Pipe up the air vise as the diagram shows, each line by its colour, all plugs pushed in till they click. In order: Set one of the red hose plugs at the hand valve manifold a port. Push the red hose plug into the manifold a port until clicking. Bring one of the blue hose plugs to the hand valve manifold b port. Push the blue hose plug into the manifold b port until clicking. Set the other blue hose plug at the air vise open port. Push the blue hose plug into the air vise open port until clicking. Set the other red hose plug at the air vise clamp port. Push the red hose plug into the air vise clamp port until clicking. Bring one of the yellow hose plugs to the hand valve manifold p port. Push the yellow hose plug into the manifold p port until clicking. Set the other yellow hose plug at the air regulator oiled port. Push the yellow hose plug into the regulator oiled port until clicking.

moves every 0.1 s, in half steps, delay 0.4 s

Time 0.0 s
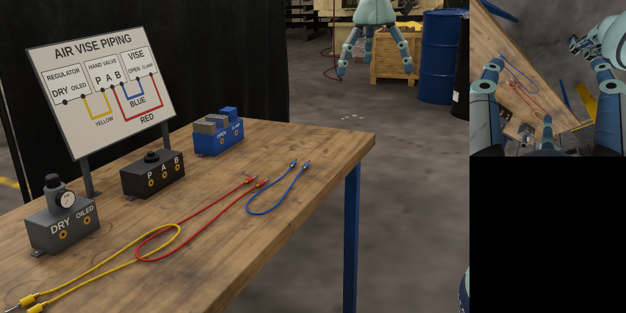C522 R573556511500600500487500401142t500418647i571541647m429541647e598482428

hold
B502498498
B507494492
B514488483
B521482475
B527476468
B532472462
B536468457
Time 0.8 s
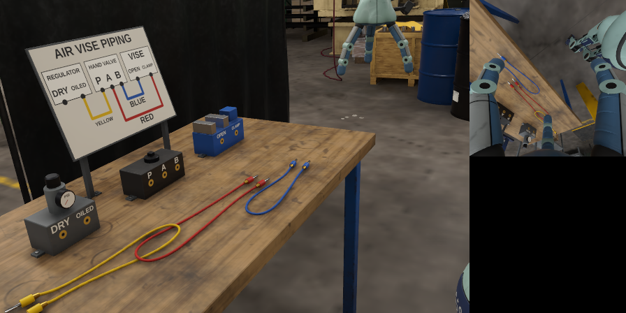C522 R574556512500600500486500401142t500418647i571541647m429541647e597482430

B538466454
B540464452
B540463452
B540463451
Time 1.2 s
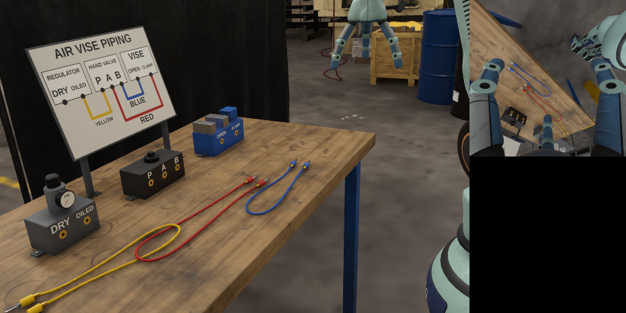C522 R574556530500600500475500403142t500418647i571541647m429541647e589482442

B538466454
B534469458
B531472462
B526477468
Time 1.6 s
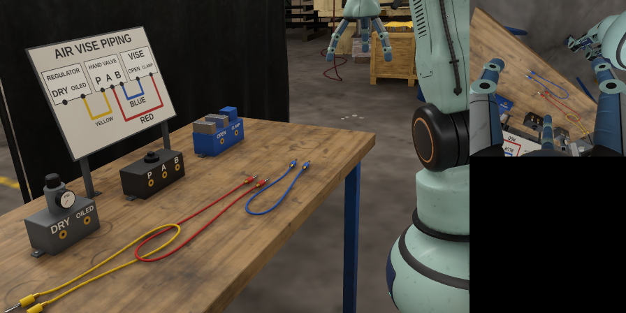C522 R577556553500600500461500408142t500418647i571541647m429541647e580482463

B520482476
B514488483
B507495492
hold
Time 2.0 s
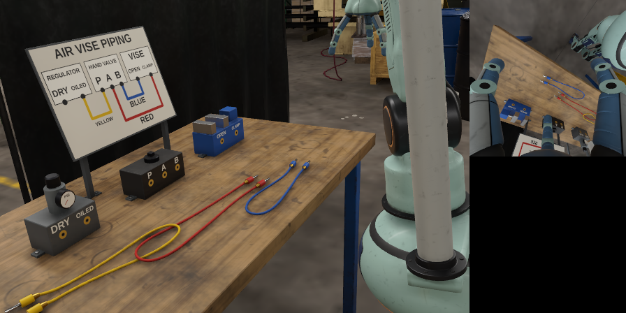C522 R583556571500600500450500414142t500418647i571541647m429541647e574482483

hold
hold
hold
hold
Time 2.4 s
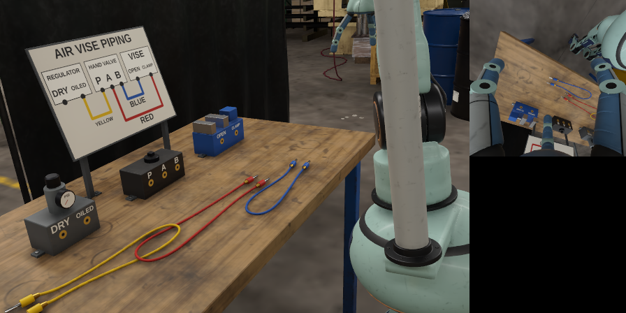C522 R585556578500600500446500416142t500418647i571541647m429541647e573482492

hold
hold
E503502
E521512
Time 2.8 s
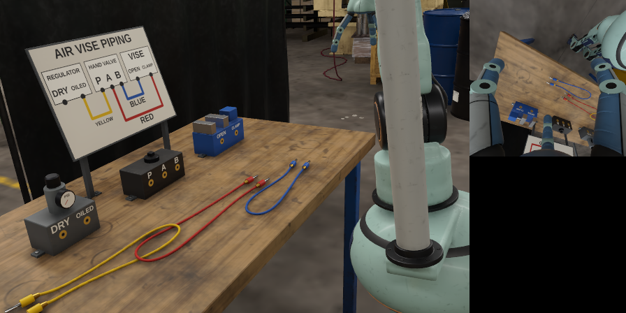C522 R585556577500600500446500416142t500418647i571541647m429541647e573482491

E550528
E577542
E589549
E578543
E550528
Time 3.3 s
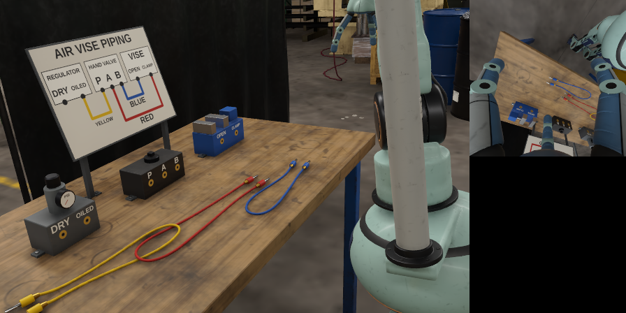C522 R585556577500600500446500416142t500418647i571541647m429541647e572482492

hold
hold
hold
hold
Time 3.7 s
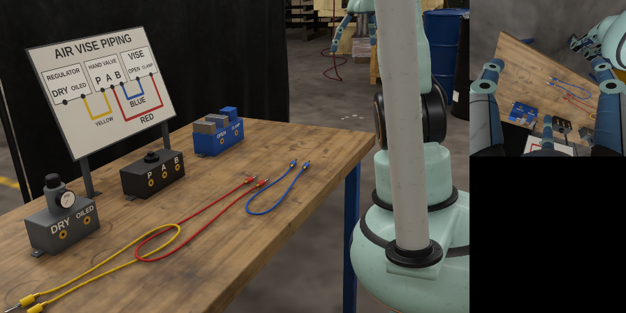C522 R585556577500600500446500416142t500418647i571541647m429541647e572482492

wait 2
Rt500504499i497498499m503498499
Rt500511503i487493504m513493504
Rt500534508i477487506m523487506
Rt500534506i477487504m523487504
Rt500536502i477487502m523487502
Rt500539493i477487499m523487499
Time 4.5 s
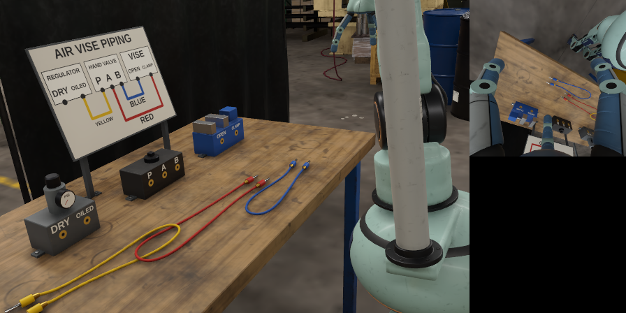C522 R585556577500600500446500416142t500419647i570540647m430540647e572482492

Rt500539487i478487497m522487497
Rt500537481i481489496m519489496
Rt500533475i487492496m513492496
Rt500527473i493496497m507496497
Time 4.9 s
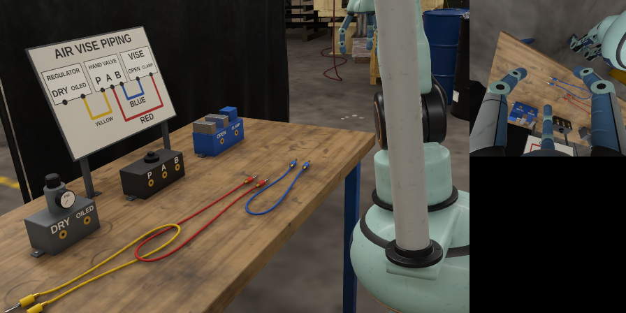C522 R585556577500600500446500416081t500457653i545526652m455526652e572482492

Rt500521476
Rt500514482
R496502499500502500500t500507486
R479514493499514501500
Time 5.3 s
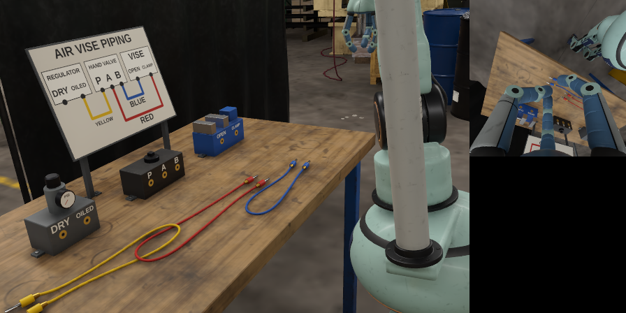C522 R585556577500600500446500416020t500505633i521512648m479512648e572482492

R460528486499526501500t500500494
R453532485499534501500t500499496
R456532485497536503500
R460530486496536504500
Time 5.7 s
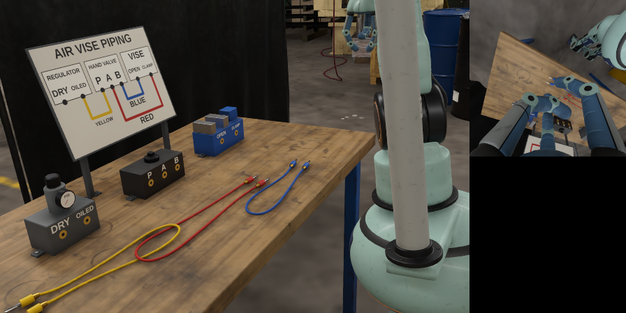C522 R585556577500600500446500416030t500528607i518511646m482511646e572482491

R462526488497538503500
R463524489499538504500
R464524488499536504500
R466524489499536504500t500500501
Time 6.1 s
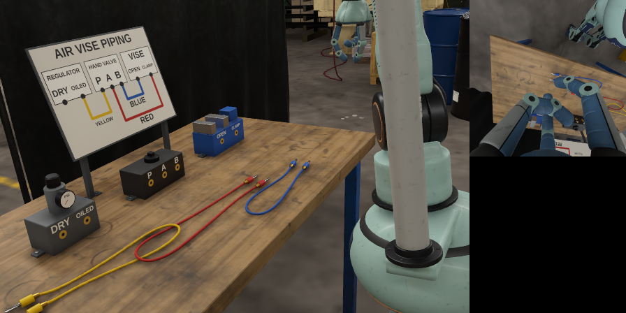C522 R576563574499600498427498431030t500528600i518511646m482511646e571482490

R469522489499536504500
R470522491499538504500t500501502
R472520489499536504500t500501502
R472520489499536504500
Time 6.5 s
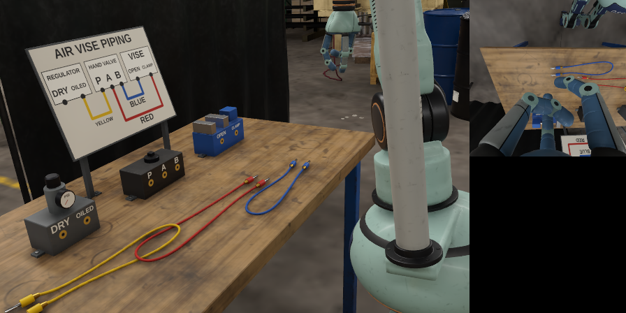C522 R567569571496600498411495455030t500528600i518511646m482511646e569482489

R473520490500538506500
R472520489500538506500
R472520489501536504500
R472520492501536504500
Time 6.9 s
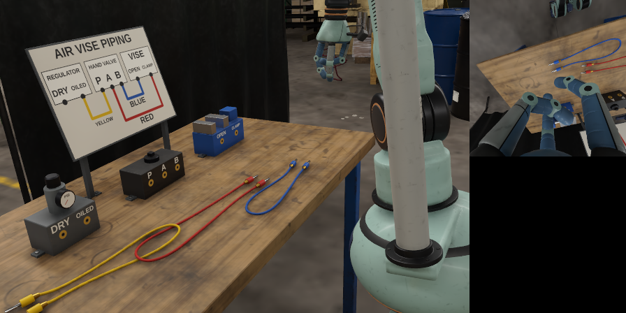C522 R560574568492600498402492482030t500528602i518511646m482511646e569482487

R473518490501536504500
R473518490501536504500
R473518490501536504500
R473518490501536504500
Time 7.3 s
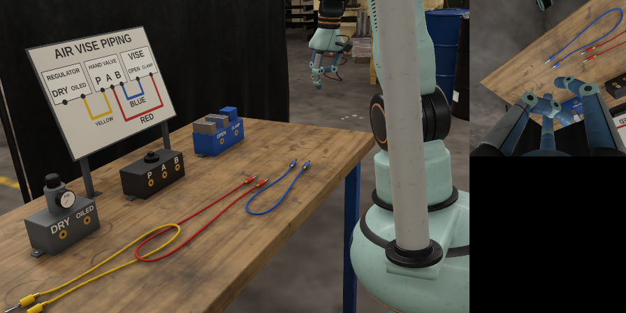C522 R554578566489599501401489511031t500529602i518511646m482511646e568481485

R473520490501538504500
R474520489501538504500
R473518490501536504500
R473518490501536504500
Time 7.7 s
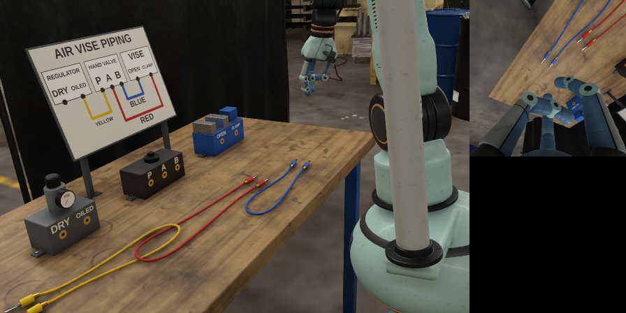C522 R548582564487599506408486538031t500529602i518511646m482511646e568481484

R473518490503538503500
R473518490503538503500
R473518490503536503500
R472520489503536503500
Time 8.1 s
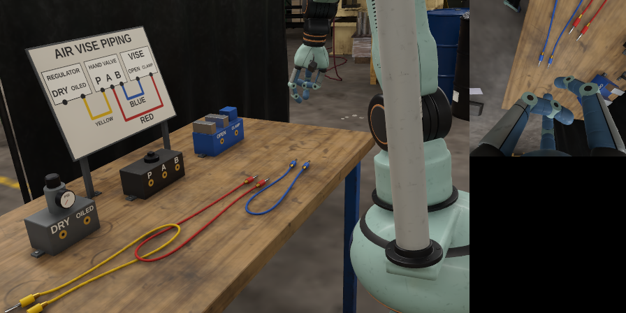C522 R542586562487599511423483562031t500529602i518511646m482511646e567481482

R472520489503536503500
R472520489503538503500
R472520492504538501500
R470520491504538501500
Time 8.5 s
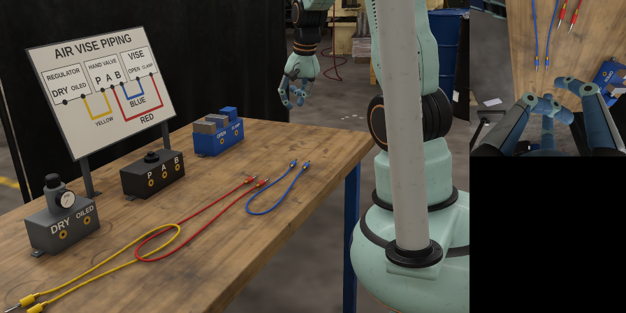C522 R536591560489598516444480581031t500529602i518511646m482511646e566481481

R472520489504536501500
R470520491504538501500
R469520489504538501500
R469522489504538501500
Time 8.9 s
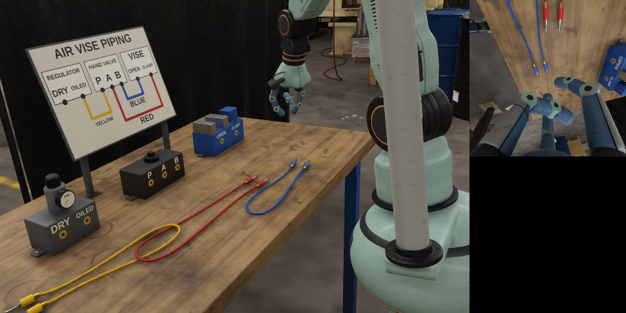C522 R531594558492598521466478591031t500529602i518511646m482511646e564481482

R466522489503538500500
R466524489503536500500
R466524489504536501500
R464524488504538501500
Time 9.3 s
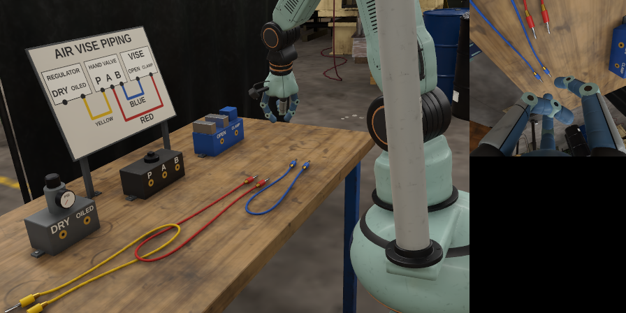C522 R523600556499597526496474597031t500529602i518511646m482511646e561482485

R460526486503538500500
R457530486504538499500
R455532486504538499500
R450534485503536500500
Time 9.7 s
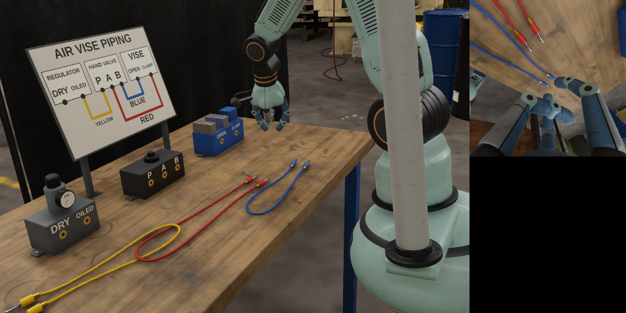C522 R517604554506596527520472594031t500529602i518511646m482511646e554485489

R447534482503532500500
R452532484501520499500
R460528486500506500500
R477516492
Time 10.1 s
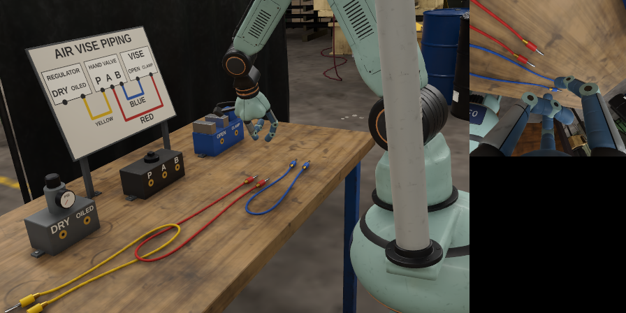C522 R507611550516595527549469582031t500529602i518511646m482511646e544490494

hold
hold
R501500501
R501504501
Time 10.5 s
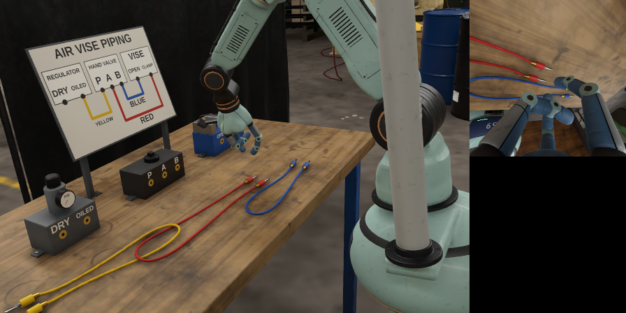C522 R497618547521595525561467572031t500529602i518511646m482511646e534496497

R503526500500498500500
R506548497500496500500
R507560496500496500500
R506562497500496500500
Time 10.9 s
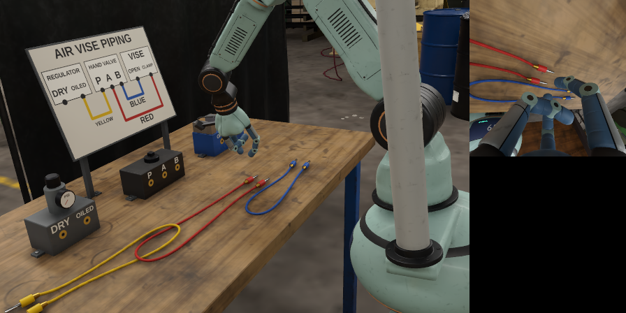C522 R496619546521595525561468573031t500529602i518511646m482511646e534497497

R504554499
R503544500
R501532499
R500522500
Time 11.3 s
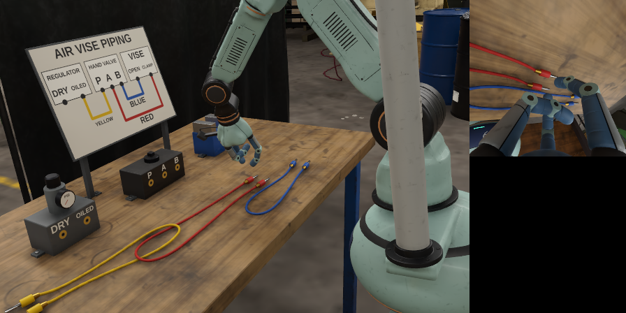C522 R497628546520595525559468574031t500529602i518511646m482511646e530500500

R500512500
hold
hold
hold
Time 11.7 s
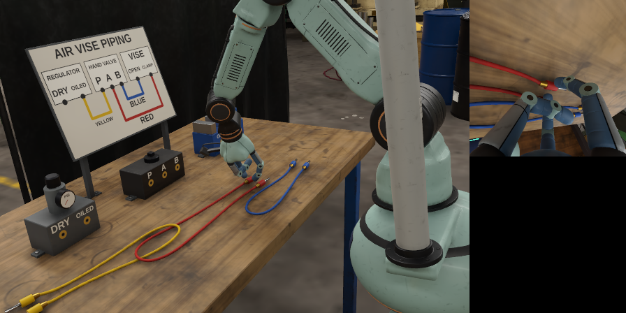C522 R498638546520595525558468575031t500529602i518511646m482511646e525505503

Ri485492495m515492495
Ri485491494m516491494
Ri485491494m515491494
Ri483492491m517492491
Ri482495491m517494491
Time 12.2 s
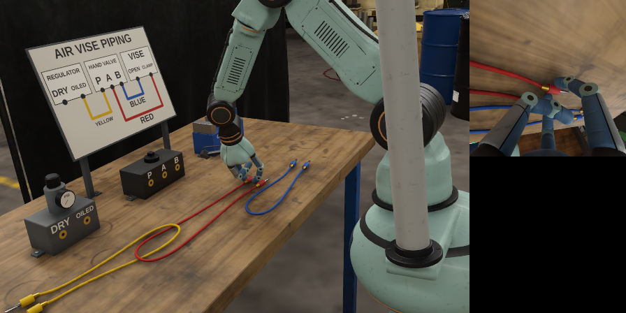C522 R498639545520595525558468575031t500529602i518511646m482511646e524506504

Ri483496492m517496492
Ri483498492m517498492
hold
Rt500500499
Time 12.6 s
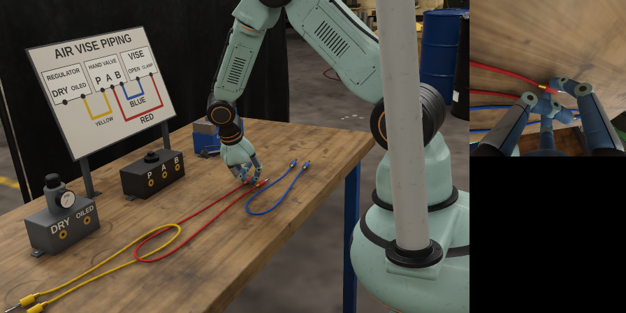C522 R498639546520595525558468575020t500529602i513503645m487503645e525506503

hold
hold
R493474496500494500500
R483448492500486500500
R472446486500476500500
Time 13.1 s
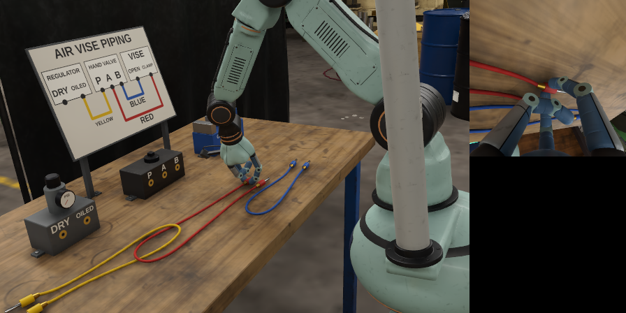C522 R498639546520595525558468575020t500529602i513503645m487502645e525506503

R460456484500468500500
R456468482500464500500
R456480482500464500500
R456490482500464500500
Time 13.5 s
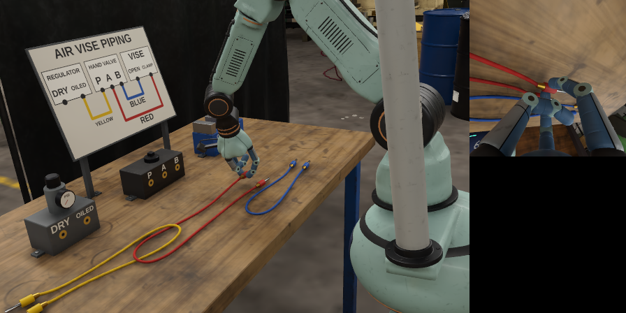C522 R496633545518595527554468577020t500529601i513502645m487502645e527503501

R459494482500464500500
R460496484500462500500
R460498484500462500500
R462502485500464500500
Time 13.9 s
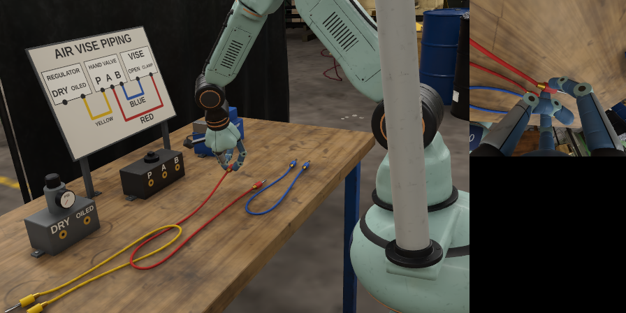C522 R485626540510595531529467590020t500528601i513502645m487502645e529499496

R460502486499464501500
R459502485499464501500
R460504486500464500500
R459504488500462500500
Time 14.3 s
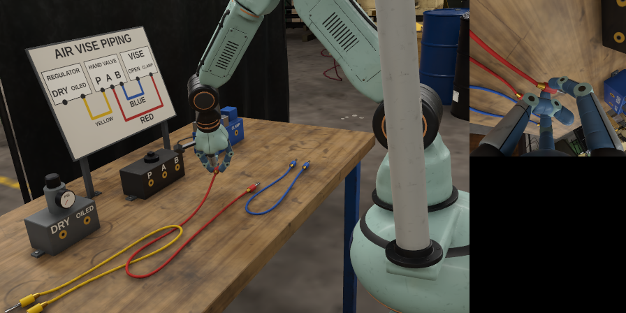C522 R476625537501594533503467594020t500529601i513503645m487502645e527499493

R456506488500462500500
R452510489499464501500
R448516494499464501500
R445518502500466500500
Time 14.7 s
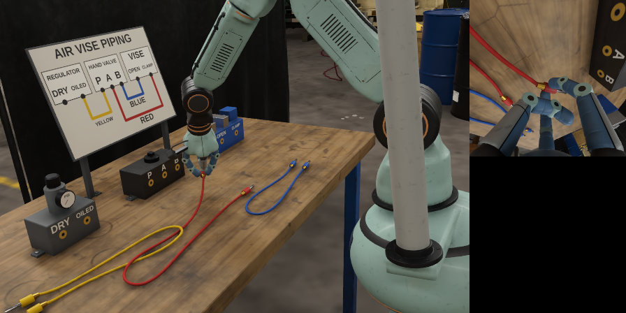C522 R467626534492595532477467592020t500529601i513503645m487502645e525500492

R445520508500472500500
R451516511499482501500
R463510512
R482504507
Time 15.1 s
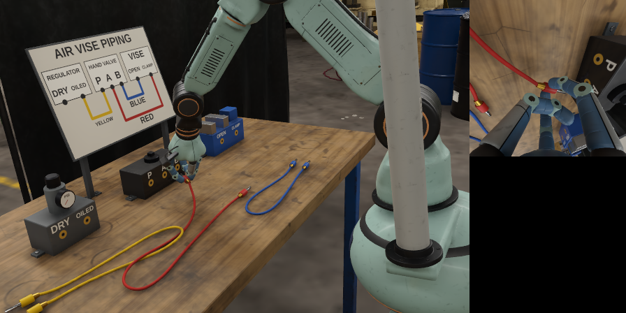C522 R456629532484595528452468582020t500529601i513503645m487502645e521504493

hold
R500498500501500501500
hold
R500500500
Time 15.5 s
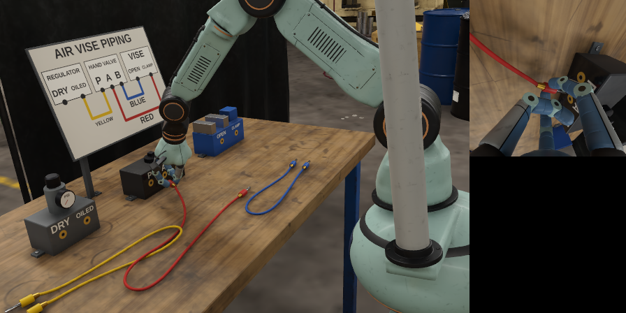C522 R446632534481595525444468576020t500529601i513503645m487502645e516510495

R501500501
R503496511
R506492520
R503492520503500500500
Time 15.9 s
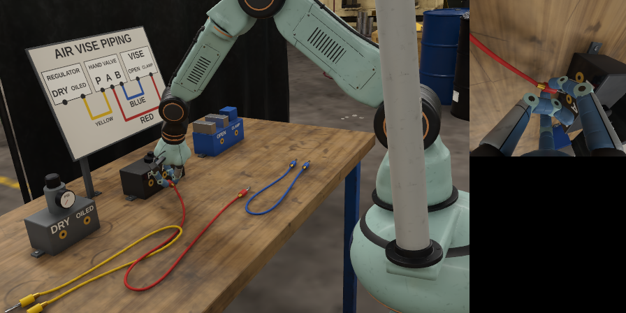C522 R446631534480594526444467576020t500528601i513503645m487502645e516510495

R500496514
R497500511
R497504511
R496506513
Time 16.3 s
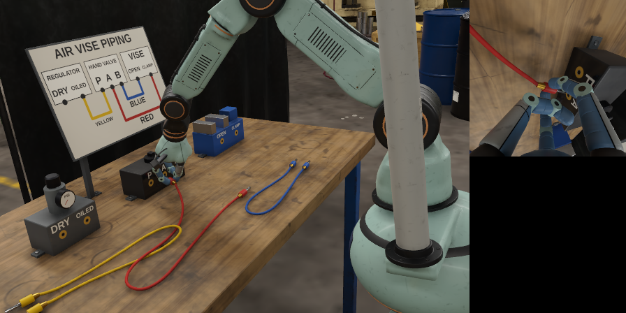C522 R447631536480594526444467576020t500529601i513503645m487502645e516510496

R495504511
R494500506
R496498501500498500500
R499498504500486500500
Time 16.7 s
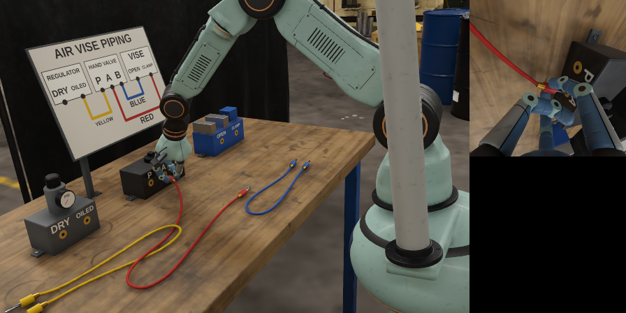C522 R446631539480594527444466576020t500529601i513503645m487502645e516511497

R506498508500474500500
R509498511500468500500
R509500511500466500500
R509500511500468500500
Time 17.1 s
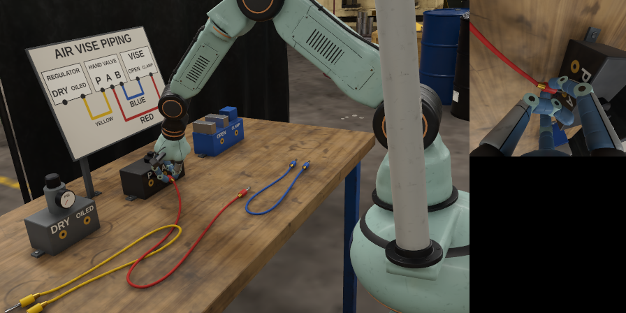C522 R445631541480594527442466574020t500529601i513503645m487502645e515512498

R506500511500470500500
R504500507500480500500
hold
hold
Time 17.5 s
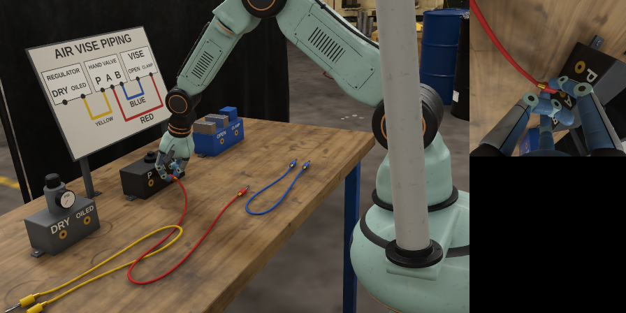C522 R446631543474594521426466558020t500529601i513503645m488501645e518511500

hold
hold
hold
hold
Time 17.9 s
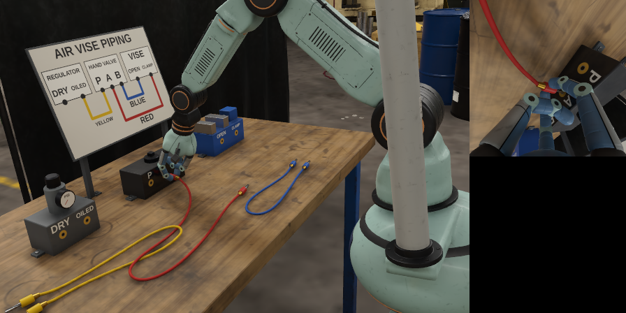C522 R447631544472594518420466549020t500528601i513503645m488501645e519510502

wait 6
R494500506
R490498510
R490498510
R487498510
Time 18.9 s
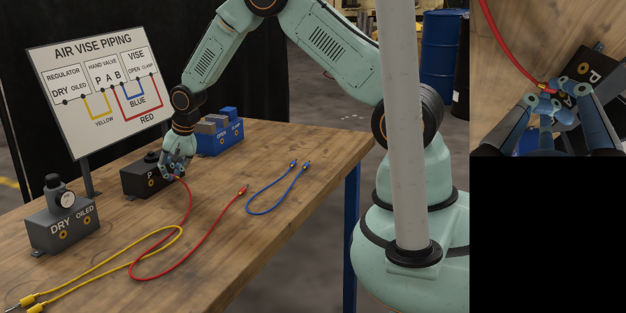C522 R447631544472594518420466549020t500528601i513503645m488501645e519510502

R487500510
R489500509
hold
hold
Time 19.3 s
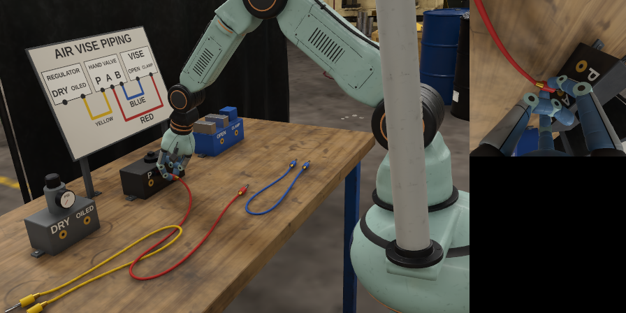C522 R446631545472594518420467549019t500529601i513500645m489499644e518511503

R493500504
hold
Ri503504499m496504499
Ri509505499m491505499
Ri509505499m491505499
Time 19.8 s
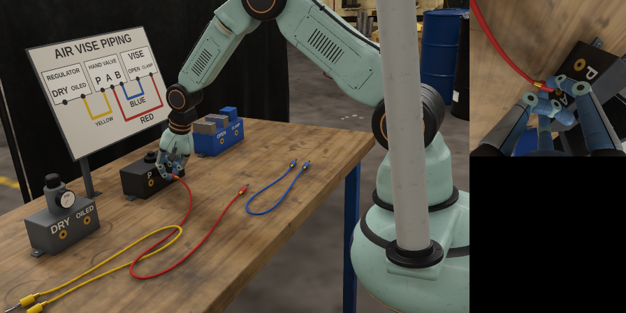C522 R445631546472594518420467549019t500529601i513498644m489497643e518512503

Ri510505498m491506498
Ri505507502m494508502
Rt500500501i500507503m498507504
Ri497506504m501505504
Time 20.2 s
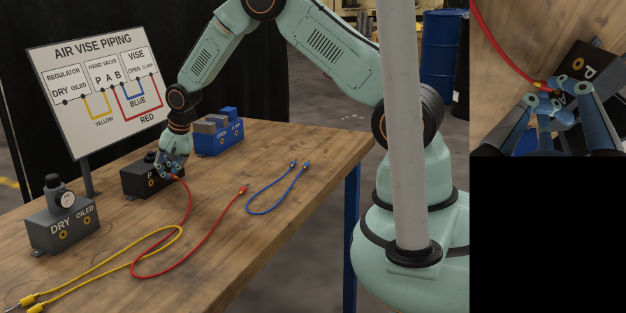C522 R444630546472594518420466549022t500529601i515500643m486500642e518512503

Rm503503503
hold
hold
hold
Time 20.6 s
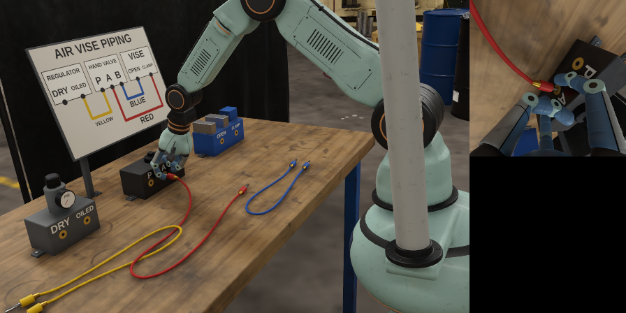C522 R444631546472594518420466549035t500529602i524508644m477508644e518512503

R508500494497500500500
R515502490
R518502487499502499500
R518502487
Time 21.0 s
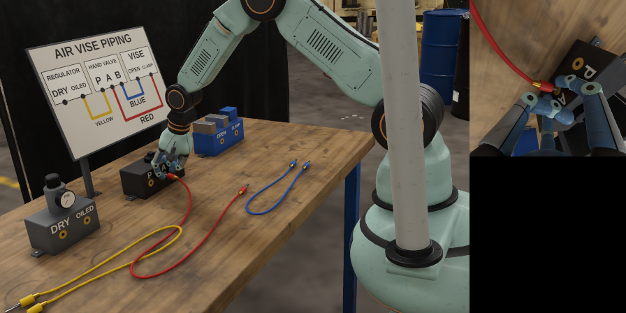C522 R444631546472594518420466549034t500529602i521511646m480511646e518512503

R518502487
R517502488499500499500
R510502493
R503500497
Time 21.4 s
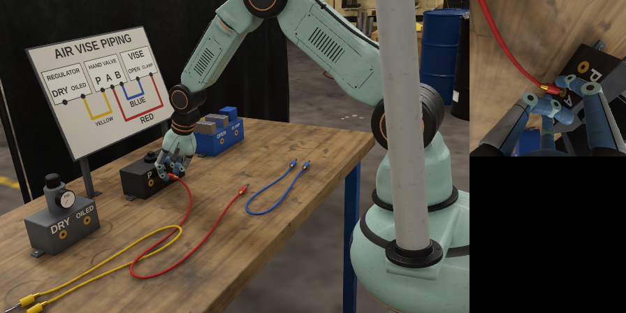C522 R447631544472595517420467551033t500529602i521511646m480511646e519511503

hold
R500500500
Ri491496500m509495500
Ri483491494m517491493
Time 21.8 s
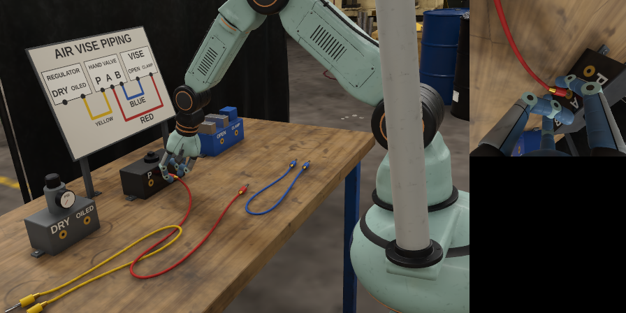C522 R450631542473595517420468551033t500529602i521511646m480511646e520509502

Ri483491492m518490491
Ri483490490m518490489
Ri483491489m518491487
Ri481492487m519492486
Ri482494487m518494487
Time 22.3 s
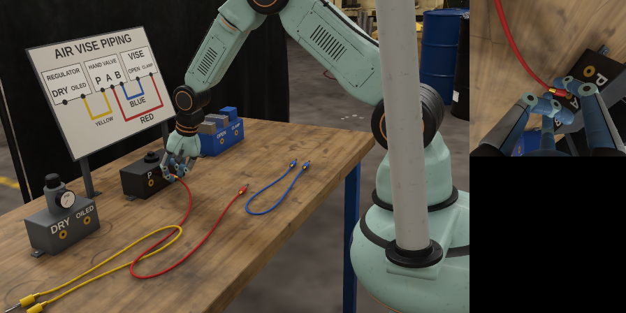C522 R450631542473595517420468551023t500529602i513507645m487507646e520509502

Ri482495488
hold
hold
R494500503
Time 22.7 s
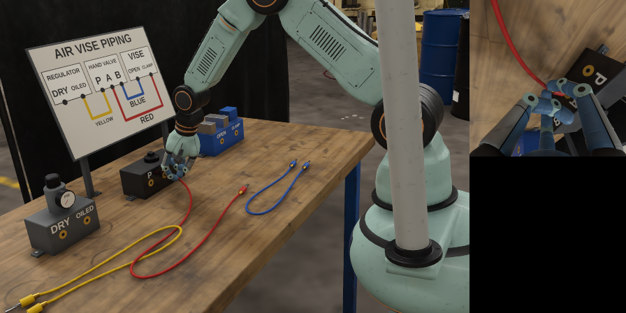C522 R450631542473595517420468551015t500529602i509502642m491502643e520509502

R485500510
R478500514
R476500516
R476498516
R473498516
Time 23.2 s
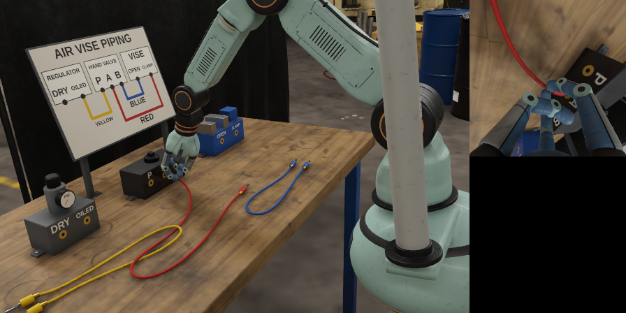C522 R449631543473595517420468551015t500529602i509500642m491501642e520510502

R473500516
R473500516
R472498517
R472498517
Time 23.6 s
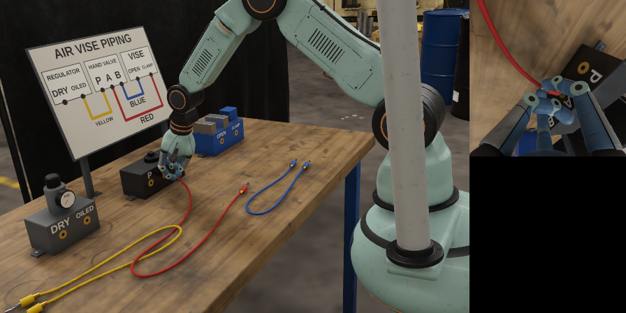C522 R446631545474595516420469551019t500529602i509492638m490492639e518512503

R475500514
R479498513
R479498513
R482498510
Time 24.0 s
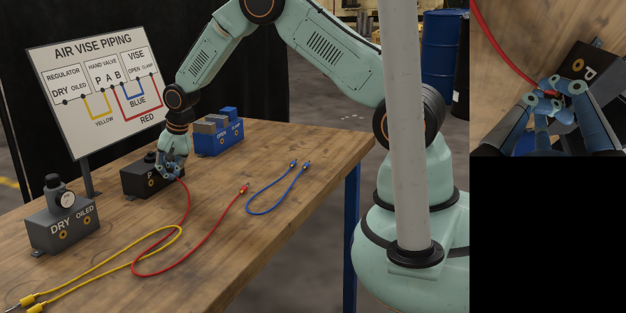C522 R443631547474595516420469551023t500529602i509488637m490487637e516515504

R494498503
R508498494
R517498488
R520500486
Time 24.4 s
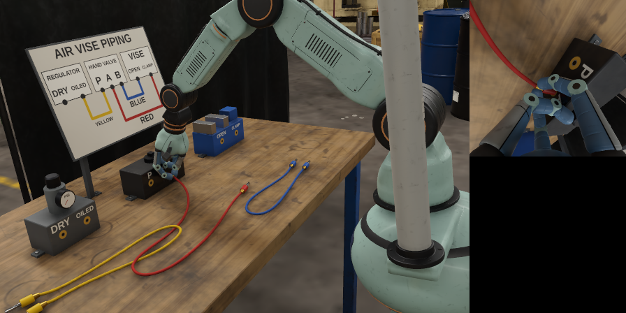C522 R442632548474595516420470551025t500529602i509486636m490486636e515516505

R517500488
R514500488
R510500493
hold
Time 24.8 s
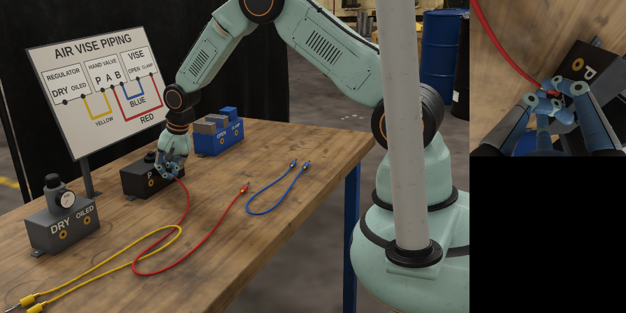C522 R444631547473595517420468551019t500529602i509492639m490492639e517513504

hold
hold
hold
Rt500499499i509505499m491505499
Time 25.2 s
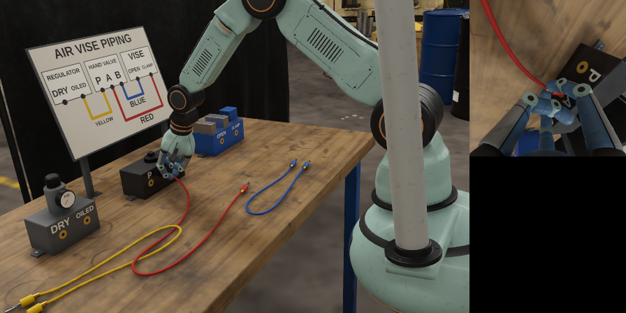C522 R446631545473595517420468551015t500529602i508502642m490502642e518511503

hold
Ri509505498m490505498
Rt500500501i512507502m490506501
Ri505505504m497504504
R500500500i500502504m501502504
Ri497500503m504500503
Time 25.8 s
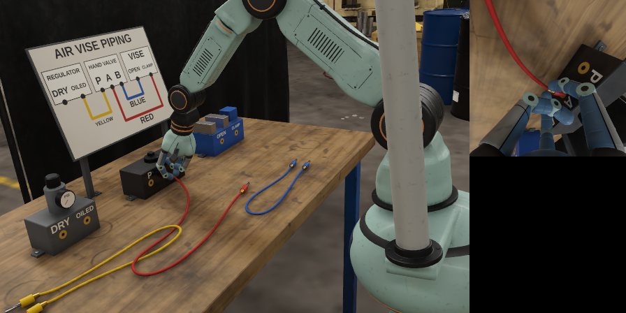C522 R447631544473595517420468551021t500528601i512505641m486505641e518511503

Ri497499502m503500502
Ri499500502
hold
hold
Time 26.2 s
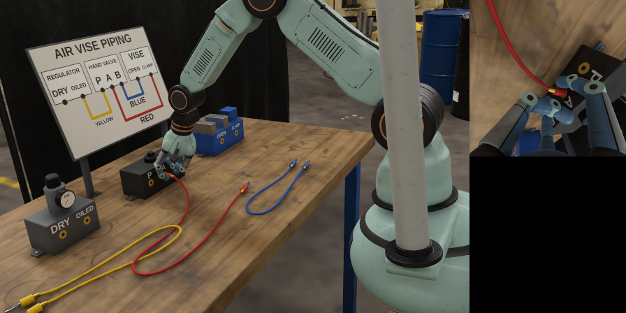C522 R447631544473595517420468551034t500528602i521511643m478510643e519511503

R514478494m500500501
R532456490500502500500
R554450491500514500500
R568456493500526500500
R572468498500532500500
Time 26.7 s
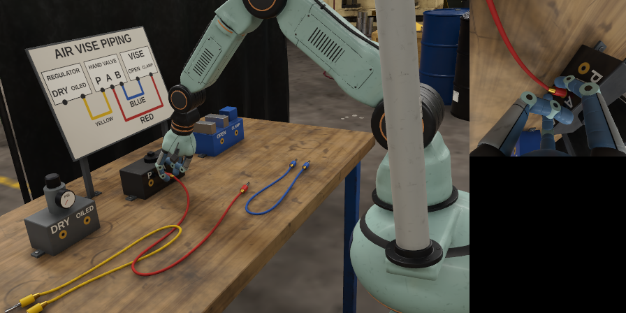C522 R447631544473595517420468551031t500528602i519510647m482511646e519511503

R568480502499534499500
R561490509500536497500
R558496515501536499500
R554498516500536500500
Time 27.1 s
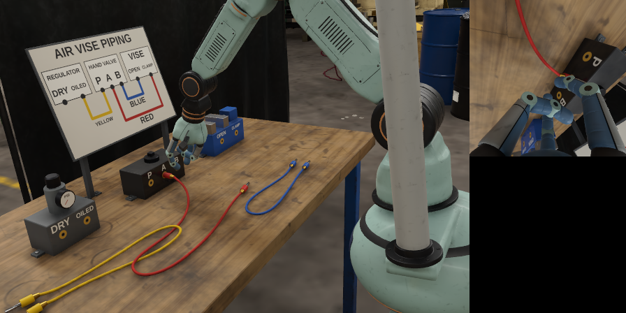C522 R458621543474595520426467559031t500528602i519510647m481511647e528501498

R551498516500536500500
R550498518501534499500
R550500518500534497500
R547500518499536499500
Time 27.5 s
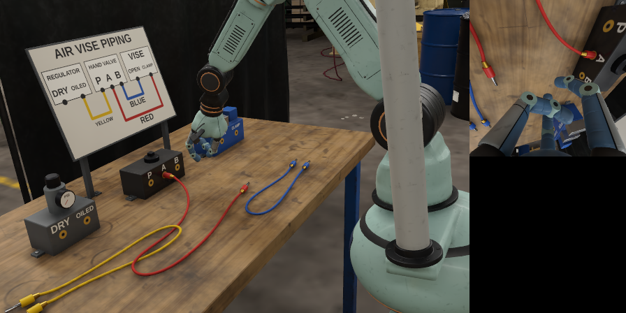C522 R472618544480595526444468576031t500528602i519510647m481511647e535496496

R547500518500536500500
R547500518501536499500
R546500519501534499500
R546502519500534500500
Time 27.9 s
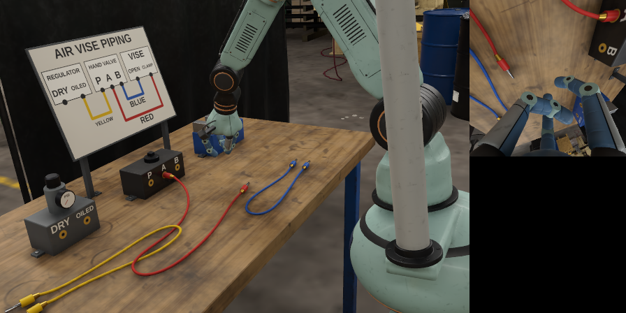C522 R484618548488595530466468588031t500528602i519510647m481511647e538494496

R548502519500536500500
R550502521501536499500
R548502522501534499500
R553502523500534500500
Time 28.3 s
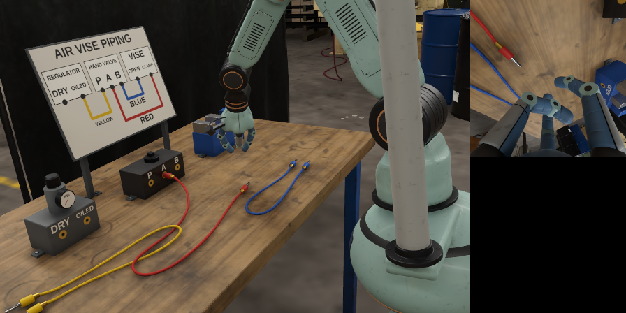C522 R494618553496595532491468594031t500528602i519510647m481511647e540493496

R554502525500534500500
R558502526501534499500
R564504529501534499500
R564504529500532500500
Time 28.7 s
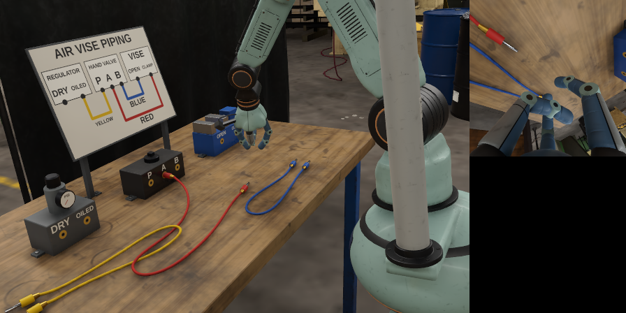C522 R505619557505595532517468593031t500528602i519510647m481511647e542492498

R561504529499526499500
R551504525500514497500
R543502519
R524500510
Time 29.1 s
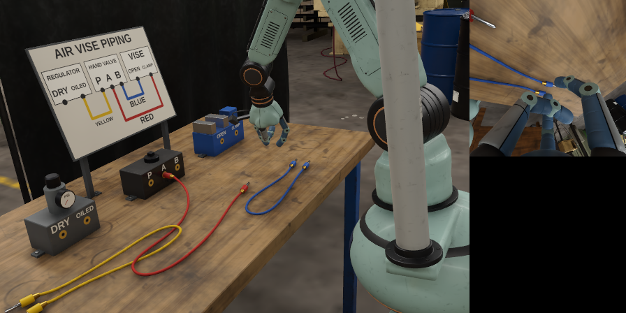C522 R519619563513595530541468585031t500528602i519510647m481511647e545493502

hold
R500500500
hold
R500504500500498500500
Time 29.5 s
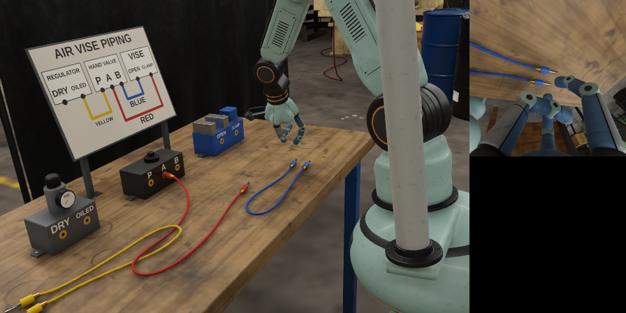C522 R530620569517595527551468580031t500528602i519510647m481511647e548493505

R500524500500490500500
R501544499500482500500
R500554497501478501500
R500556497501480501500
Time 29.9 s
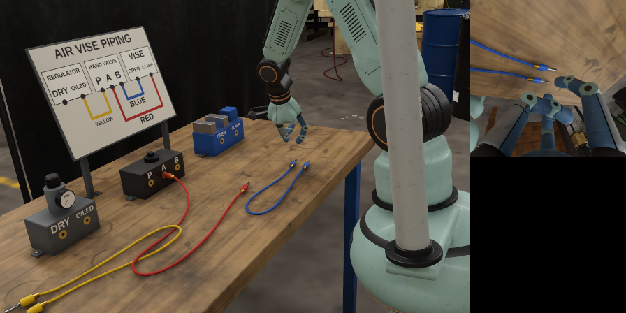C522 R531620569518595528550467580031t500528602i519510647m481511647e548493505

R500550497500488500500
R500542500
R500530500
R500520500
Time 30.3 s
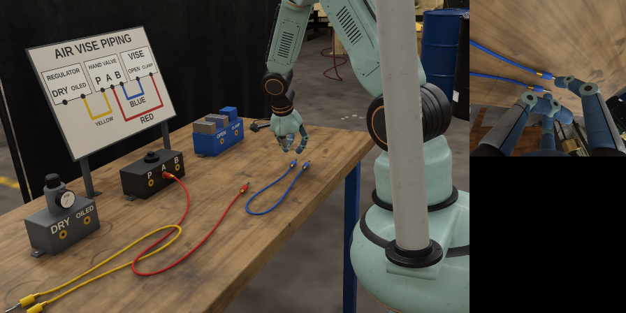C522 R531630568513595530540467586031t500528602i519510647m481511647e546496509

R500510500
R500504500
hold
hold
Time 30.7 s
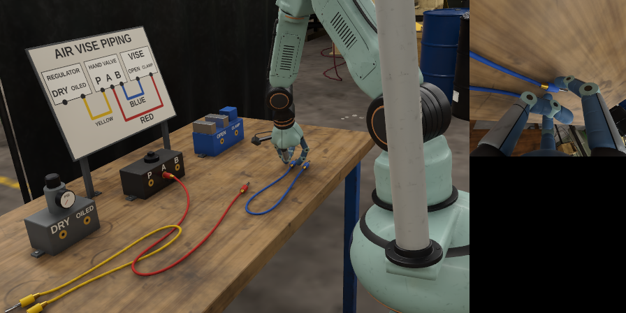C522 R531638568513595530537468587031t500528602i519510647m481511647e543501514

Ri491495500m508495500
Ri484491494m516491494
Ri483491493m517490493
Ri481490488m519490488
Ri480493488m520493488
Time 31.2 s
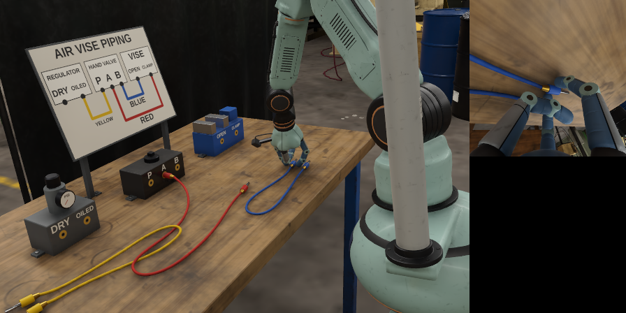C522 R531639568513595530537468587031t500528602i519510647m481511647e542502515

Ri480495489
Ri480498490m519498490
hold
hold
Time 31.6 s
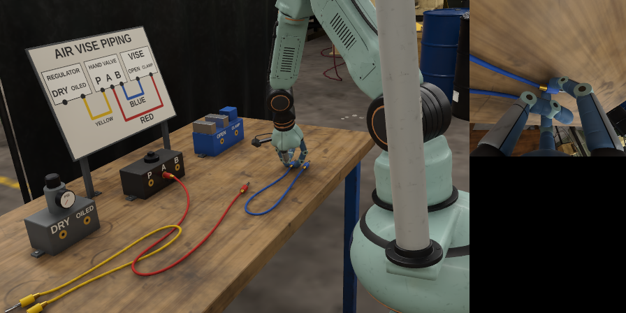C522 R531639568513595530537467587020t500528602i513503646m487503646e542502515

hold
hold
R490474496500496500500
R476448490499492501500
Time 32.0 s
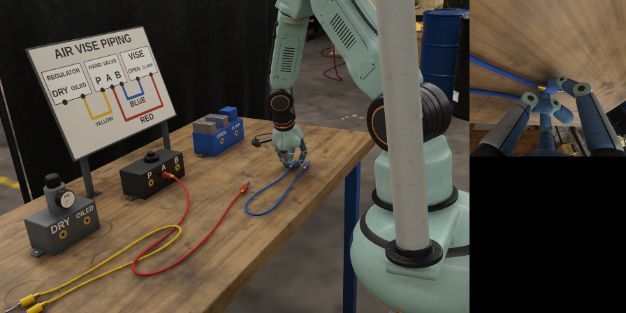C522 R531639568513595530537467587020t500528603i513501645m487502645e542502515

R457442481499482501500
R443452475500470500500
R437466475500464500500
R439478477499464499500
R440488478499464499500
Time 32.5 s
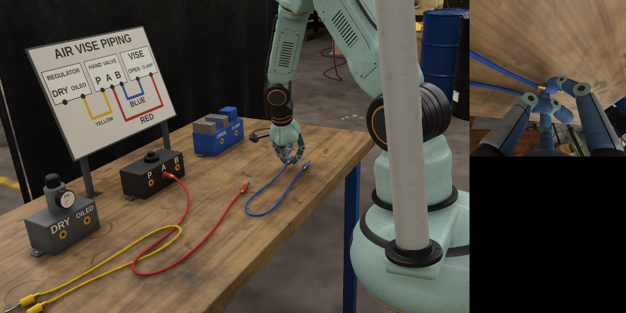C522 R529633567511595530534468588020t500528602i513501645m487502645e544498511

R443494478499462501500
R446498478499464501500
R447498480500464500500
R449500481500464500500
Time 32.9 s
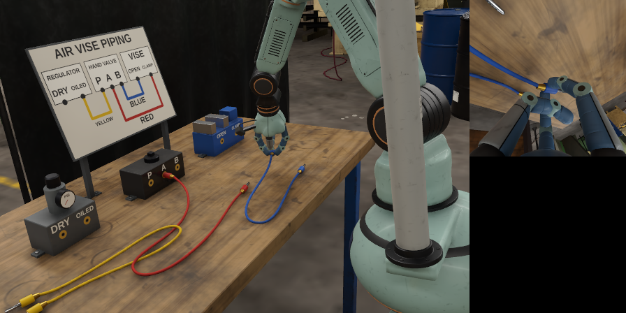C522 R516625562504595532511467594020t500528602i513501645m487502645e544494503

R449502481499464501500
R446502481499462501500
R447502482499462501500
R447504482499462501500
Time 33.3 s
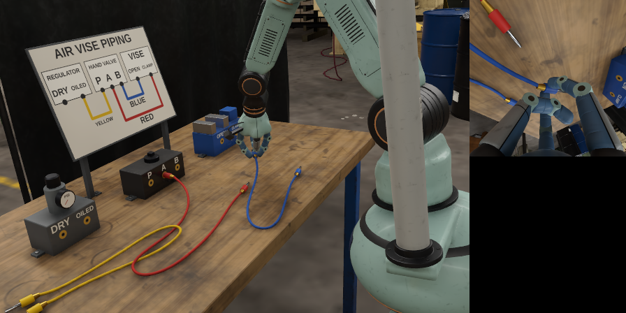C522 R503624557495595532484468593020t500528602i513501645m487502645e542494501

R445504482500464500500
R440506481500464500500
R439510482499464501500
R433514488499462501500
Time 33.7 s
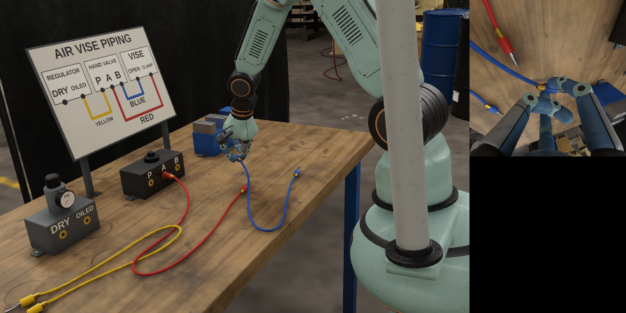C522 R491624553486595529458468585020t500528602i513501645m487502645e539495500

R429520493500464500500
R431520500500472500500
R436518505499482501500
R449512509500490503500
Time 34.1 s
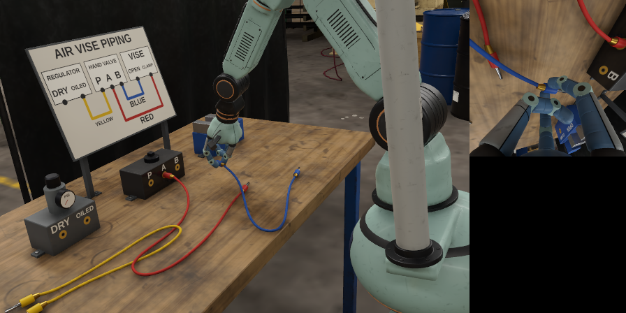C522 R478626549479595524437468571020t500528602i513501645m487502645e534498501

R463508512
R480504506
R493502502500500500500
hold
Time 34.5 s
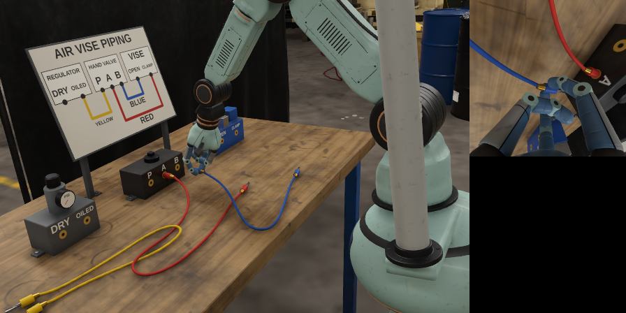C522 R463630549474595518423469556020t500528602i513501645m487502645e526505504

hold
hold
hold
R503496508501500501500
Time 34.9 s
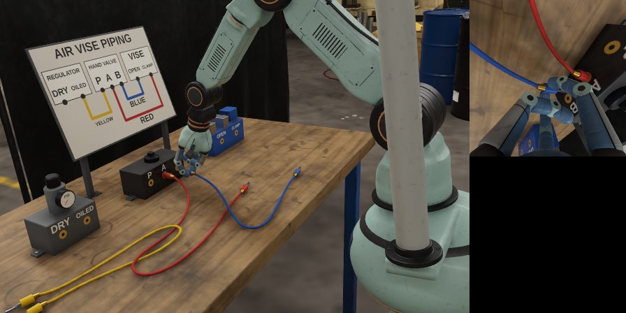C522 R458631550473595518423468555020t500528602i513501645m487502645e523508505

R506494517504500504500
R504494515
R502496513501498504500
R495500511
R493504510500500500500
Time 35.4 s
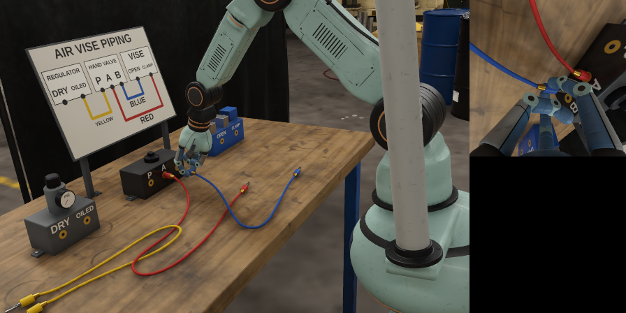C522 R458631551473594519423467554020t500528602i513501645m487502645e524508505

R492506511
R490504510
R492500506
R492498503
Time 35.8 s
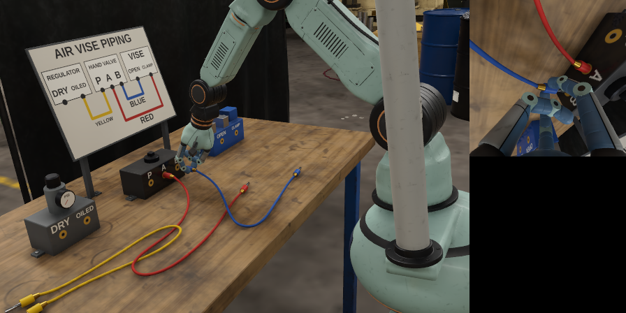C522 R458630554470593520423464553020t500528602i513501645m487501645e524508506

hold
hold
hold
hold
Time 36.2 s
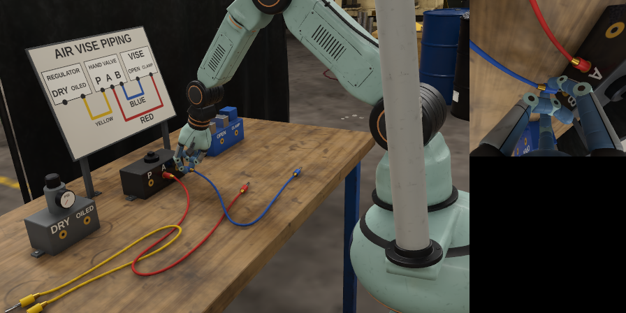C522 R456631556471593520423464553020t500528602i513501645m487502645e523510507

hold
hold
R494498503
R489498506
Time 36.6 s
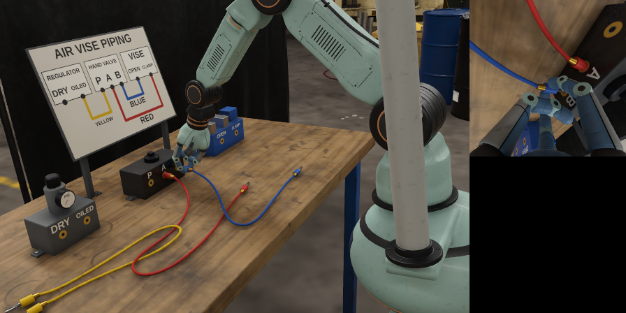C522 R455631556471593520423464553020t500528602i513501645m487501645e523510507

R487500507
R486498509
R486498509
R487498507
hold
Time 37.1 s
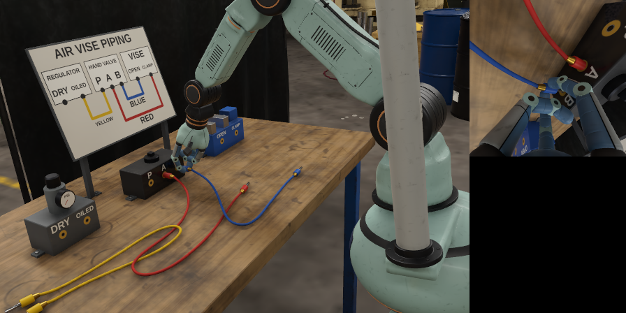C522 R454631557471594520423465554019t500528602i513501645m487501645e523511508

hold
hold
Ri509505499m491506499
hold
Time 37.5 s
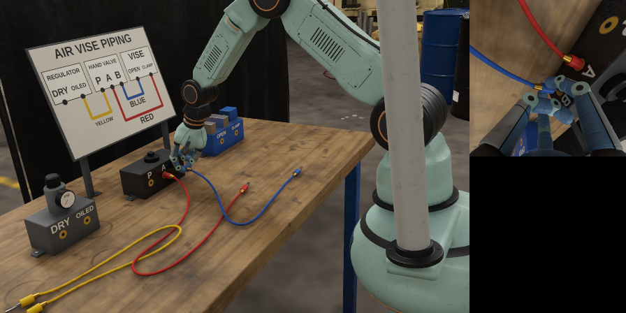C522 R453631558471594520423465554020t500528602i512497643m486497643e522512508

Ri509505499m491506499
Rt500500499i511509501m489508501
Rt500500498i504508503m497508503
Rt500500499i500507504m502507504
Ri497504503m505504503
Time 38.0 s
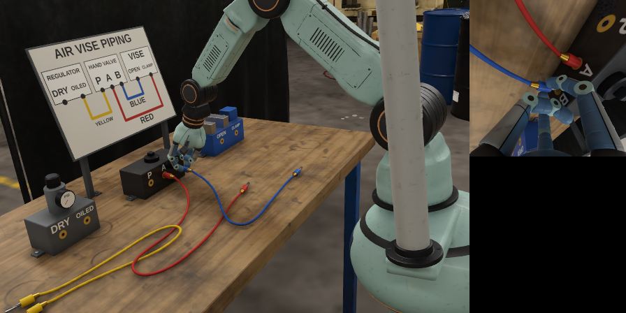C522 R452630558471593520423464554021t500528602i513498642m485499642e522512508

Rt500500501i497502502
Ri498501501m503501501
Rt500500501
Ri499501500
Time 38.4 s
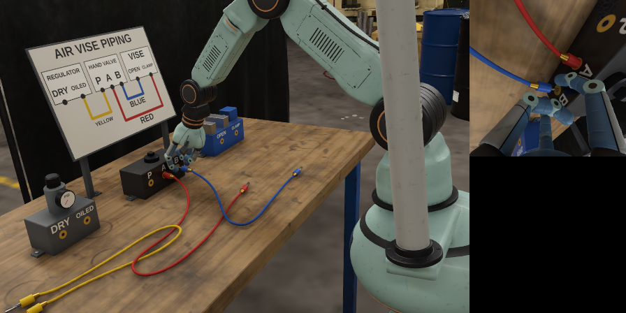C522 R452631558471593520423464553036t500528601i523509645m475509645e521512508

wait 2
R510500496499498499500
R518502490
R520502488500498497500
R520502488499496496500
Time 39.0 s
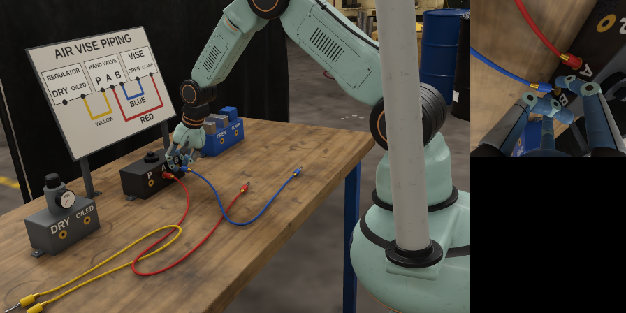C522 R452631558471593520423464553033t500528602i520511647m480512647e522512508

R521502487497496497500
R520502488499496499500
R513502493
hold
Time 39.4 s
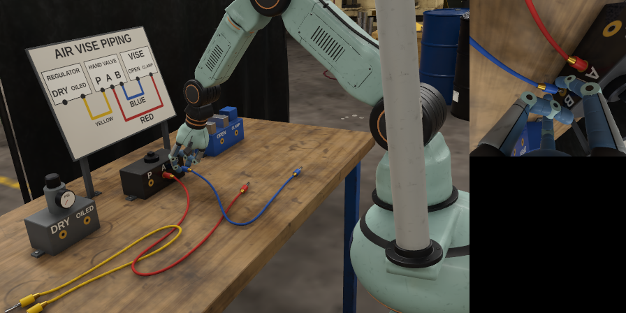C522 R455631556471594519422466552033t500528602i520511647m480512647e523510508

hold
hold
Ri491495500m508495500
Ri483490492m517490492
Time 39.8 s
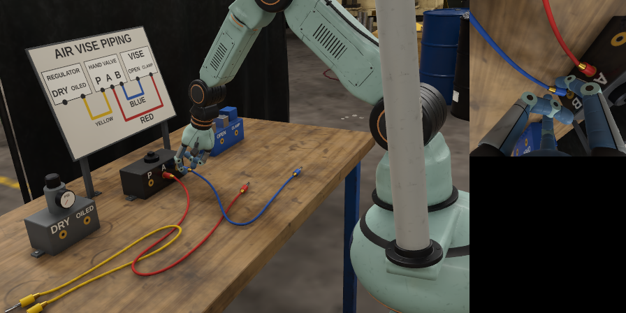C522 R459631554472594518420467551033t500528602i520511647m480512647e524509507

Ri482490491m518490491
Ri483490490m518490490
Ri483492489m518492489
Ri482494489m518494488
Ri482497489m517497489
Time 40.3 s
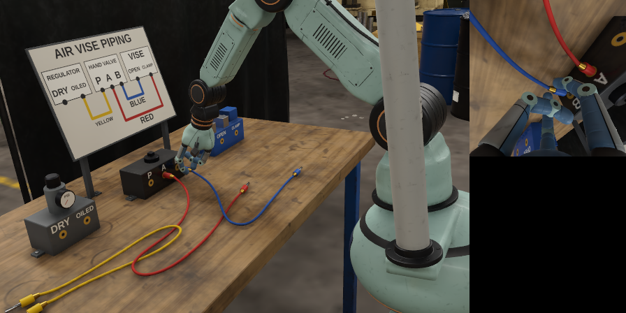C522 R459631554472594518420467551022t500528602i512507645m487507646e524509507

Ri482499490m517499490
hold
hold
R487498507
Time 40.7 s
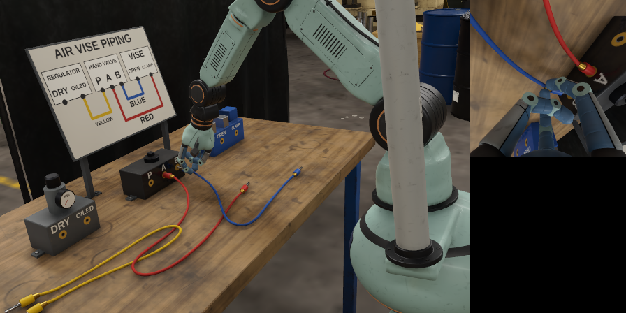C522 R459631554472594518420467551015t500528602i510499643m491499642e524509507

R476498516
R472500517
R472500517
R472500517
R476500516
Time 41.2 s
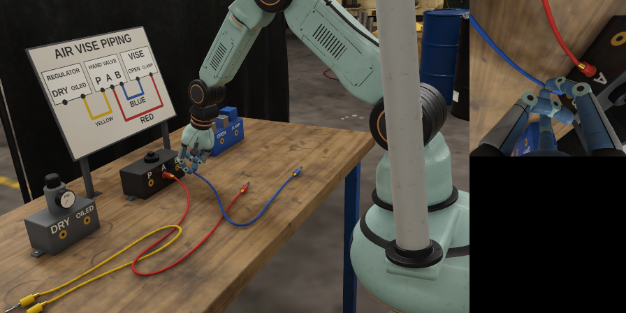C522 R458631555472594518420467551015t500528602i510499643m491499642e524509507

R476500516
R475500517501500501500
R472500517
R473500516
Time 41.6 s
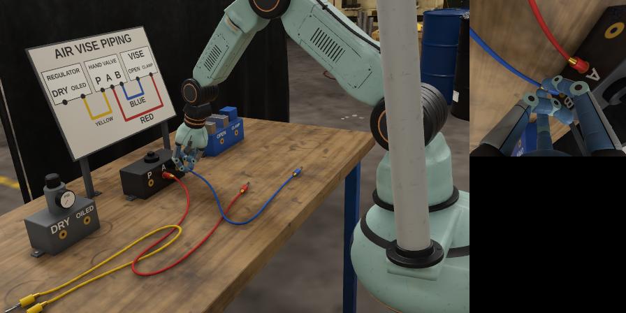C522 R454631557473595517420468551019t500528602i509492640m490492640e522512509

R479500513
R478500514
hold
R482500510
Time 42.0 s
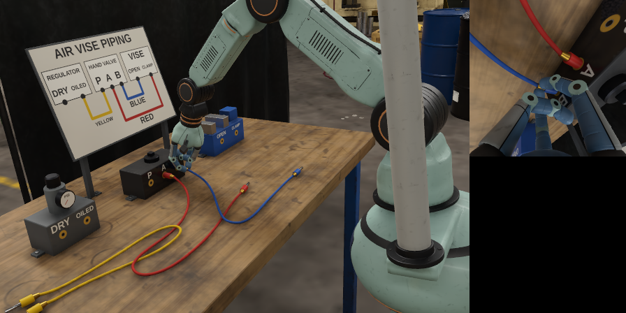C522 R451631559473595517420468551021t500528602i509489638m490489638e520515510

R496500501
R508500494
R517500488
R520502486
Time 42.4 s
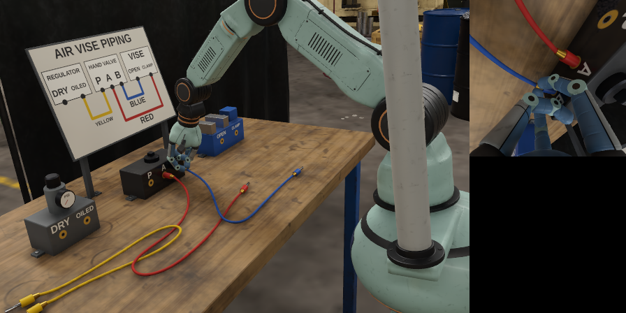C522 R450631560474595517420469551024t500528602i509486637m490487637e519516510

R517502488
R514502491
R510500493
hold
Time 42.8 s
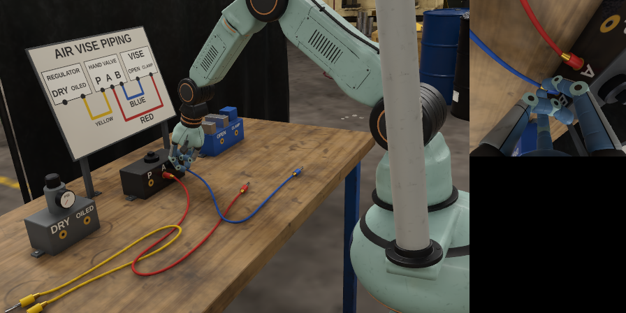C522 R452631559473595517420468551018t500528602i509493640m490493640e521513509

hold
hold
hold
Rt500500499i509505499m491505499
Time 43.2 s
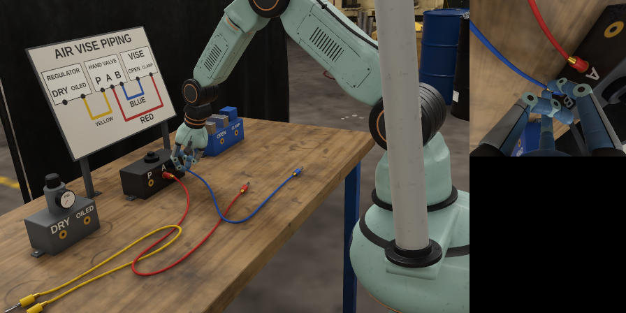C522 R454631557472594518420467551015t500528602i509503643m490503643e522511508

hold
Ri509505499m491505499
R501500499t500500501i511506501m490506501
Ri504504503m496503503
Ri501502504m500501504
Ri498500503m503500503
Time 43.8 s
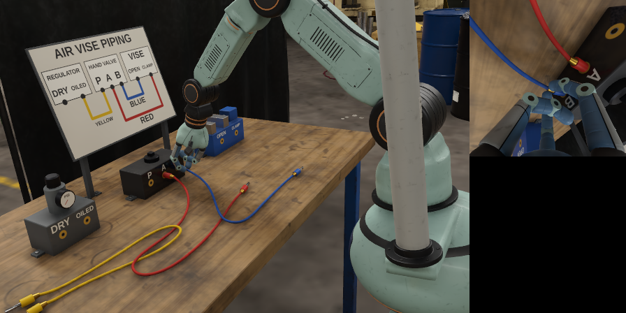C522 R455631557473595518420467551022t500528601i513506642m486506642e522511508

hold
hold
Ri499500501
hold
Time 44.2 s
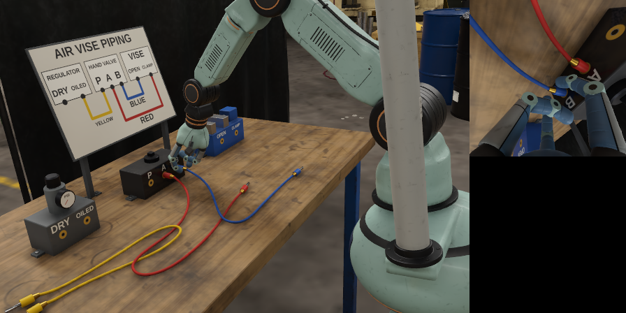C522 R455631556473595518420467551034t500528602i521511645m479511645e522511508

hold
R514478494
R531456488500504500500
R548452482500516500500
R561458481499528499500
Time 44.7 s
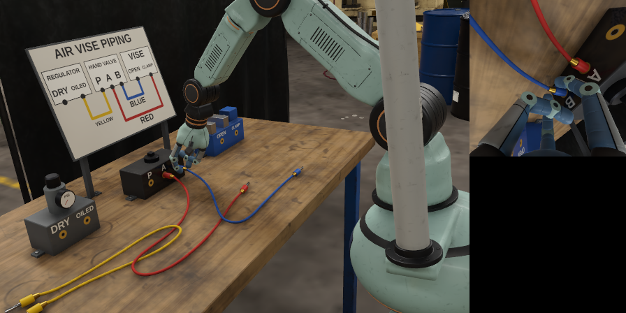C522 R455631556473595518420467551031t500528602i519511647m481511646e522511508

R562470485499532499500
R561482489500534500500
R556490494501536499500
R554494496500536497500
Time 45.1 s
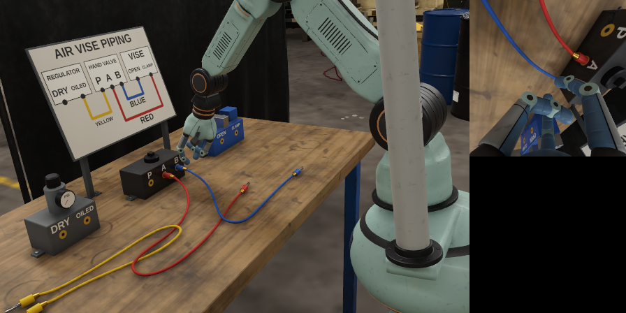C522 R463623554474594520425467557031t500528602i519511647m481511646e528504504

R551496499499534499500
R550498501500536500500
R550498501500536500500
R547500501500534500500
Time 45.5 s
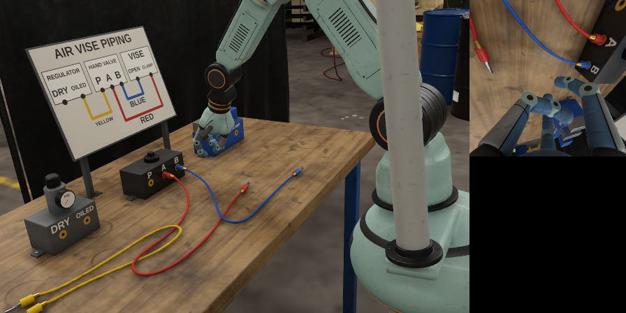C522 R476619552480594526442467575031t500528603i519511647m481511646e535496499

R545500502500534497500
R547502504500536497500
R547502504500536500500
R547500504500534500500
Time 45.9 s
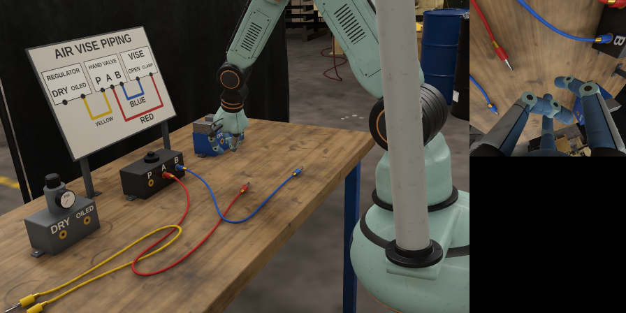C522 R488618552487595530464467588031t500528602i519511647m481511646e539493497

R548500505500536500500
R548502505500536500500
R551504505501534499500
R552504506501534499500
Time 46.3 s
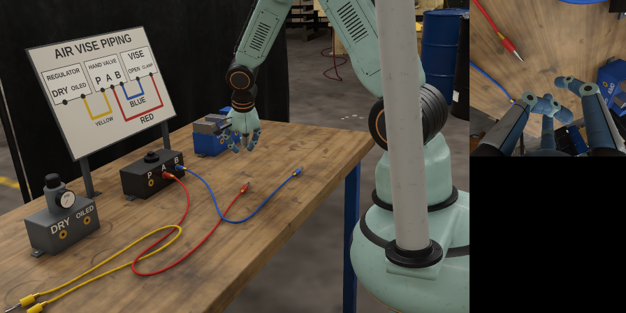C522 R498619553496595532489468594031t500528602i519511647m481511646e542492496

R558502506499536499500
R561502506499534499500
R565504508500532500500
R565506508500526500500
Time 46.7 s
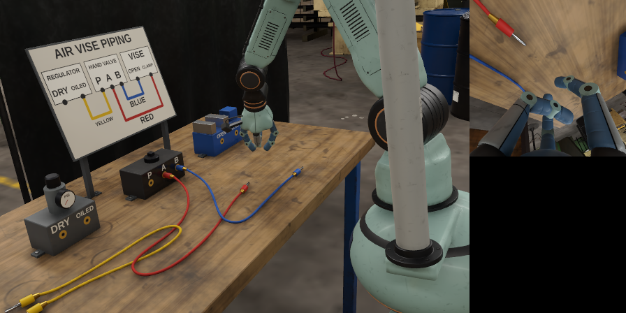C522 R510619554504595532514467594031t500528602i519511647m481511646e544491496

R557504508501516499500
R544502506501506499500
R524502504
R508500500
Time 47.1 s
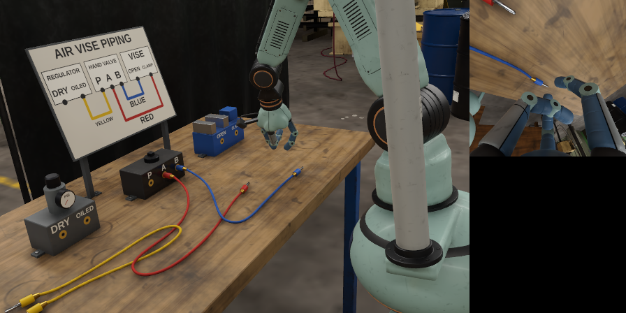C522 R522620555512595530535468588031t500528602i519511647m481511646e548490497

hold
hold
R500524494500510500500
R501548487500518500500
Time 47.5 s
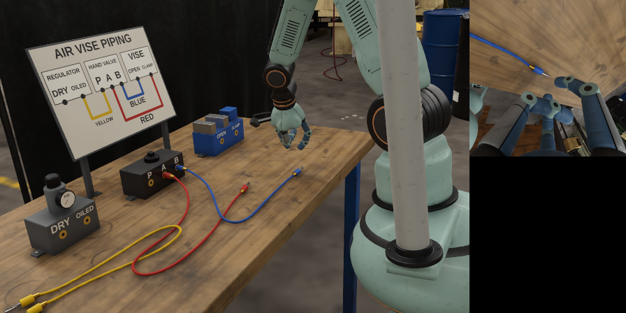C522 R532621557514595529541468585031t500528602i519511647m481511646e551489498

R501556487500518500500
R501554490500516500500
R501550493500510500500
R500540497
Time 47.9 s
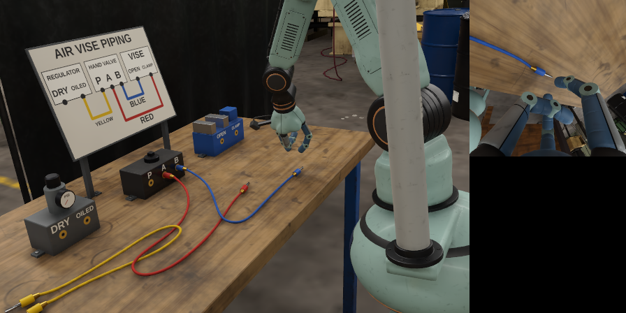C522 R532624555515595528545468583031t500528602i519511647m481511646e549490499

R499530499
R499522499
hold
hold
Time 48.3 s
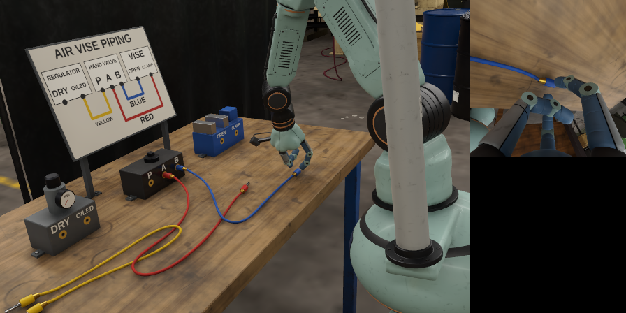C522 R532635553518595526553468578031t500528603i519511647m481511646e542496506

R501500501
hold
R500500500
hold
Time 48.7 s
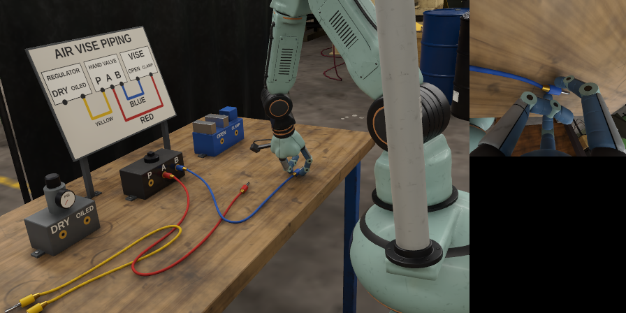C522 R532639553518595527553468578031t500528602i519511647m481511646e540499509

Ri486492496m513492497
Ri484491494m515491495
Ri484491493m515491494
Ri482492490m518492491
Ri481494490m518494491
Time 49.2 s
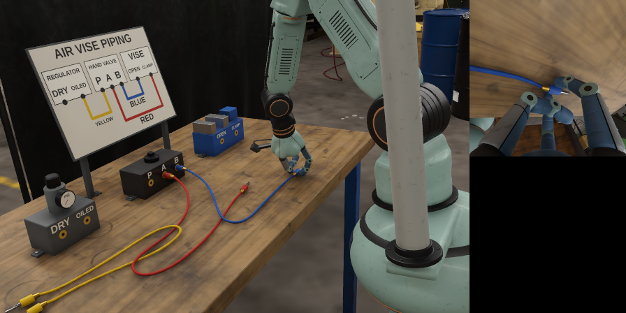C522 R532639553518595527553468578031t500528602i519511647m481511646e540499509

Rm518496491
Ri482497491m518498492
hold
hold
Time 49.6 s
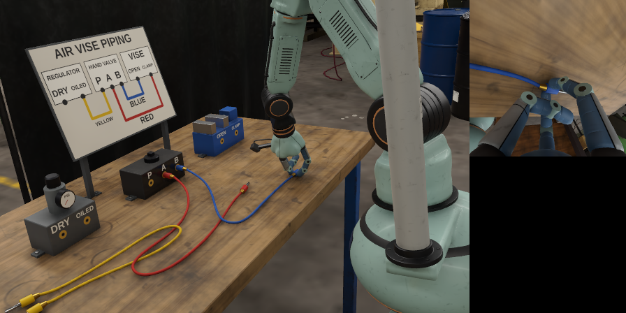C522 R532639553518595527553468578020t500528602i513503645m487503645e540499509

hold
hold
hold
R493478507500496500500
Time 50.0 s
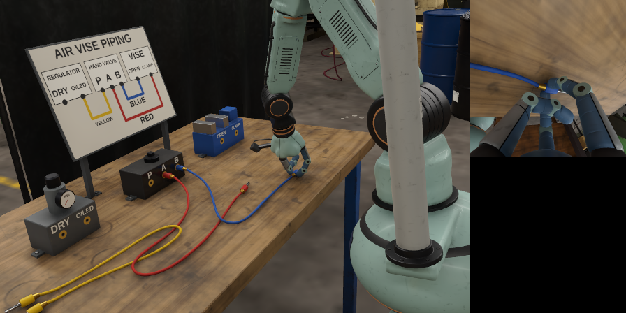C522 R532639553518595527553468578020t500528602i512502645m487502645e540499509

R483454517500490500500
R474452527500480500500
R468462536500470500500
R465474539500466500500
R462484539500466500500
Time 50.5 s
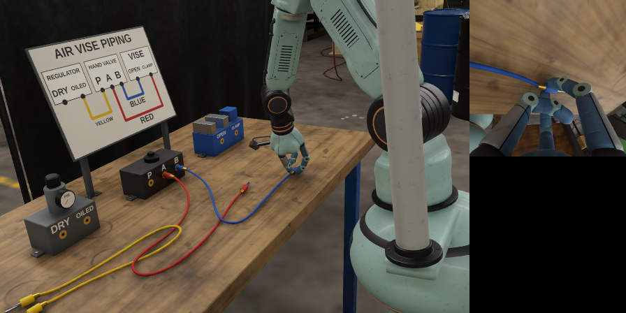C522 R531636555518595527551468580020t500528603i512502645m487502645e541498508

R465492536500466500500
R469494534500464500500
R471496533500464500500
R472500532500466500500
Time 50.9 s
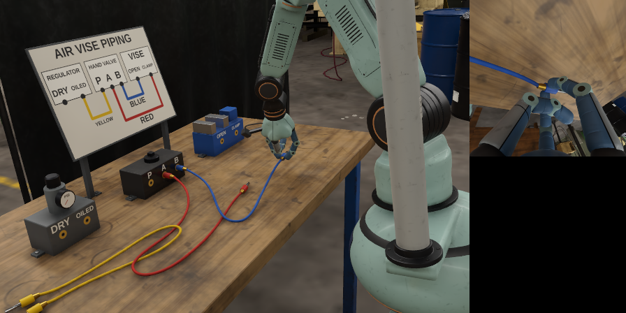C522 R523628562511595530532468589020t500528602i512502645m487502645e544495505

R471500530500466500500
R469500532500466500500
R472500532500466500500
R472500532501464501500
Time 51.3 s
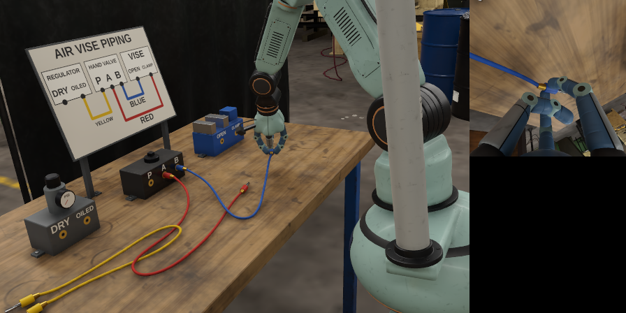C522 R516627570503595532507468594020t500528602i512502645m487502645e543496508

R471502530501464501500
R469502532500464500500
R467502534499464501500
R465506536499464501500
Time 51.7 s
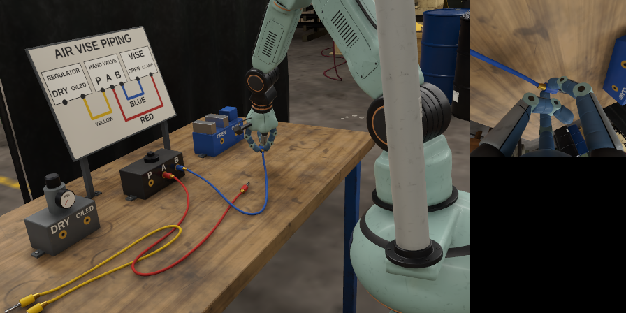C522 R509627577495595532483468593020t500528602i512502645m487502645e542499511

R462508539500464500500
R460510539500466500500
R457512539501470501500
R458512537501476501500
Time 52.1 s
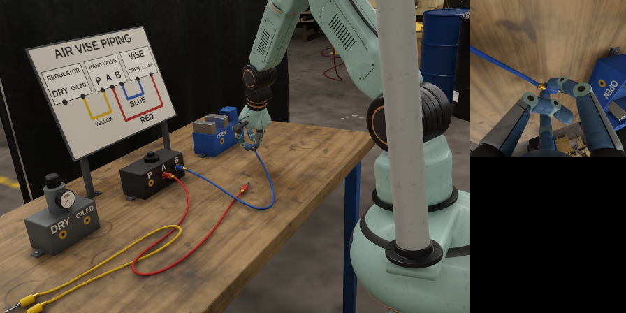C522 R502628584486595529459468585020t500528602i512502645m487502645e541503516

R462510530500486500500
R471506522
R483502512
hold
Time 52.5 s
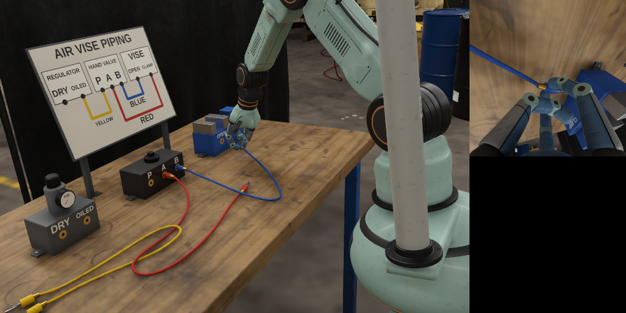C522 R493630593480595525440468573020t500528603i512502645m487502645e539509522

R500500500
hold
R501500501
R503496511501500501500
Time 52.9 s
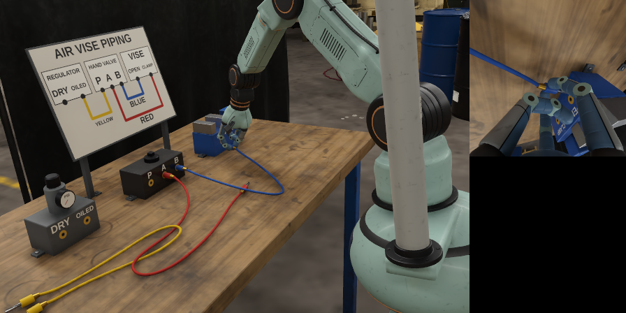C522 R487632597479595524437468571020t500528602i512502645m487502645e536515526

R503492520
R500494520
R496496518
R495500514
R495504511
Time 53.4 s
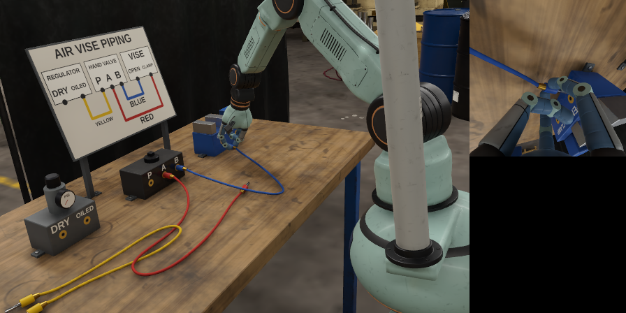C522 R488631598478594525437467570020t500528602i512502645m487502645e536515526

R495506511
R495504511
R494502506
R497498503500498500500
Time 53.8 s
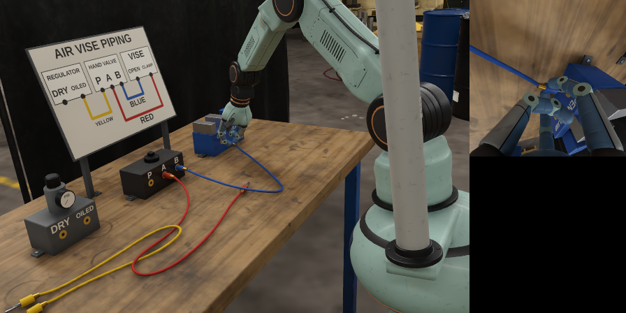C522 R487630602478594525437467570020t500528602i512502645m487502645e536517528

R500496506500484500500
R504498510500472500500
R507500513500466500500
R507500513501466501500
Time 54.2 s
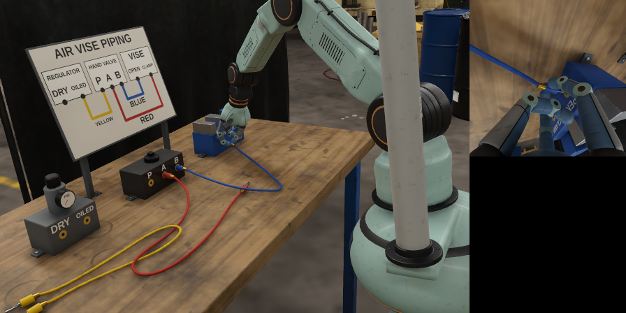C522 R486631604478594525437467571020t500528602i512502645m487502645e535519529

R504500510501478501500
hold
hold
hold
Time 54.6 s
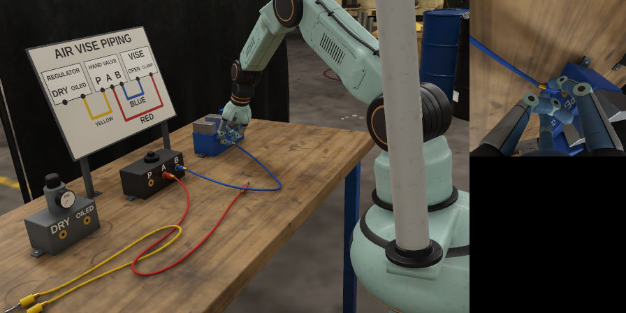C522 R486631605475595520426467558020t500528603i512502645m487502645e537520531

hold
hold
hold
hold
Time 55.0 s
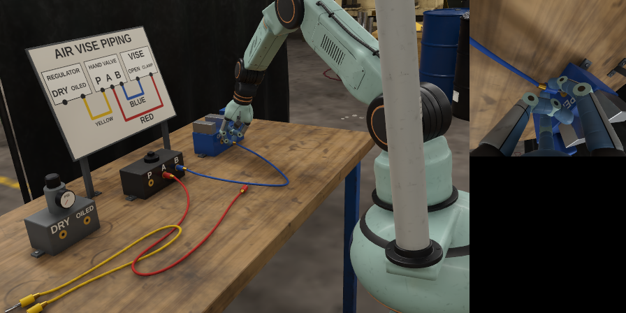C522 R487631606472594518421467551020t500528602i512502645m487502645e538521533

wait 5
R494498503
R490498504
R487498507
R487498507
R487498507500500500500
R489500509
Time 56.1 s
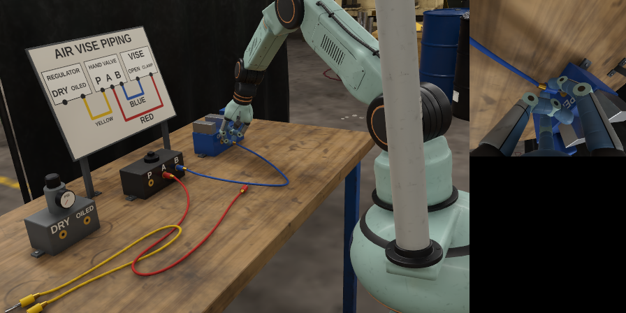C522 R486631607472594518421467551020t500528602i512502645m487502645e538521533

hold
R493500504
hold
hold
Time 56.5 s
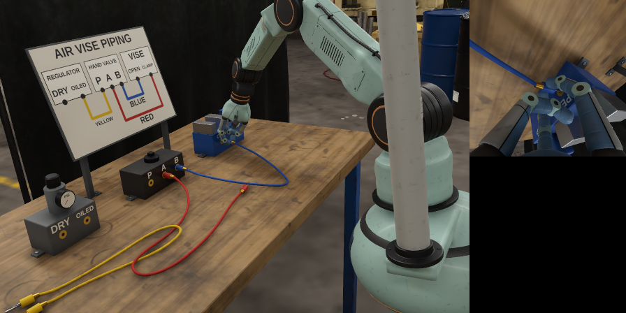C522 R485631608472594518421467551020t500528603i512498644m487497644e537523533

Ri509505499m491506499
hold
Ri509505499m491506499
Ri511509501m489508501
Ri504508503m497508502
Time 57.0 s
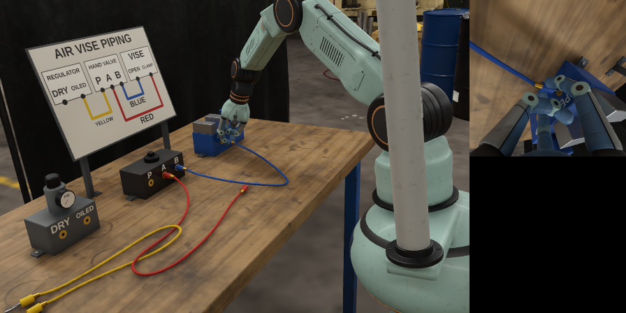C522 R484631608472594518421467551020t500528602i512497644m487497644e537523533

Ri500507504m501507503
Rt500500499i497504503m504504503
Ri496502502m504502502
Rt500500499
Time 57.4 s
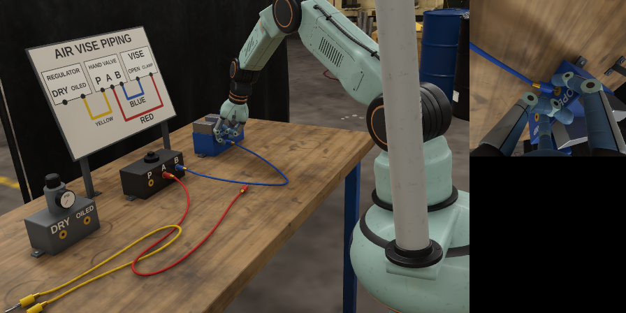C522 R483631608472594518421467551035t500528603i523505643m476505643e536523534

hold
hold
R507500496t500500501
R515502490
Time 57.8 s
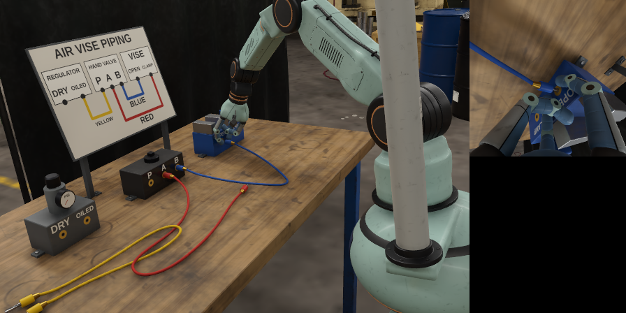C522 R484631608472594518421467551034t500528602i521511647m479511647e536523533

R520502488499500499500i500501500
R520502488
R520502488
R517502488
R510500493
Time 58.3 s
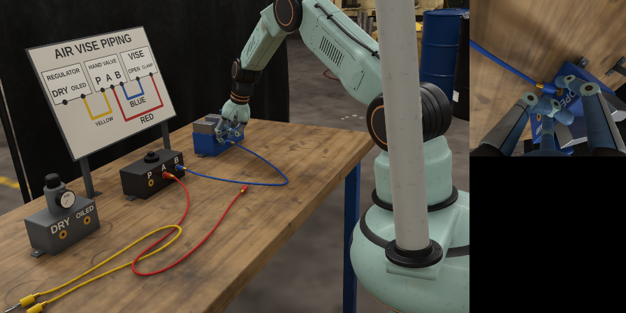C522 R485631607472594518421467551033t500528602i520511647m480511647e537522533

hold
hold
hold
Ri492495500m508496500
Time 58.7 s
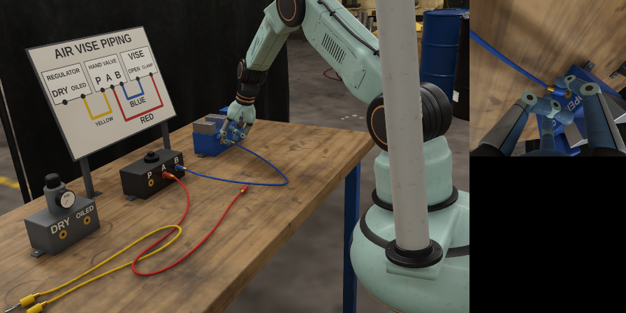C522 R490631605473595518420467551033t500528602i520512647m480511647e539519532

Ri482490492m518490492
Ri482489491m518490491
Ri483490489m518490489
Ri482491487m518492488
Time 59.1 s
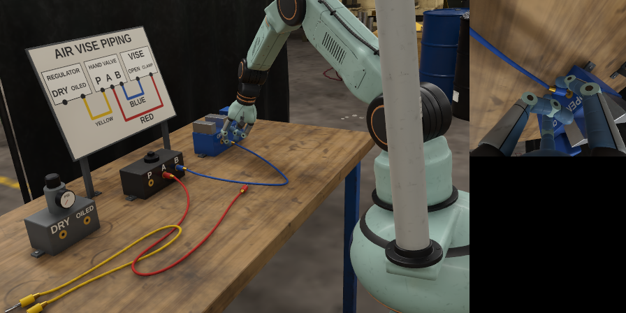C522 R490631605473595518420468551033t500528602i520512647m480511647e539519532

hold
Rm517495489
Rm517496489
hold
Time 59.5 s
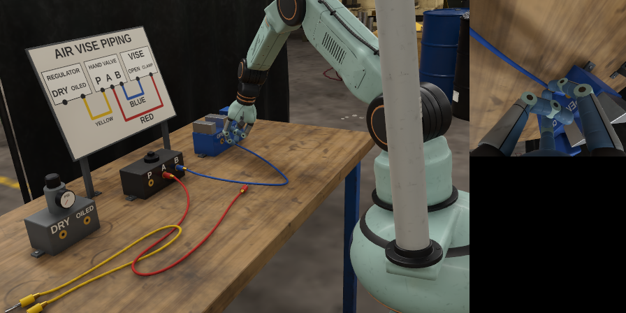C522 R490631605473595518420468551016t500528602i509504643m490504643e539519532

hold
R492500506
R482500513
R476500516
R476500516
R476500516
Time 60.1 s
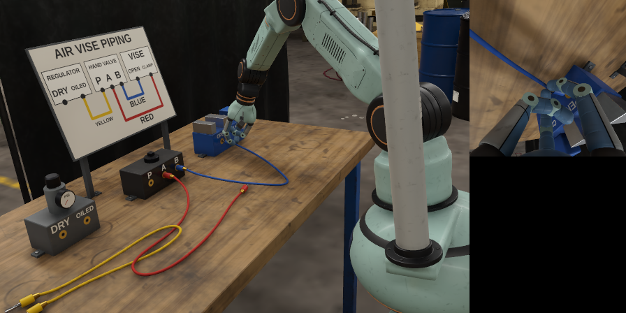C522 R490631605473595518420468551015t500528602i509502643m491501642e539519532

R473500516
R473498516
R473498516
R475498517
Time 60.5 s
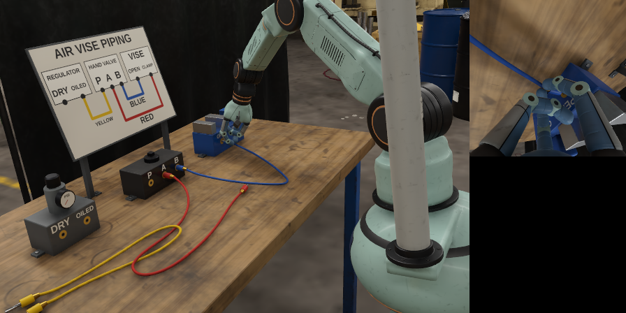C522 R486631607473595517420468551018t500528602i509493640m491493639e537523533

R478500514
R479500513
R478498514t500500499
R478498514
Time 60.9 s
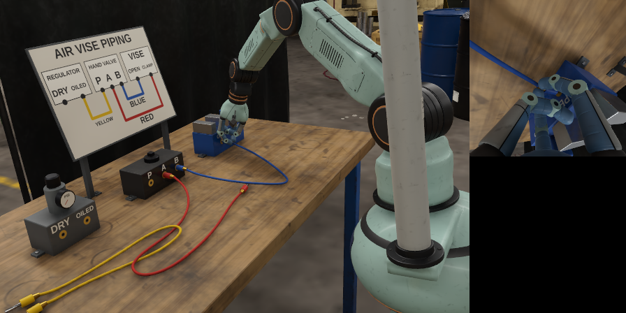C522 R483631609473595517420469551023t500528602i509488637m491488637e536526534

R482498510
R497498500
R510498493
R517500488
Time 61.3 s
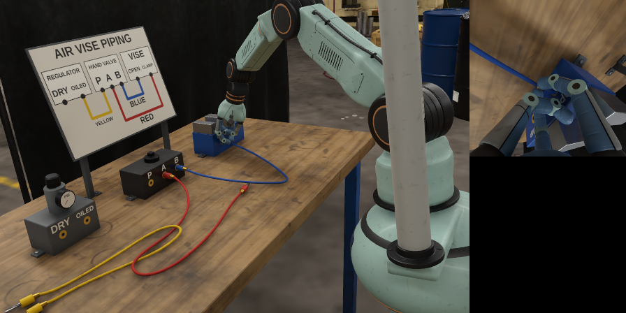C522 R481632610474595517420469551025t500528602i509486636m491487637e535528535

R520500486
R518500487
R515500490
hold
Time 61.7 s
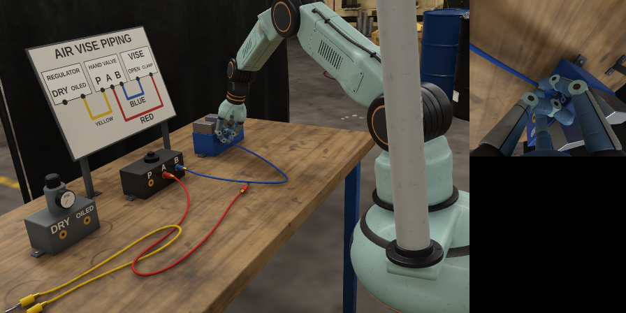C522 R482631610473595517420468551022t500528601i509488638m490489638e536525534

hold
hold
Ri509505499m491505499
hold
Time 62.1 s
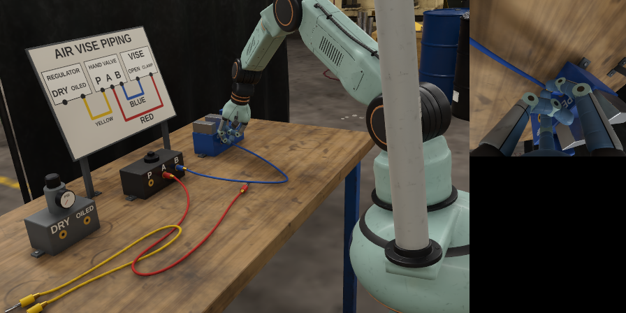C522 R485631607473595518420467551015t500528601i509501642m490502643e537522533

Ri510505498m490505498
Rt500500501i512507502m490506501
Ri505505504m496504503
Ri500503504m501502504
Ri497501504m503500504
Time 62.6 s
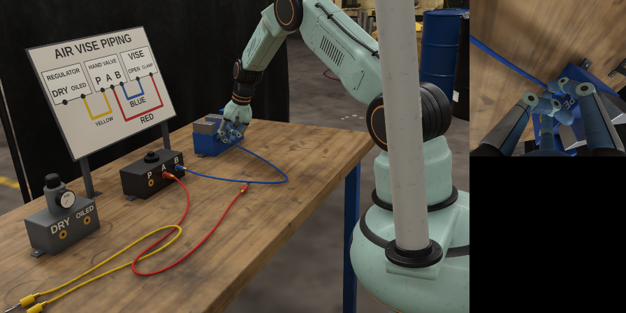C522 R486632607473595518420468551018t500528601i510503641m489505642e537522533

hold
hold
hold
R513476487i499500500
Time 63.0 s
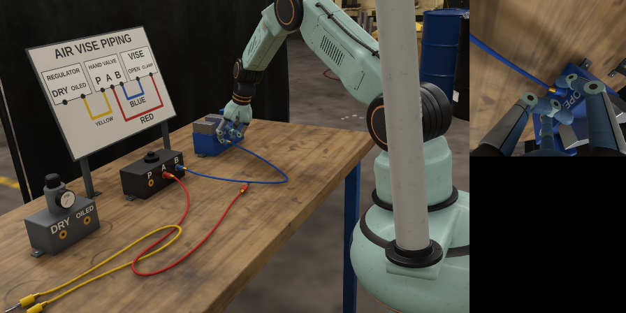C522 R486631607473595518420468551034t500528602i521510644m479511644e537522533

R524452473500504500500
R530446454500518500500
R532456439497530500500
R526470433497536500500
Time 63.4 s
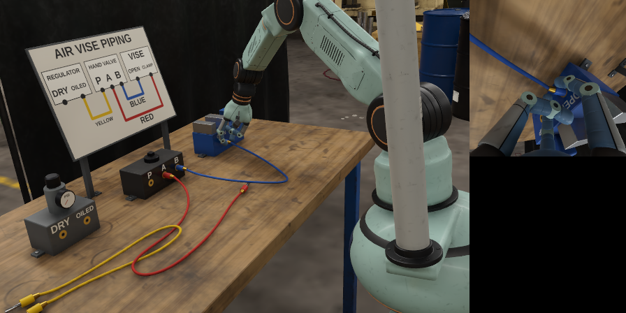C522 R487631607473595517420468551031t500528602i519510646m481510646e537522533

R519484438499538499500
R512492442499538499500
R506496442500538500500
R502498443500536500500
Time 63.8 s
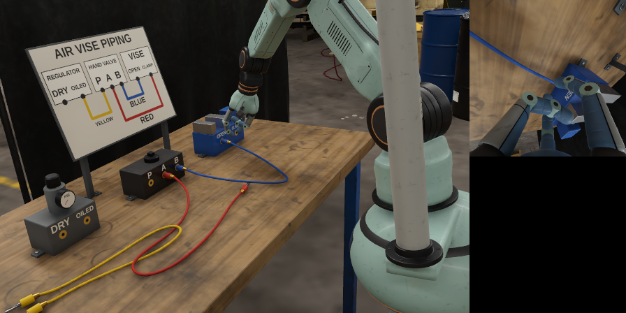C522 R493621598475595521428467561031t500528602i518510646m481510646e542509524

R501500445499538499500
R499500446499538499500
R498500448500538500500
R498502448500538500500
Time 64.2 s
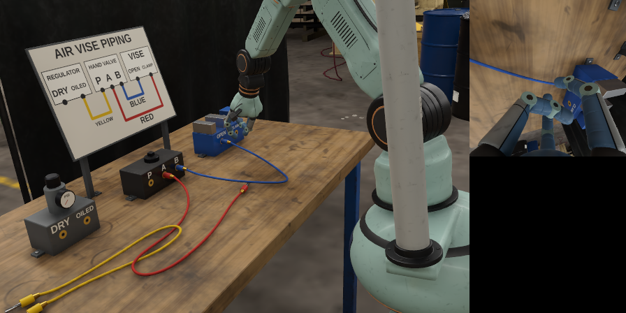C522 R496618584481594527448467579031t500528602i518510646m481510646e542500513

R498502448499538499500
R496502446499538499500
R496502446500540500500
R495502445500540500500
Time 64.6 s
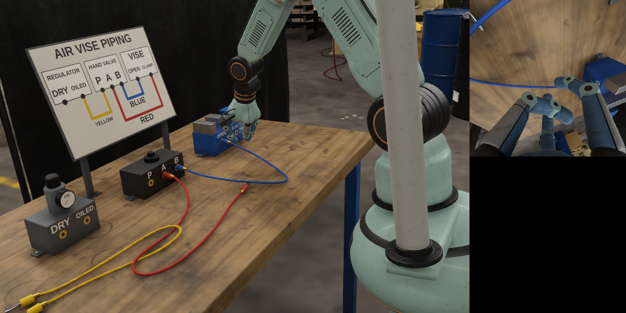C522 R496618571491594532475467591031t500528602i518510646m481510646e541496506

R495502442499538501500
R495504436499536501500
R492504434500536500500
R492506431500534500500
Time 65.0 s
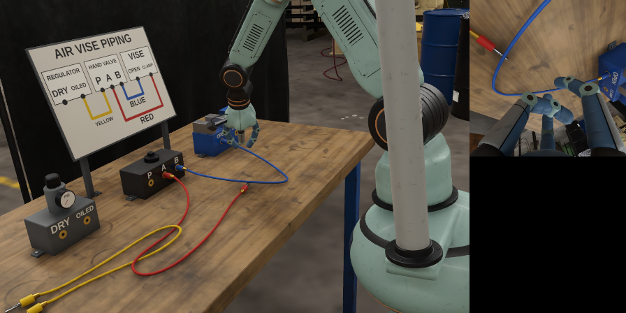C522 R496619559501595533503467594031t500528602i518510646m481510646e539495500

R493506429500530500500
R495504436497520500500
R495504451497508500500
R497502472
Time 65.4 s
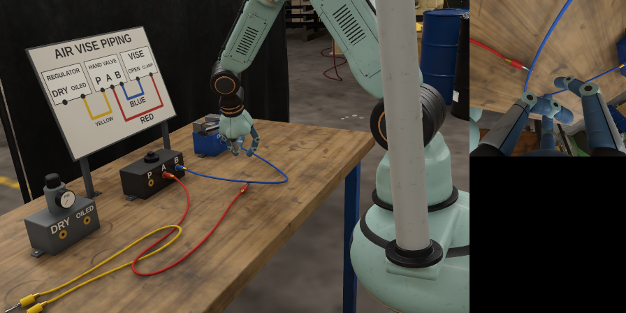C522 R495619544509594531529467590031t500528602i518510646m481510646e537494495

hold
R500500500500502500500
hold
hold
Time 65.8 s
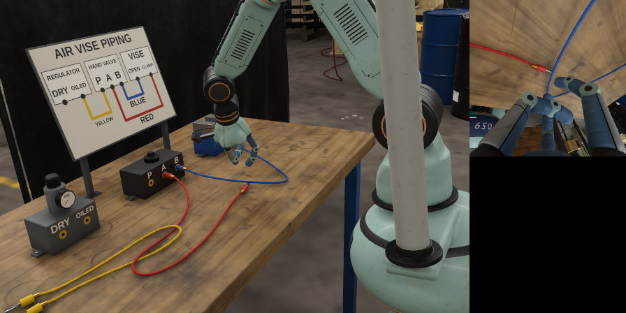C522 R494620532513595530539468586031t500528602i518510646m481510646e535493490

R501524499499494499500
R501548499499490499500
R500558500500492500500
R501556499500492500500
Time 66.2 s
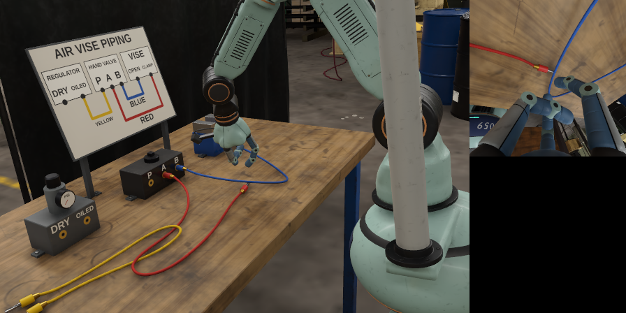C522 R494620532513595530540468586031t500528602i518510646m481510646e535493490

R501548499
R500540500
R500528500
R500520500
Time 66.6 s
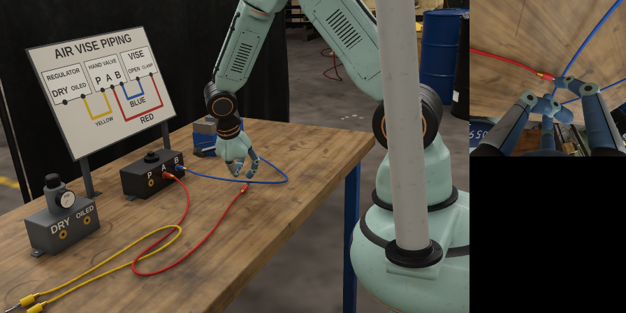C522 R494630531512595530535468588031t500528602i518510646m481510646e530497492

R500512500
hold
hold
hold
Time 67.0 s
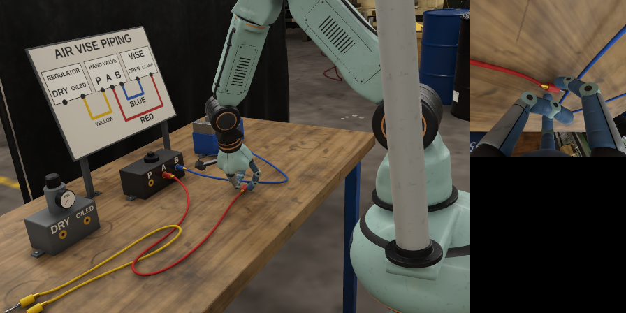C522 R494638531512595530533468589031t500528602i518510646m481510646e525502495

R500496500
R500494497501500501500
hold
hold
hold
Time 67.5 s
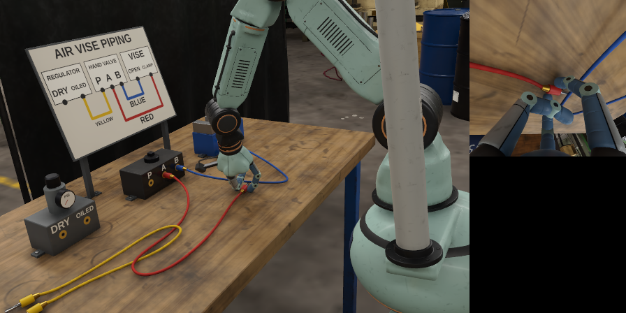C522 R494639531512595530533468589031t500528602i518510646m481510646e524503495

Ri486492496m514493497
Ri485491494m515491494
Ri485491494m516491494
Ri483492491m518491490
Ri483495491m518494490
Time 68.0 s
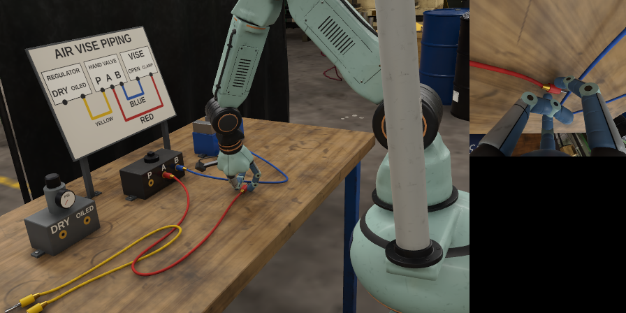C522 R494639531511595530534468588031t500528602i518510646m481510646e524502495

Ri483497492m518496491
hold
Rt500500499
hold
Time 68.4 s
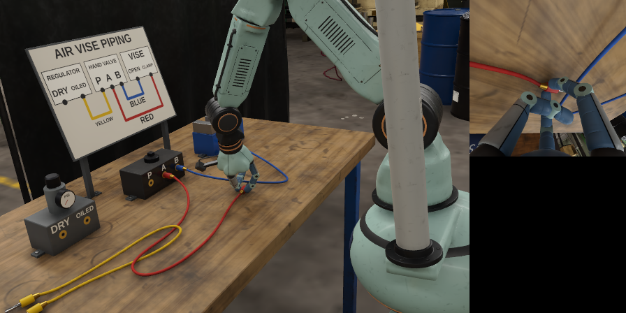C522 R494638531511595530534468588019t500528602i512502645m488503645e525502495

hold
hold
hold
hold
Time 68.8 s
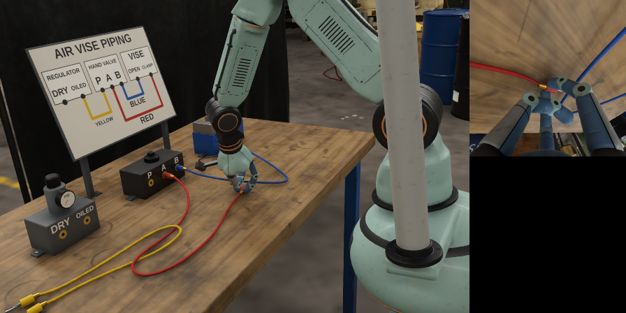C522 R494638531511595530534468588019t500528602i512502645m488502645e525502495

hold
Rt500500501i498502498m503501498
Ri509505499m491505499
Rt500500499
Ri509505498m491505498
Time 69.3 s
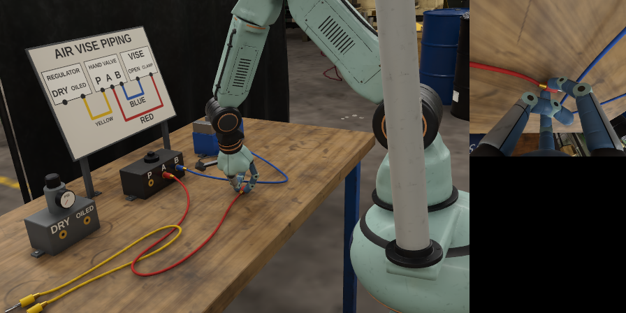C522 R494638531511595530534468588018t500528601i512502645m488502645e525502495

Rt500500499i506505501m494505501
Ri501504502m499504502
Rt500500501i498503503m502502503
Ri496501502m503501502
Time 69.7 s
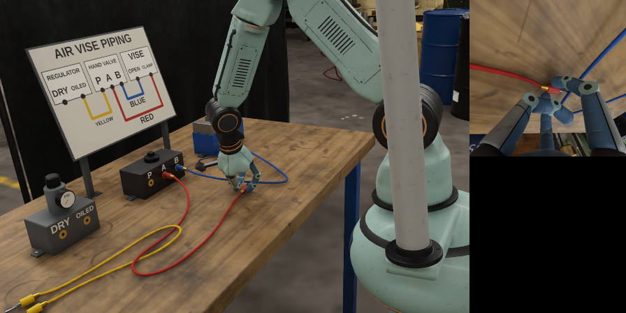C522 R494639531511595530534468588028t500528601i519506643m482506644e524502495

Rt500500501m503500501
Rt500500501i498500501
hold
hold
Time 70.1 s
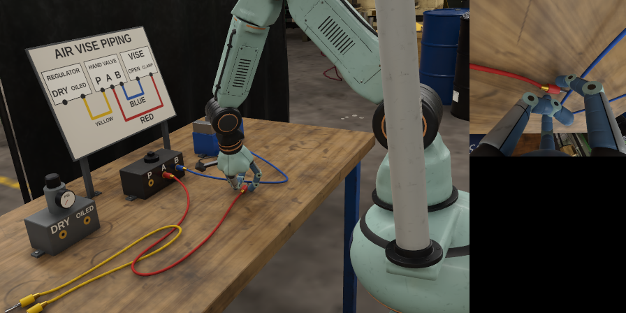C522 R494639531511595530534468588034t500528601i521511645m479510646e524502495

hold
R500502500
hold
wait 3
Ri486492496m514492496
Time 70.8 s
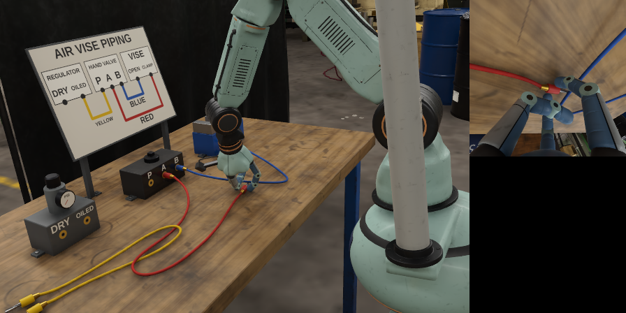C522 R494639531511595530534468588031t500528602i519511647m482510646e524502495

Ri484491494m515492495
Ri484491493m515492494
Ri482492490m518492491
R500502500m518494491
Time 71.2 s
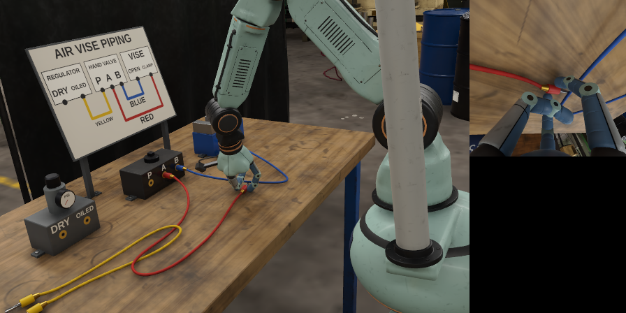C522 R494639531511595530534468588030t500528602i518510647m482510646e524502495

Ri482495491m518496492
Ri482497491m517498492
Rt500500499
hold
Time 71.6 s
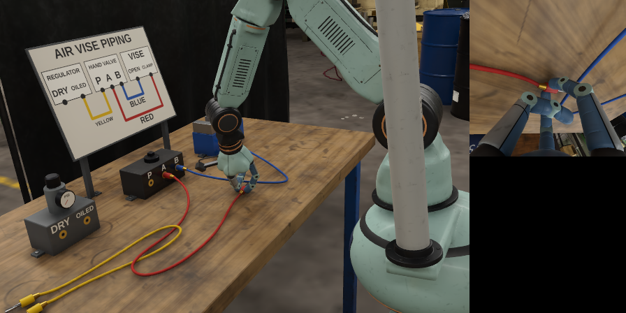C522 R494639531511595530534468588020t500528603i512503645m488503645e524502495

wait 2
R490496473
R481484451499498499500
R485454466499492499500
R497432503500484500500
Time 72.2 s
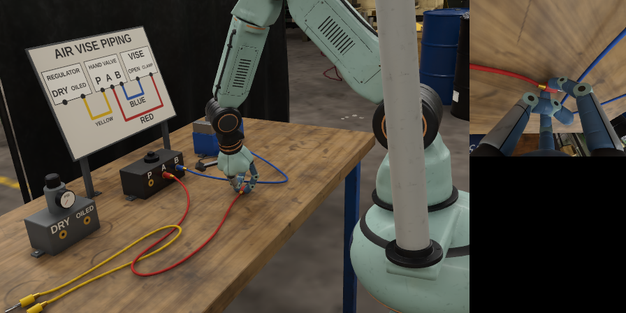C522 R494639531511595530534468588019t500528602i512502645m488502645e524502495

R513446549500478500500
R524472587500474500500
R526486606500470500500
R526494606500468500500
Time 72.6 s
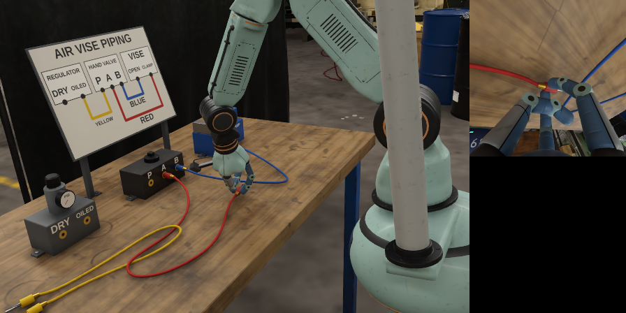C522 R491634524511595531531468589019t500528602i512502645m488502645e526499490

R528498603501466499500
R528498606501464499500
R528498606501464499500
R527500607500464500500
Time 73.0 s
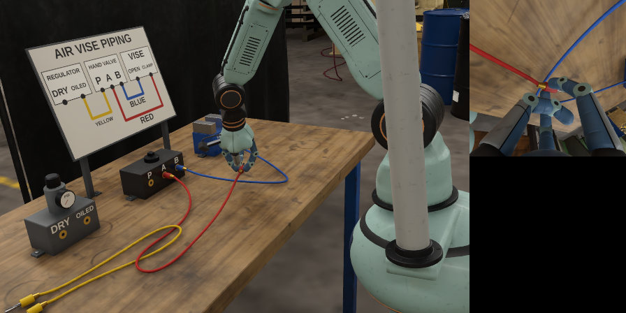C522 R495626541504595532513468594019t500528602i512502645m488502645e535495494

R524500607500464500500
R521500607503464500500
R517504606503466500500
R513506604500470500500
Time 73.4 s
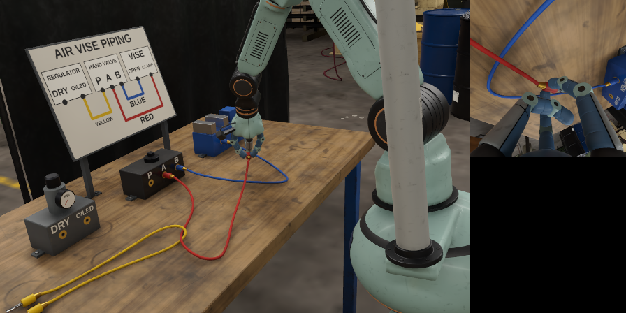C522 R501625563496595532488468594019t500528602i512502645m488501645e539497505

R500512600500474500500
R487516591503478500500
R477518575503486500500
R470516560501492501500
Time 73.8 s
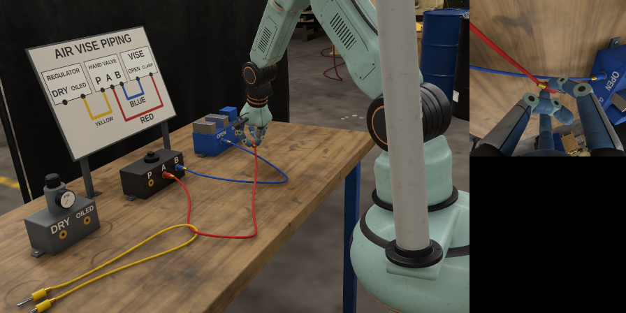C522 R505626587488595530465468588019t500528602i512503645m488501645e542503517

R468512544
R474508530
R485504516
hold
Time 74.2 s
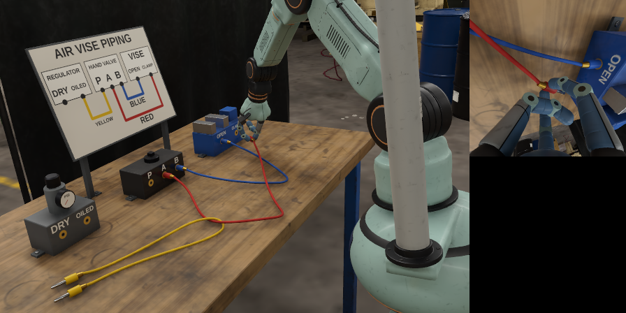C522 R503629607484595527452468582019t500528602i512503645m488500645e542514529

hold
hold
hold
hold
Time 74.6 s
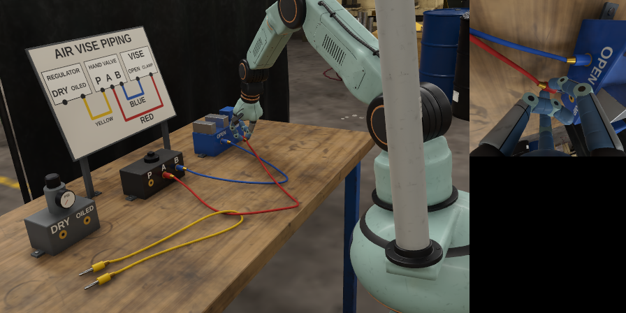C522 R497631614483595527450468581019t500528602i512503645m488500645e540521534

hold
hold
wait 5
R502496510500494500500
R505492521503486500500
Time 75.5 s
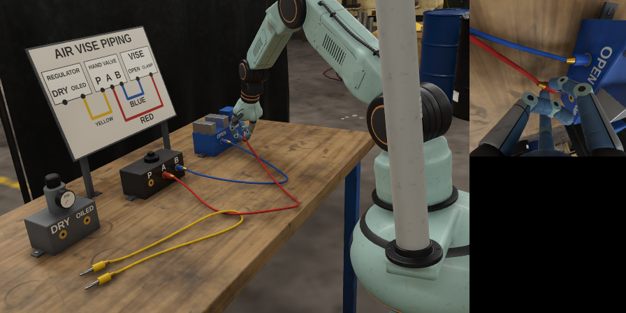C522 R497631614483595528451467581019t500528602i512503645m488500645e540521534

R503492523501486501500
R500494517500492500500
R500498508500496500500
hold
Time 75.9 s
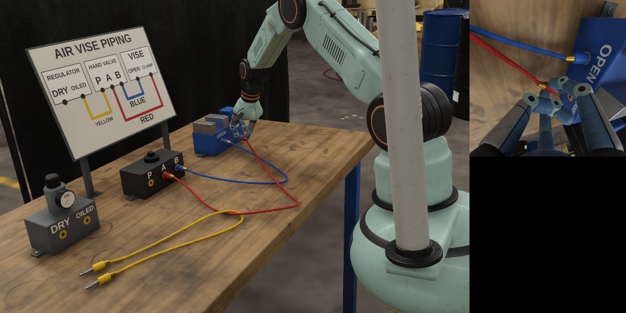C522 R497631615482595527449467580019t500528602i512503645m488500645e540521534

R500500500
hold
hold
hold
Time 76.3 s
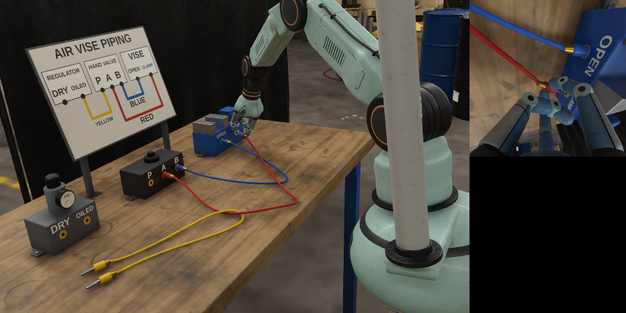C522 R497630619480594527444467576019t500528602i512503645m488500645e541523536

hold
hold
hold
hold
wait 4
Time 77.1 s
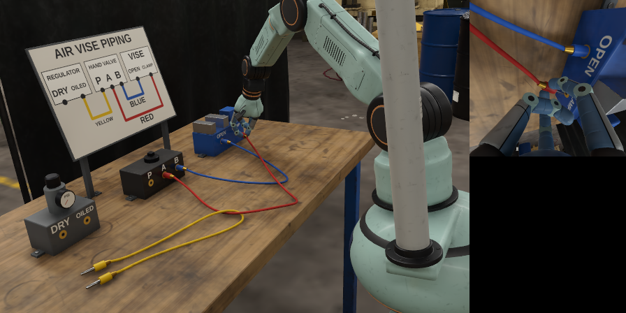C522 R497630619480594527444467576019t500528602i512503645m488500645e541523536

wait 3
R497502503
R493504507499500499500
R493504510
R496504510
R497502506
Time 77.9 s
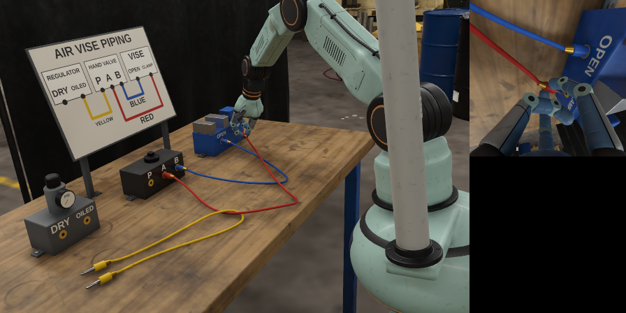C522 R497630619480594527444467576019t500528602i512503645m488500645e541523536

R496498504501496499500
R500496506500484500500
R509498508500470500500
R513500513500464500500
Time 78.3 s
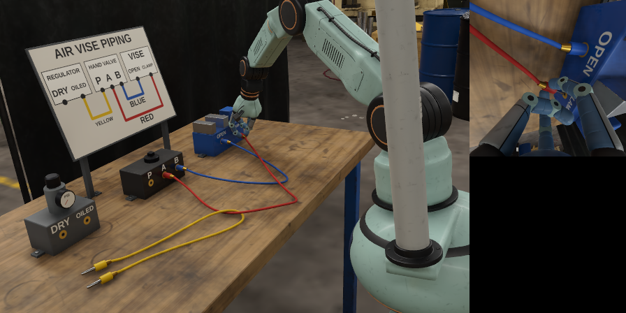C522 R496630620481595526444468576019t500528602i512503645m488500645e540525537

R513500515500462500500
R513500515500462500500
R510500515501464501500
R507498510500478503500
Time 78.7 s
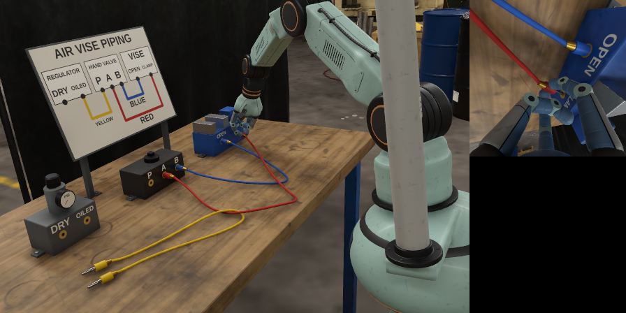C522 R497630622477595523432468566019t500528602i512503645m488499645e541526538

R503500503
R500500500500500500500
hold
hold
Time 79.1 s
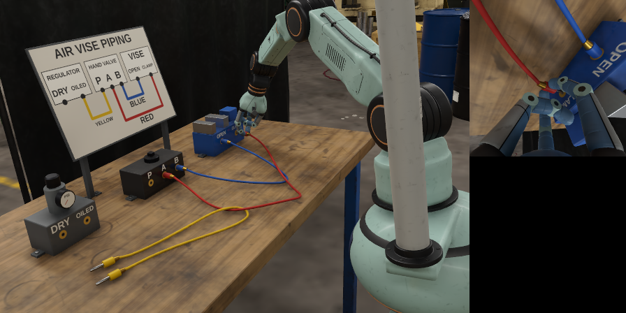C522 R499630625472594516417467546019t500528602i512503645m488500645e544530542

hold
hold
hold
hold
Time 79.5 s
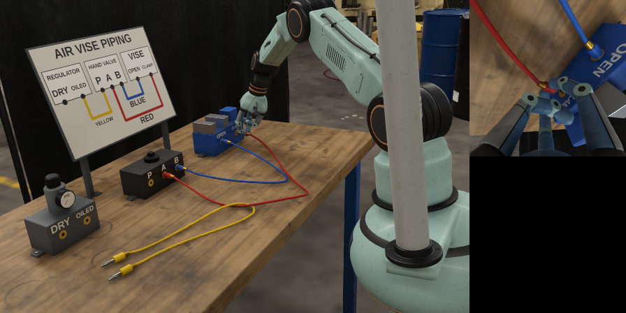C522 R499630625471594516417467545019t500528602i512503645m488500645e545531543

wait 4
R494500506
R490498510
R489498509
R489500506
R487500507
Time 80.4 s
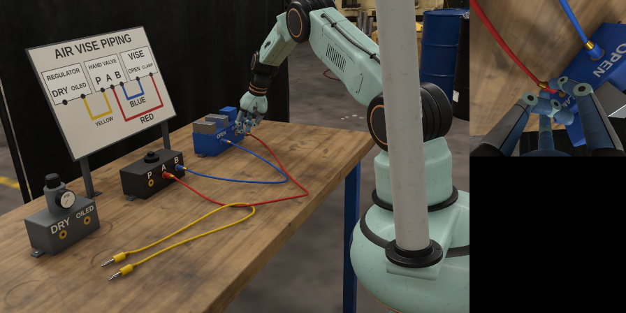C522 R499630625471594516417467545019t500528602i512503645m488500645e545531543

R489500509
R492500506
hold
Rt500500501
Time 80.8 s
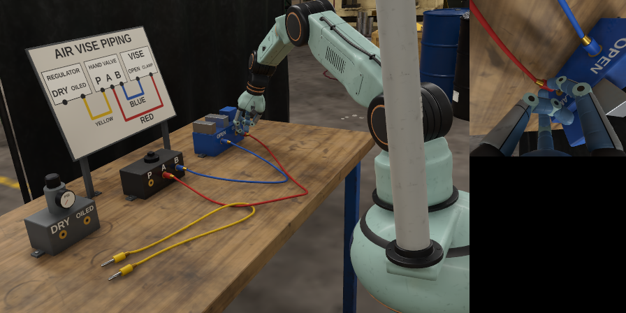C522 R497630627471595516417467545018t500528602i512500644m488497644e544533544

hold
hold
hold
hold
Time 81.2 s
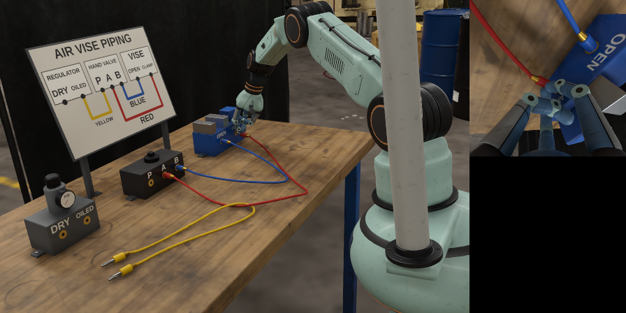C522 R496629627471594516417467545010t500528602i506501642m495499641e543534544

Rt500500499
Rt500500498
Rt500500499
hold
Rt500500501
Rt500500501i514510505m487512505
hold
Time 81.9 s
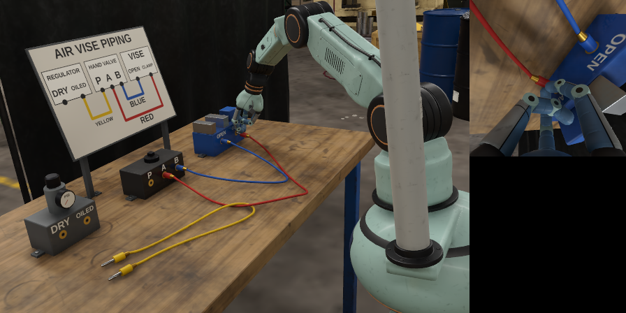C522 R496629627471594516417467545010t500528601i506501642m495499641e544534544

Ri513509504m486511505
Rm490506503
Rm496503501
Rt500500499m499501500
hold
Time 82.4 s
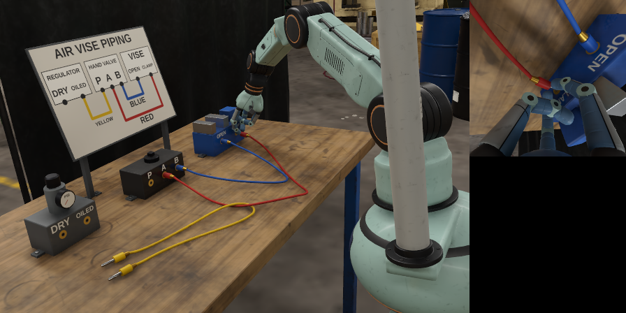C522 R496630628471594516417467545026t500528602i516509646m486508645e543534544

hold
hold
Rt500500501
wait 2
R510502493499502499500
R518504487499504499500
R521504487500506500500
R521506484500506500500
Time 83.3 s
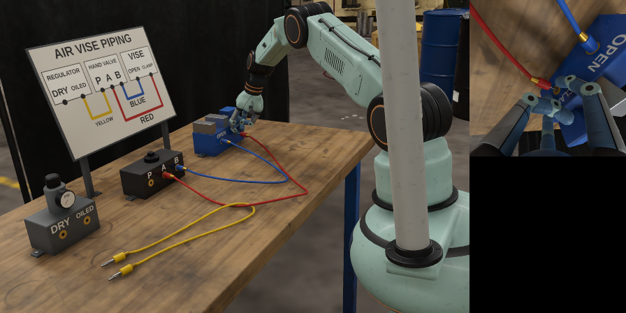C522 R496630627471594516417467545033t500528602i520511647m480512646e543535544

R521504484500506500500
R520504486500506500500
R513502493
R504502499
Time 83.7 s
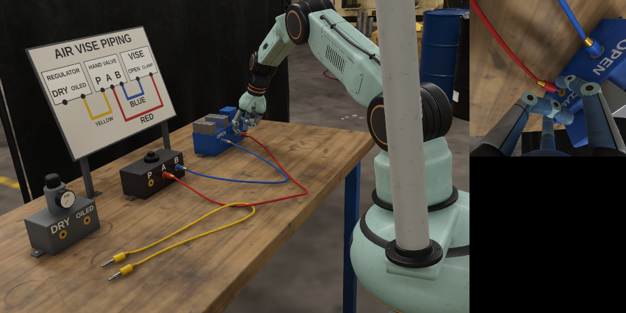C522 R498630626472595516418468547033t500528602i520511647m480512646e544531543

hold
hold
Ri492495500m508495500
Ri483490493m517490493
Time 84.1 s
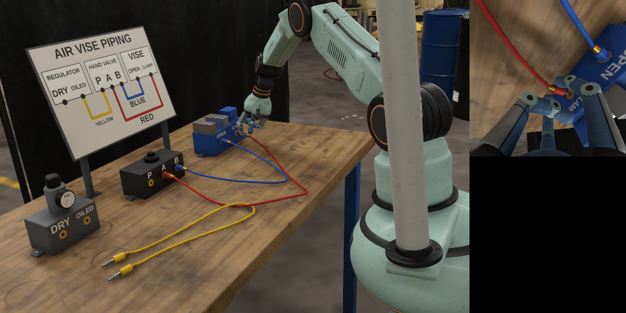C522 R503631623472595518420467551033t500528602i520511647m480512646e546527541

Ri482490492m517490492
Ri482490490m517490490
Ri483492488m517491489
Ri482493486m517493489
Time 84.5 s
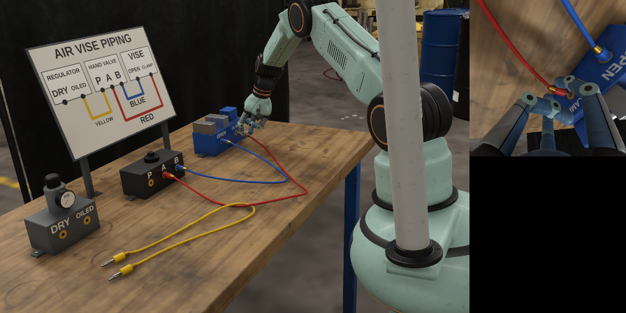C522 R503632623473595517420468551028t500528602i516509647m484510647e546528541

Ri485495490m514496492
Ri488498494m511499495
Ri489499495m509500496
Rt500500499
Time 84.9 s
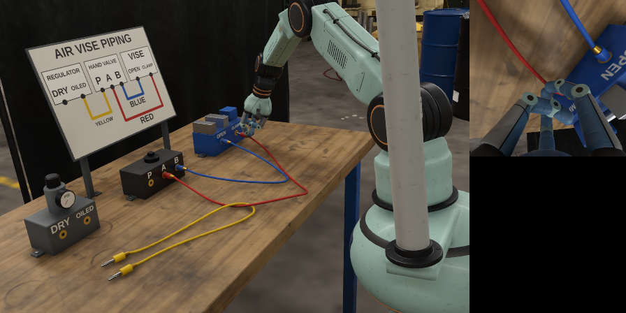C522 R503631622473595517420468551010t500528602i506499641m495498640e546528541

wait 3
Rt500500501
hold
hold
R486500509
R473500519
R469500520t500500499
R468500522i482508493m510506497
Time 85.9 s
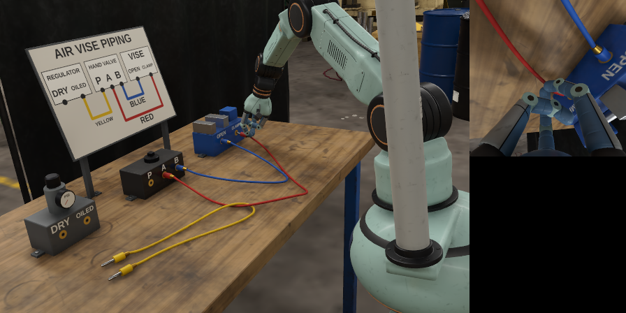C522 R503632623473595517420468551011t500528602i506498641m495497640e546528541

R472504517i482508493
R476508516500500500500i485509496m509504497
R478508517i489511498m507503498
R482508513t500500501i496509502
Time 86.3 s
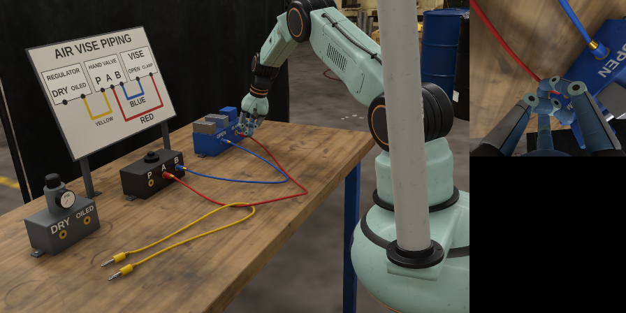C522 R499631625473595517420468551015t500528602i507490638m497495638e544531543

R486508509i500508503m502493498
R487502507m503491496
R485502510m506487492
R485502510m508485489
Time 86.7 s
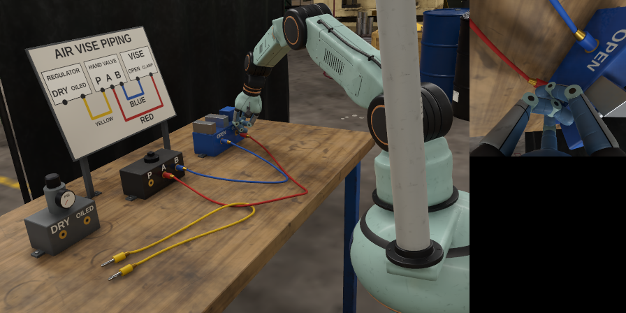C522 R494631628473595517420468551013t500528601i495490632m503504638e542536544

R486504509t500500499m510485486
R492506506i502511507m511488485
R504506496m512492486
R518506487m513495487
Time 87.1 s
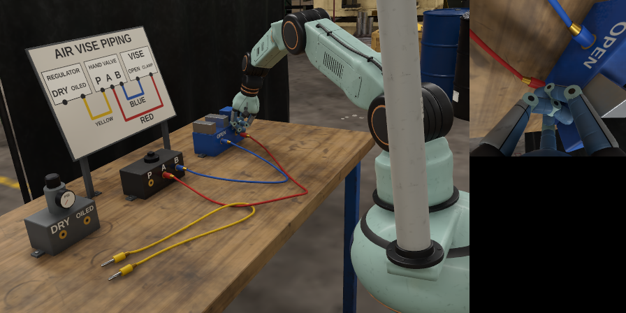C522 R493631629473595517420468551013t500528602i494489630m502501638e541539545

R527504481m511496489
R529502481t500500501m505496494
R525504483m501493496
R514498491m501494497
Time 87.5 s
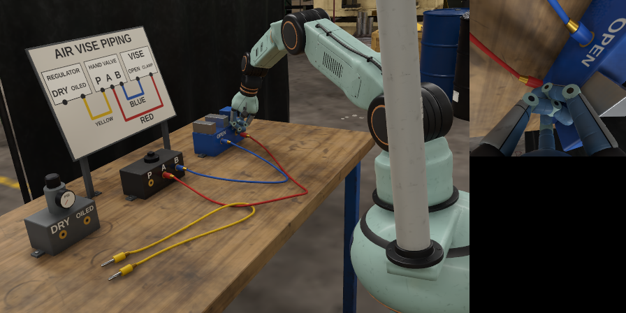C522 R492631630472594518421467551016t500528601i494486627m502496637e541538545

R507500496
Rm502494496
Rt500500499m502494496
hold
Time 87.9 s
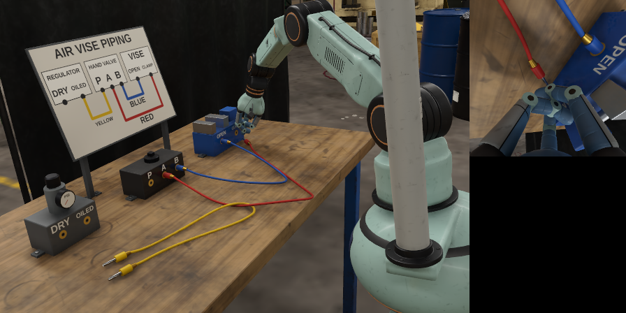C522 R498632626473595518420468551014t500528602i493490630m503503639e544533543

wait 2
Ri507508509m489501507
Rt500500501i516514514m482505507
Ri516513512m483505505
Ri515512509m489503502
Ri514509505
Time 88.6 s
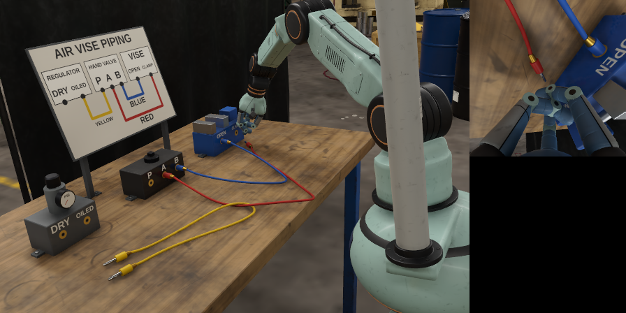C522 R499632626473595517420468551013t500528601i493491630m502504639e544532543

hold
Rt500500499
hold
hold
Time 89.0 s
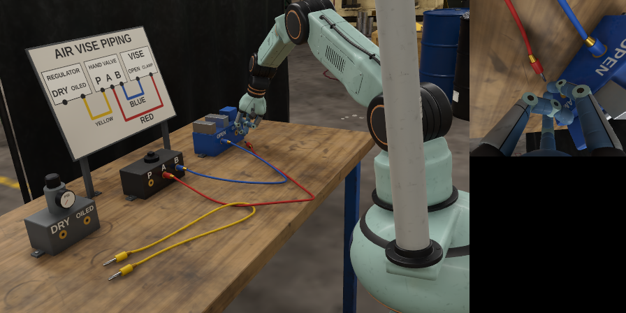C522 R498632626473595517420468551021t500528602i508504644m485509646e544532543

hold
hold
R501500490500514500500t500500501
R504500482500530500500
R504500482501534501500
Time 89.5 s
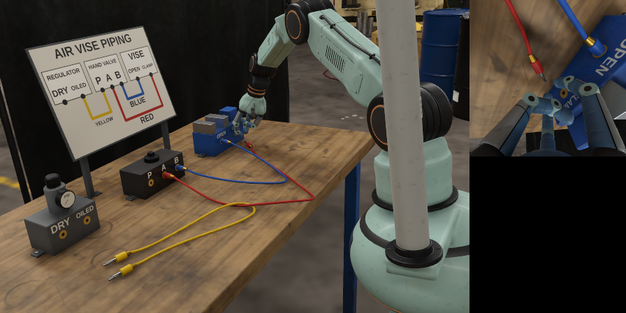C522 R498632626473595517420468551030t500528601i518510647m483510647e544532543

R505502486500534500500
R504502487499534499500
R503502486500532500500
R503502486500532500500
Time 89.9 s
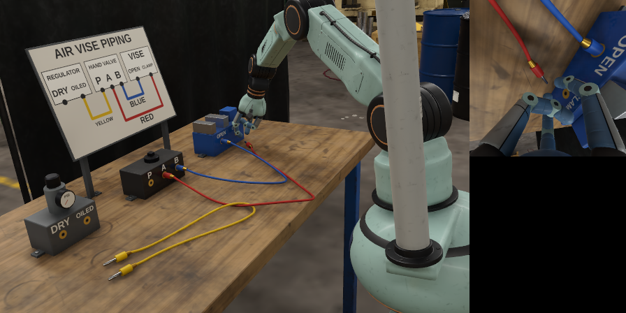C522 R499632624475595520426468559030t500528602i518511647m483510647e543529541

R504502487500534500500
R504504484500534500500
R504508484500530500500
R505520486500520497500
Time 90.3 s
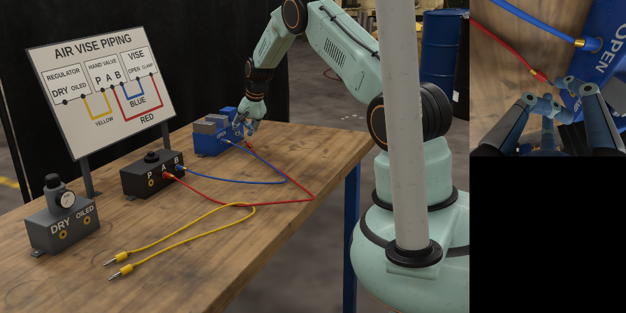C522 R500632621480595526444467576030t500528602i518511647m483510647e542525538

R504530490500508497500
R500530494500502500500
R500524497
hold
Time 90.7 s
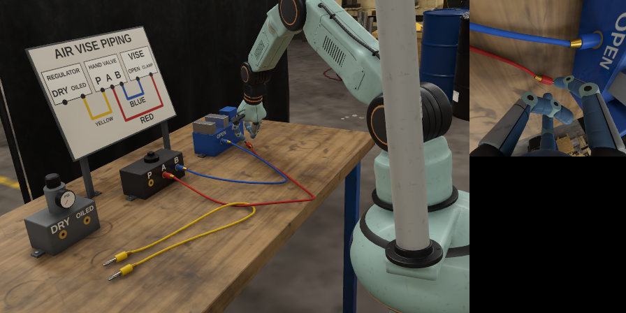C522 R501633617488595530466467588030t500528602i518511647m483510647e540522535

hold
R500500500
hold
Ri492495500m509495500
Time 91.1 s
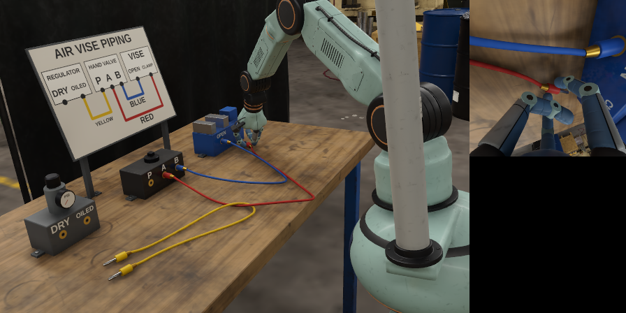C522 R502639616489595531468468589030t500528602i518511647m483510647e539525536

Ri484491494m516491493
Ri483490493m517490492
Ri480490488m520490488
Ri480493488m521494487
Rm522497488
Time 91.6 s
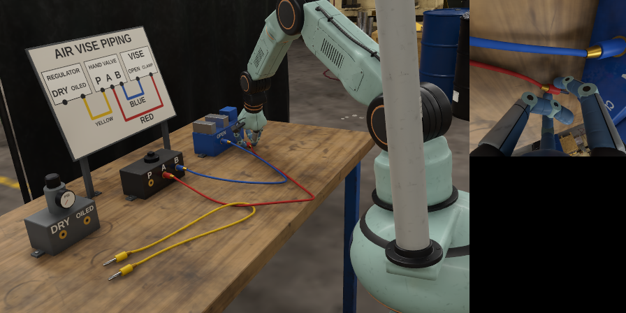C522 R502639616489595531467468589028t500528602i517510647m484509647e539525536

Ri481497490m521499489
hold
hold
hold
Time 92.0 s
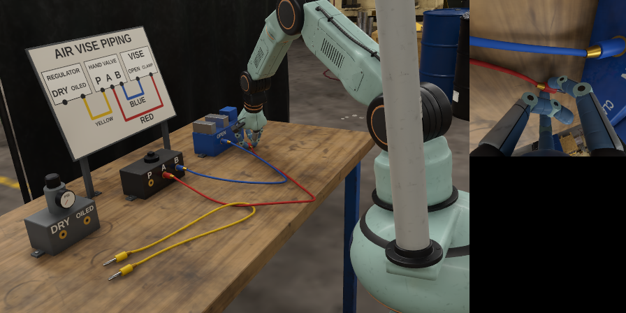C522 R502639616489595531467467589020t500528602i513501645m488500645e539525536

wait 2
R497488500500490500500
R494474500500478500500
R494472500500470500500
R493478502500468500500
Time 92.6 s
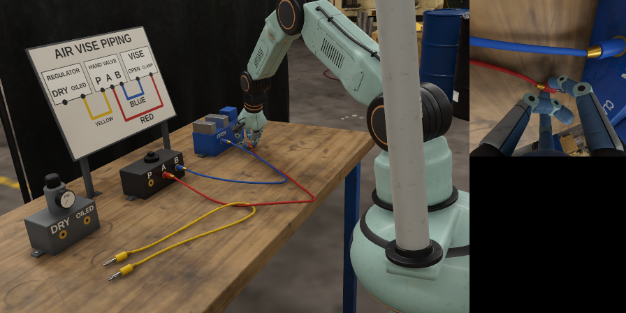C522 R502639616489595531467467589020t500528602i513501645m488501645e539525536

R487480502500470500500
R486482500500474500500
R492488500
R497496500499496501500
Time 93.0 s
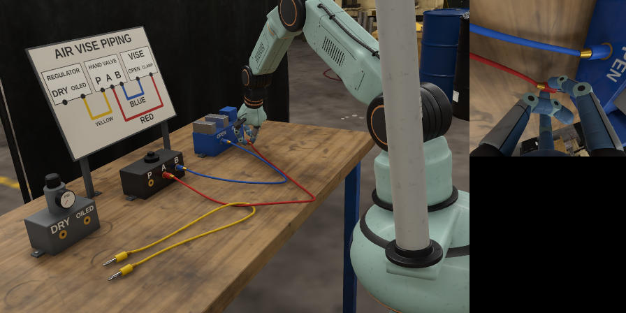C522 R501635616485595529455467583020t500528602i513501645m488500645e540523535

hold
hold
R503496511
R505494521501500501500
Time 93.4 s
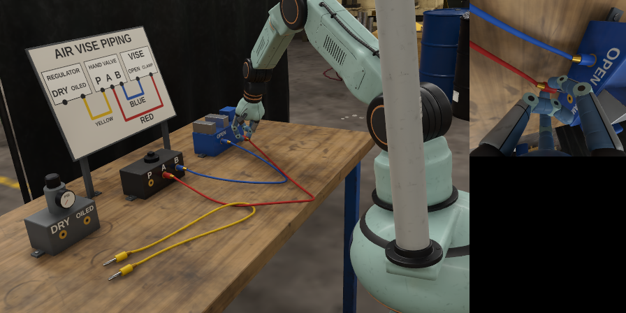C522 R498632616480595526441467574020t500528602i513501645m488500645e541522535

R502496521
R497498517
R495500514
R496504513
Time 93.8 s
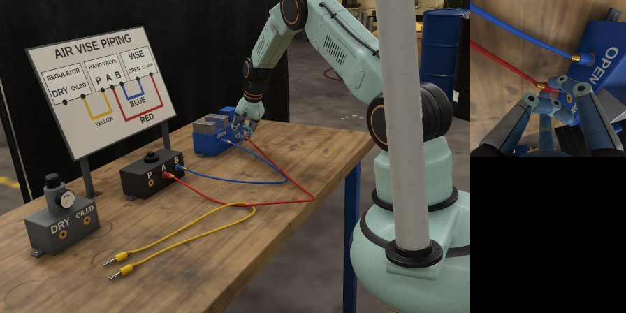C522 R498631617479595525441467574020t500528602i513501645m488500645e541522536

R496506510
R494504509
R494500506
R496498504503498500500
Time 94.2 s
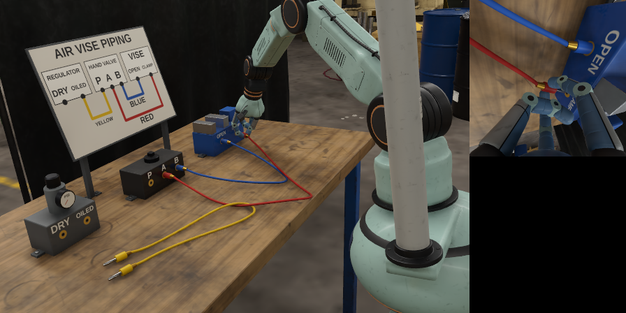C522 R498630621479594526441467574020t500528602i513501645m488500645e541525537

R499498504503486500500
R502498507500476500500
R506500511500470500500
R509500511500470500500
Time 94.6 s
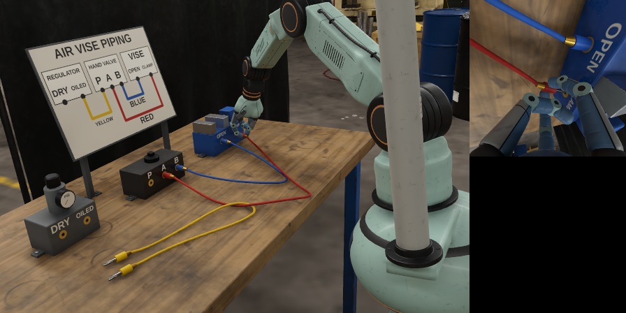C522 R497631623479594526441467574020t500528602i513501645m488500645e541527539

R509500511500470500500
R507500510500472500500
R504500507500484500500
R500500503500494500500
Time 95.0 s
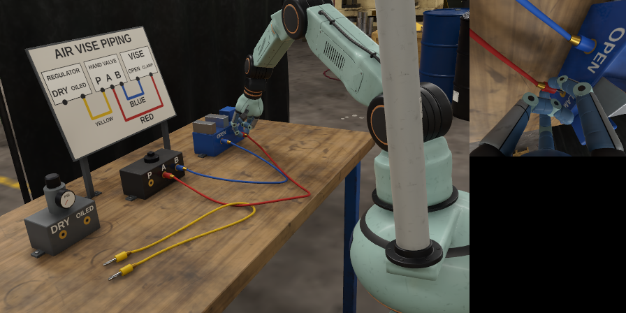C522 R497631624475594523430466563020t500528602i514501645m488500644e542528540

hold
R500500500
hold
hold
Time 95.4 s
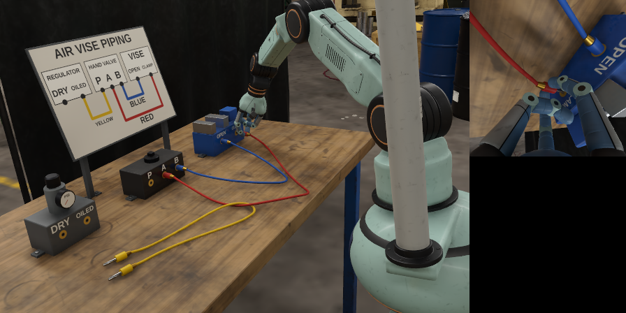C522 R498631626472594518420466549020t500528602i514501645m488500644e544531543

hold
hold
hold
hold
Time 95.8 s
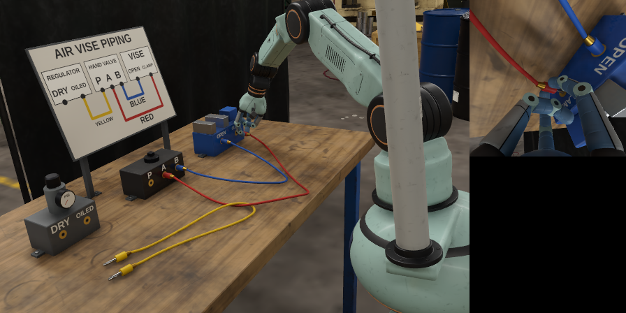C522 R498631626471594518420466549020t500528602i514501645m488500644e544532543

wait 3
R496500504
R490498507
R489498509
R489498509
R487500507
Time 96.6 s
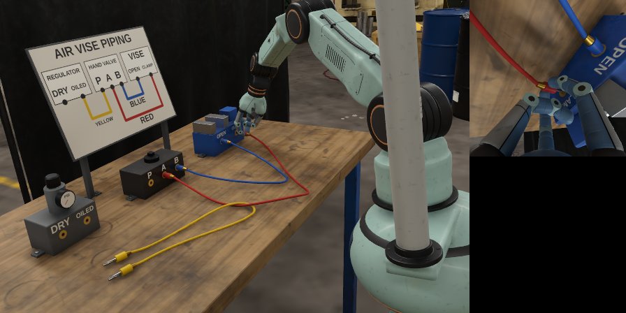C522 R498631626471594518420466549020t500528602i514501645m488500644e544532543

R487500507
hold
hold
hold
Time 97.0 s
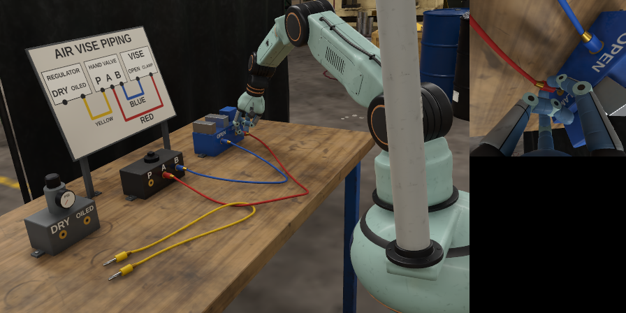C522 R497631627472594518419467549020t500528602i515498645m490497643e544534544

hold
hold
Rt500500499i499504499m499504500
Ri509505499m491505499
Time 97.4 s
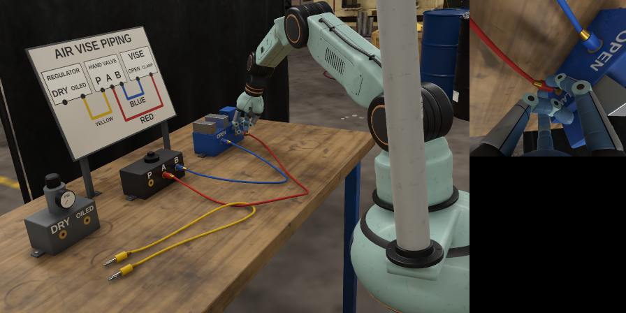C522 R496631628472594518419467549020t500528602i515496644m490495642e543534544

Ri509505499m491506499
Rt500500501i510504498m490504499
Ri506508502m491509503
Ri500508504m496509505
Ri497507504m500508504
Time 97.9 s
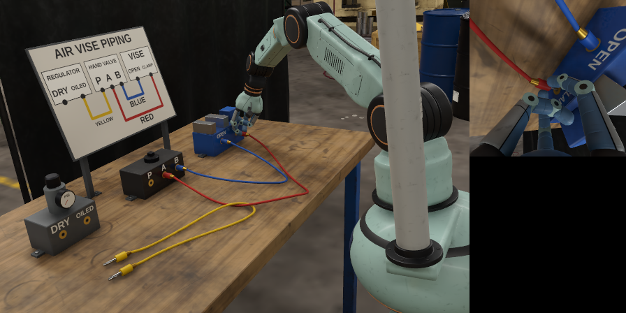C522 R495631628471594518419466549024t500528601i518499643m486499641e543535544

Ri496504502m502504503
Ri497502501m503502501
Ri498501500
hold
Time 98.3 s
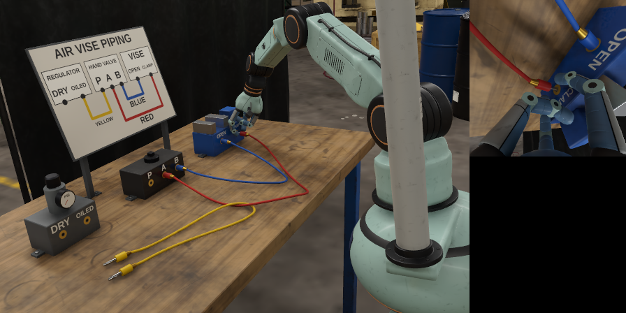C522 R495631628471594518420466549036t500529602i524508645m477508645e543535544

hold
R508502494500502500500
R517502488
R522502486499502499500
R521504484
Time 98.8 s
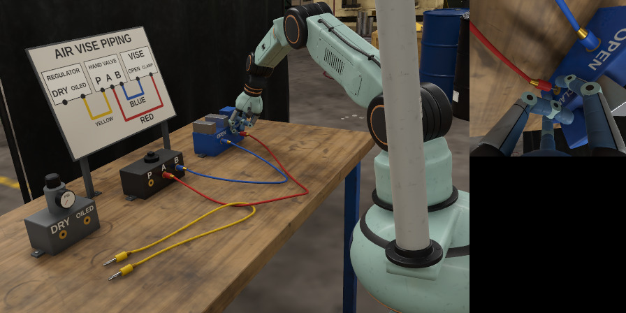C522 R495631628471594518420466549033t500529603i521511646m480511646e543535544

R520502486499502499500
R518502487
R511502491
hold
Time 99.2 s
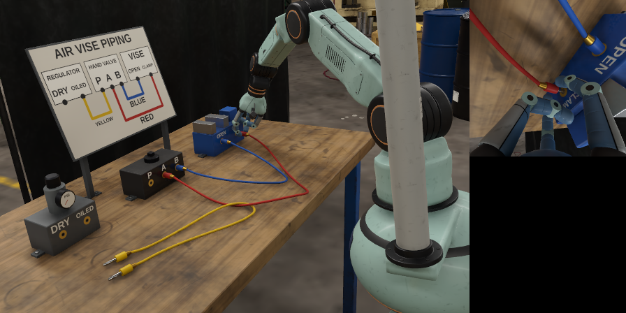C522 R499631626472594518420467550033t500529602i520511646m480511646e544532543

hold
Ri491496500m509495500
Ri483491493m517491493
Ri482491492m517490492
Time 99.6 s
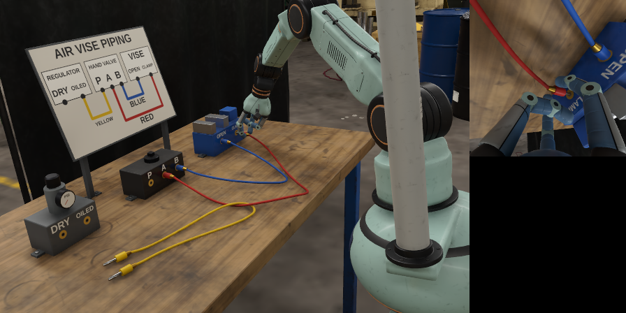C522 R502632623473595518420467551033t500528603i520511646m480511646e545528542

Ri483490490m517490490
Ri482491488m518491488
Ri481494488m518494488
Ri481497489m518498489
Ri482499489
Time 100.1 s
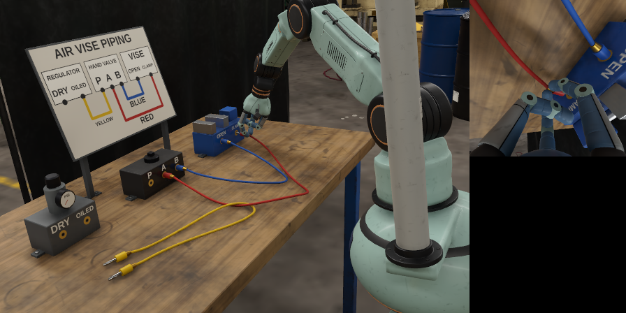C522 R502632623473595517420468551017t500529602i510504643m490503643e545528542

hold
hold
hold
hold
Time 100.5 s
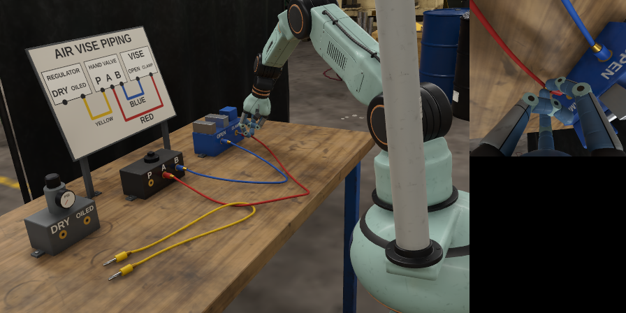C522 R502632623473595517420468551015t500529603i510499642m491499642e545529542

hold
R489500509
R475500517
R475500517
R473500516
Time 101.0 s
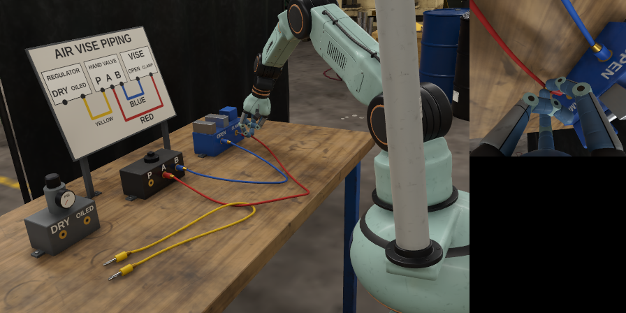C522 R502632623473595517420468551015t500528603i510499642m491499642e545529542

R473500516
R475500515
R475500515
R475502515
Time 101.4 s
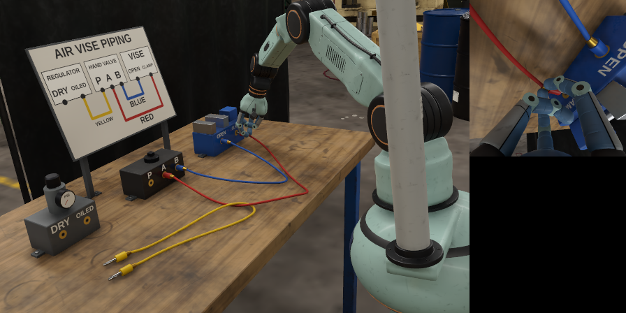C522 R499632626473595517420468551017t500529602i510495640m491495640e544532543

R473502516
R476502513
R479500510t500500499
R476500513
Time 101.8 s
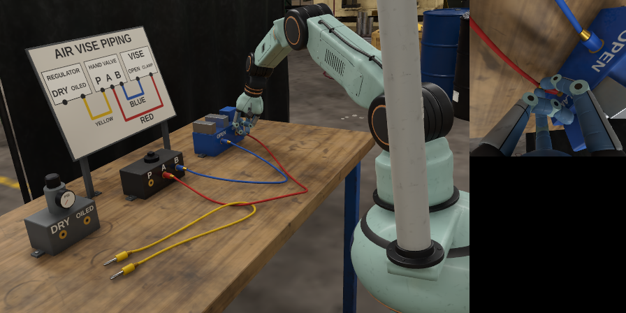C522 R496631628473595517420468551022t500529602i510489638m491489638e543536544

hold
R483502509
R494500500
R508500491
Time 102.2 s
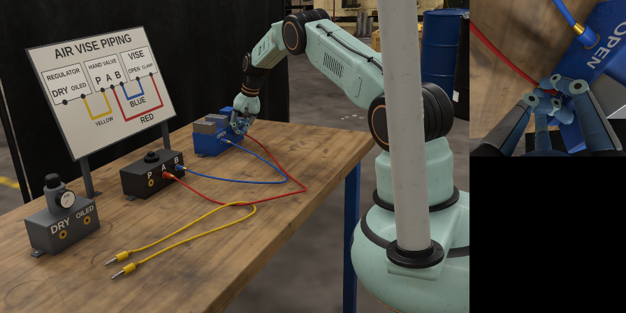C522 R494632629473595517420468551023t500528602i510488637m491488637e542539545

R515502487
R520502486
R517502486
R513502490
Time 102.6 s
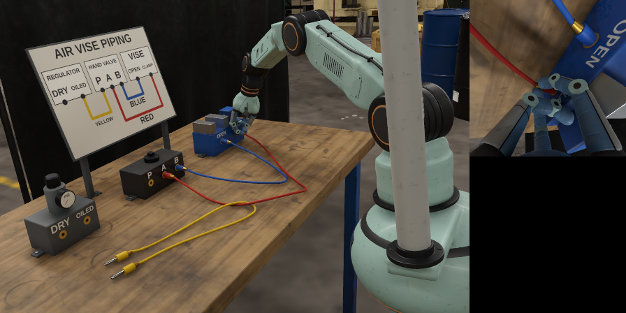C522 R493631629473595517420468551024t500528602i510488637m491487637e542539545

R510502493
hold
hold
hold
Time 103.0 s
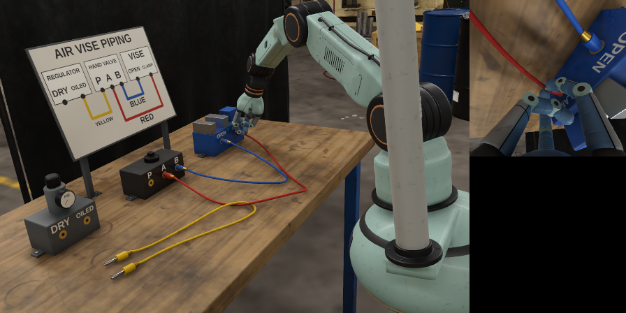C522 R497632627473594518420467551015t500528602i509501642m490500642e543533543

Ri509505499m491505499
Rt500500501
Ri509505499m490504499
Ri510506501m489506501
Ri504503503m496504503
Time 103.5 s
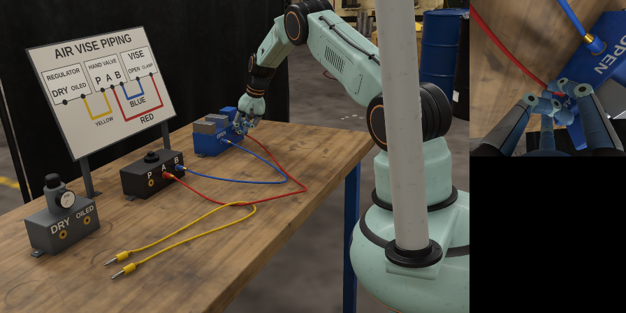C522 R498632626473594518420467551016t500528602i510503643m491503643e544533543

Ri500502504m500502504
Rt500500499i497500504
Rm503499502
hold
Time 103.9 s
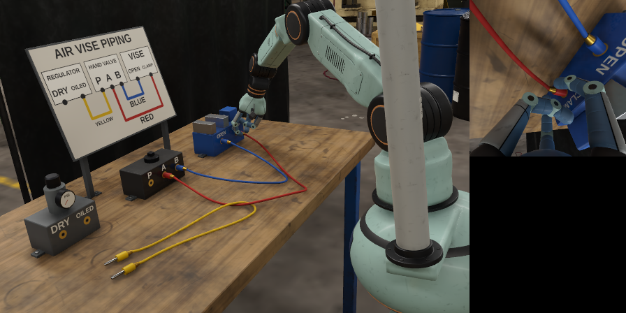C522 R498632626473595518420468551033t500528603i520510642m479509642e544532543

hold
hold
R505476483t500500501
R509454465
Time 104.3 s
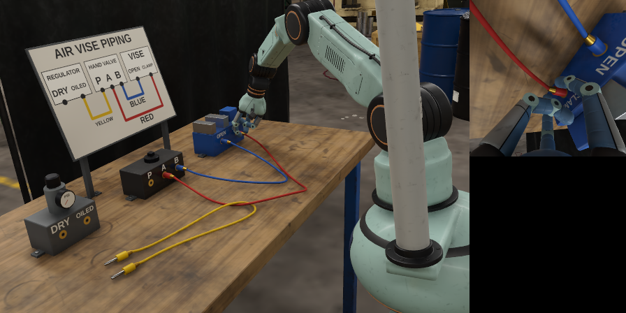C522 R498632626473595518420468551031t500528602i519510646m481510646e544532543

R506450439500498500500
R497460417499496499500
R487470407499492499500
R479478401499486499500
R470488399499482499500
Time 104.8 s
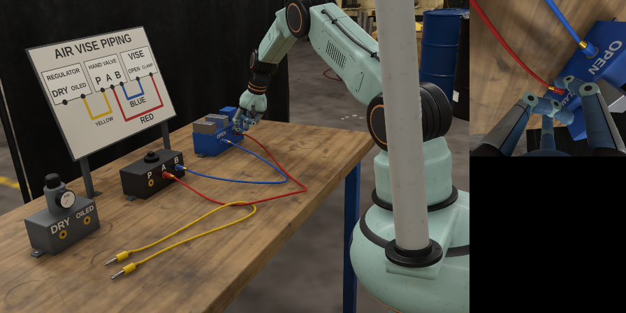C522 R499627622472594518420467551031t500529602i518510646m482510646e545526540

R465494401497480500500
R459496404497480500500
R458498406500478500500
R456498404499476501500
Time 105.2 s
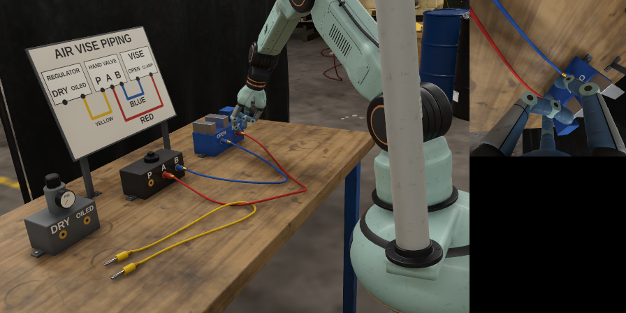C522 R497620602472595516417467546031t500529603i518510646m482510646e545510527

R456498407497476500500
R453500407499474499500
R453500407500472500500
R453500407499472501500
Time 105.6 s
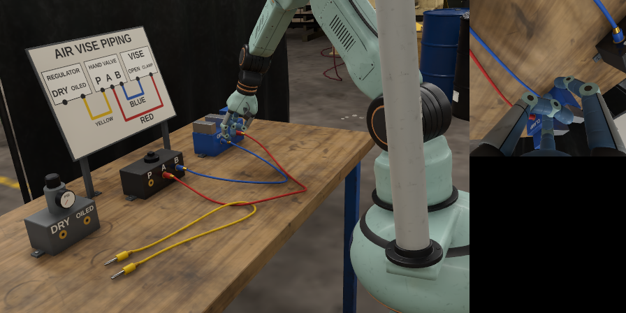C522 R489618581470595512411467532031t500528603i518510646m482510646e542503516

R453500407497472500500
R453502407497472500500
R452502409500472500500
R451502407500472500500
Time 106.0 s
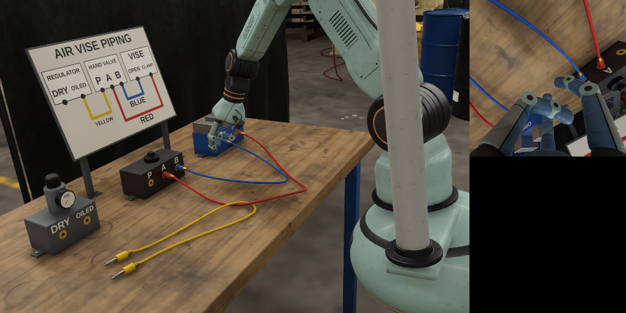C522 R479618559468595506406468514031t500529603i518510646m482510646e539499508

R451500407499472501500
R452500409499472501500
R452502409497474500500
R451502407497474500500
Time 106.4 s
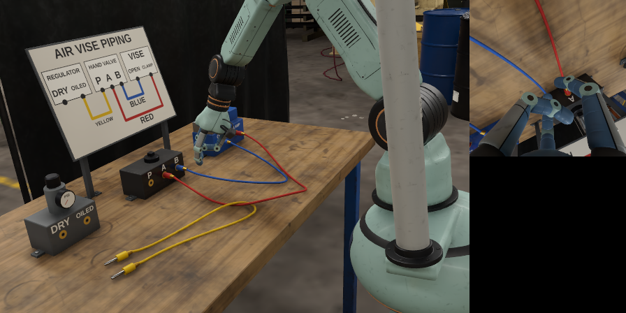C522 R468619539468595499405468494031t500529603i518510646m482510646e536497501

R449502406500474500500
R452502409500476500500
R451502407499478501500
R451502407499480501500
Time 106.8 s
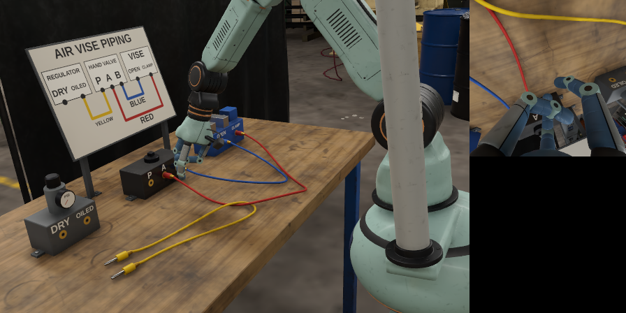C522 R458619518469595492409468475031t500529603i518510646m482510646e531497494

R449502409499480501500
R451504410497482500500
R454502416500486500500
R459502424500490500500
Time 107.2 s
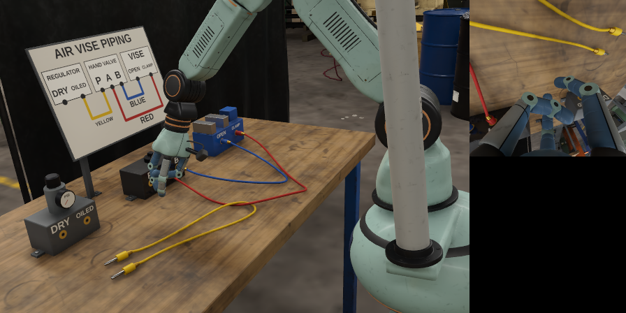C522 R447619497471595486415468458031t500529603i518510646m482510646e525499487

R464502431499494501500
R471502444
R477500458
R487500476
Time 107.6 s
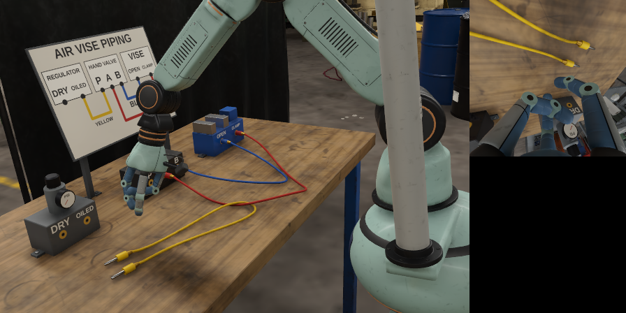C522 R437620477474595483421468447031t500528603i518510646m482510646e518503480

hold
hold
hold
R501524501500494500500
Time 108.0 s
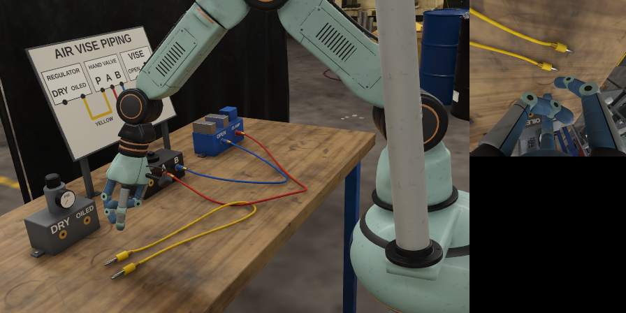C522 R430620464474595482423468445031t500529603i518510646m482510646e514506475

R503548503500488500500
R503558503500488500500
R501556501500490500500
R500548500
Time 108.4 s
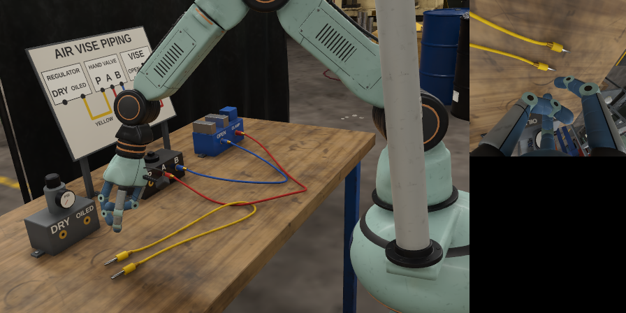C522 R429620463474595481423468445031t500528603i518510646m482510646e514506475

R501540499
R501530501
R501522501
R500510500
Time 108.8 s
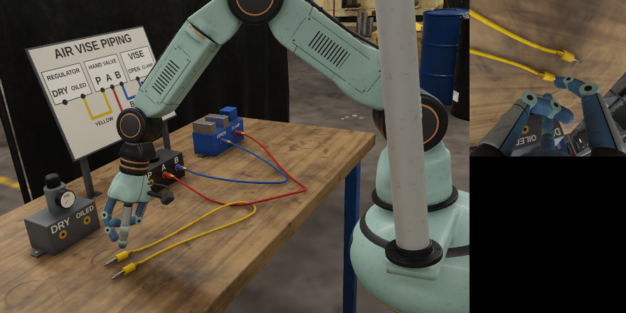C522 R430632464475595479428468439031t500529603i518510646m482510646e508512476

hold
hold
hold
Ri491495500m509495500
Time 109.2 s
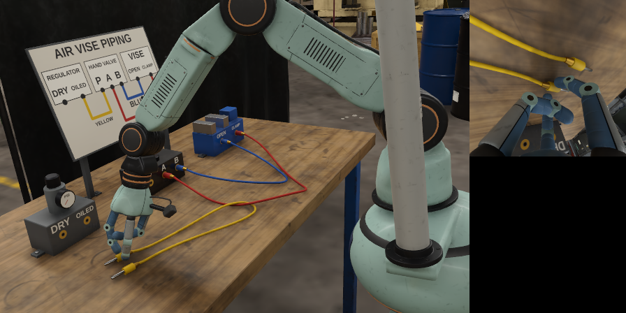C522 R430638464476595479428468439031t500528603i518510646m482510646e505516476

Ri485491495m516492495
Ri484491493m516491493
Ri481490488m519490488
Ri480493488m520493488
Ri481496490m520496490
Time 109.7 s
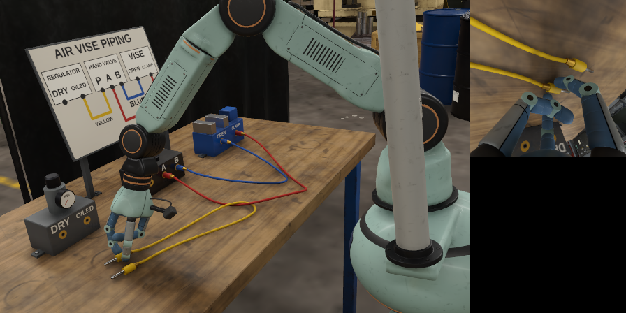C522 R430639464475595479428468439029t500528603i517510647m483509647e505516476

Ri481499491m519499491
hold
Rt500500499
hold
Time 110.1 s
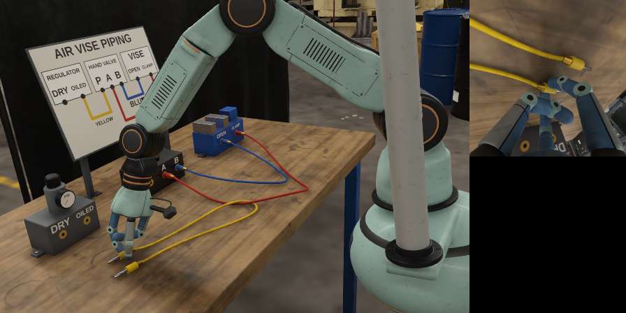C522 R430639464475595479428468439020t500529603i513501645m487501645e505516476

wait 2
R506474508500502500500
R512450520499506501500
R522442538499518501500
R530450555499530499500
R533464560500534497500
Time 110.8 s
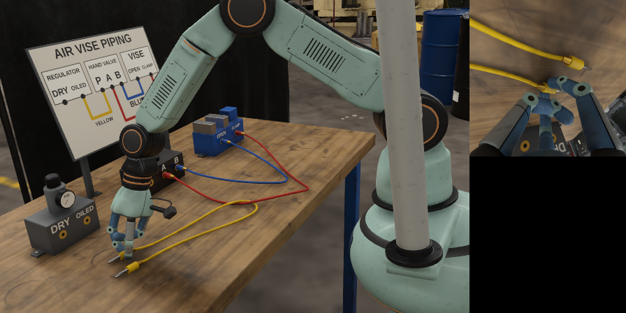C522 R430639464475595479428468439020t500529602i513501645m487501645e505516476

R533478560501536499500
R532488556500536500500
R529494553500536500500
R529498553501536499500
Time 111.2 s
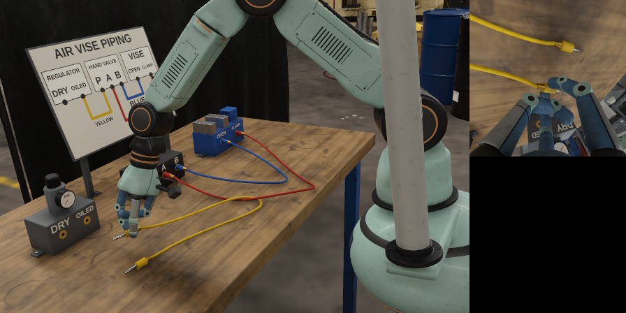C522 R435628472472594482420467449020t500528602i513501645m487501645e513507479

R528500552501536499500
R526502551500536500500
R526502551500536500500
R525502555501536499500
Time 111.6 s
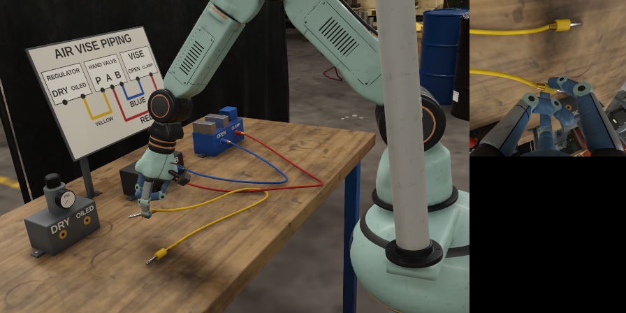C522 R441625485468594490410467473020t500528602i513501645m487502645e520502482

R522504555501536499500
R518508559501536499500
R514510563501536499500
R501514568500536500500
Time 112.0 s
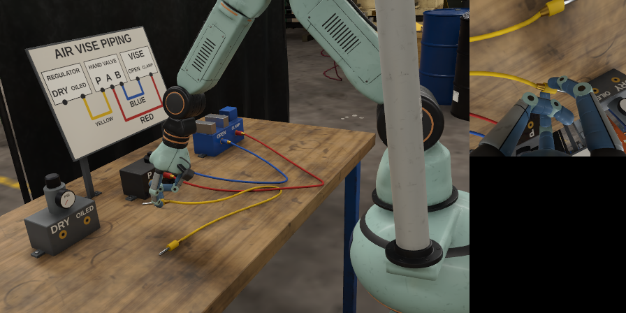C522 R447625496467594499406467499020t500529602i513501645m487502645e524499485

R487520571501534501500
R477520564503526500500
R471516553501518499500
R472512540500510500500
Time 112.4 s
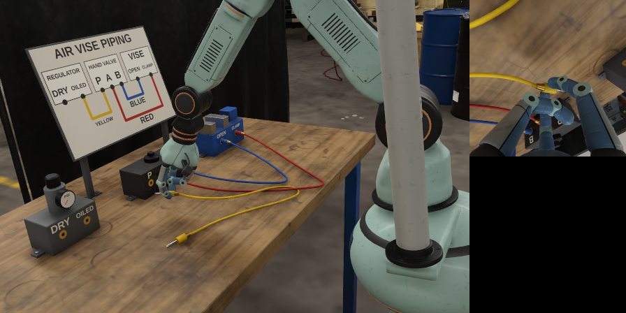C522 R451626509469595508409468524020t500528602i513501645m487502645e524500488

R476508530
R486504517
hold
hold
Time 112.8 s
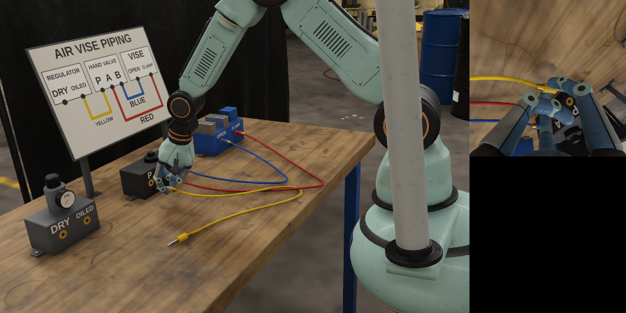C522 R446630523471595514415468542020t500529602i513501645m487502645e519506494

hold
hold
hold
R502498507503500503500
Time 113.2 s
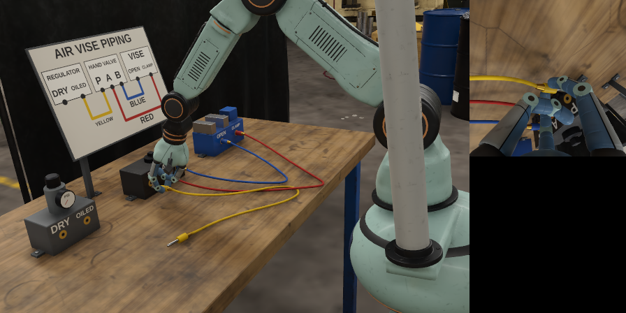C522 R443632528471595514416468544020t500528602i513501645m487502645e517509496

R503494514506500506500
R503494514
R502496513501500504500
R497502511
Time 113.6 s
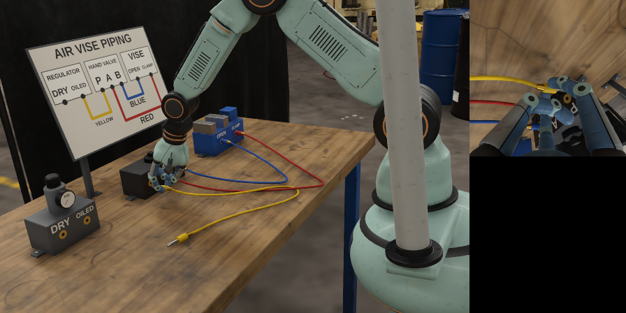C522 R443631528470594515416467543020t500529602i513501645m487502645e517509496

R492504511
R489504511
R490504510
R493502504
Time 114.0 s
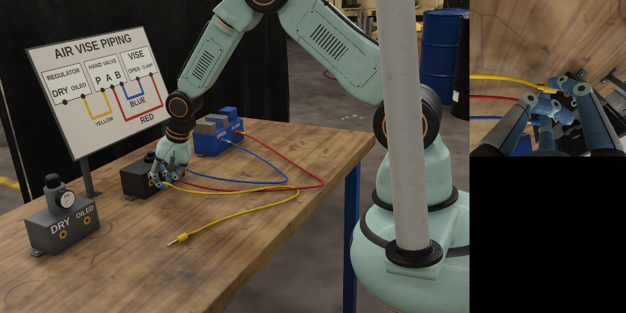C522 R443630531467593517417463542020t500529602i513501645m487502645e518508496

R494500500500504500500
R493498493500516500500
R491498492500526500500
R493498496501518501500
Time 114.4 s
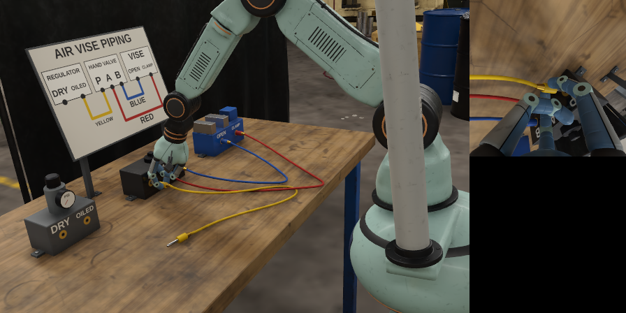C522 R441631533467593517417463542020t500528602i513501645m487502645e517510498

hold
R499500499500502500500
hold
hold
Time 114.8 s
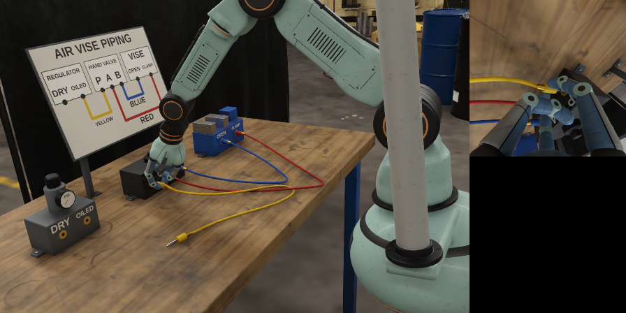C522 R440631532469593521423463553020t500529602i513501645m487502645e516510496

hold
hold
hold
hold
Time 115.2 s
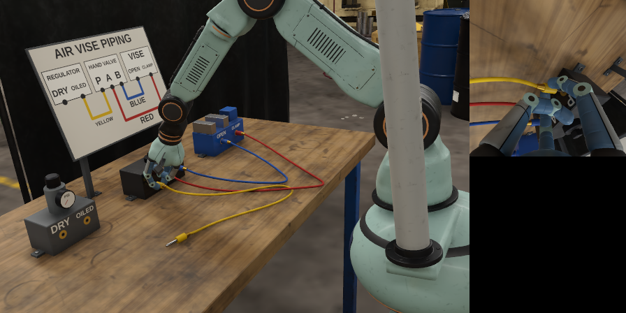C522 R440631532470593522424463554020t500528602i513501645m487502645e515511496

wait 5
R496500504
R490498507
R489498509
R486498509
R486500509
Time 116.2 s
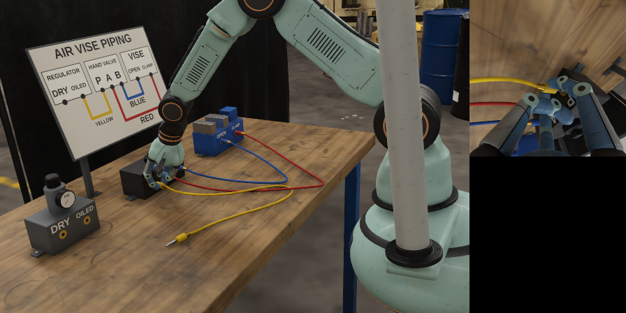C522 R439631532469593522424463554020t500528602i513501645m487502645e515511496

R487500507
hold
hold
hold
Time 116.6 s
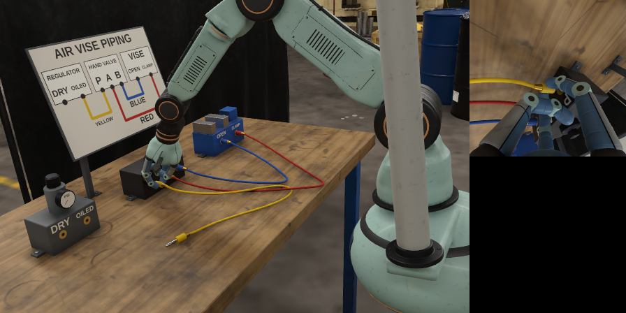C522 R438631533470593521424463554020t500529602i512498643m486499644e515512496

hold
Rt500500501i501504499m500504499
Rt500500499i509505499m491505499
Ri509506499m491506499
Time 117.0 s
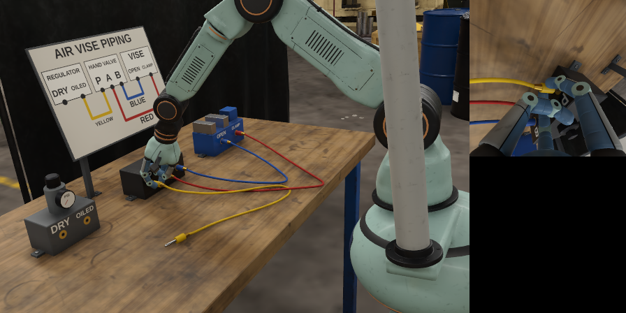C522 R437631534470593521424463554020t500529602i512498643m486499644e514513497

Ri510505498m490505498
Ri507508502m494507501
Rt500500501i502507504m500506503
Ri499506504m503505503
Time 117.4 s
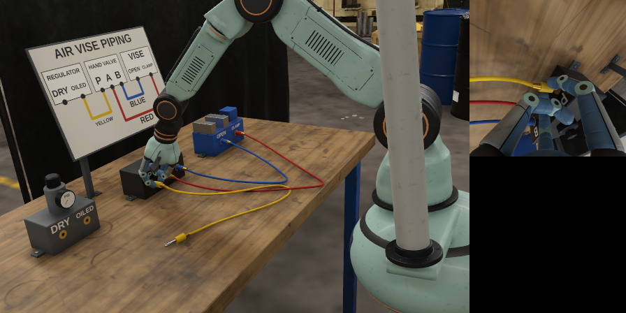C522 R436631534469593522424463554025t500528601i516501642m482502644e514513497

Rt500500501i497503502m504502502
Rt500500501i497501501m503501501
hold
Ri497501501
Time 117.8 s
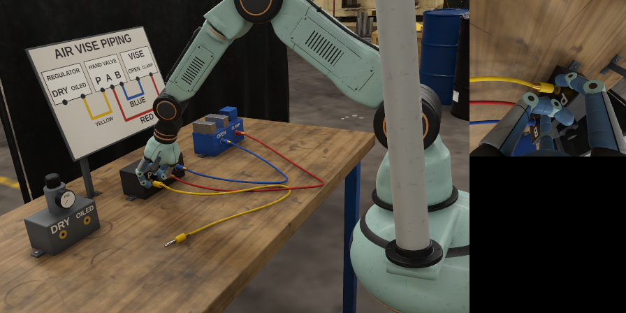C522 R436631534469593522424463554036t500528601i523509645m476509645e514513497

Ri497501501
Ri497501501
R507502496499498499500i497502500
R514502491497496497500i498502500
R518502490497496494500i501500499
R518502490497496494500
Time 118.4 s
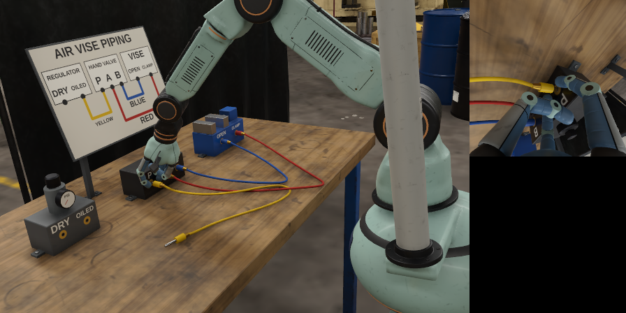C522 R436631534469593522424463553033t500529602i520511647m480511646e514513497

R517502488497496497500i502499500
R515500490497496497500
R511500494
hold
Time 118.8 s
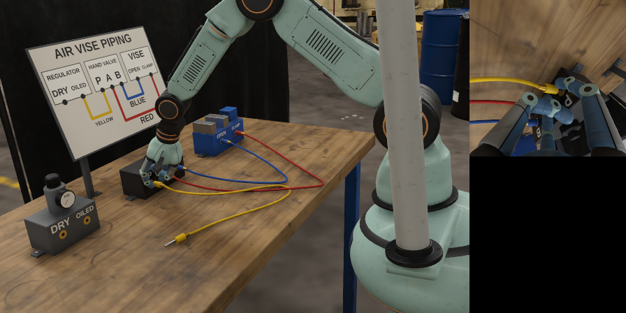C522 R439631533471594520422465552032t500528603i517512647m480511646e515512497

hold
hold
Ri492495500m509496500
Ri482490492m517491493
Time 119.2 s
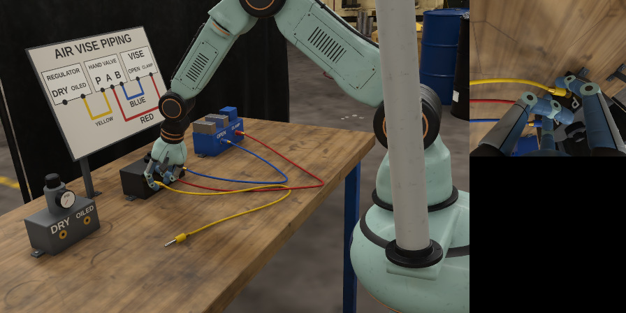C522 R442631530472595517420467551033t500529602i519511647m480511646e516510496

Ri482489491m518490492
Ri483490490m518490490
Ri482490487m518491487
Rm518492487
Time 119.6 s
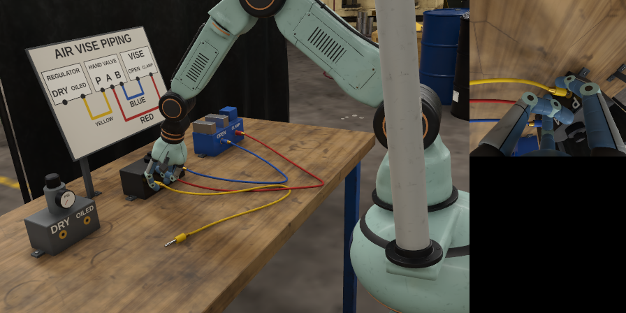C522 R442631531473595517420468551031t500529602i518511647m481510647e516510496

Ri482493487
Ri482495488m518495488
hold
hold
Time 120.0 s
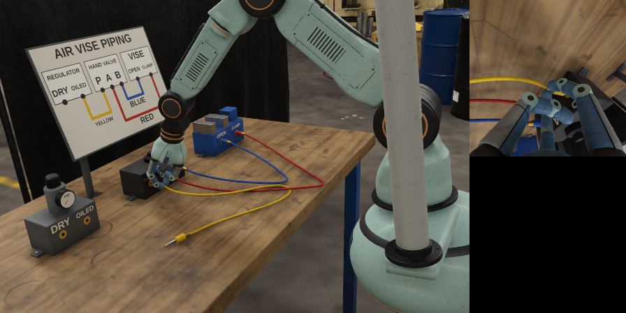C522 R442631531472595517420467551015t500528603i509502643m490503643e516510496

R494500503
R487500507
R480500512
R478500514
R476500516
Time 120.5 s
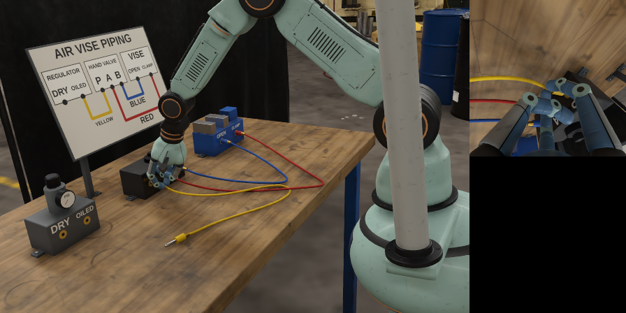C522 R442631531472595517420467551015t500529602i508501643m490502643e516510496

R475500517
R473500516t500500499
R473500516
R473500516t500500501
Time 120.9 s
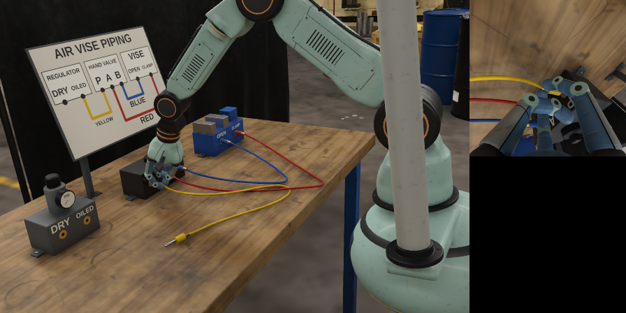C522 R439631532473595517420468551018t500528603i508493640m490494640e514512497

R476500516t500500501
R478498514
R478498514
hold
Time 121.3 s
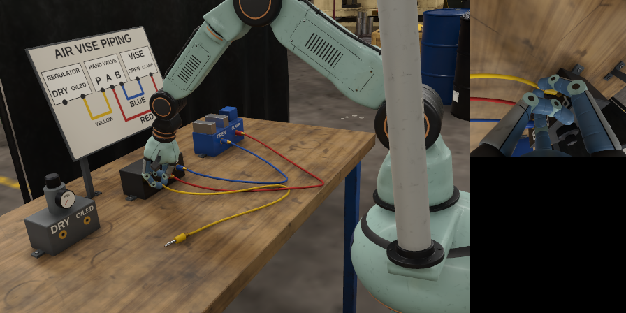C522 R436631534473595517420469551023t500529602i508487637m490488637e513515498

R483500512
R496500504
R508500494
R517500488
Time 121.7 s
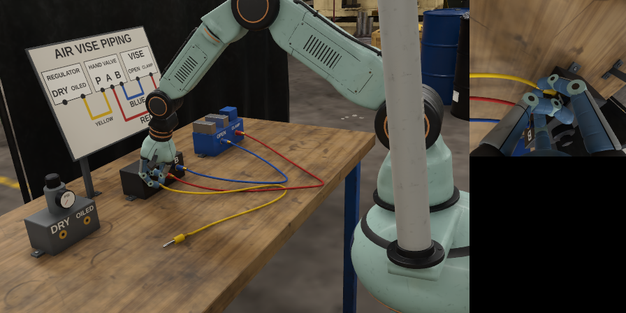C522 R434631535474595517420469551025t500529603i508486636m490486637e512516499

R520500488
R518502490
R515502490
hold
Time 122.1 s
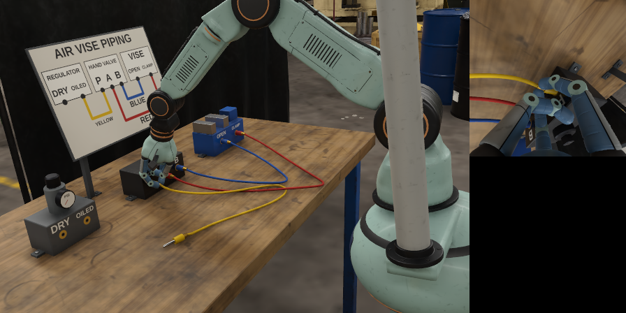C522 R435631535473595517420468551021t500529603i508490638m490490638e513515498

R507500496
hold
hold
hold
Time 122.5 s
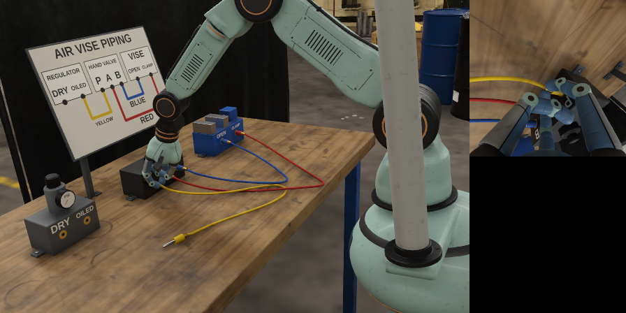C522 R438631533472594517420467551015t500529603i508501642m490502642e515512497

Rt500499499i509505499m491505499
hold
Ri510505499m491505499
Rt500500501i512507502m490506501
Ri505505504m496504503
Ri501503504m500502504
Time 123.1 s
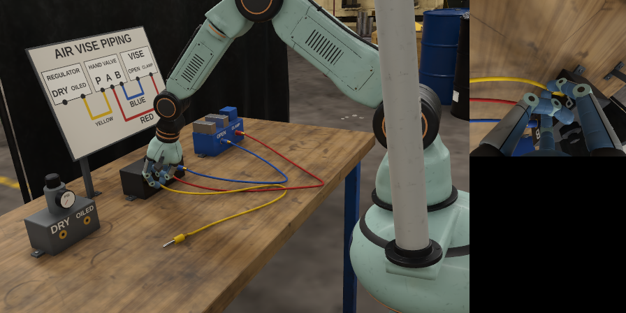C522 R439631533472595517420468551016t500528602i509503642m490503642e515512497

Ri497500503m503501504
hold
hold
hold
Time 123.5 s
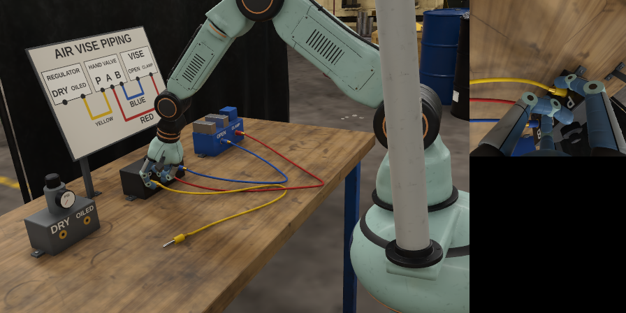C522 R439631532473595517420468551034t500528602i521510643m478510642e515512497

R513476490500496500500
R525452477500492500500
R535448464500480500500
R539458454500468500500
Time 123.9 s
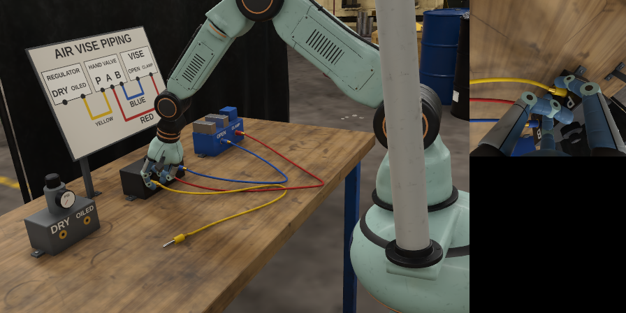C522 R439631532473595517420468551031t500528603i519510646m481511646e515512497

R535470453499464499500
R529480453499464499500
R523490453499462499500
R519496452500462500500
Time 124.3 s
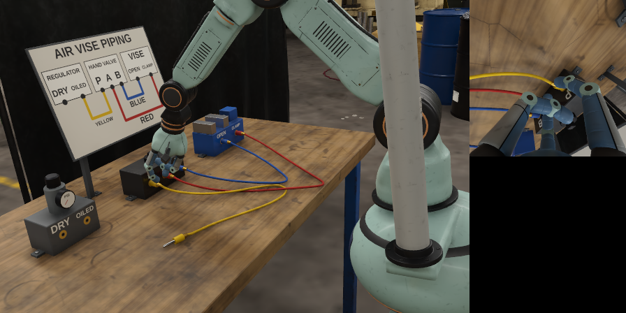C522 R444623528471594515416467544031t500528603i519510646m481511646e521504494

R515498453500462500500
R512498453499462499500
R512500453499464499500
R511500452500464500500
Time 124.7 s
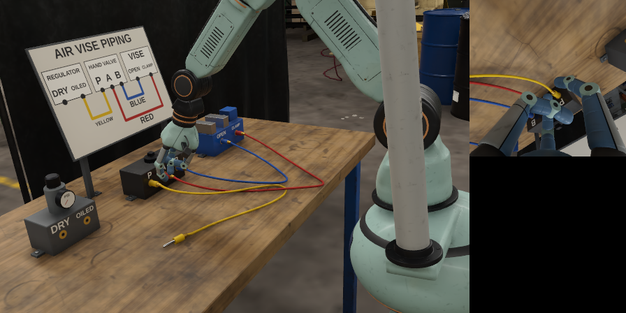C522 R450619518468595508408467523031t500528603i518510646m481511646e528497490

R511502452500462500500
R509502450499462499500
R511504446499462499500
R511504443500464500500
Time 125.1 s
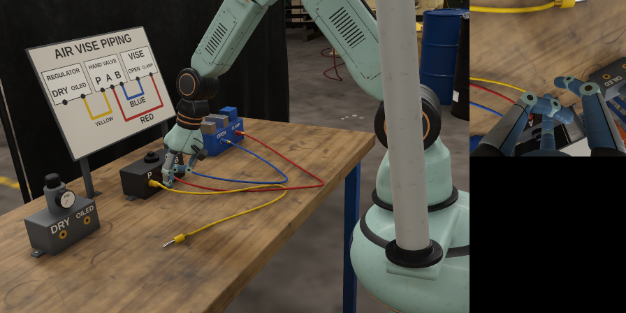C522 R454618506468595498406468492031t500528603i518510646m481511646e531495488

R509504439500466500500
R509506436500468500500
R509506442497478500500
R506504453497490500500
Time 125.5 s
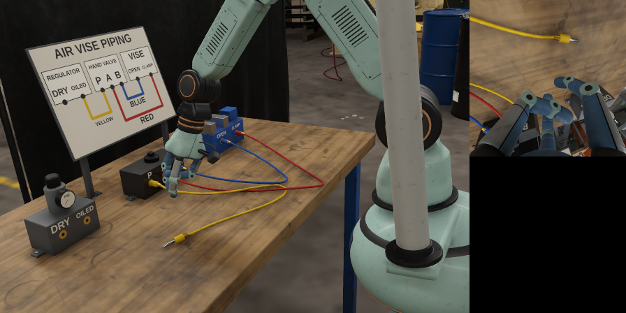C522 R457619495470595489412468465031t500528603i518510646m481511646e531494485

R504502473500496500500
hold
R500500500
hold
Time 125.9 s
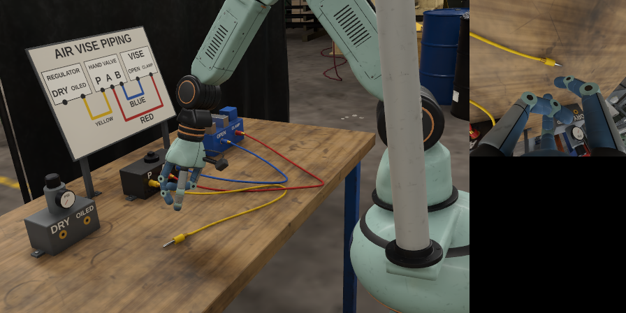C522 R459620481473595482422468447031t500528603i518510646m481511646e531494482

R500504500
R500524500497494500500
R500546503497490500500
R499556504500490500500
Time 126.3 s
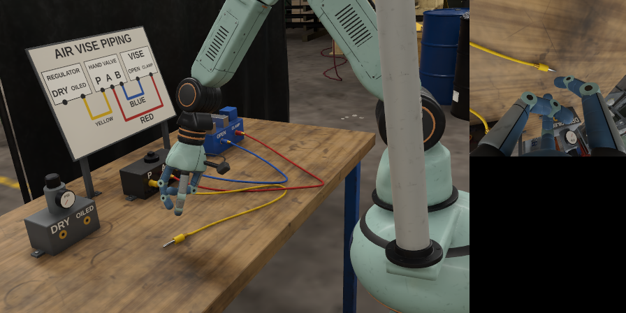C522 R460620477474595482423468445031t500528603i518510646m481511646e531493481

R499554501500490500500
R501548499
R500540500
R500530500
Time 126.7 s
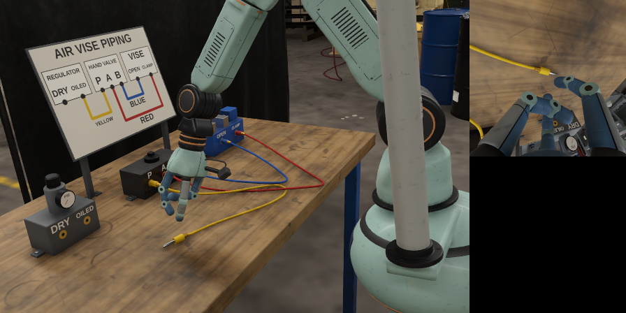C522 R460625478474595480425467443031t500528603i518510646m481511646e527496482

R500522500
hold
R500502500
hold
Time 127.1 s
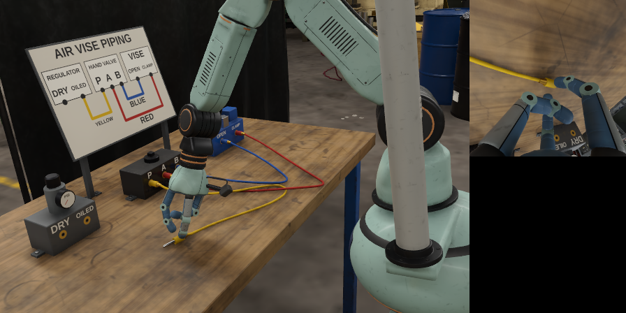C522 R460635478476595479427468439031t500528603i518510646m481511646e520502484

hold
Ri486492496m513492497
Ri485492495m515491495
Ri485492494m516491494
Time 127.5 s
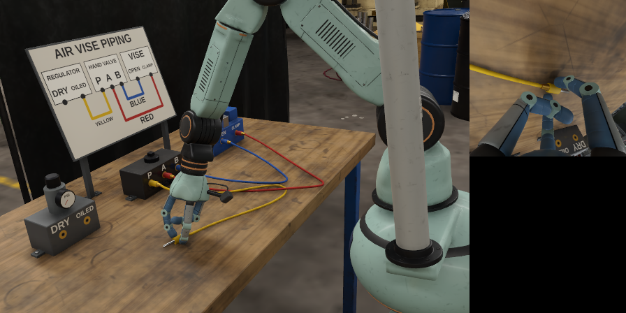C522 R460639478476595479427468439031t500528603i518510646m481511646e518504484

Ri482493492m518492490
Rm519494490
Ri482497492
R501502501
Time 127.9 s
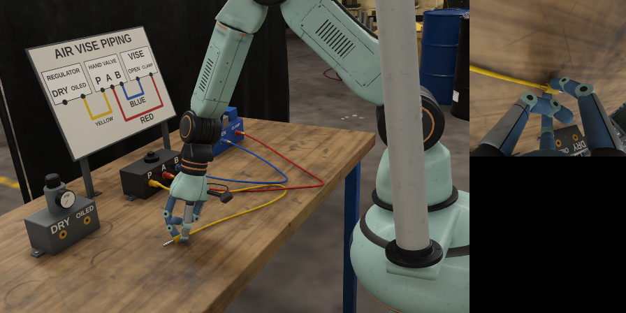C522 R460639478475595479427468439021t500528603i513505645m486505646e518504484

hold
hold
hold
hold
hold
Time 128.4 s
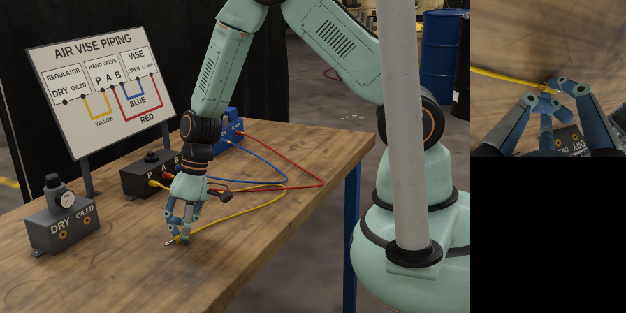C522 R460639478475595479427467439020t500528603i512502645m487503645e518504484

R492476500500504500500
R482452502501512501500
R466448500501522501500
R451456502500530500500
R443472504500534497500
R443488504501534499500
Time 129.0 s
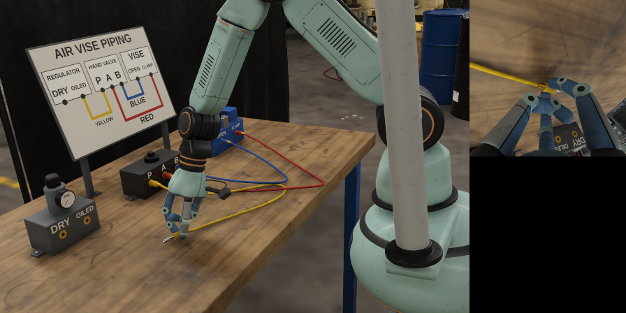C522 R458635478475595479426467441019t500528603i512502645m487503645e519503484

R445496502500536500500
R446498504499536501500
R446500504501536501500
R446504504501536501500
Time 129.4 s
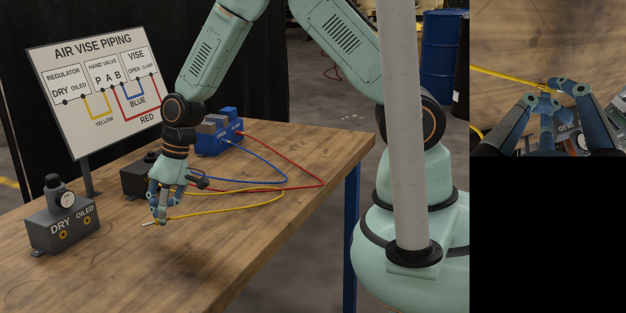C522 R449627478472595485416468457019t500528603i512502645m487503645e522500481

R442506505500536500500
R439508508500534500500
R441514512500532500500
R445518513501526501500
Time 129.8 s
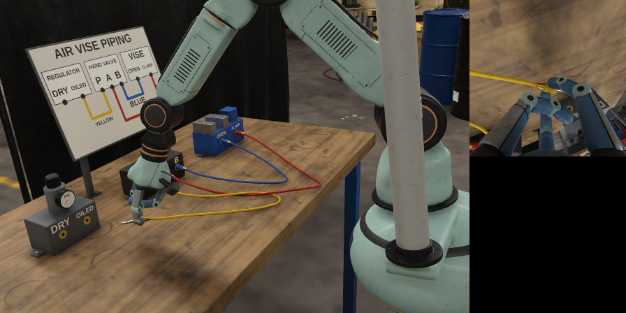C522 R435627479468595495407468483019t500528603i512501645m487503645e516504479

R455514515500514503500
R465508513
R482502507
R496502501
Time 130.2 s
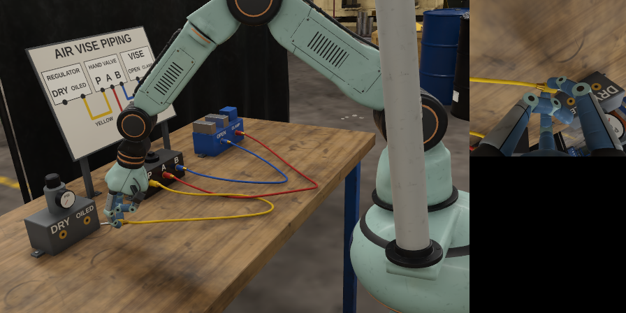C522 R424629481469595501405468504019t500528603i512501645m487503645e509512477

R500500500
hold
R501498501501502501500
R500496506503504503500
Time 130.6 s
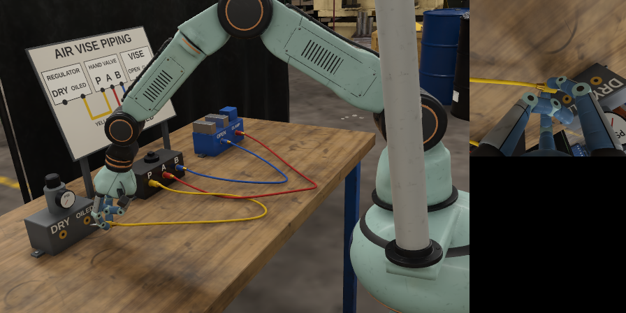C522 R416631484468595503406468510019t500528603i512500645m487503645e504517478

R499494510501504504500
R496494513501506504500
R495496511501504504500
R490500510
R487504510
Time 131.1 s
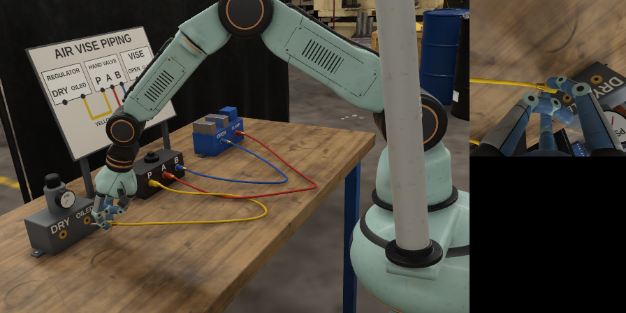C522 R416631484467594504406467511019t500528603i512500645m487503645e505517478

R487506510500502500500
R489504509
R493502504
R496500499500502500500
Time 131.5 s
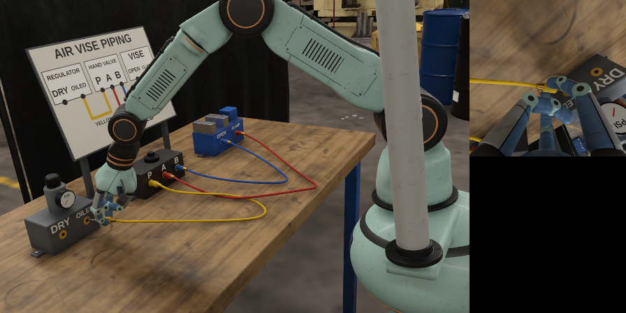C522 R415630487464593506408464513019t500528603i512500645m487503645e505517479

R496498493500516500500
R494498489500532500500
R493498485501538501500
R491498483500540500500
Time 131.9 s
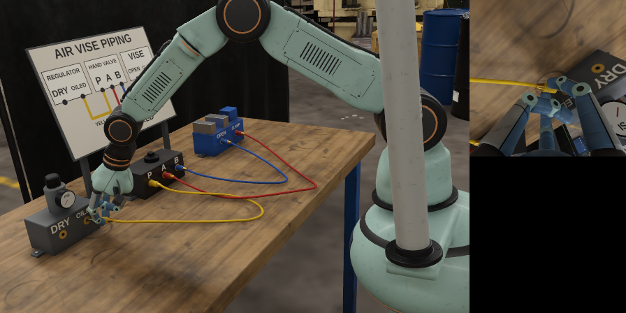C522 R413631489464593506408464514019t500528603i512500645m487503645e504519479

R490500485499540501500
R491500486499536501500
R494500492500522500500
hold
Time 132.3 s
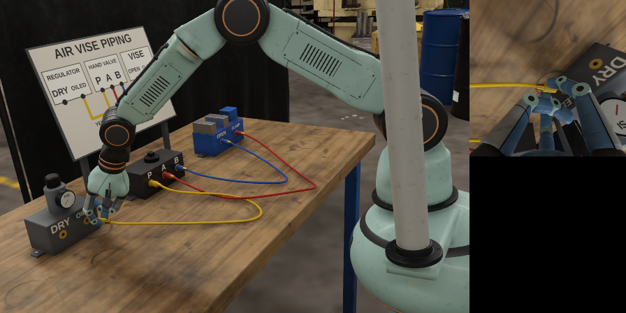C522 R412631487466593512411464529019t500528603i512500645m487503645e502520476

hold
hold
hold
hold
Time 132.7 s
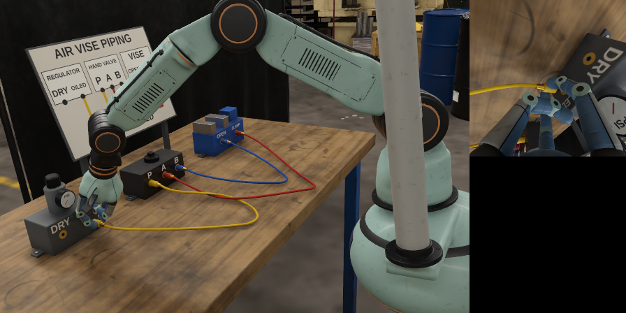C522 R410631484470593520423464552019t500528603i512500645m487503646e500523473

hold
hold
hold
hold
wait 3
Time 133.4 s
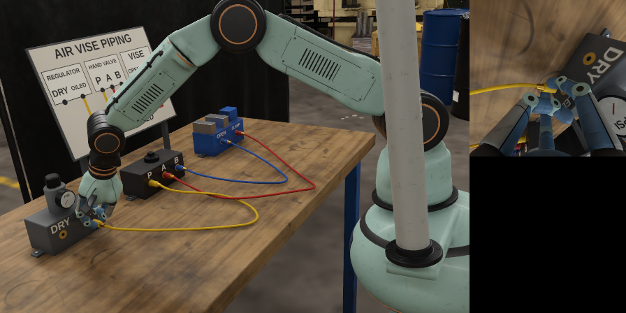C522 R410631484470593521423464552019t500528603i512500645m487503646e500523473

R493498502
R489498503
R487500504
R486500506
R487500507
R489500506
R490498504
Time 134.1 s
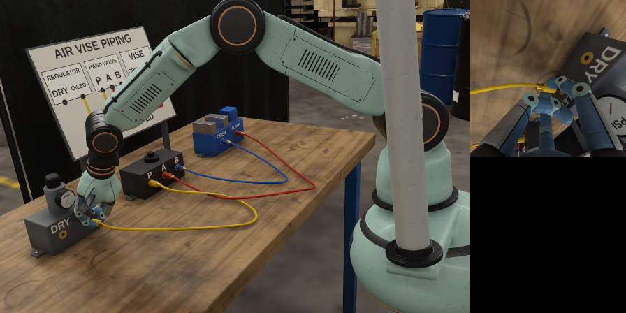C522 R409631484470593521423464552019t500528603i511500645m486502645e500523473

R494500503
hold
hold
Ri503504499m499503499
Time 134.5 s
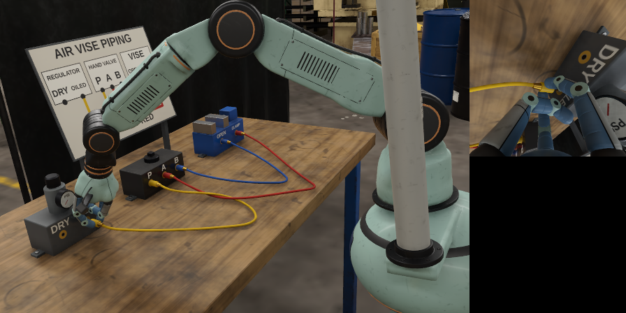C522 R407631485470593521423464552019t500528603i511497644m486498645e499525473

Ri509505499m491505499
Rt500500499i509506499m491505499
Rt500500498i510505498m491505498
Ri507508502m495507501
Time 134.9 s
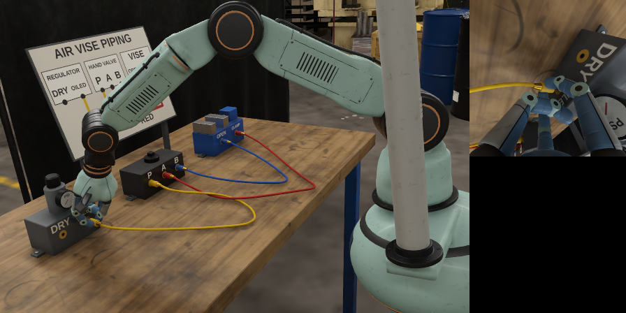C522 R407631486470593521423464552019t500528603i511497644m486499645e499525473

Ri502507504m500506503
Rt500500501i499506504m503505503
Rm504503502
Ri498502501
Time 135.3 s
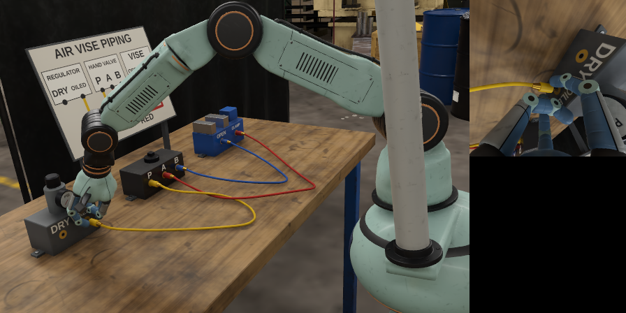C522 R406631486470593521423464552030t500528602i519502642m478503643e499525473

hold
hold
R511502494499500499500
R522504488497498497500
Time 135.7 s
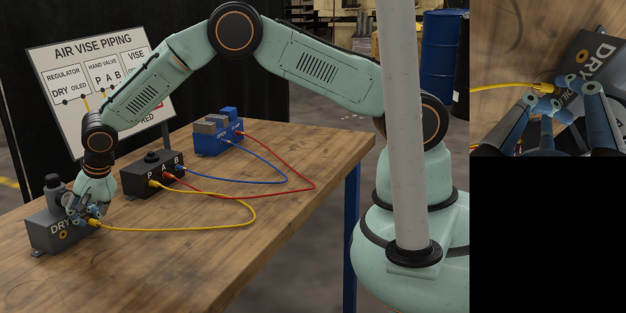C522 R406631486470593521423464552034t500528602i521510646m478510646e499525473

R525504486496496496500
R524502487496496496500
R514502491
hold
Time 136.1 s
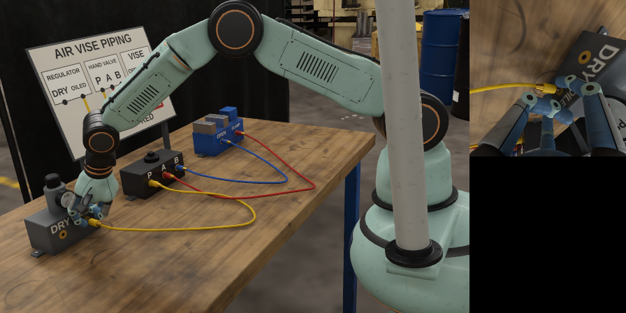C522 R408631485471594520423465552033t500528602i520511646m480511646e499525473

hold
hold
Ri488493499m512494499
Ri483491493m517491493
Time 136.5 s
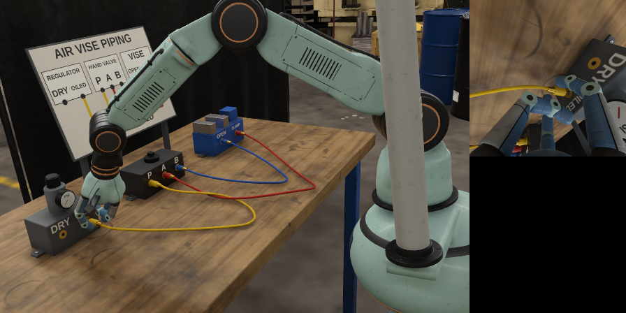C522 R412631482472594517421467551033t500528602i520511646m480511646e501522473

Ri483490492m518490492
Ri484491490m518490488
Ri482491488m519491487
Ri481493487m519493487
Ri482494487
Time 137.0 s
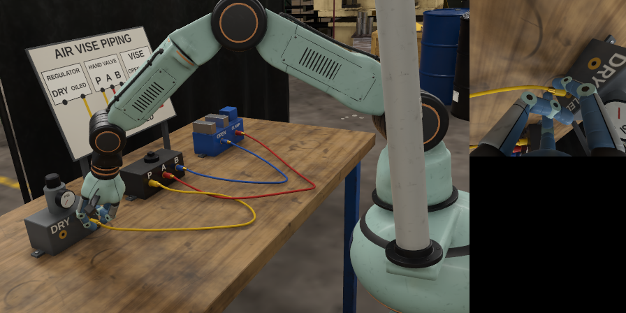C522 R412631482472595517421467551021t500528602i511506645m488507645e501522473

Rt500500499
hold
hold
R494500503
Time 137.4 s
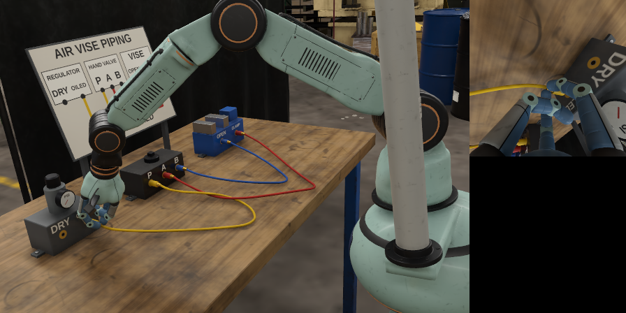C522 R412631483472594517421467551015t500528602i509502643m490502643e501522473

R487500507
R482500513
R478500514
R475500514
R475500514
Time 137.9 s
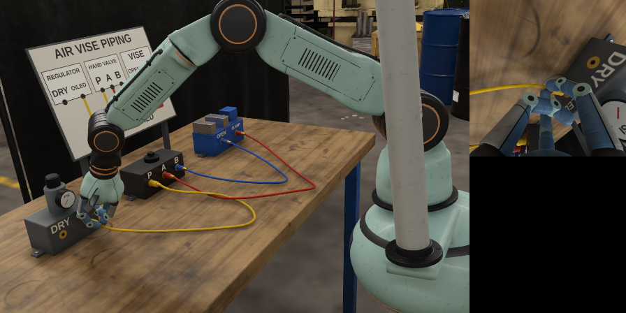C522 R411631483473595517421468551015t500528601i509499641m491499642e500523473

R476500516
R475498517i482507493
R475498517i482508493
R476500516
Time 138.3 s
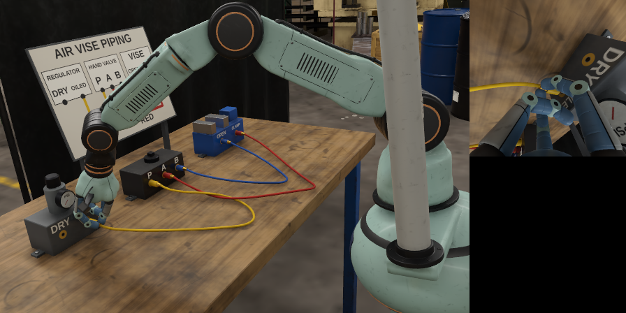C522 R408632485473595517420468551019t500528601i509491638m491492639e499526474

R479500513
R478500514
Rt500500501
R483500512
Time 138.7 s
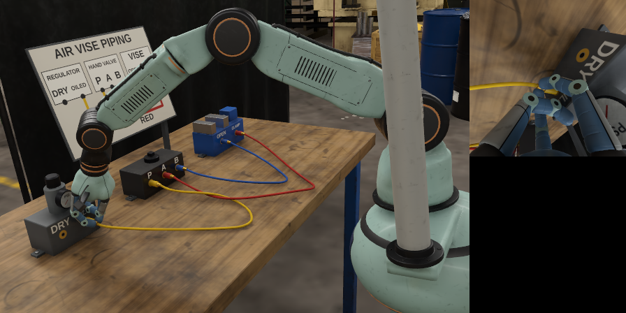C522 R405631487473595517420468551023t500528601i509488637m491488637e497528475

R496500501
R510500493
R517500488
R520500488
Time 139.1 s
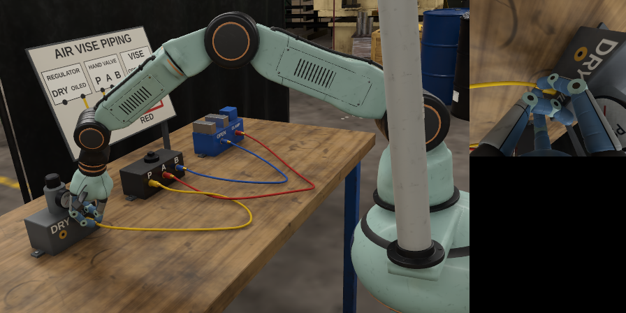C522 R404632488474595517420469552026t500528602i509485636m491486636e496530475

R518500490
R514502491
R510500493
hold
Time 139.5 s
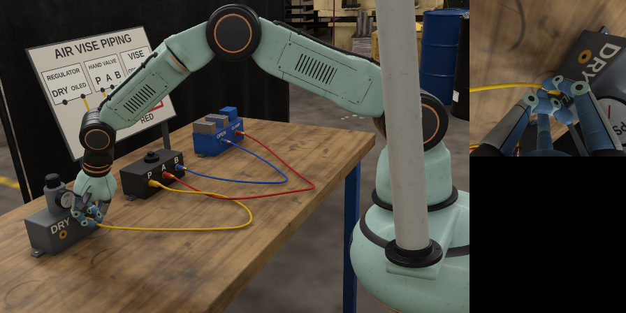C522 R407631486472595517421467551016t500528602i509495640m491496640e498527474

hold
hold
Ri509505499m491505499
hold
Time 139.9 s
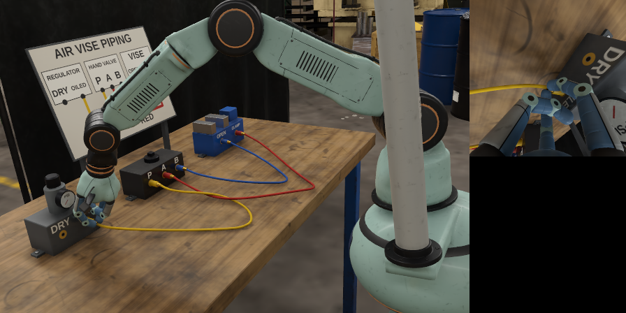C522 R409631485472594517421467551015t500528602i510502642m491502642e499524474

Ri510505498m491505498
Rt500500499i511506501m488507502
Ri504504504m495504504
Ri499502504m500502504
Ri496501504m503500504
Ri497500502m503500502
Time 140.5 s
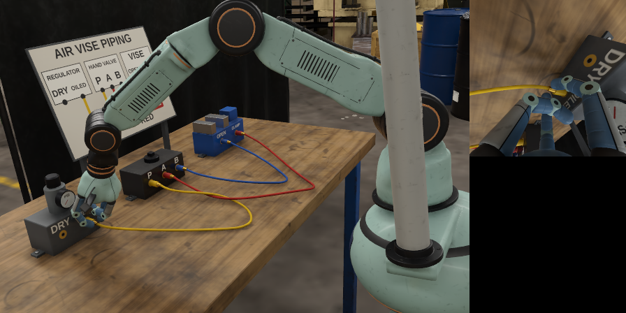C522 R409631484472595517421467551026t500528602i517506641m484506641e499524474

Rt500500501
Ri499500501
hold
hold
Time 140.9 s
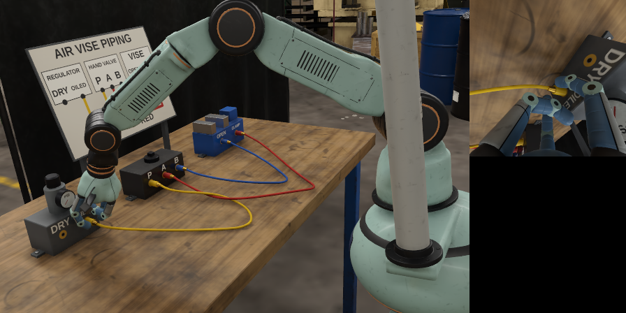C522 R409631484472595517421467551032t500528601i520510645m480510645e499524474

R513476493t500472534i505503500m496503500
R527450481501500499500t500440543i515509500m485509500
R541432473t500432535i525514500m476514500
R548426468t500436514i531518500m469518500
R552426467t500449503i534519500m467519500
R555428464t500462501i530518499m470517500
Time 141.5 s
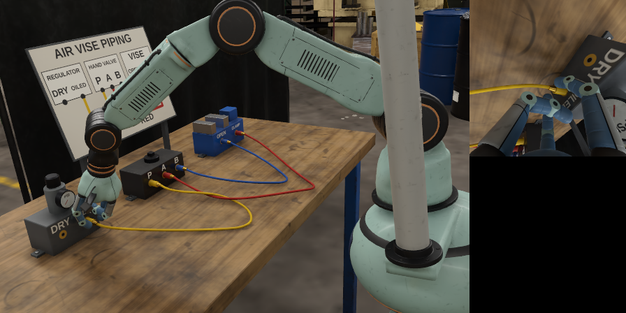C522 R410629484472595517421467551029t500524611i519511647m481511646e501522473

R552436467m480511499
R543446470t500490499
R536456477t500496499
R528468483i501500500m499501500
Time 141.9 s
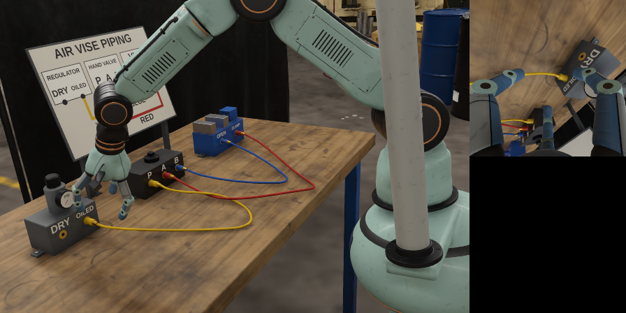C522 R420614477472594518421467551101t500442648i551529648m449530648e511508470

R515482490
hold
hold
hold
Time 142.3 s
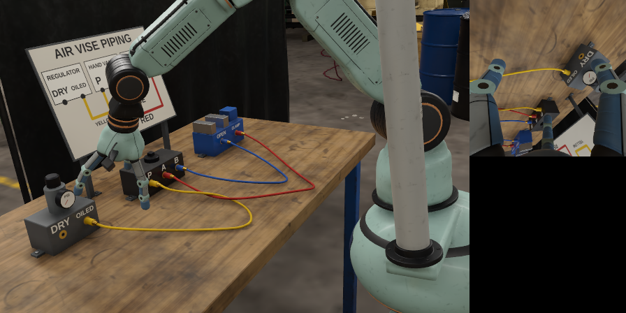C522 R430602471472594518421467551142t500420647i570541647m429540647e522498468

hold
hold
hold
hold
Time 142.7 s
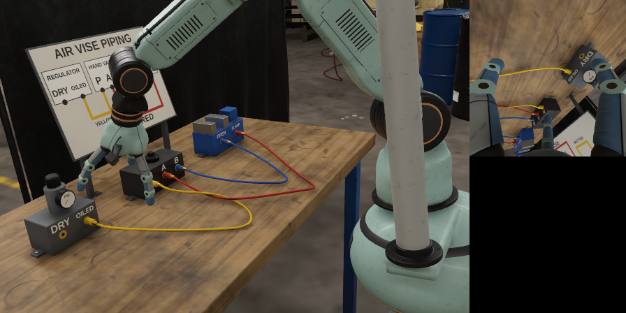C522 R432599469473595518420467551142t500418646i571541647m429541647e525496468

hold
hold
hold
hold
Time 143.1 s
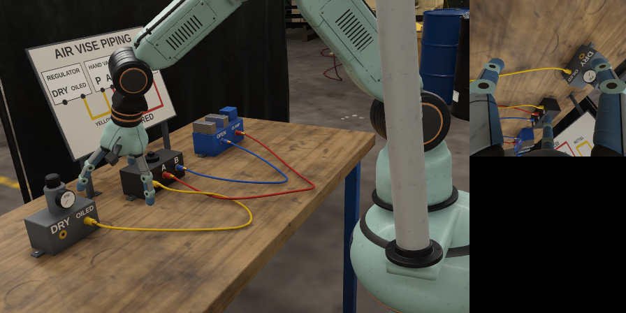C522 R432599469473595518420468551142t500418646i571541647m429541647e524496468

hold
hold
hold
hold
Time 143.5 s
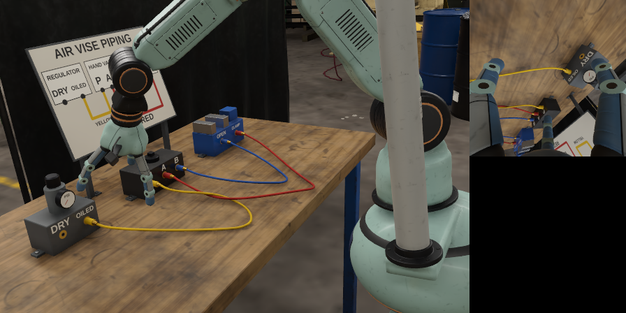C522 R432599469473595518420468551142t500418646i571541647m429541647e524496468

done
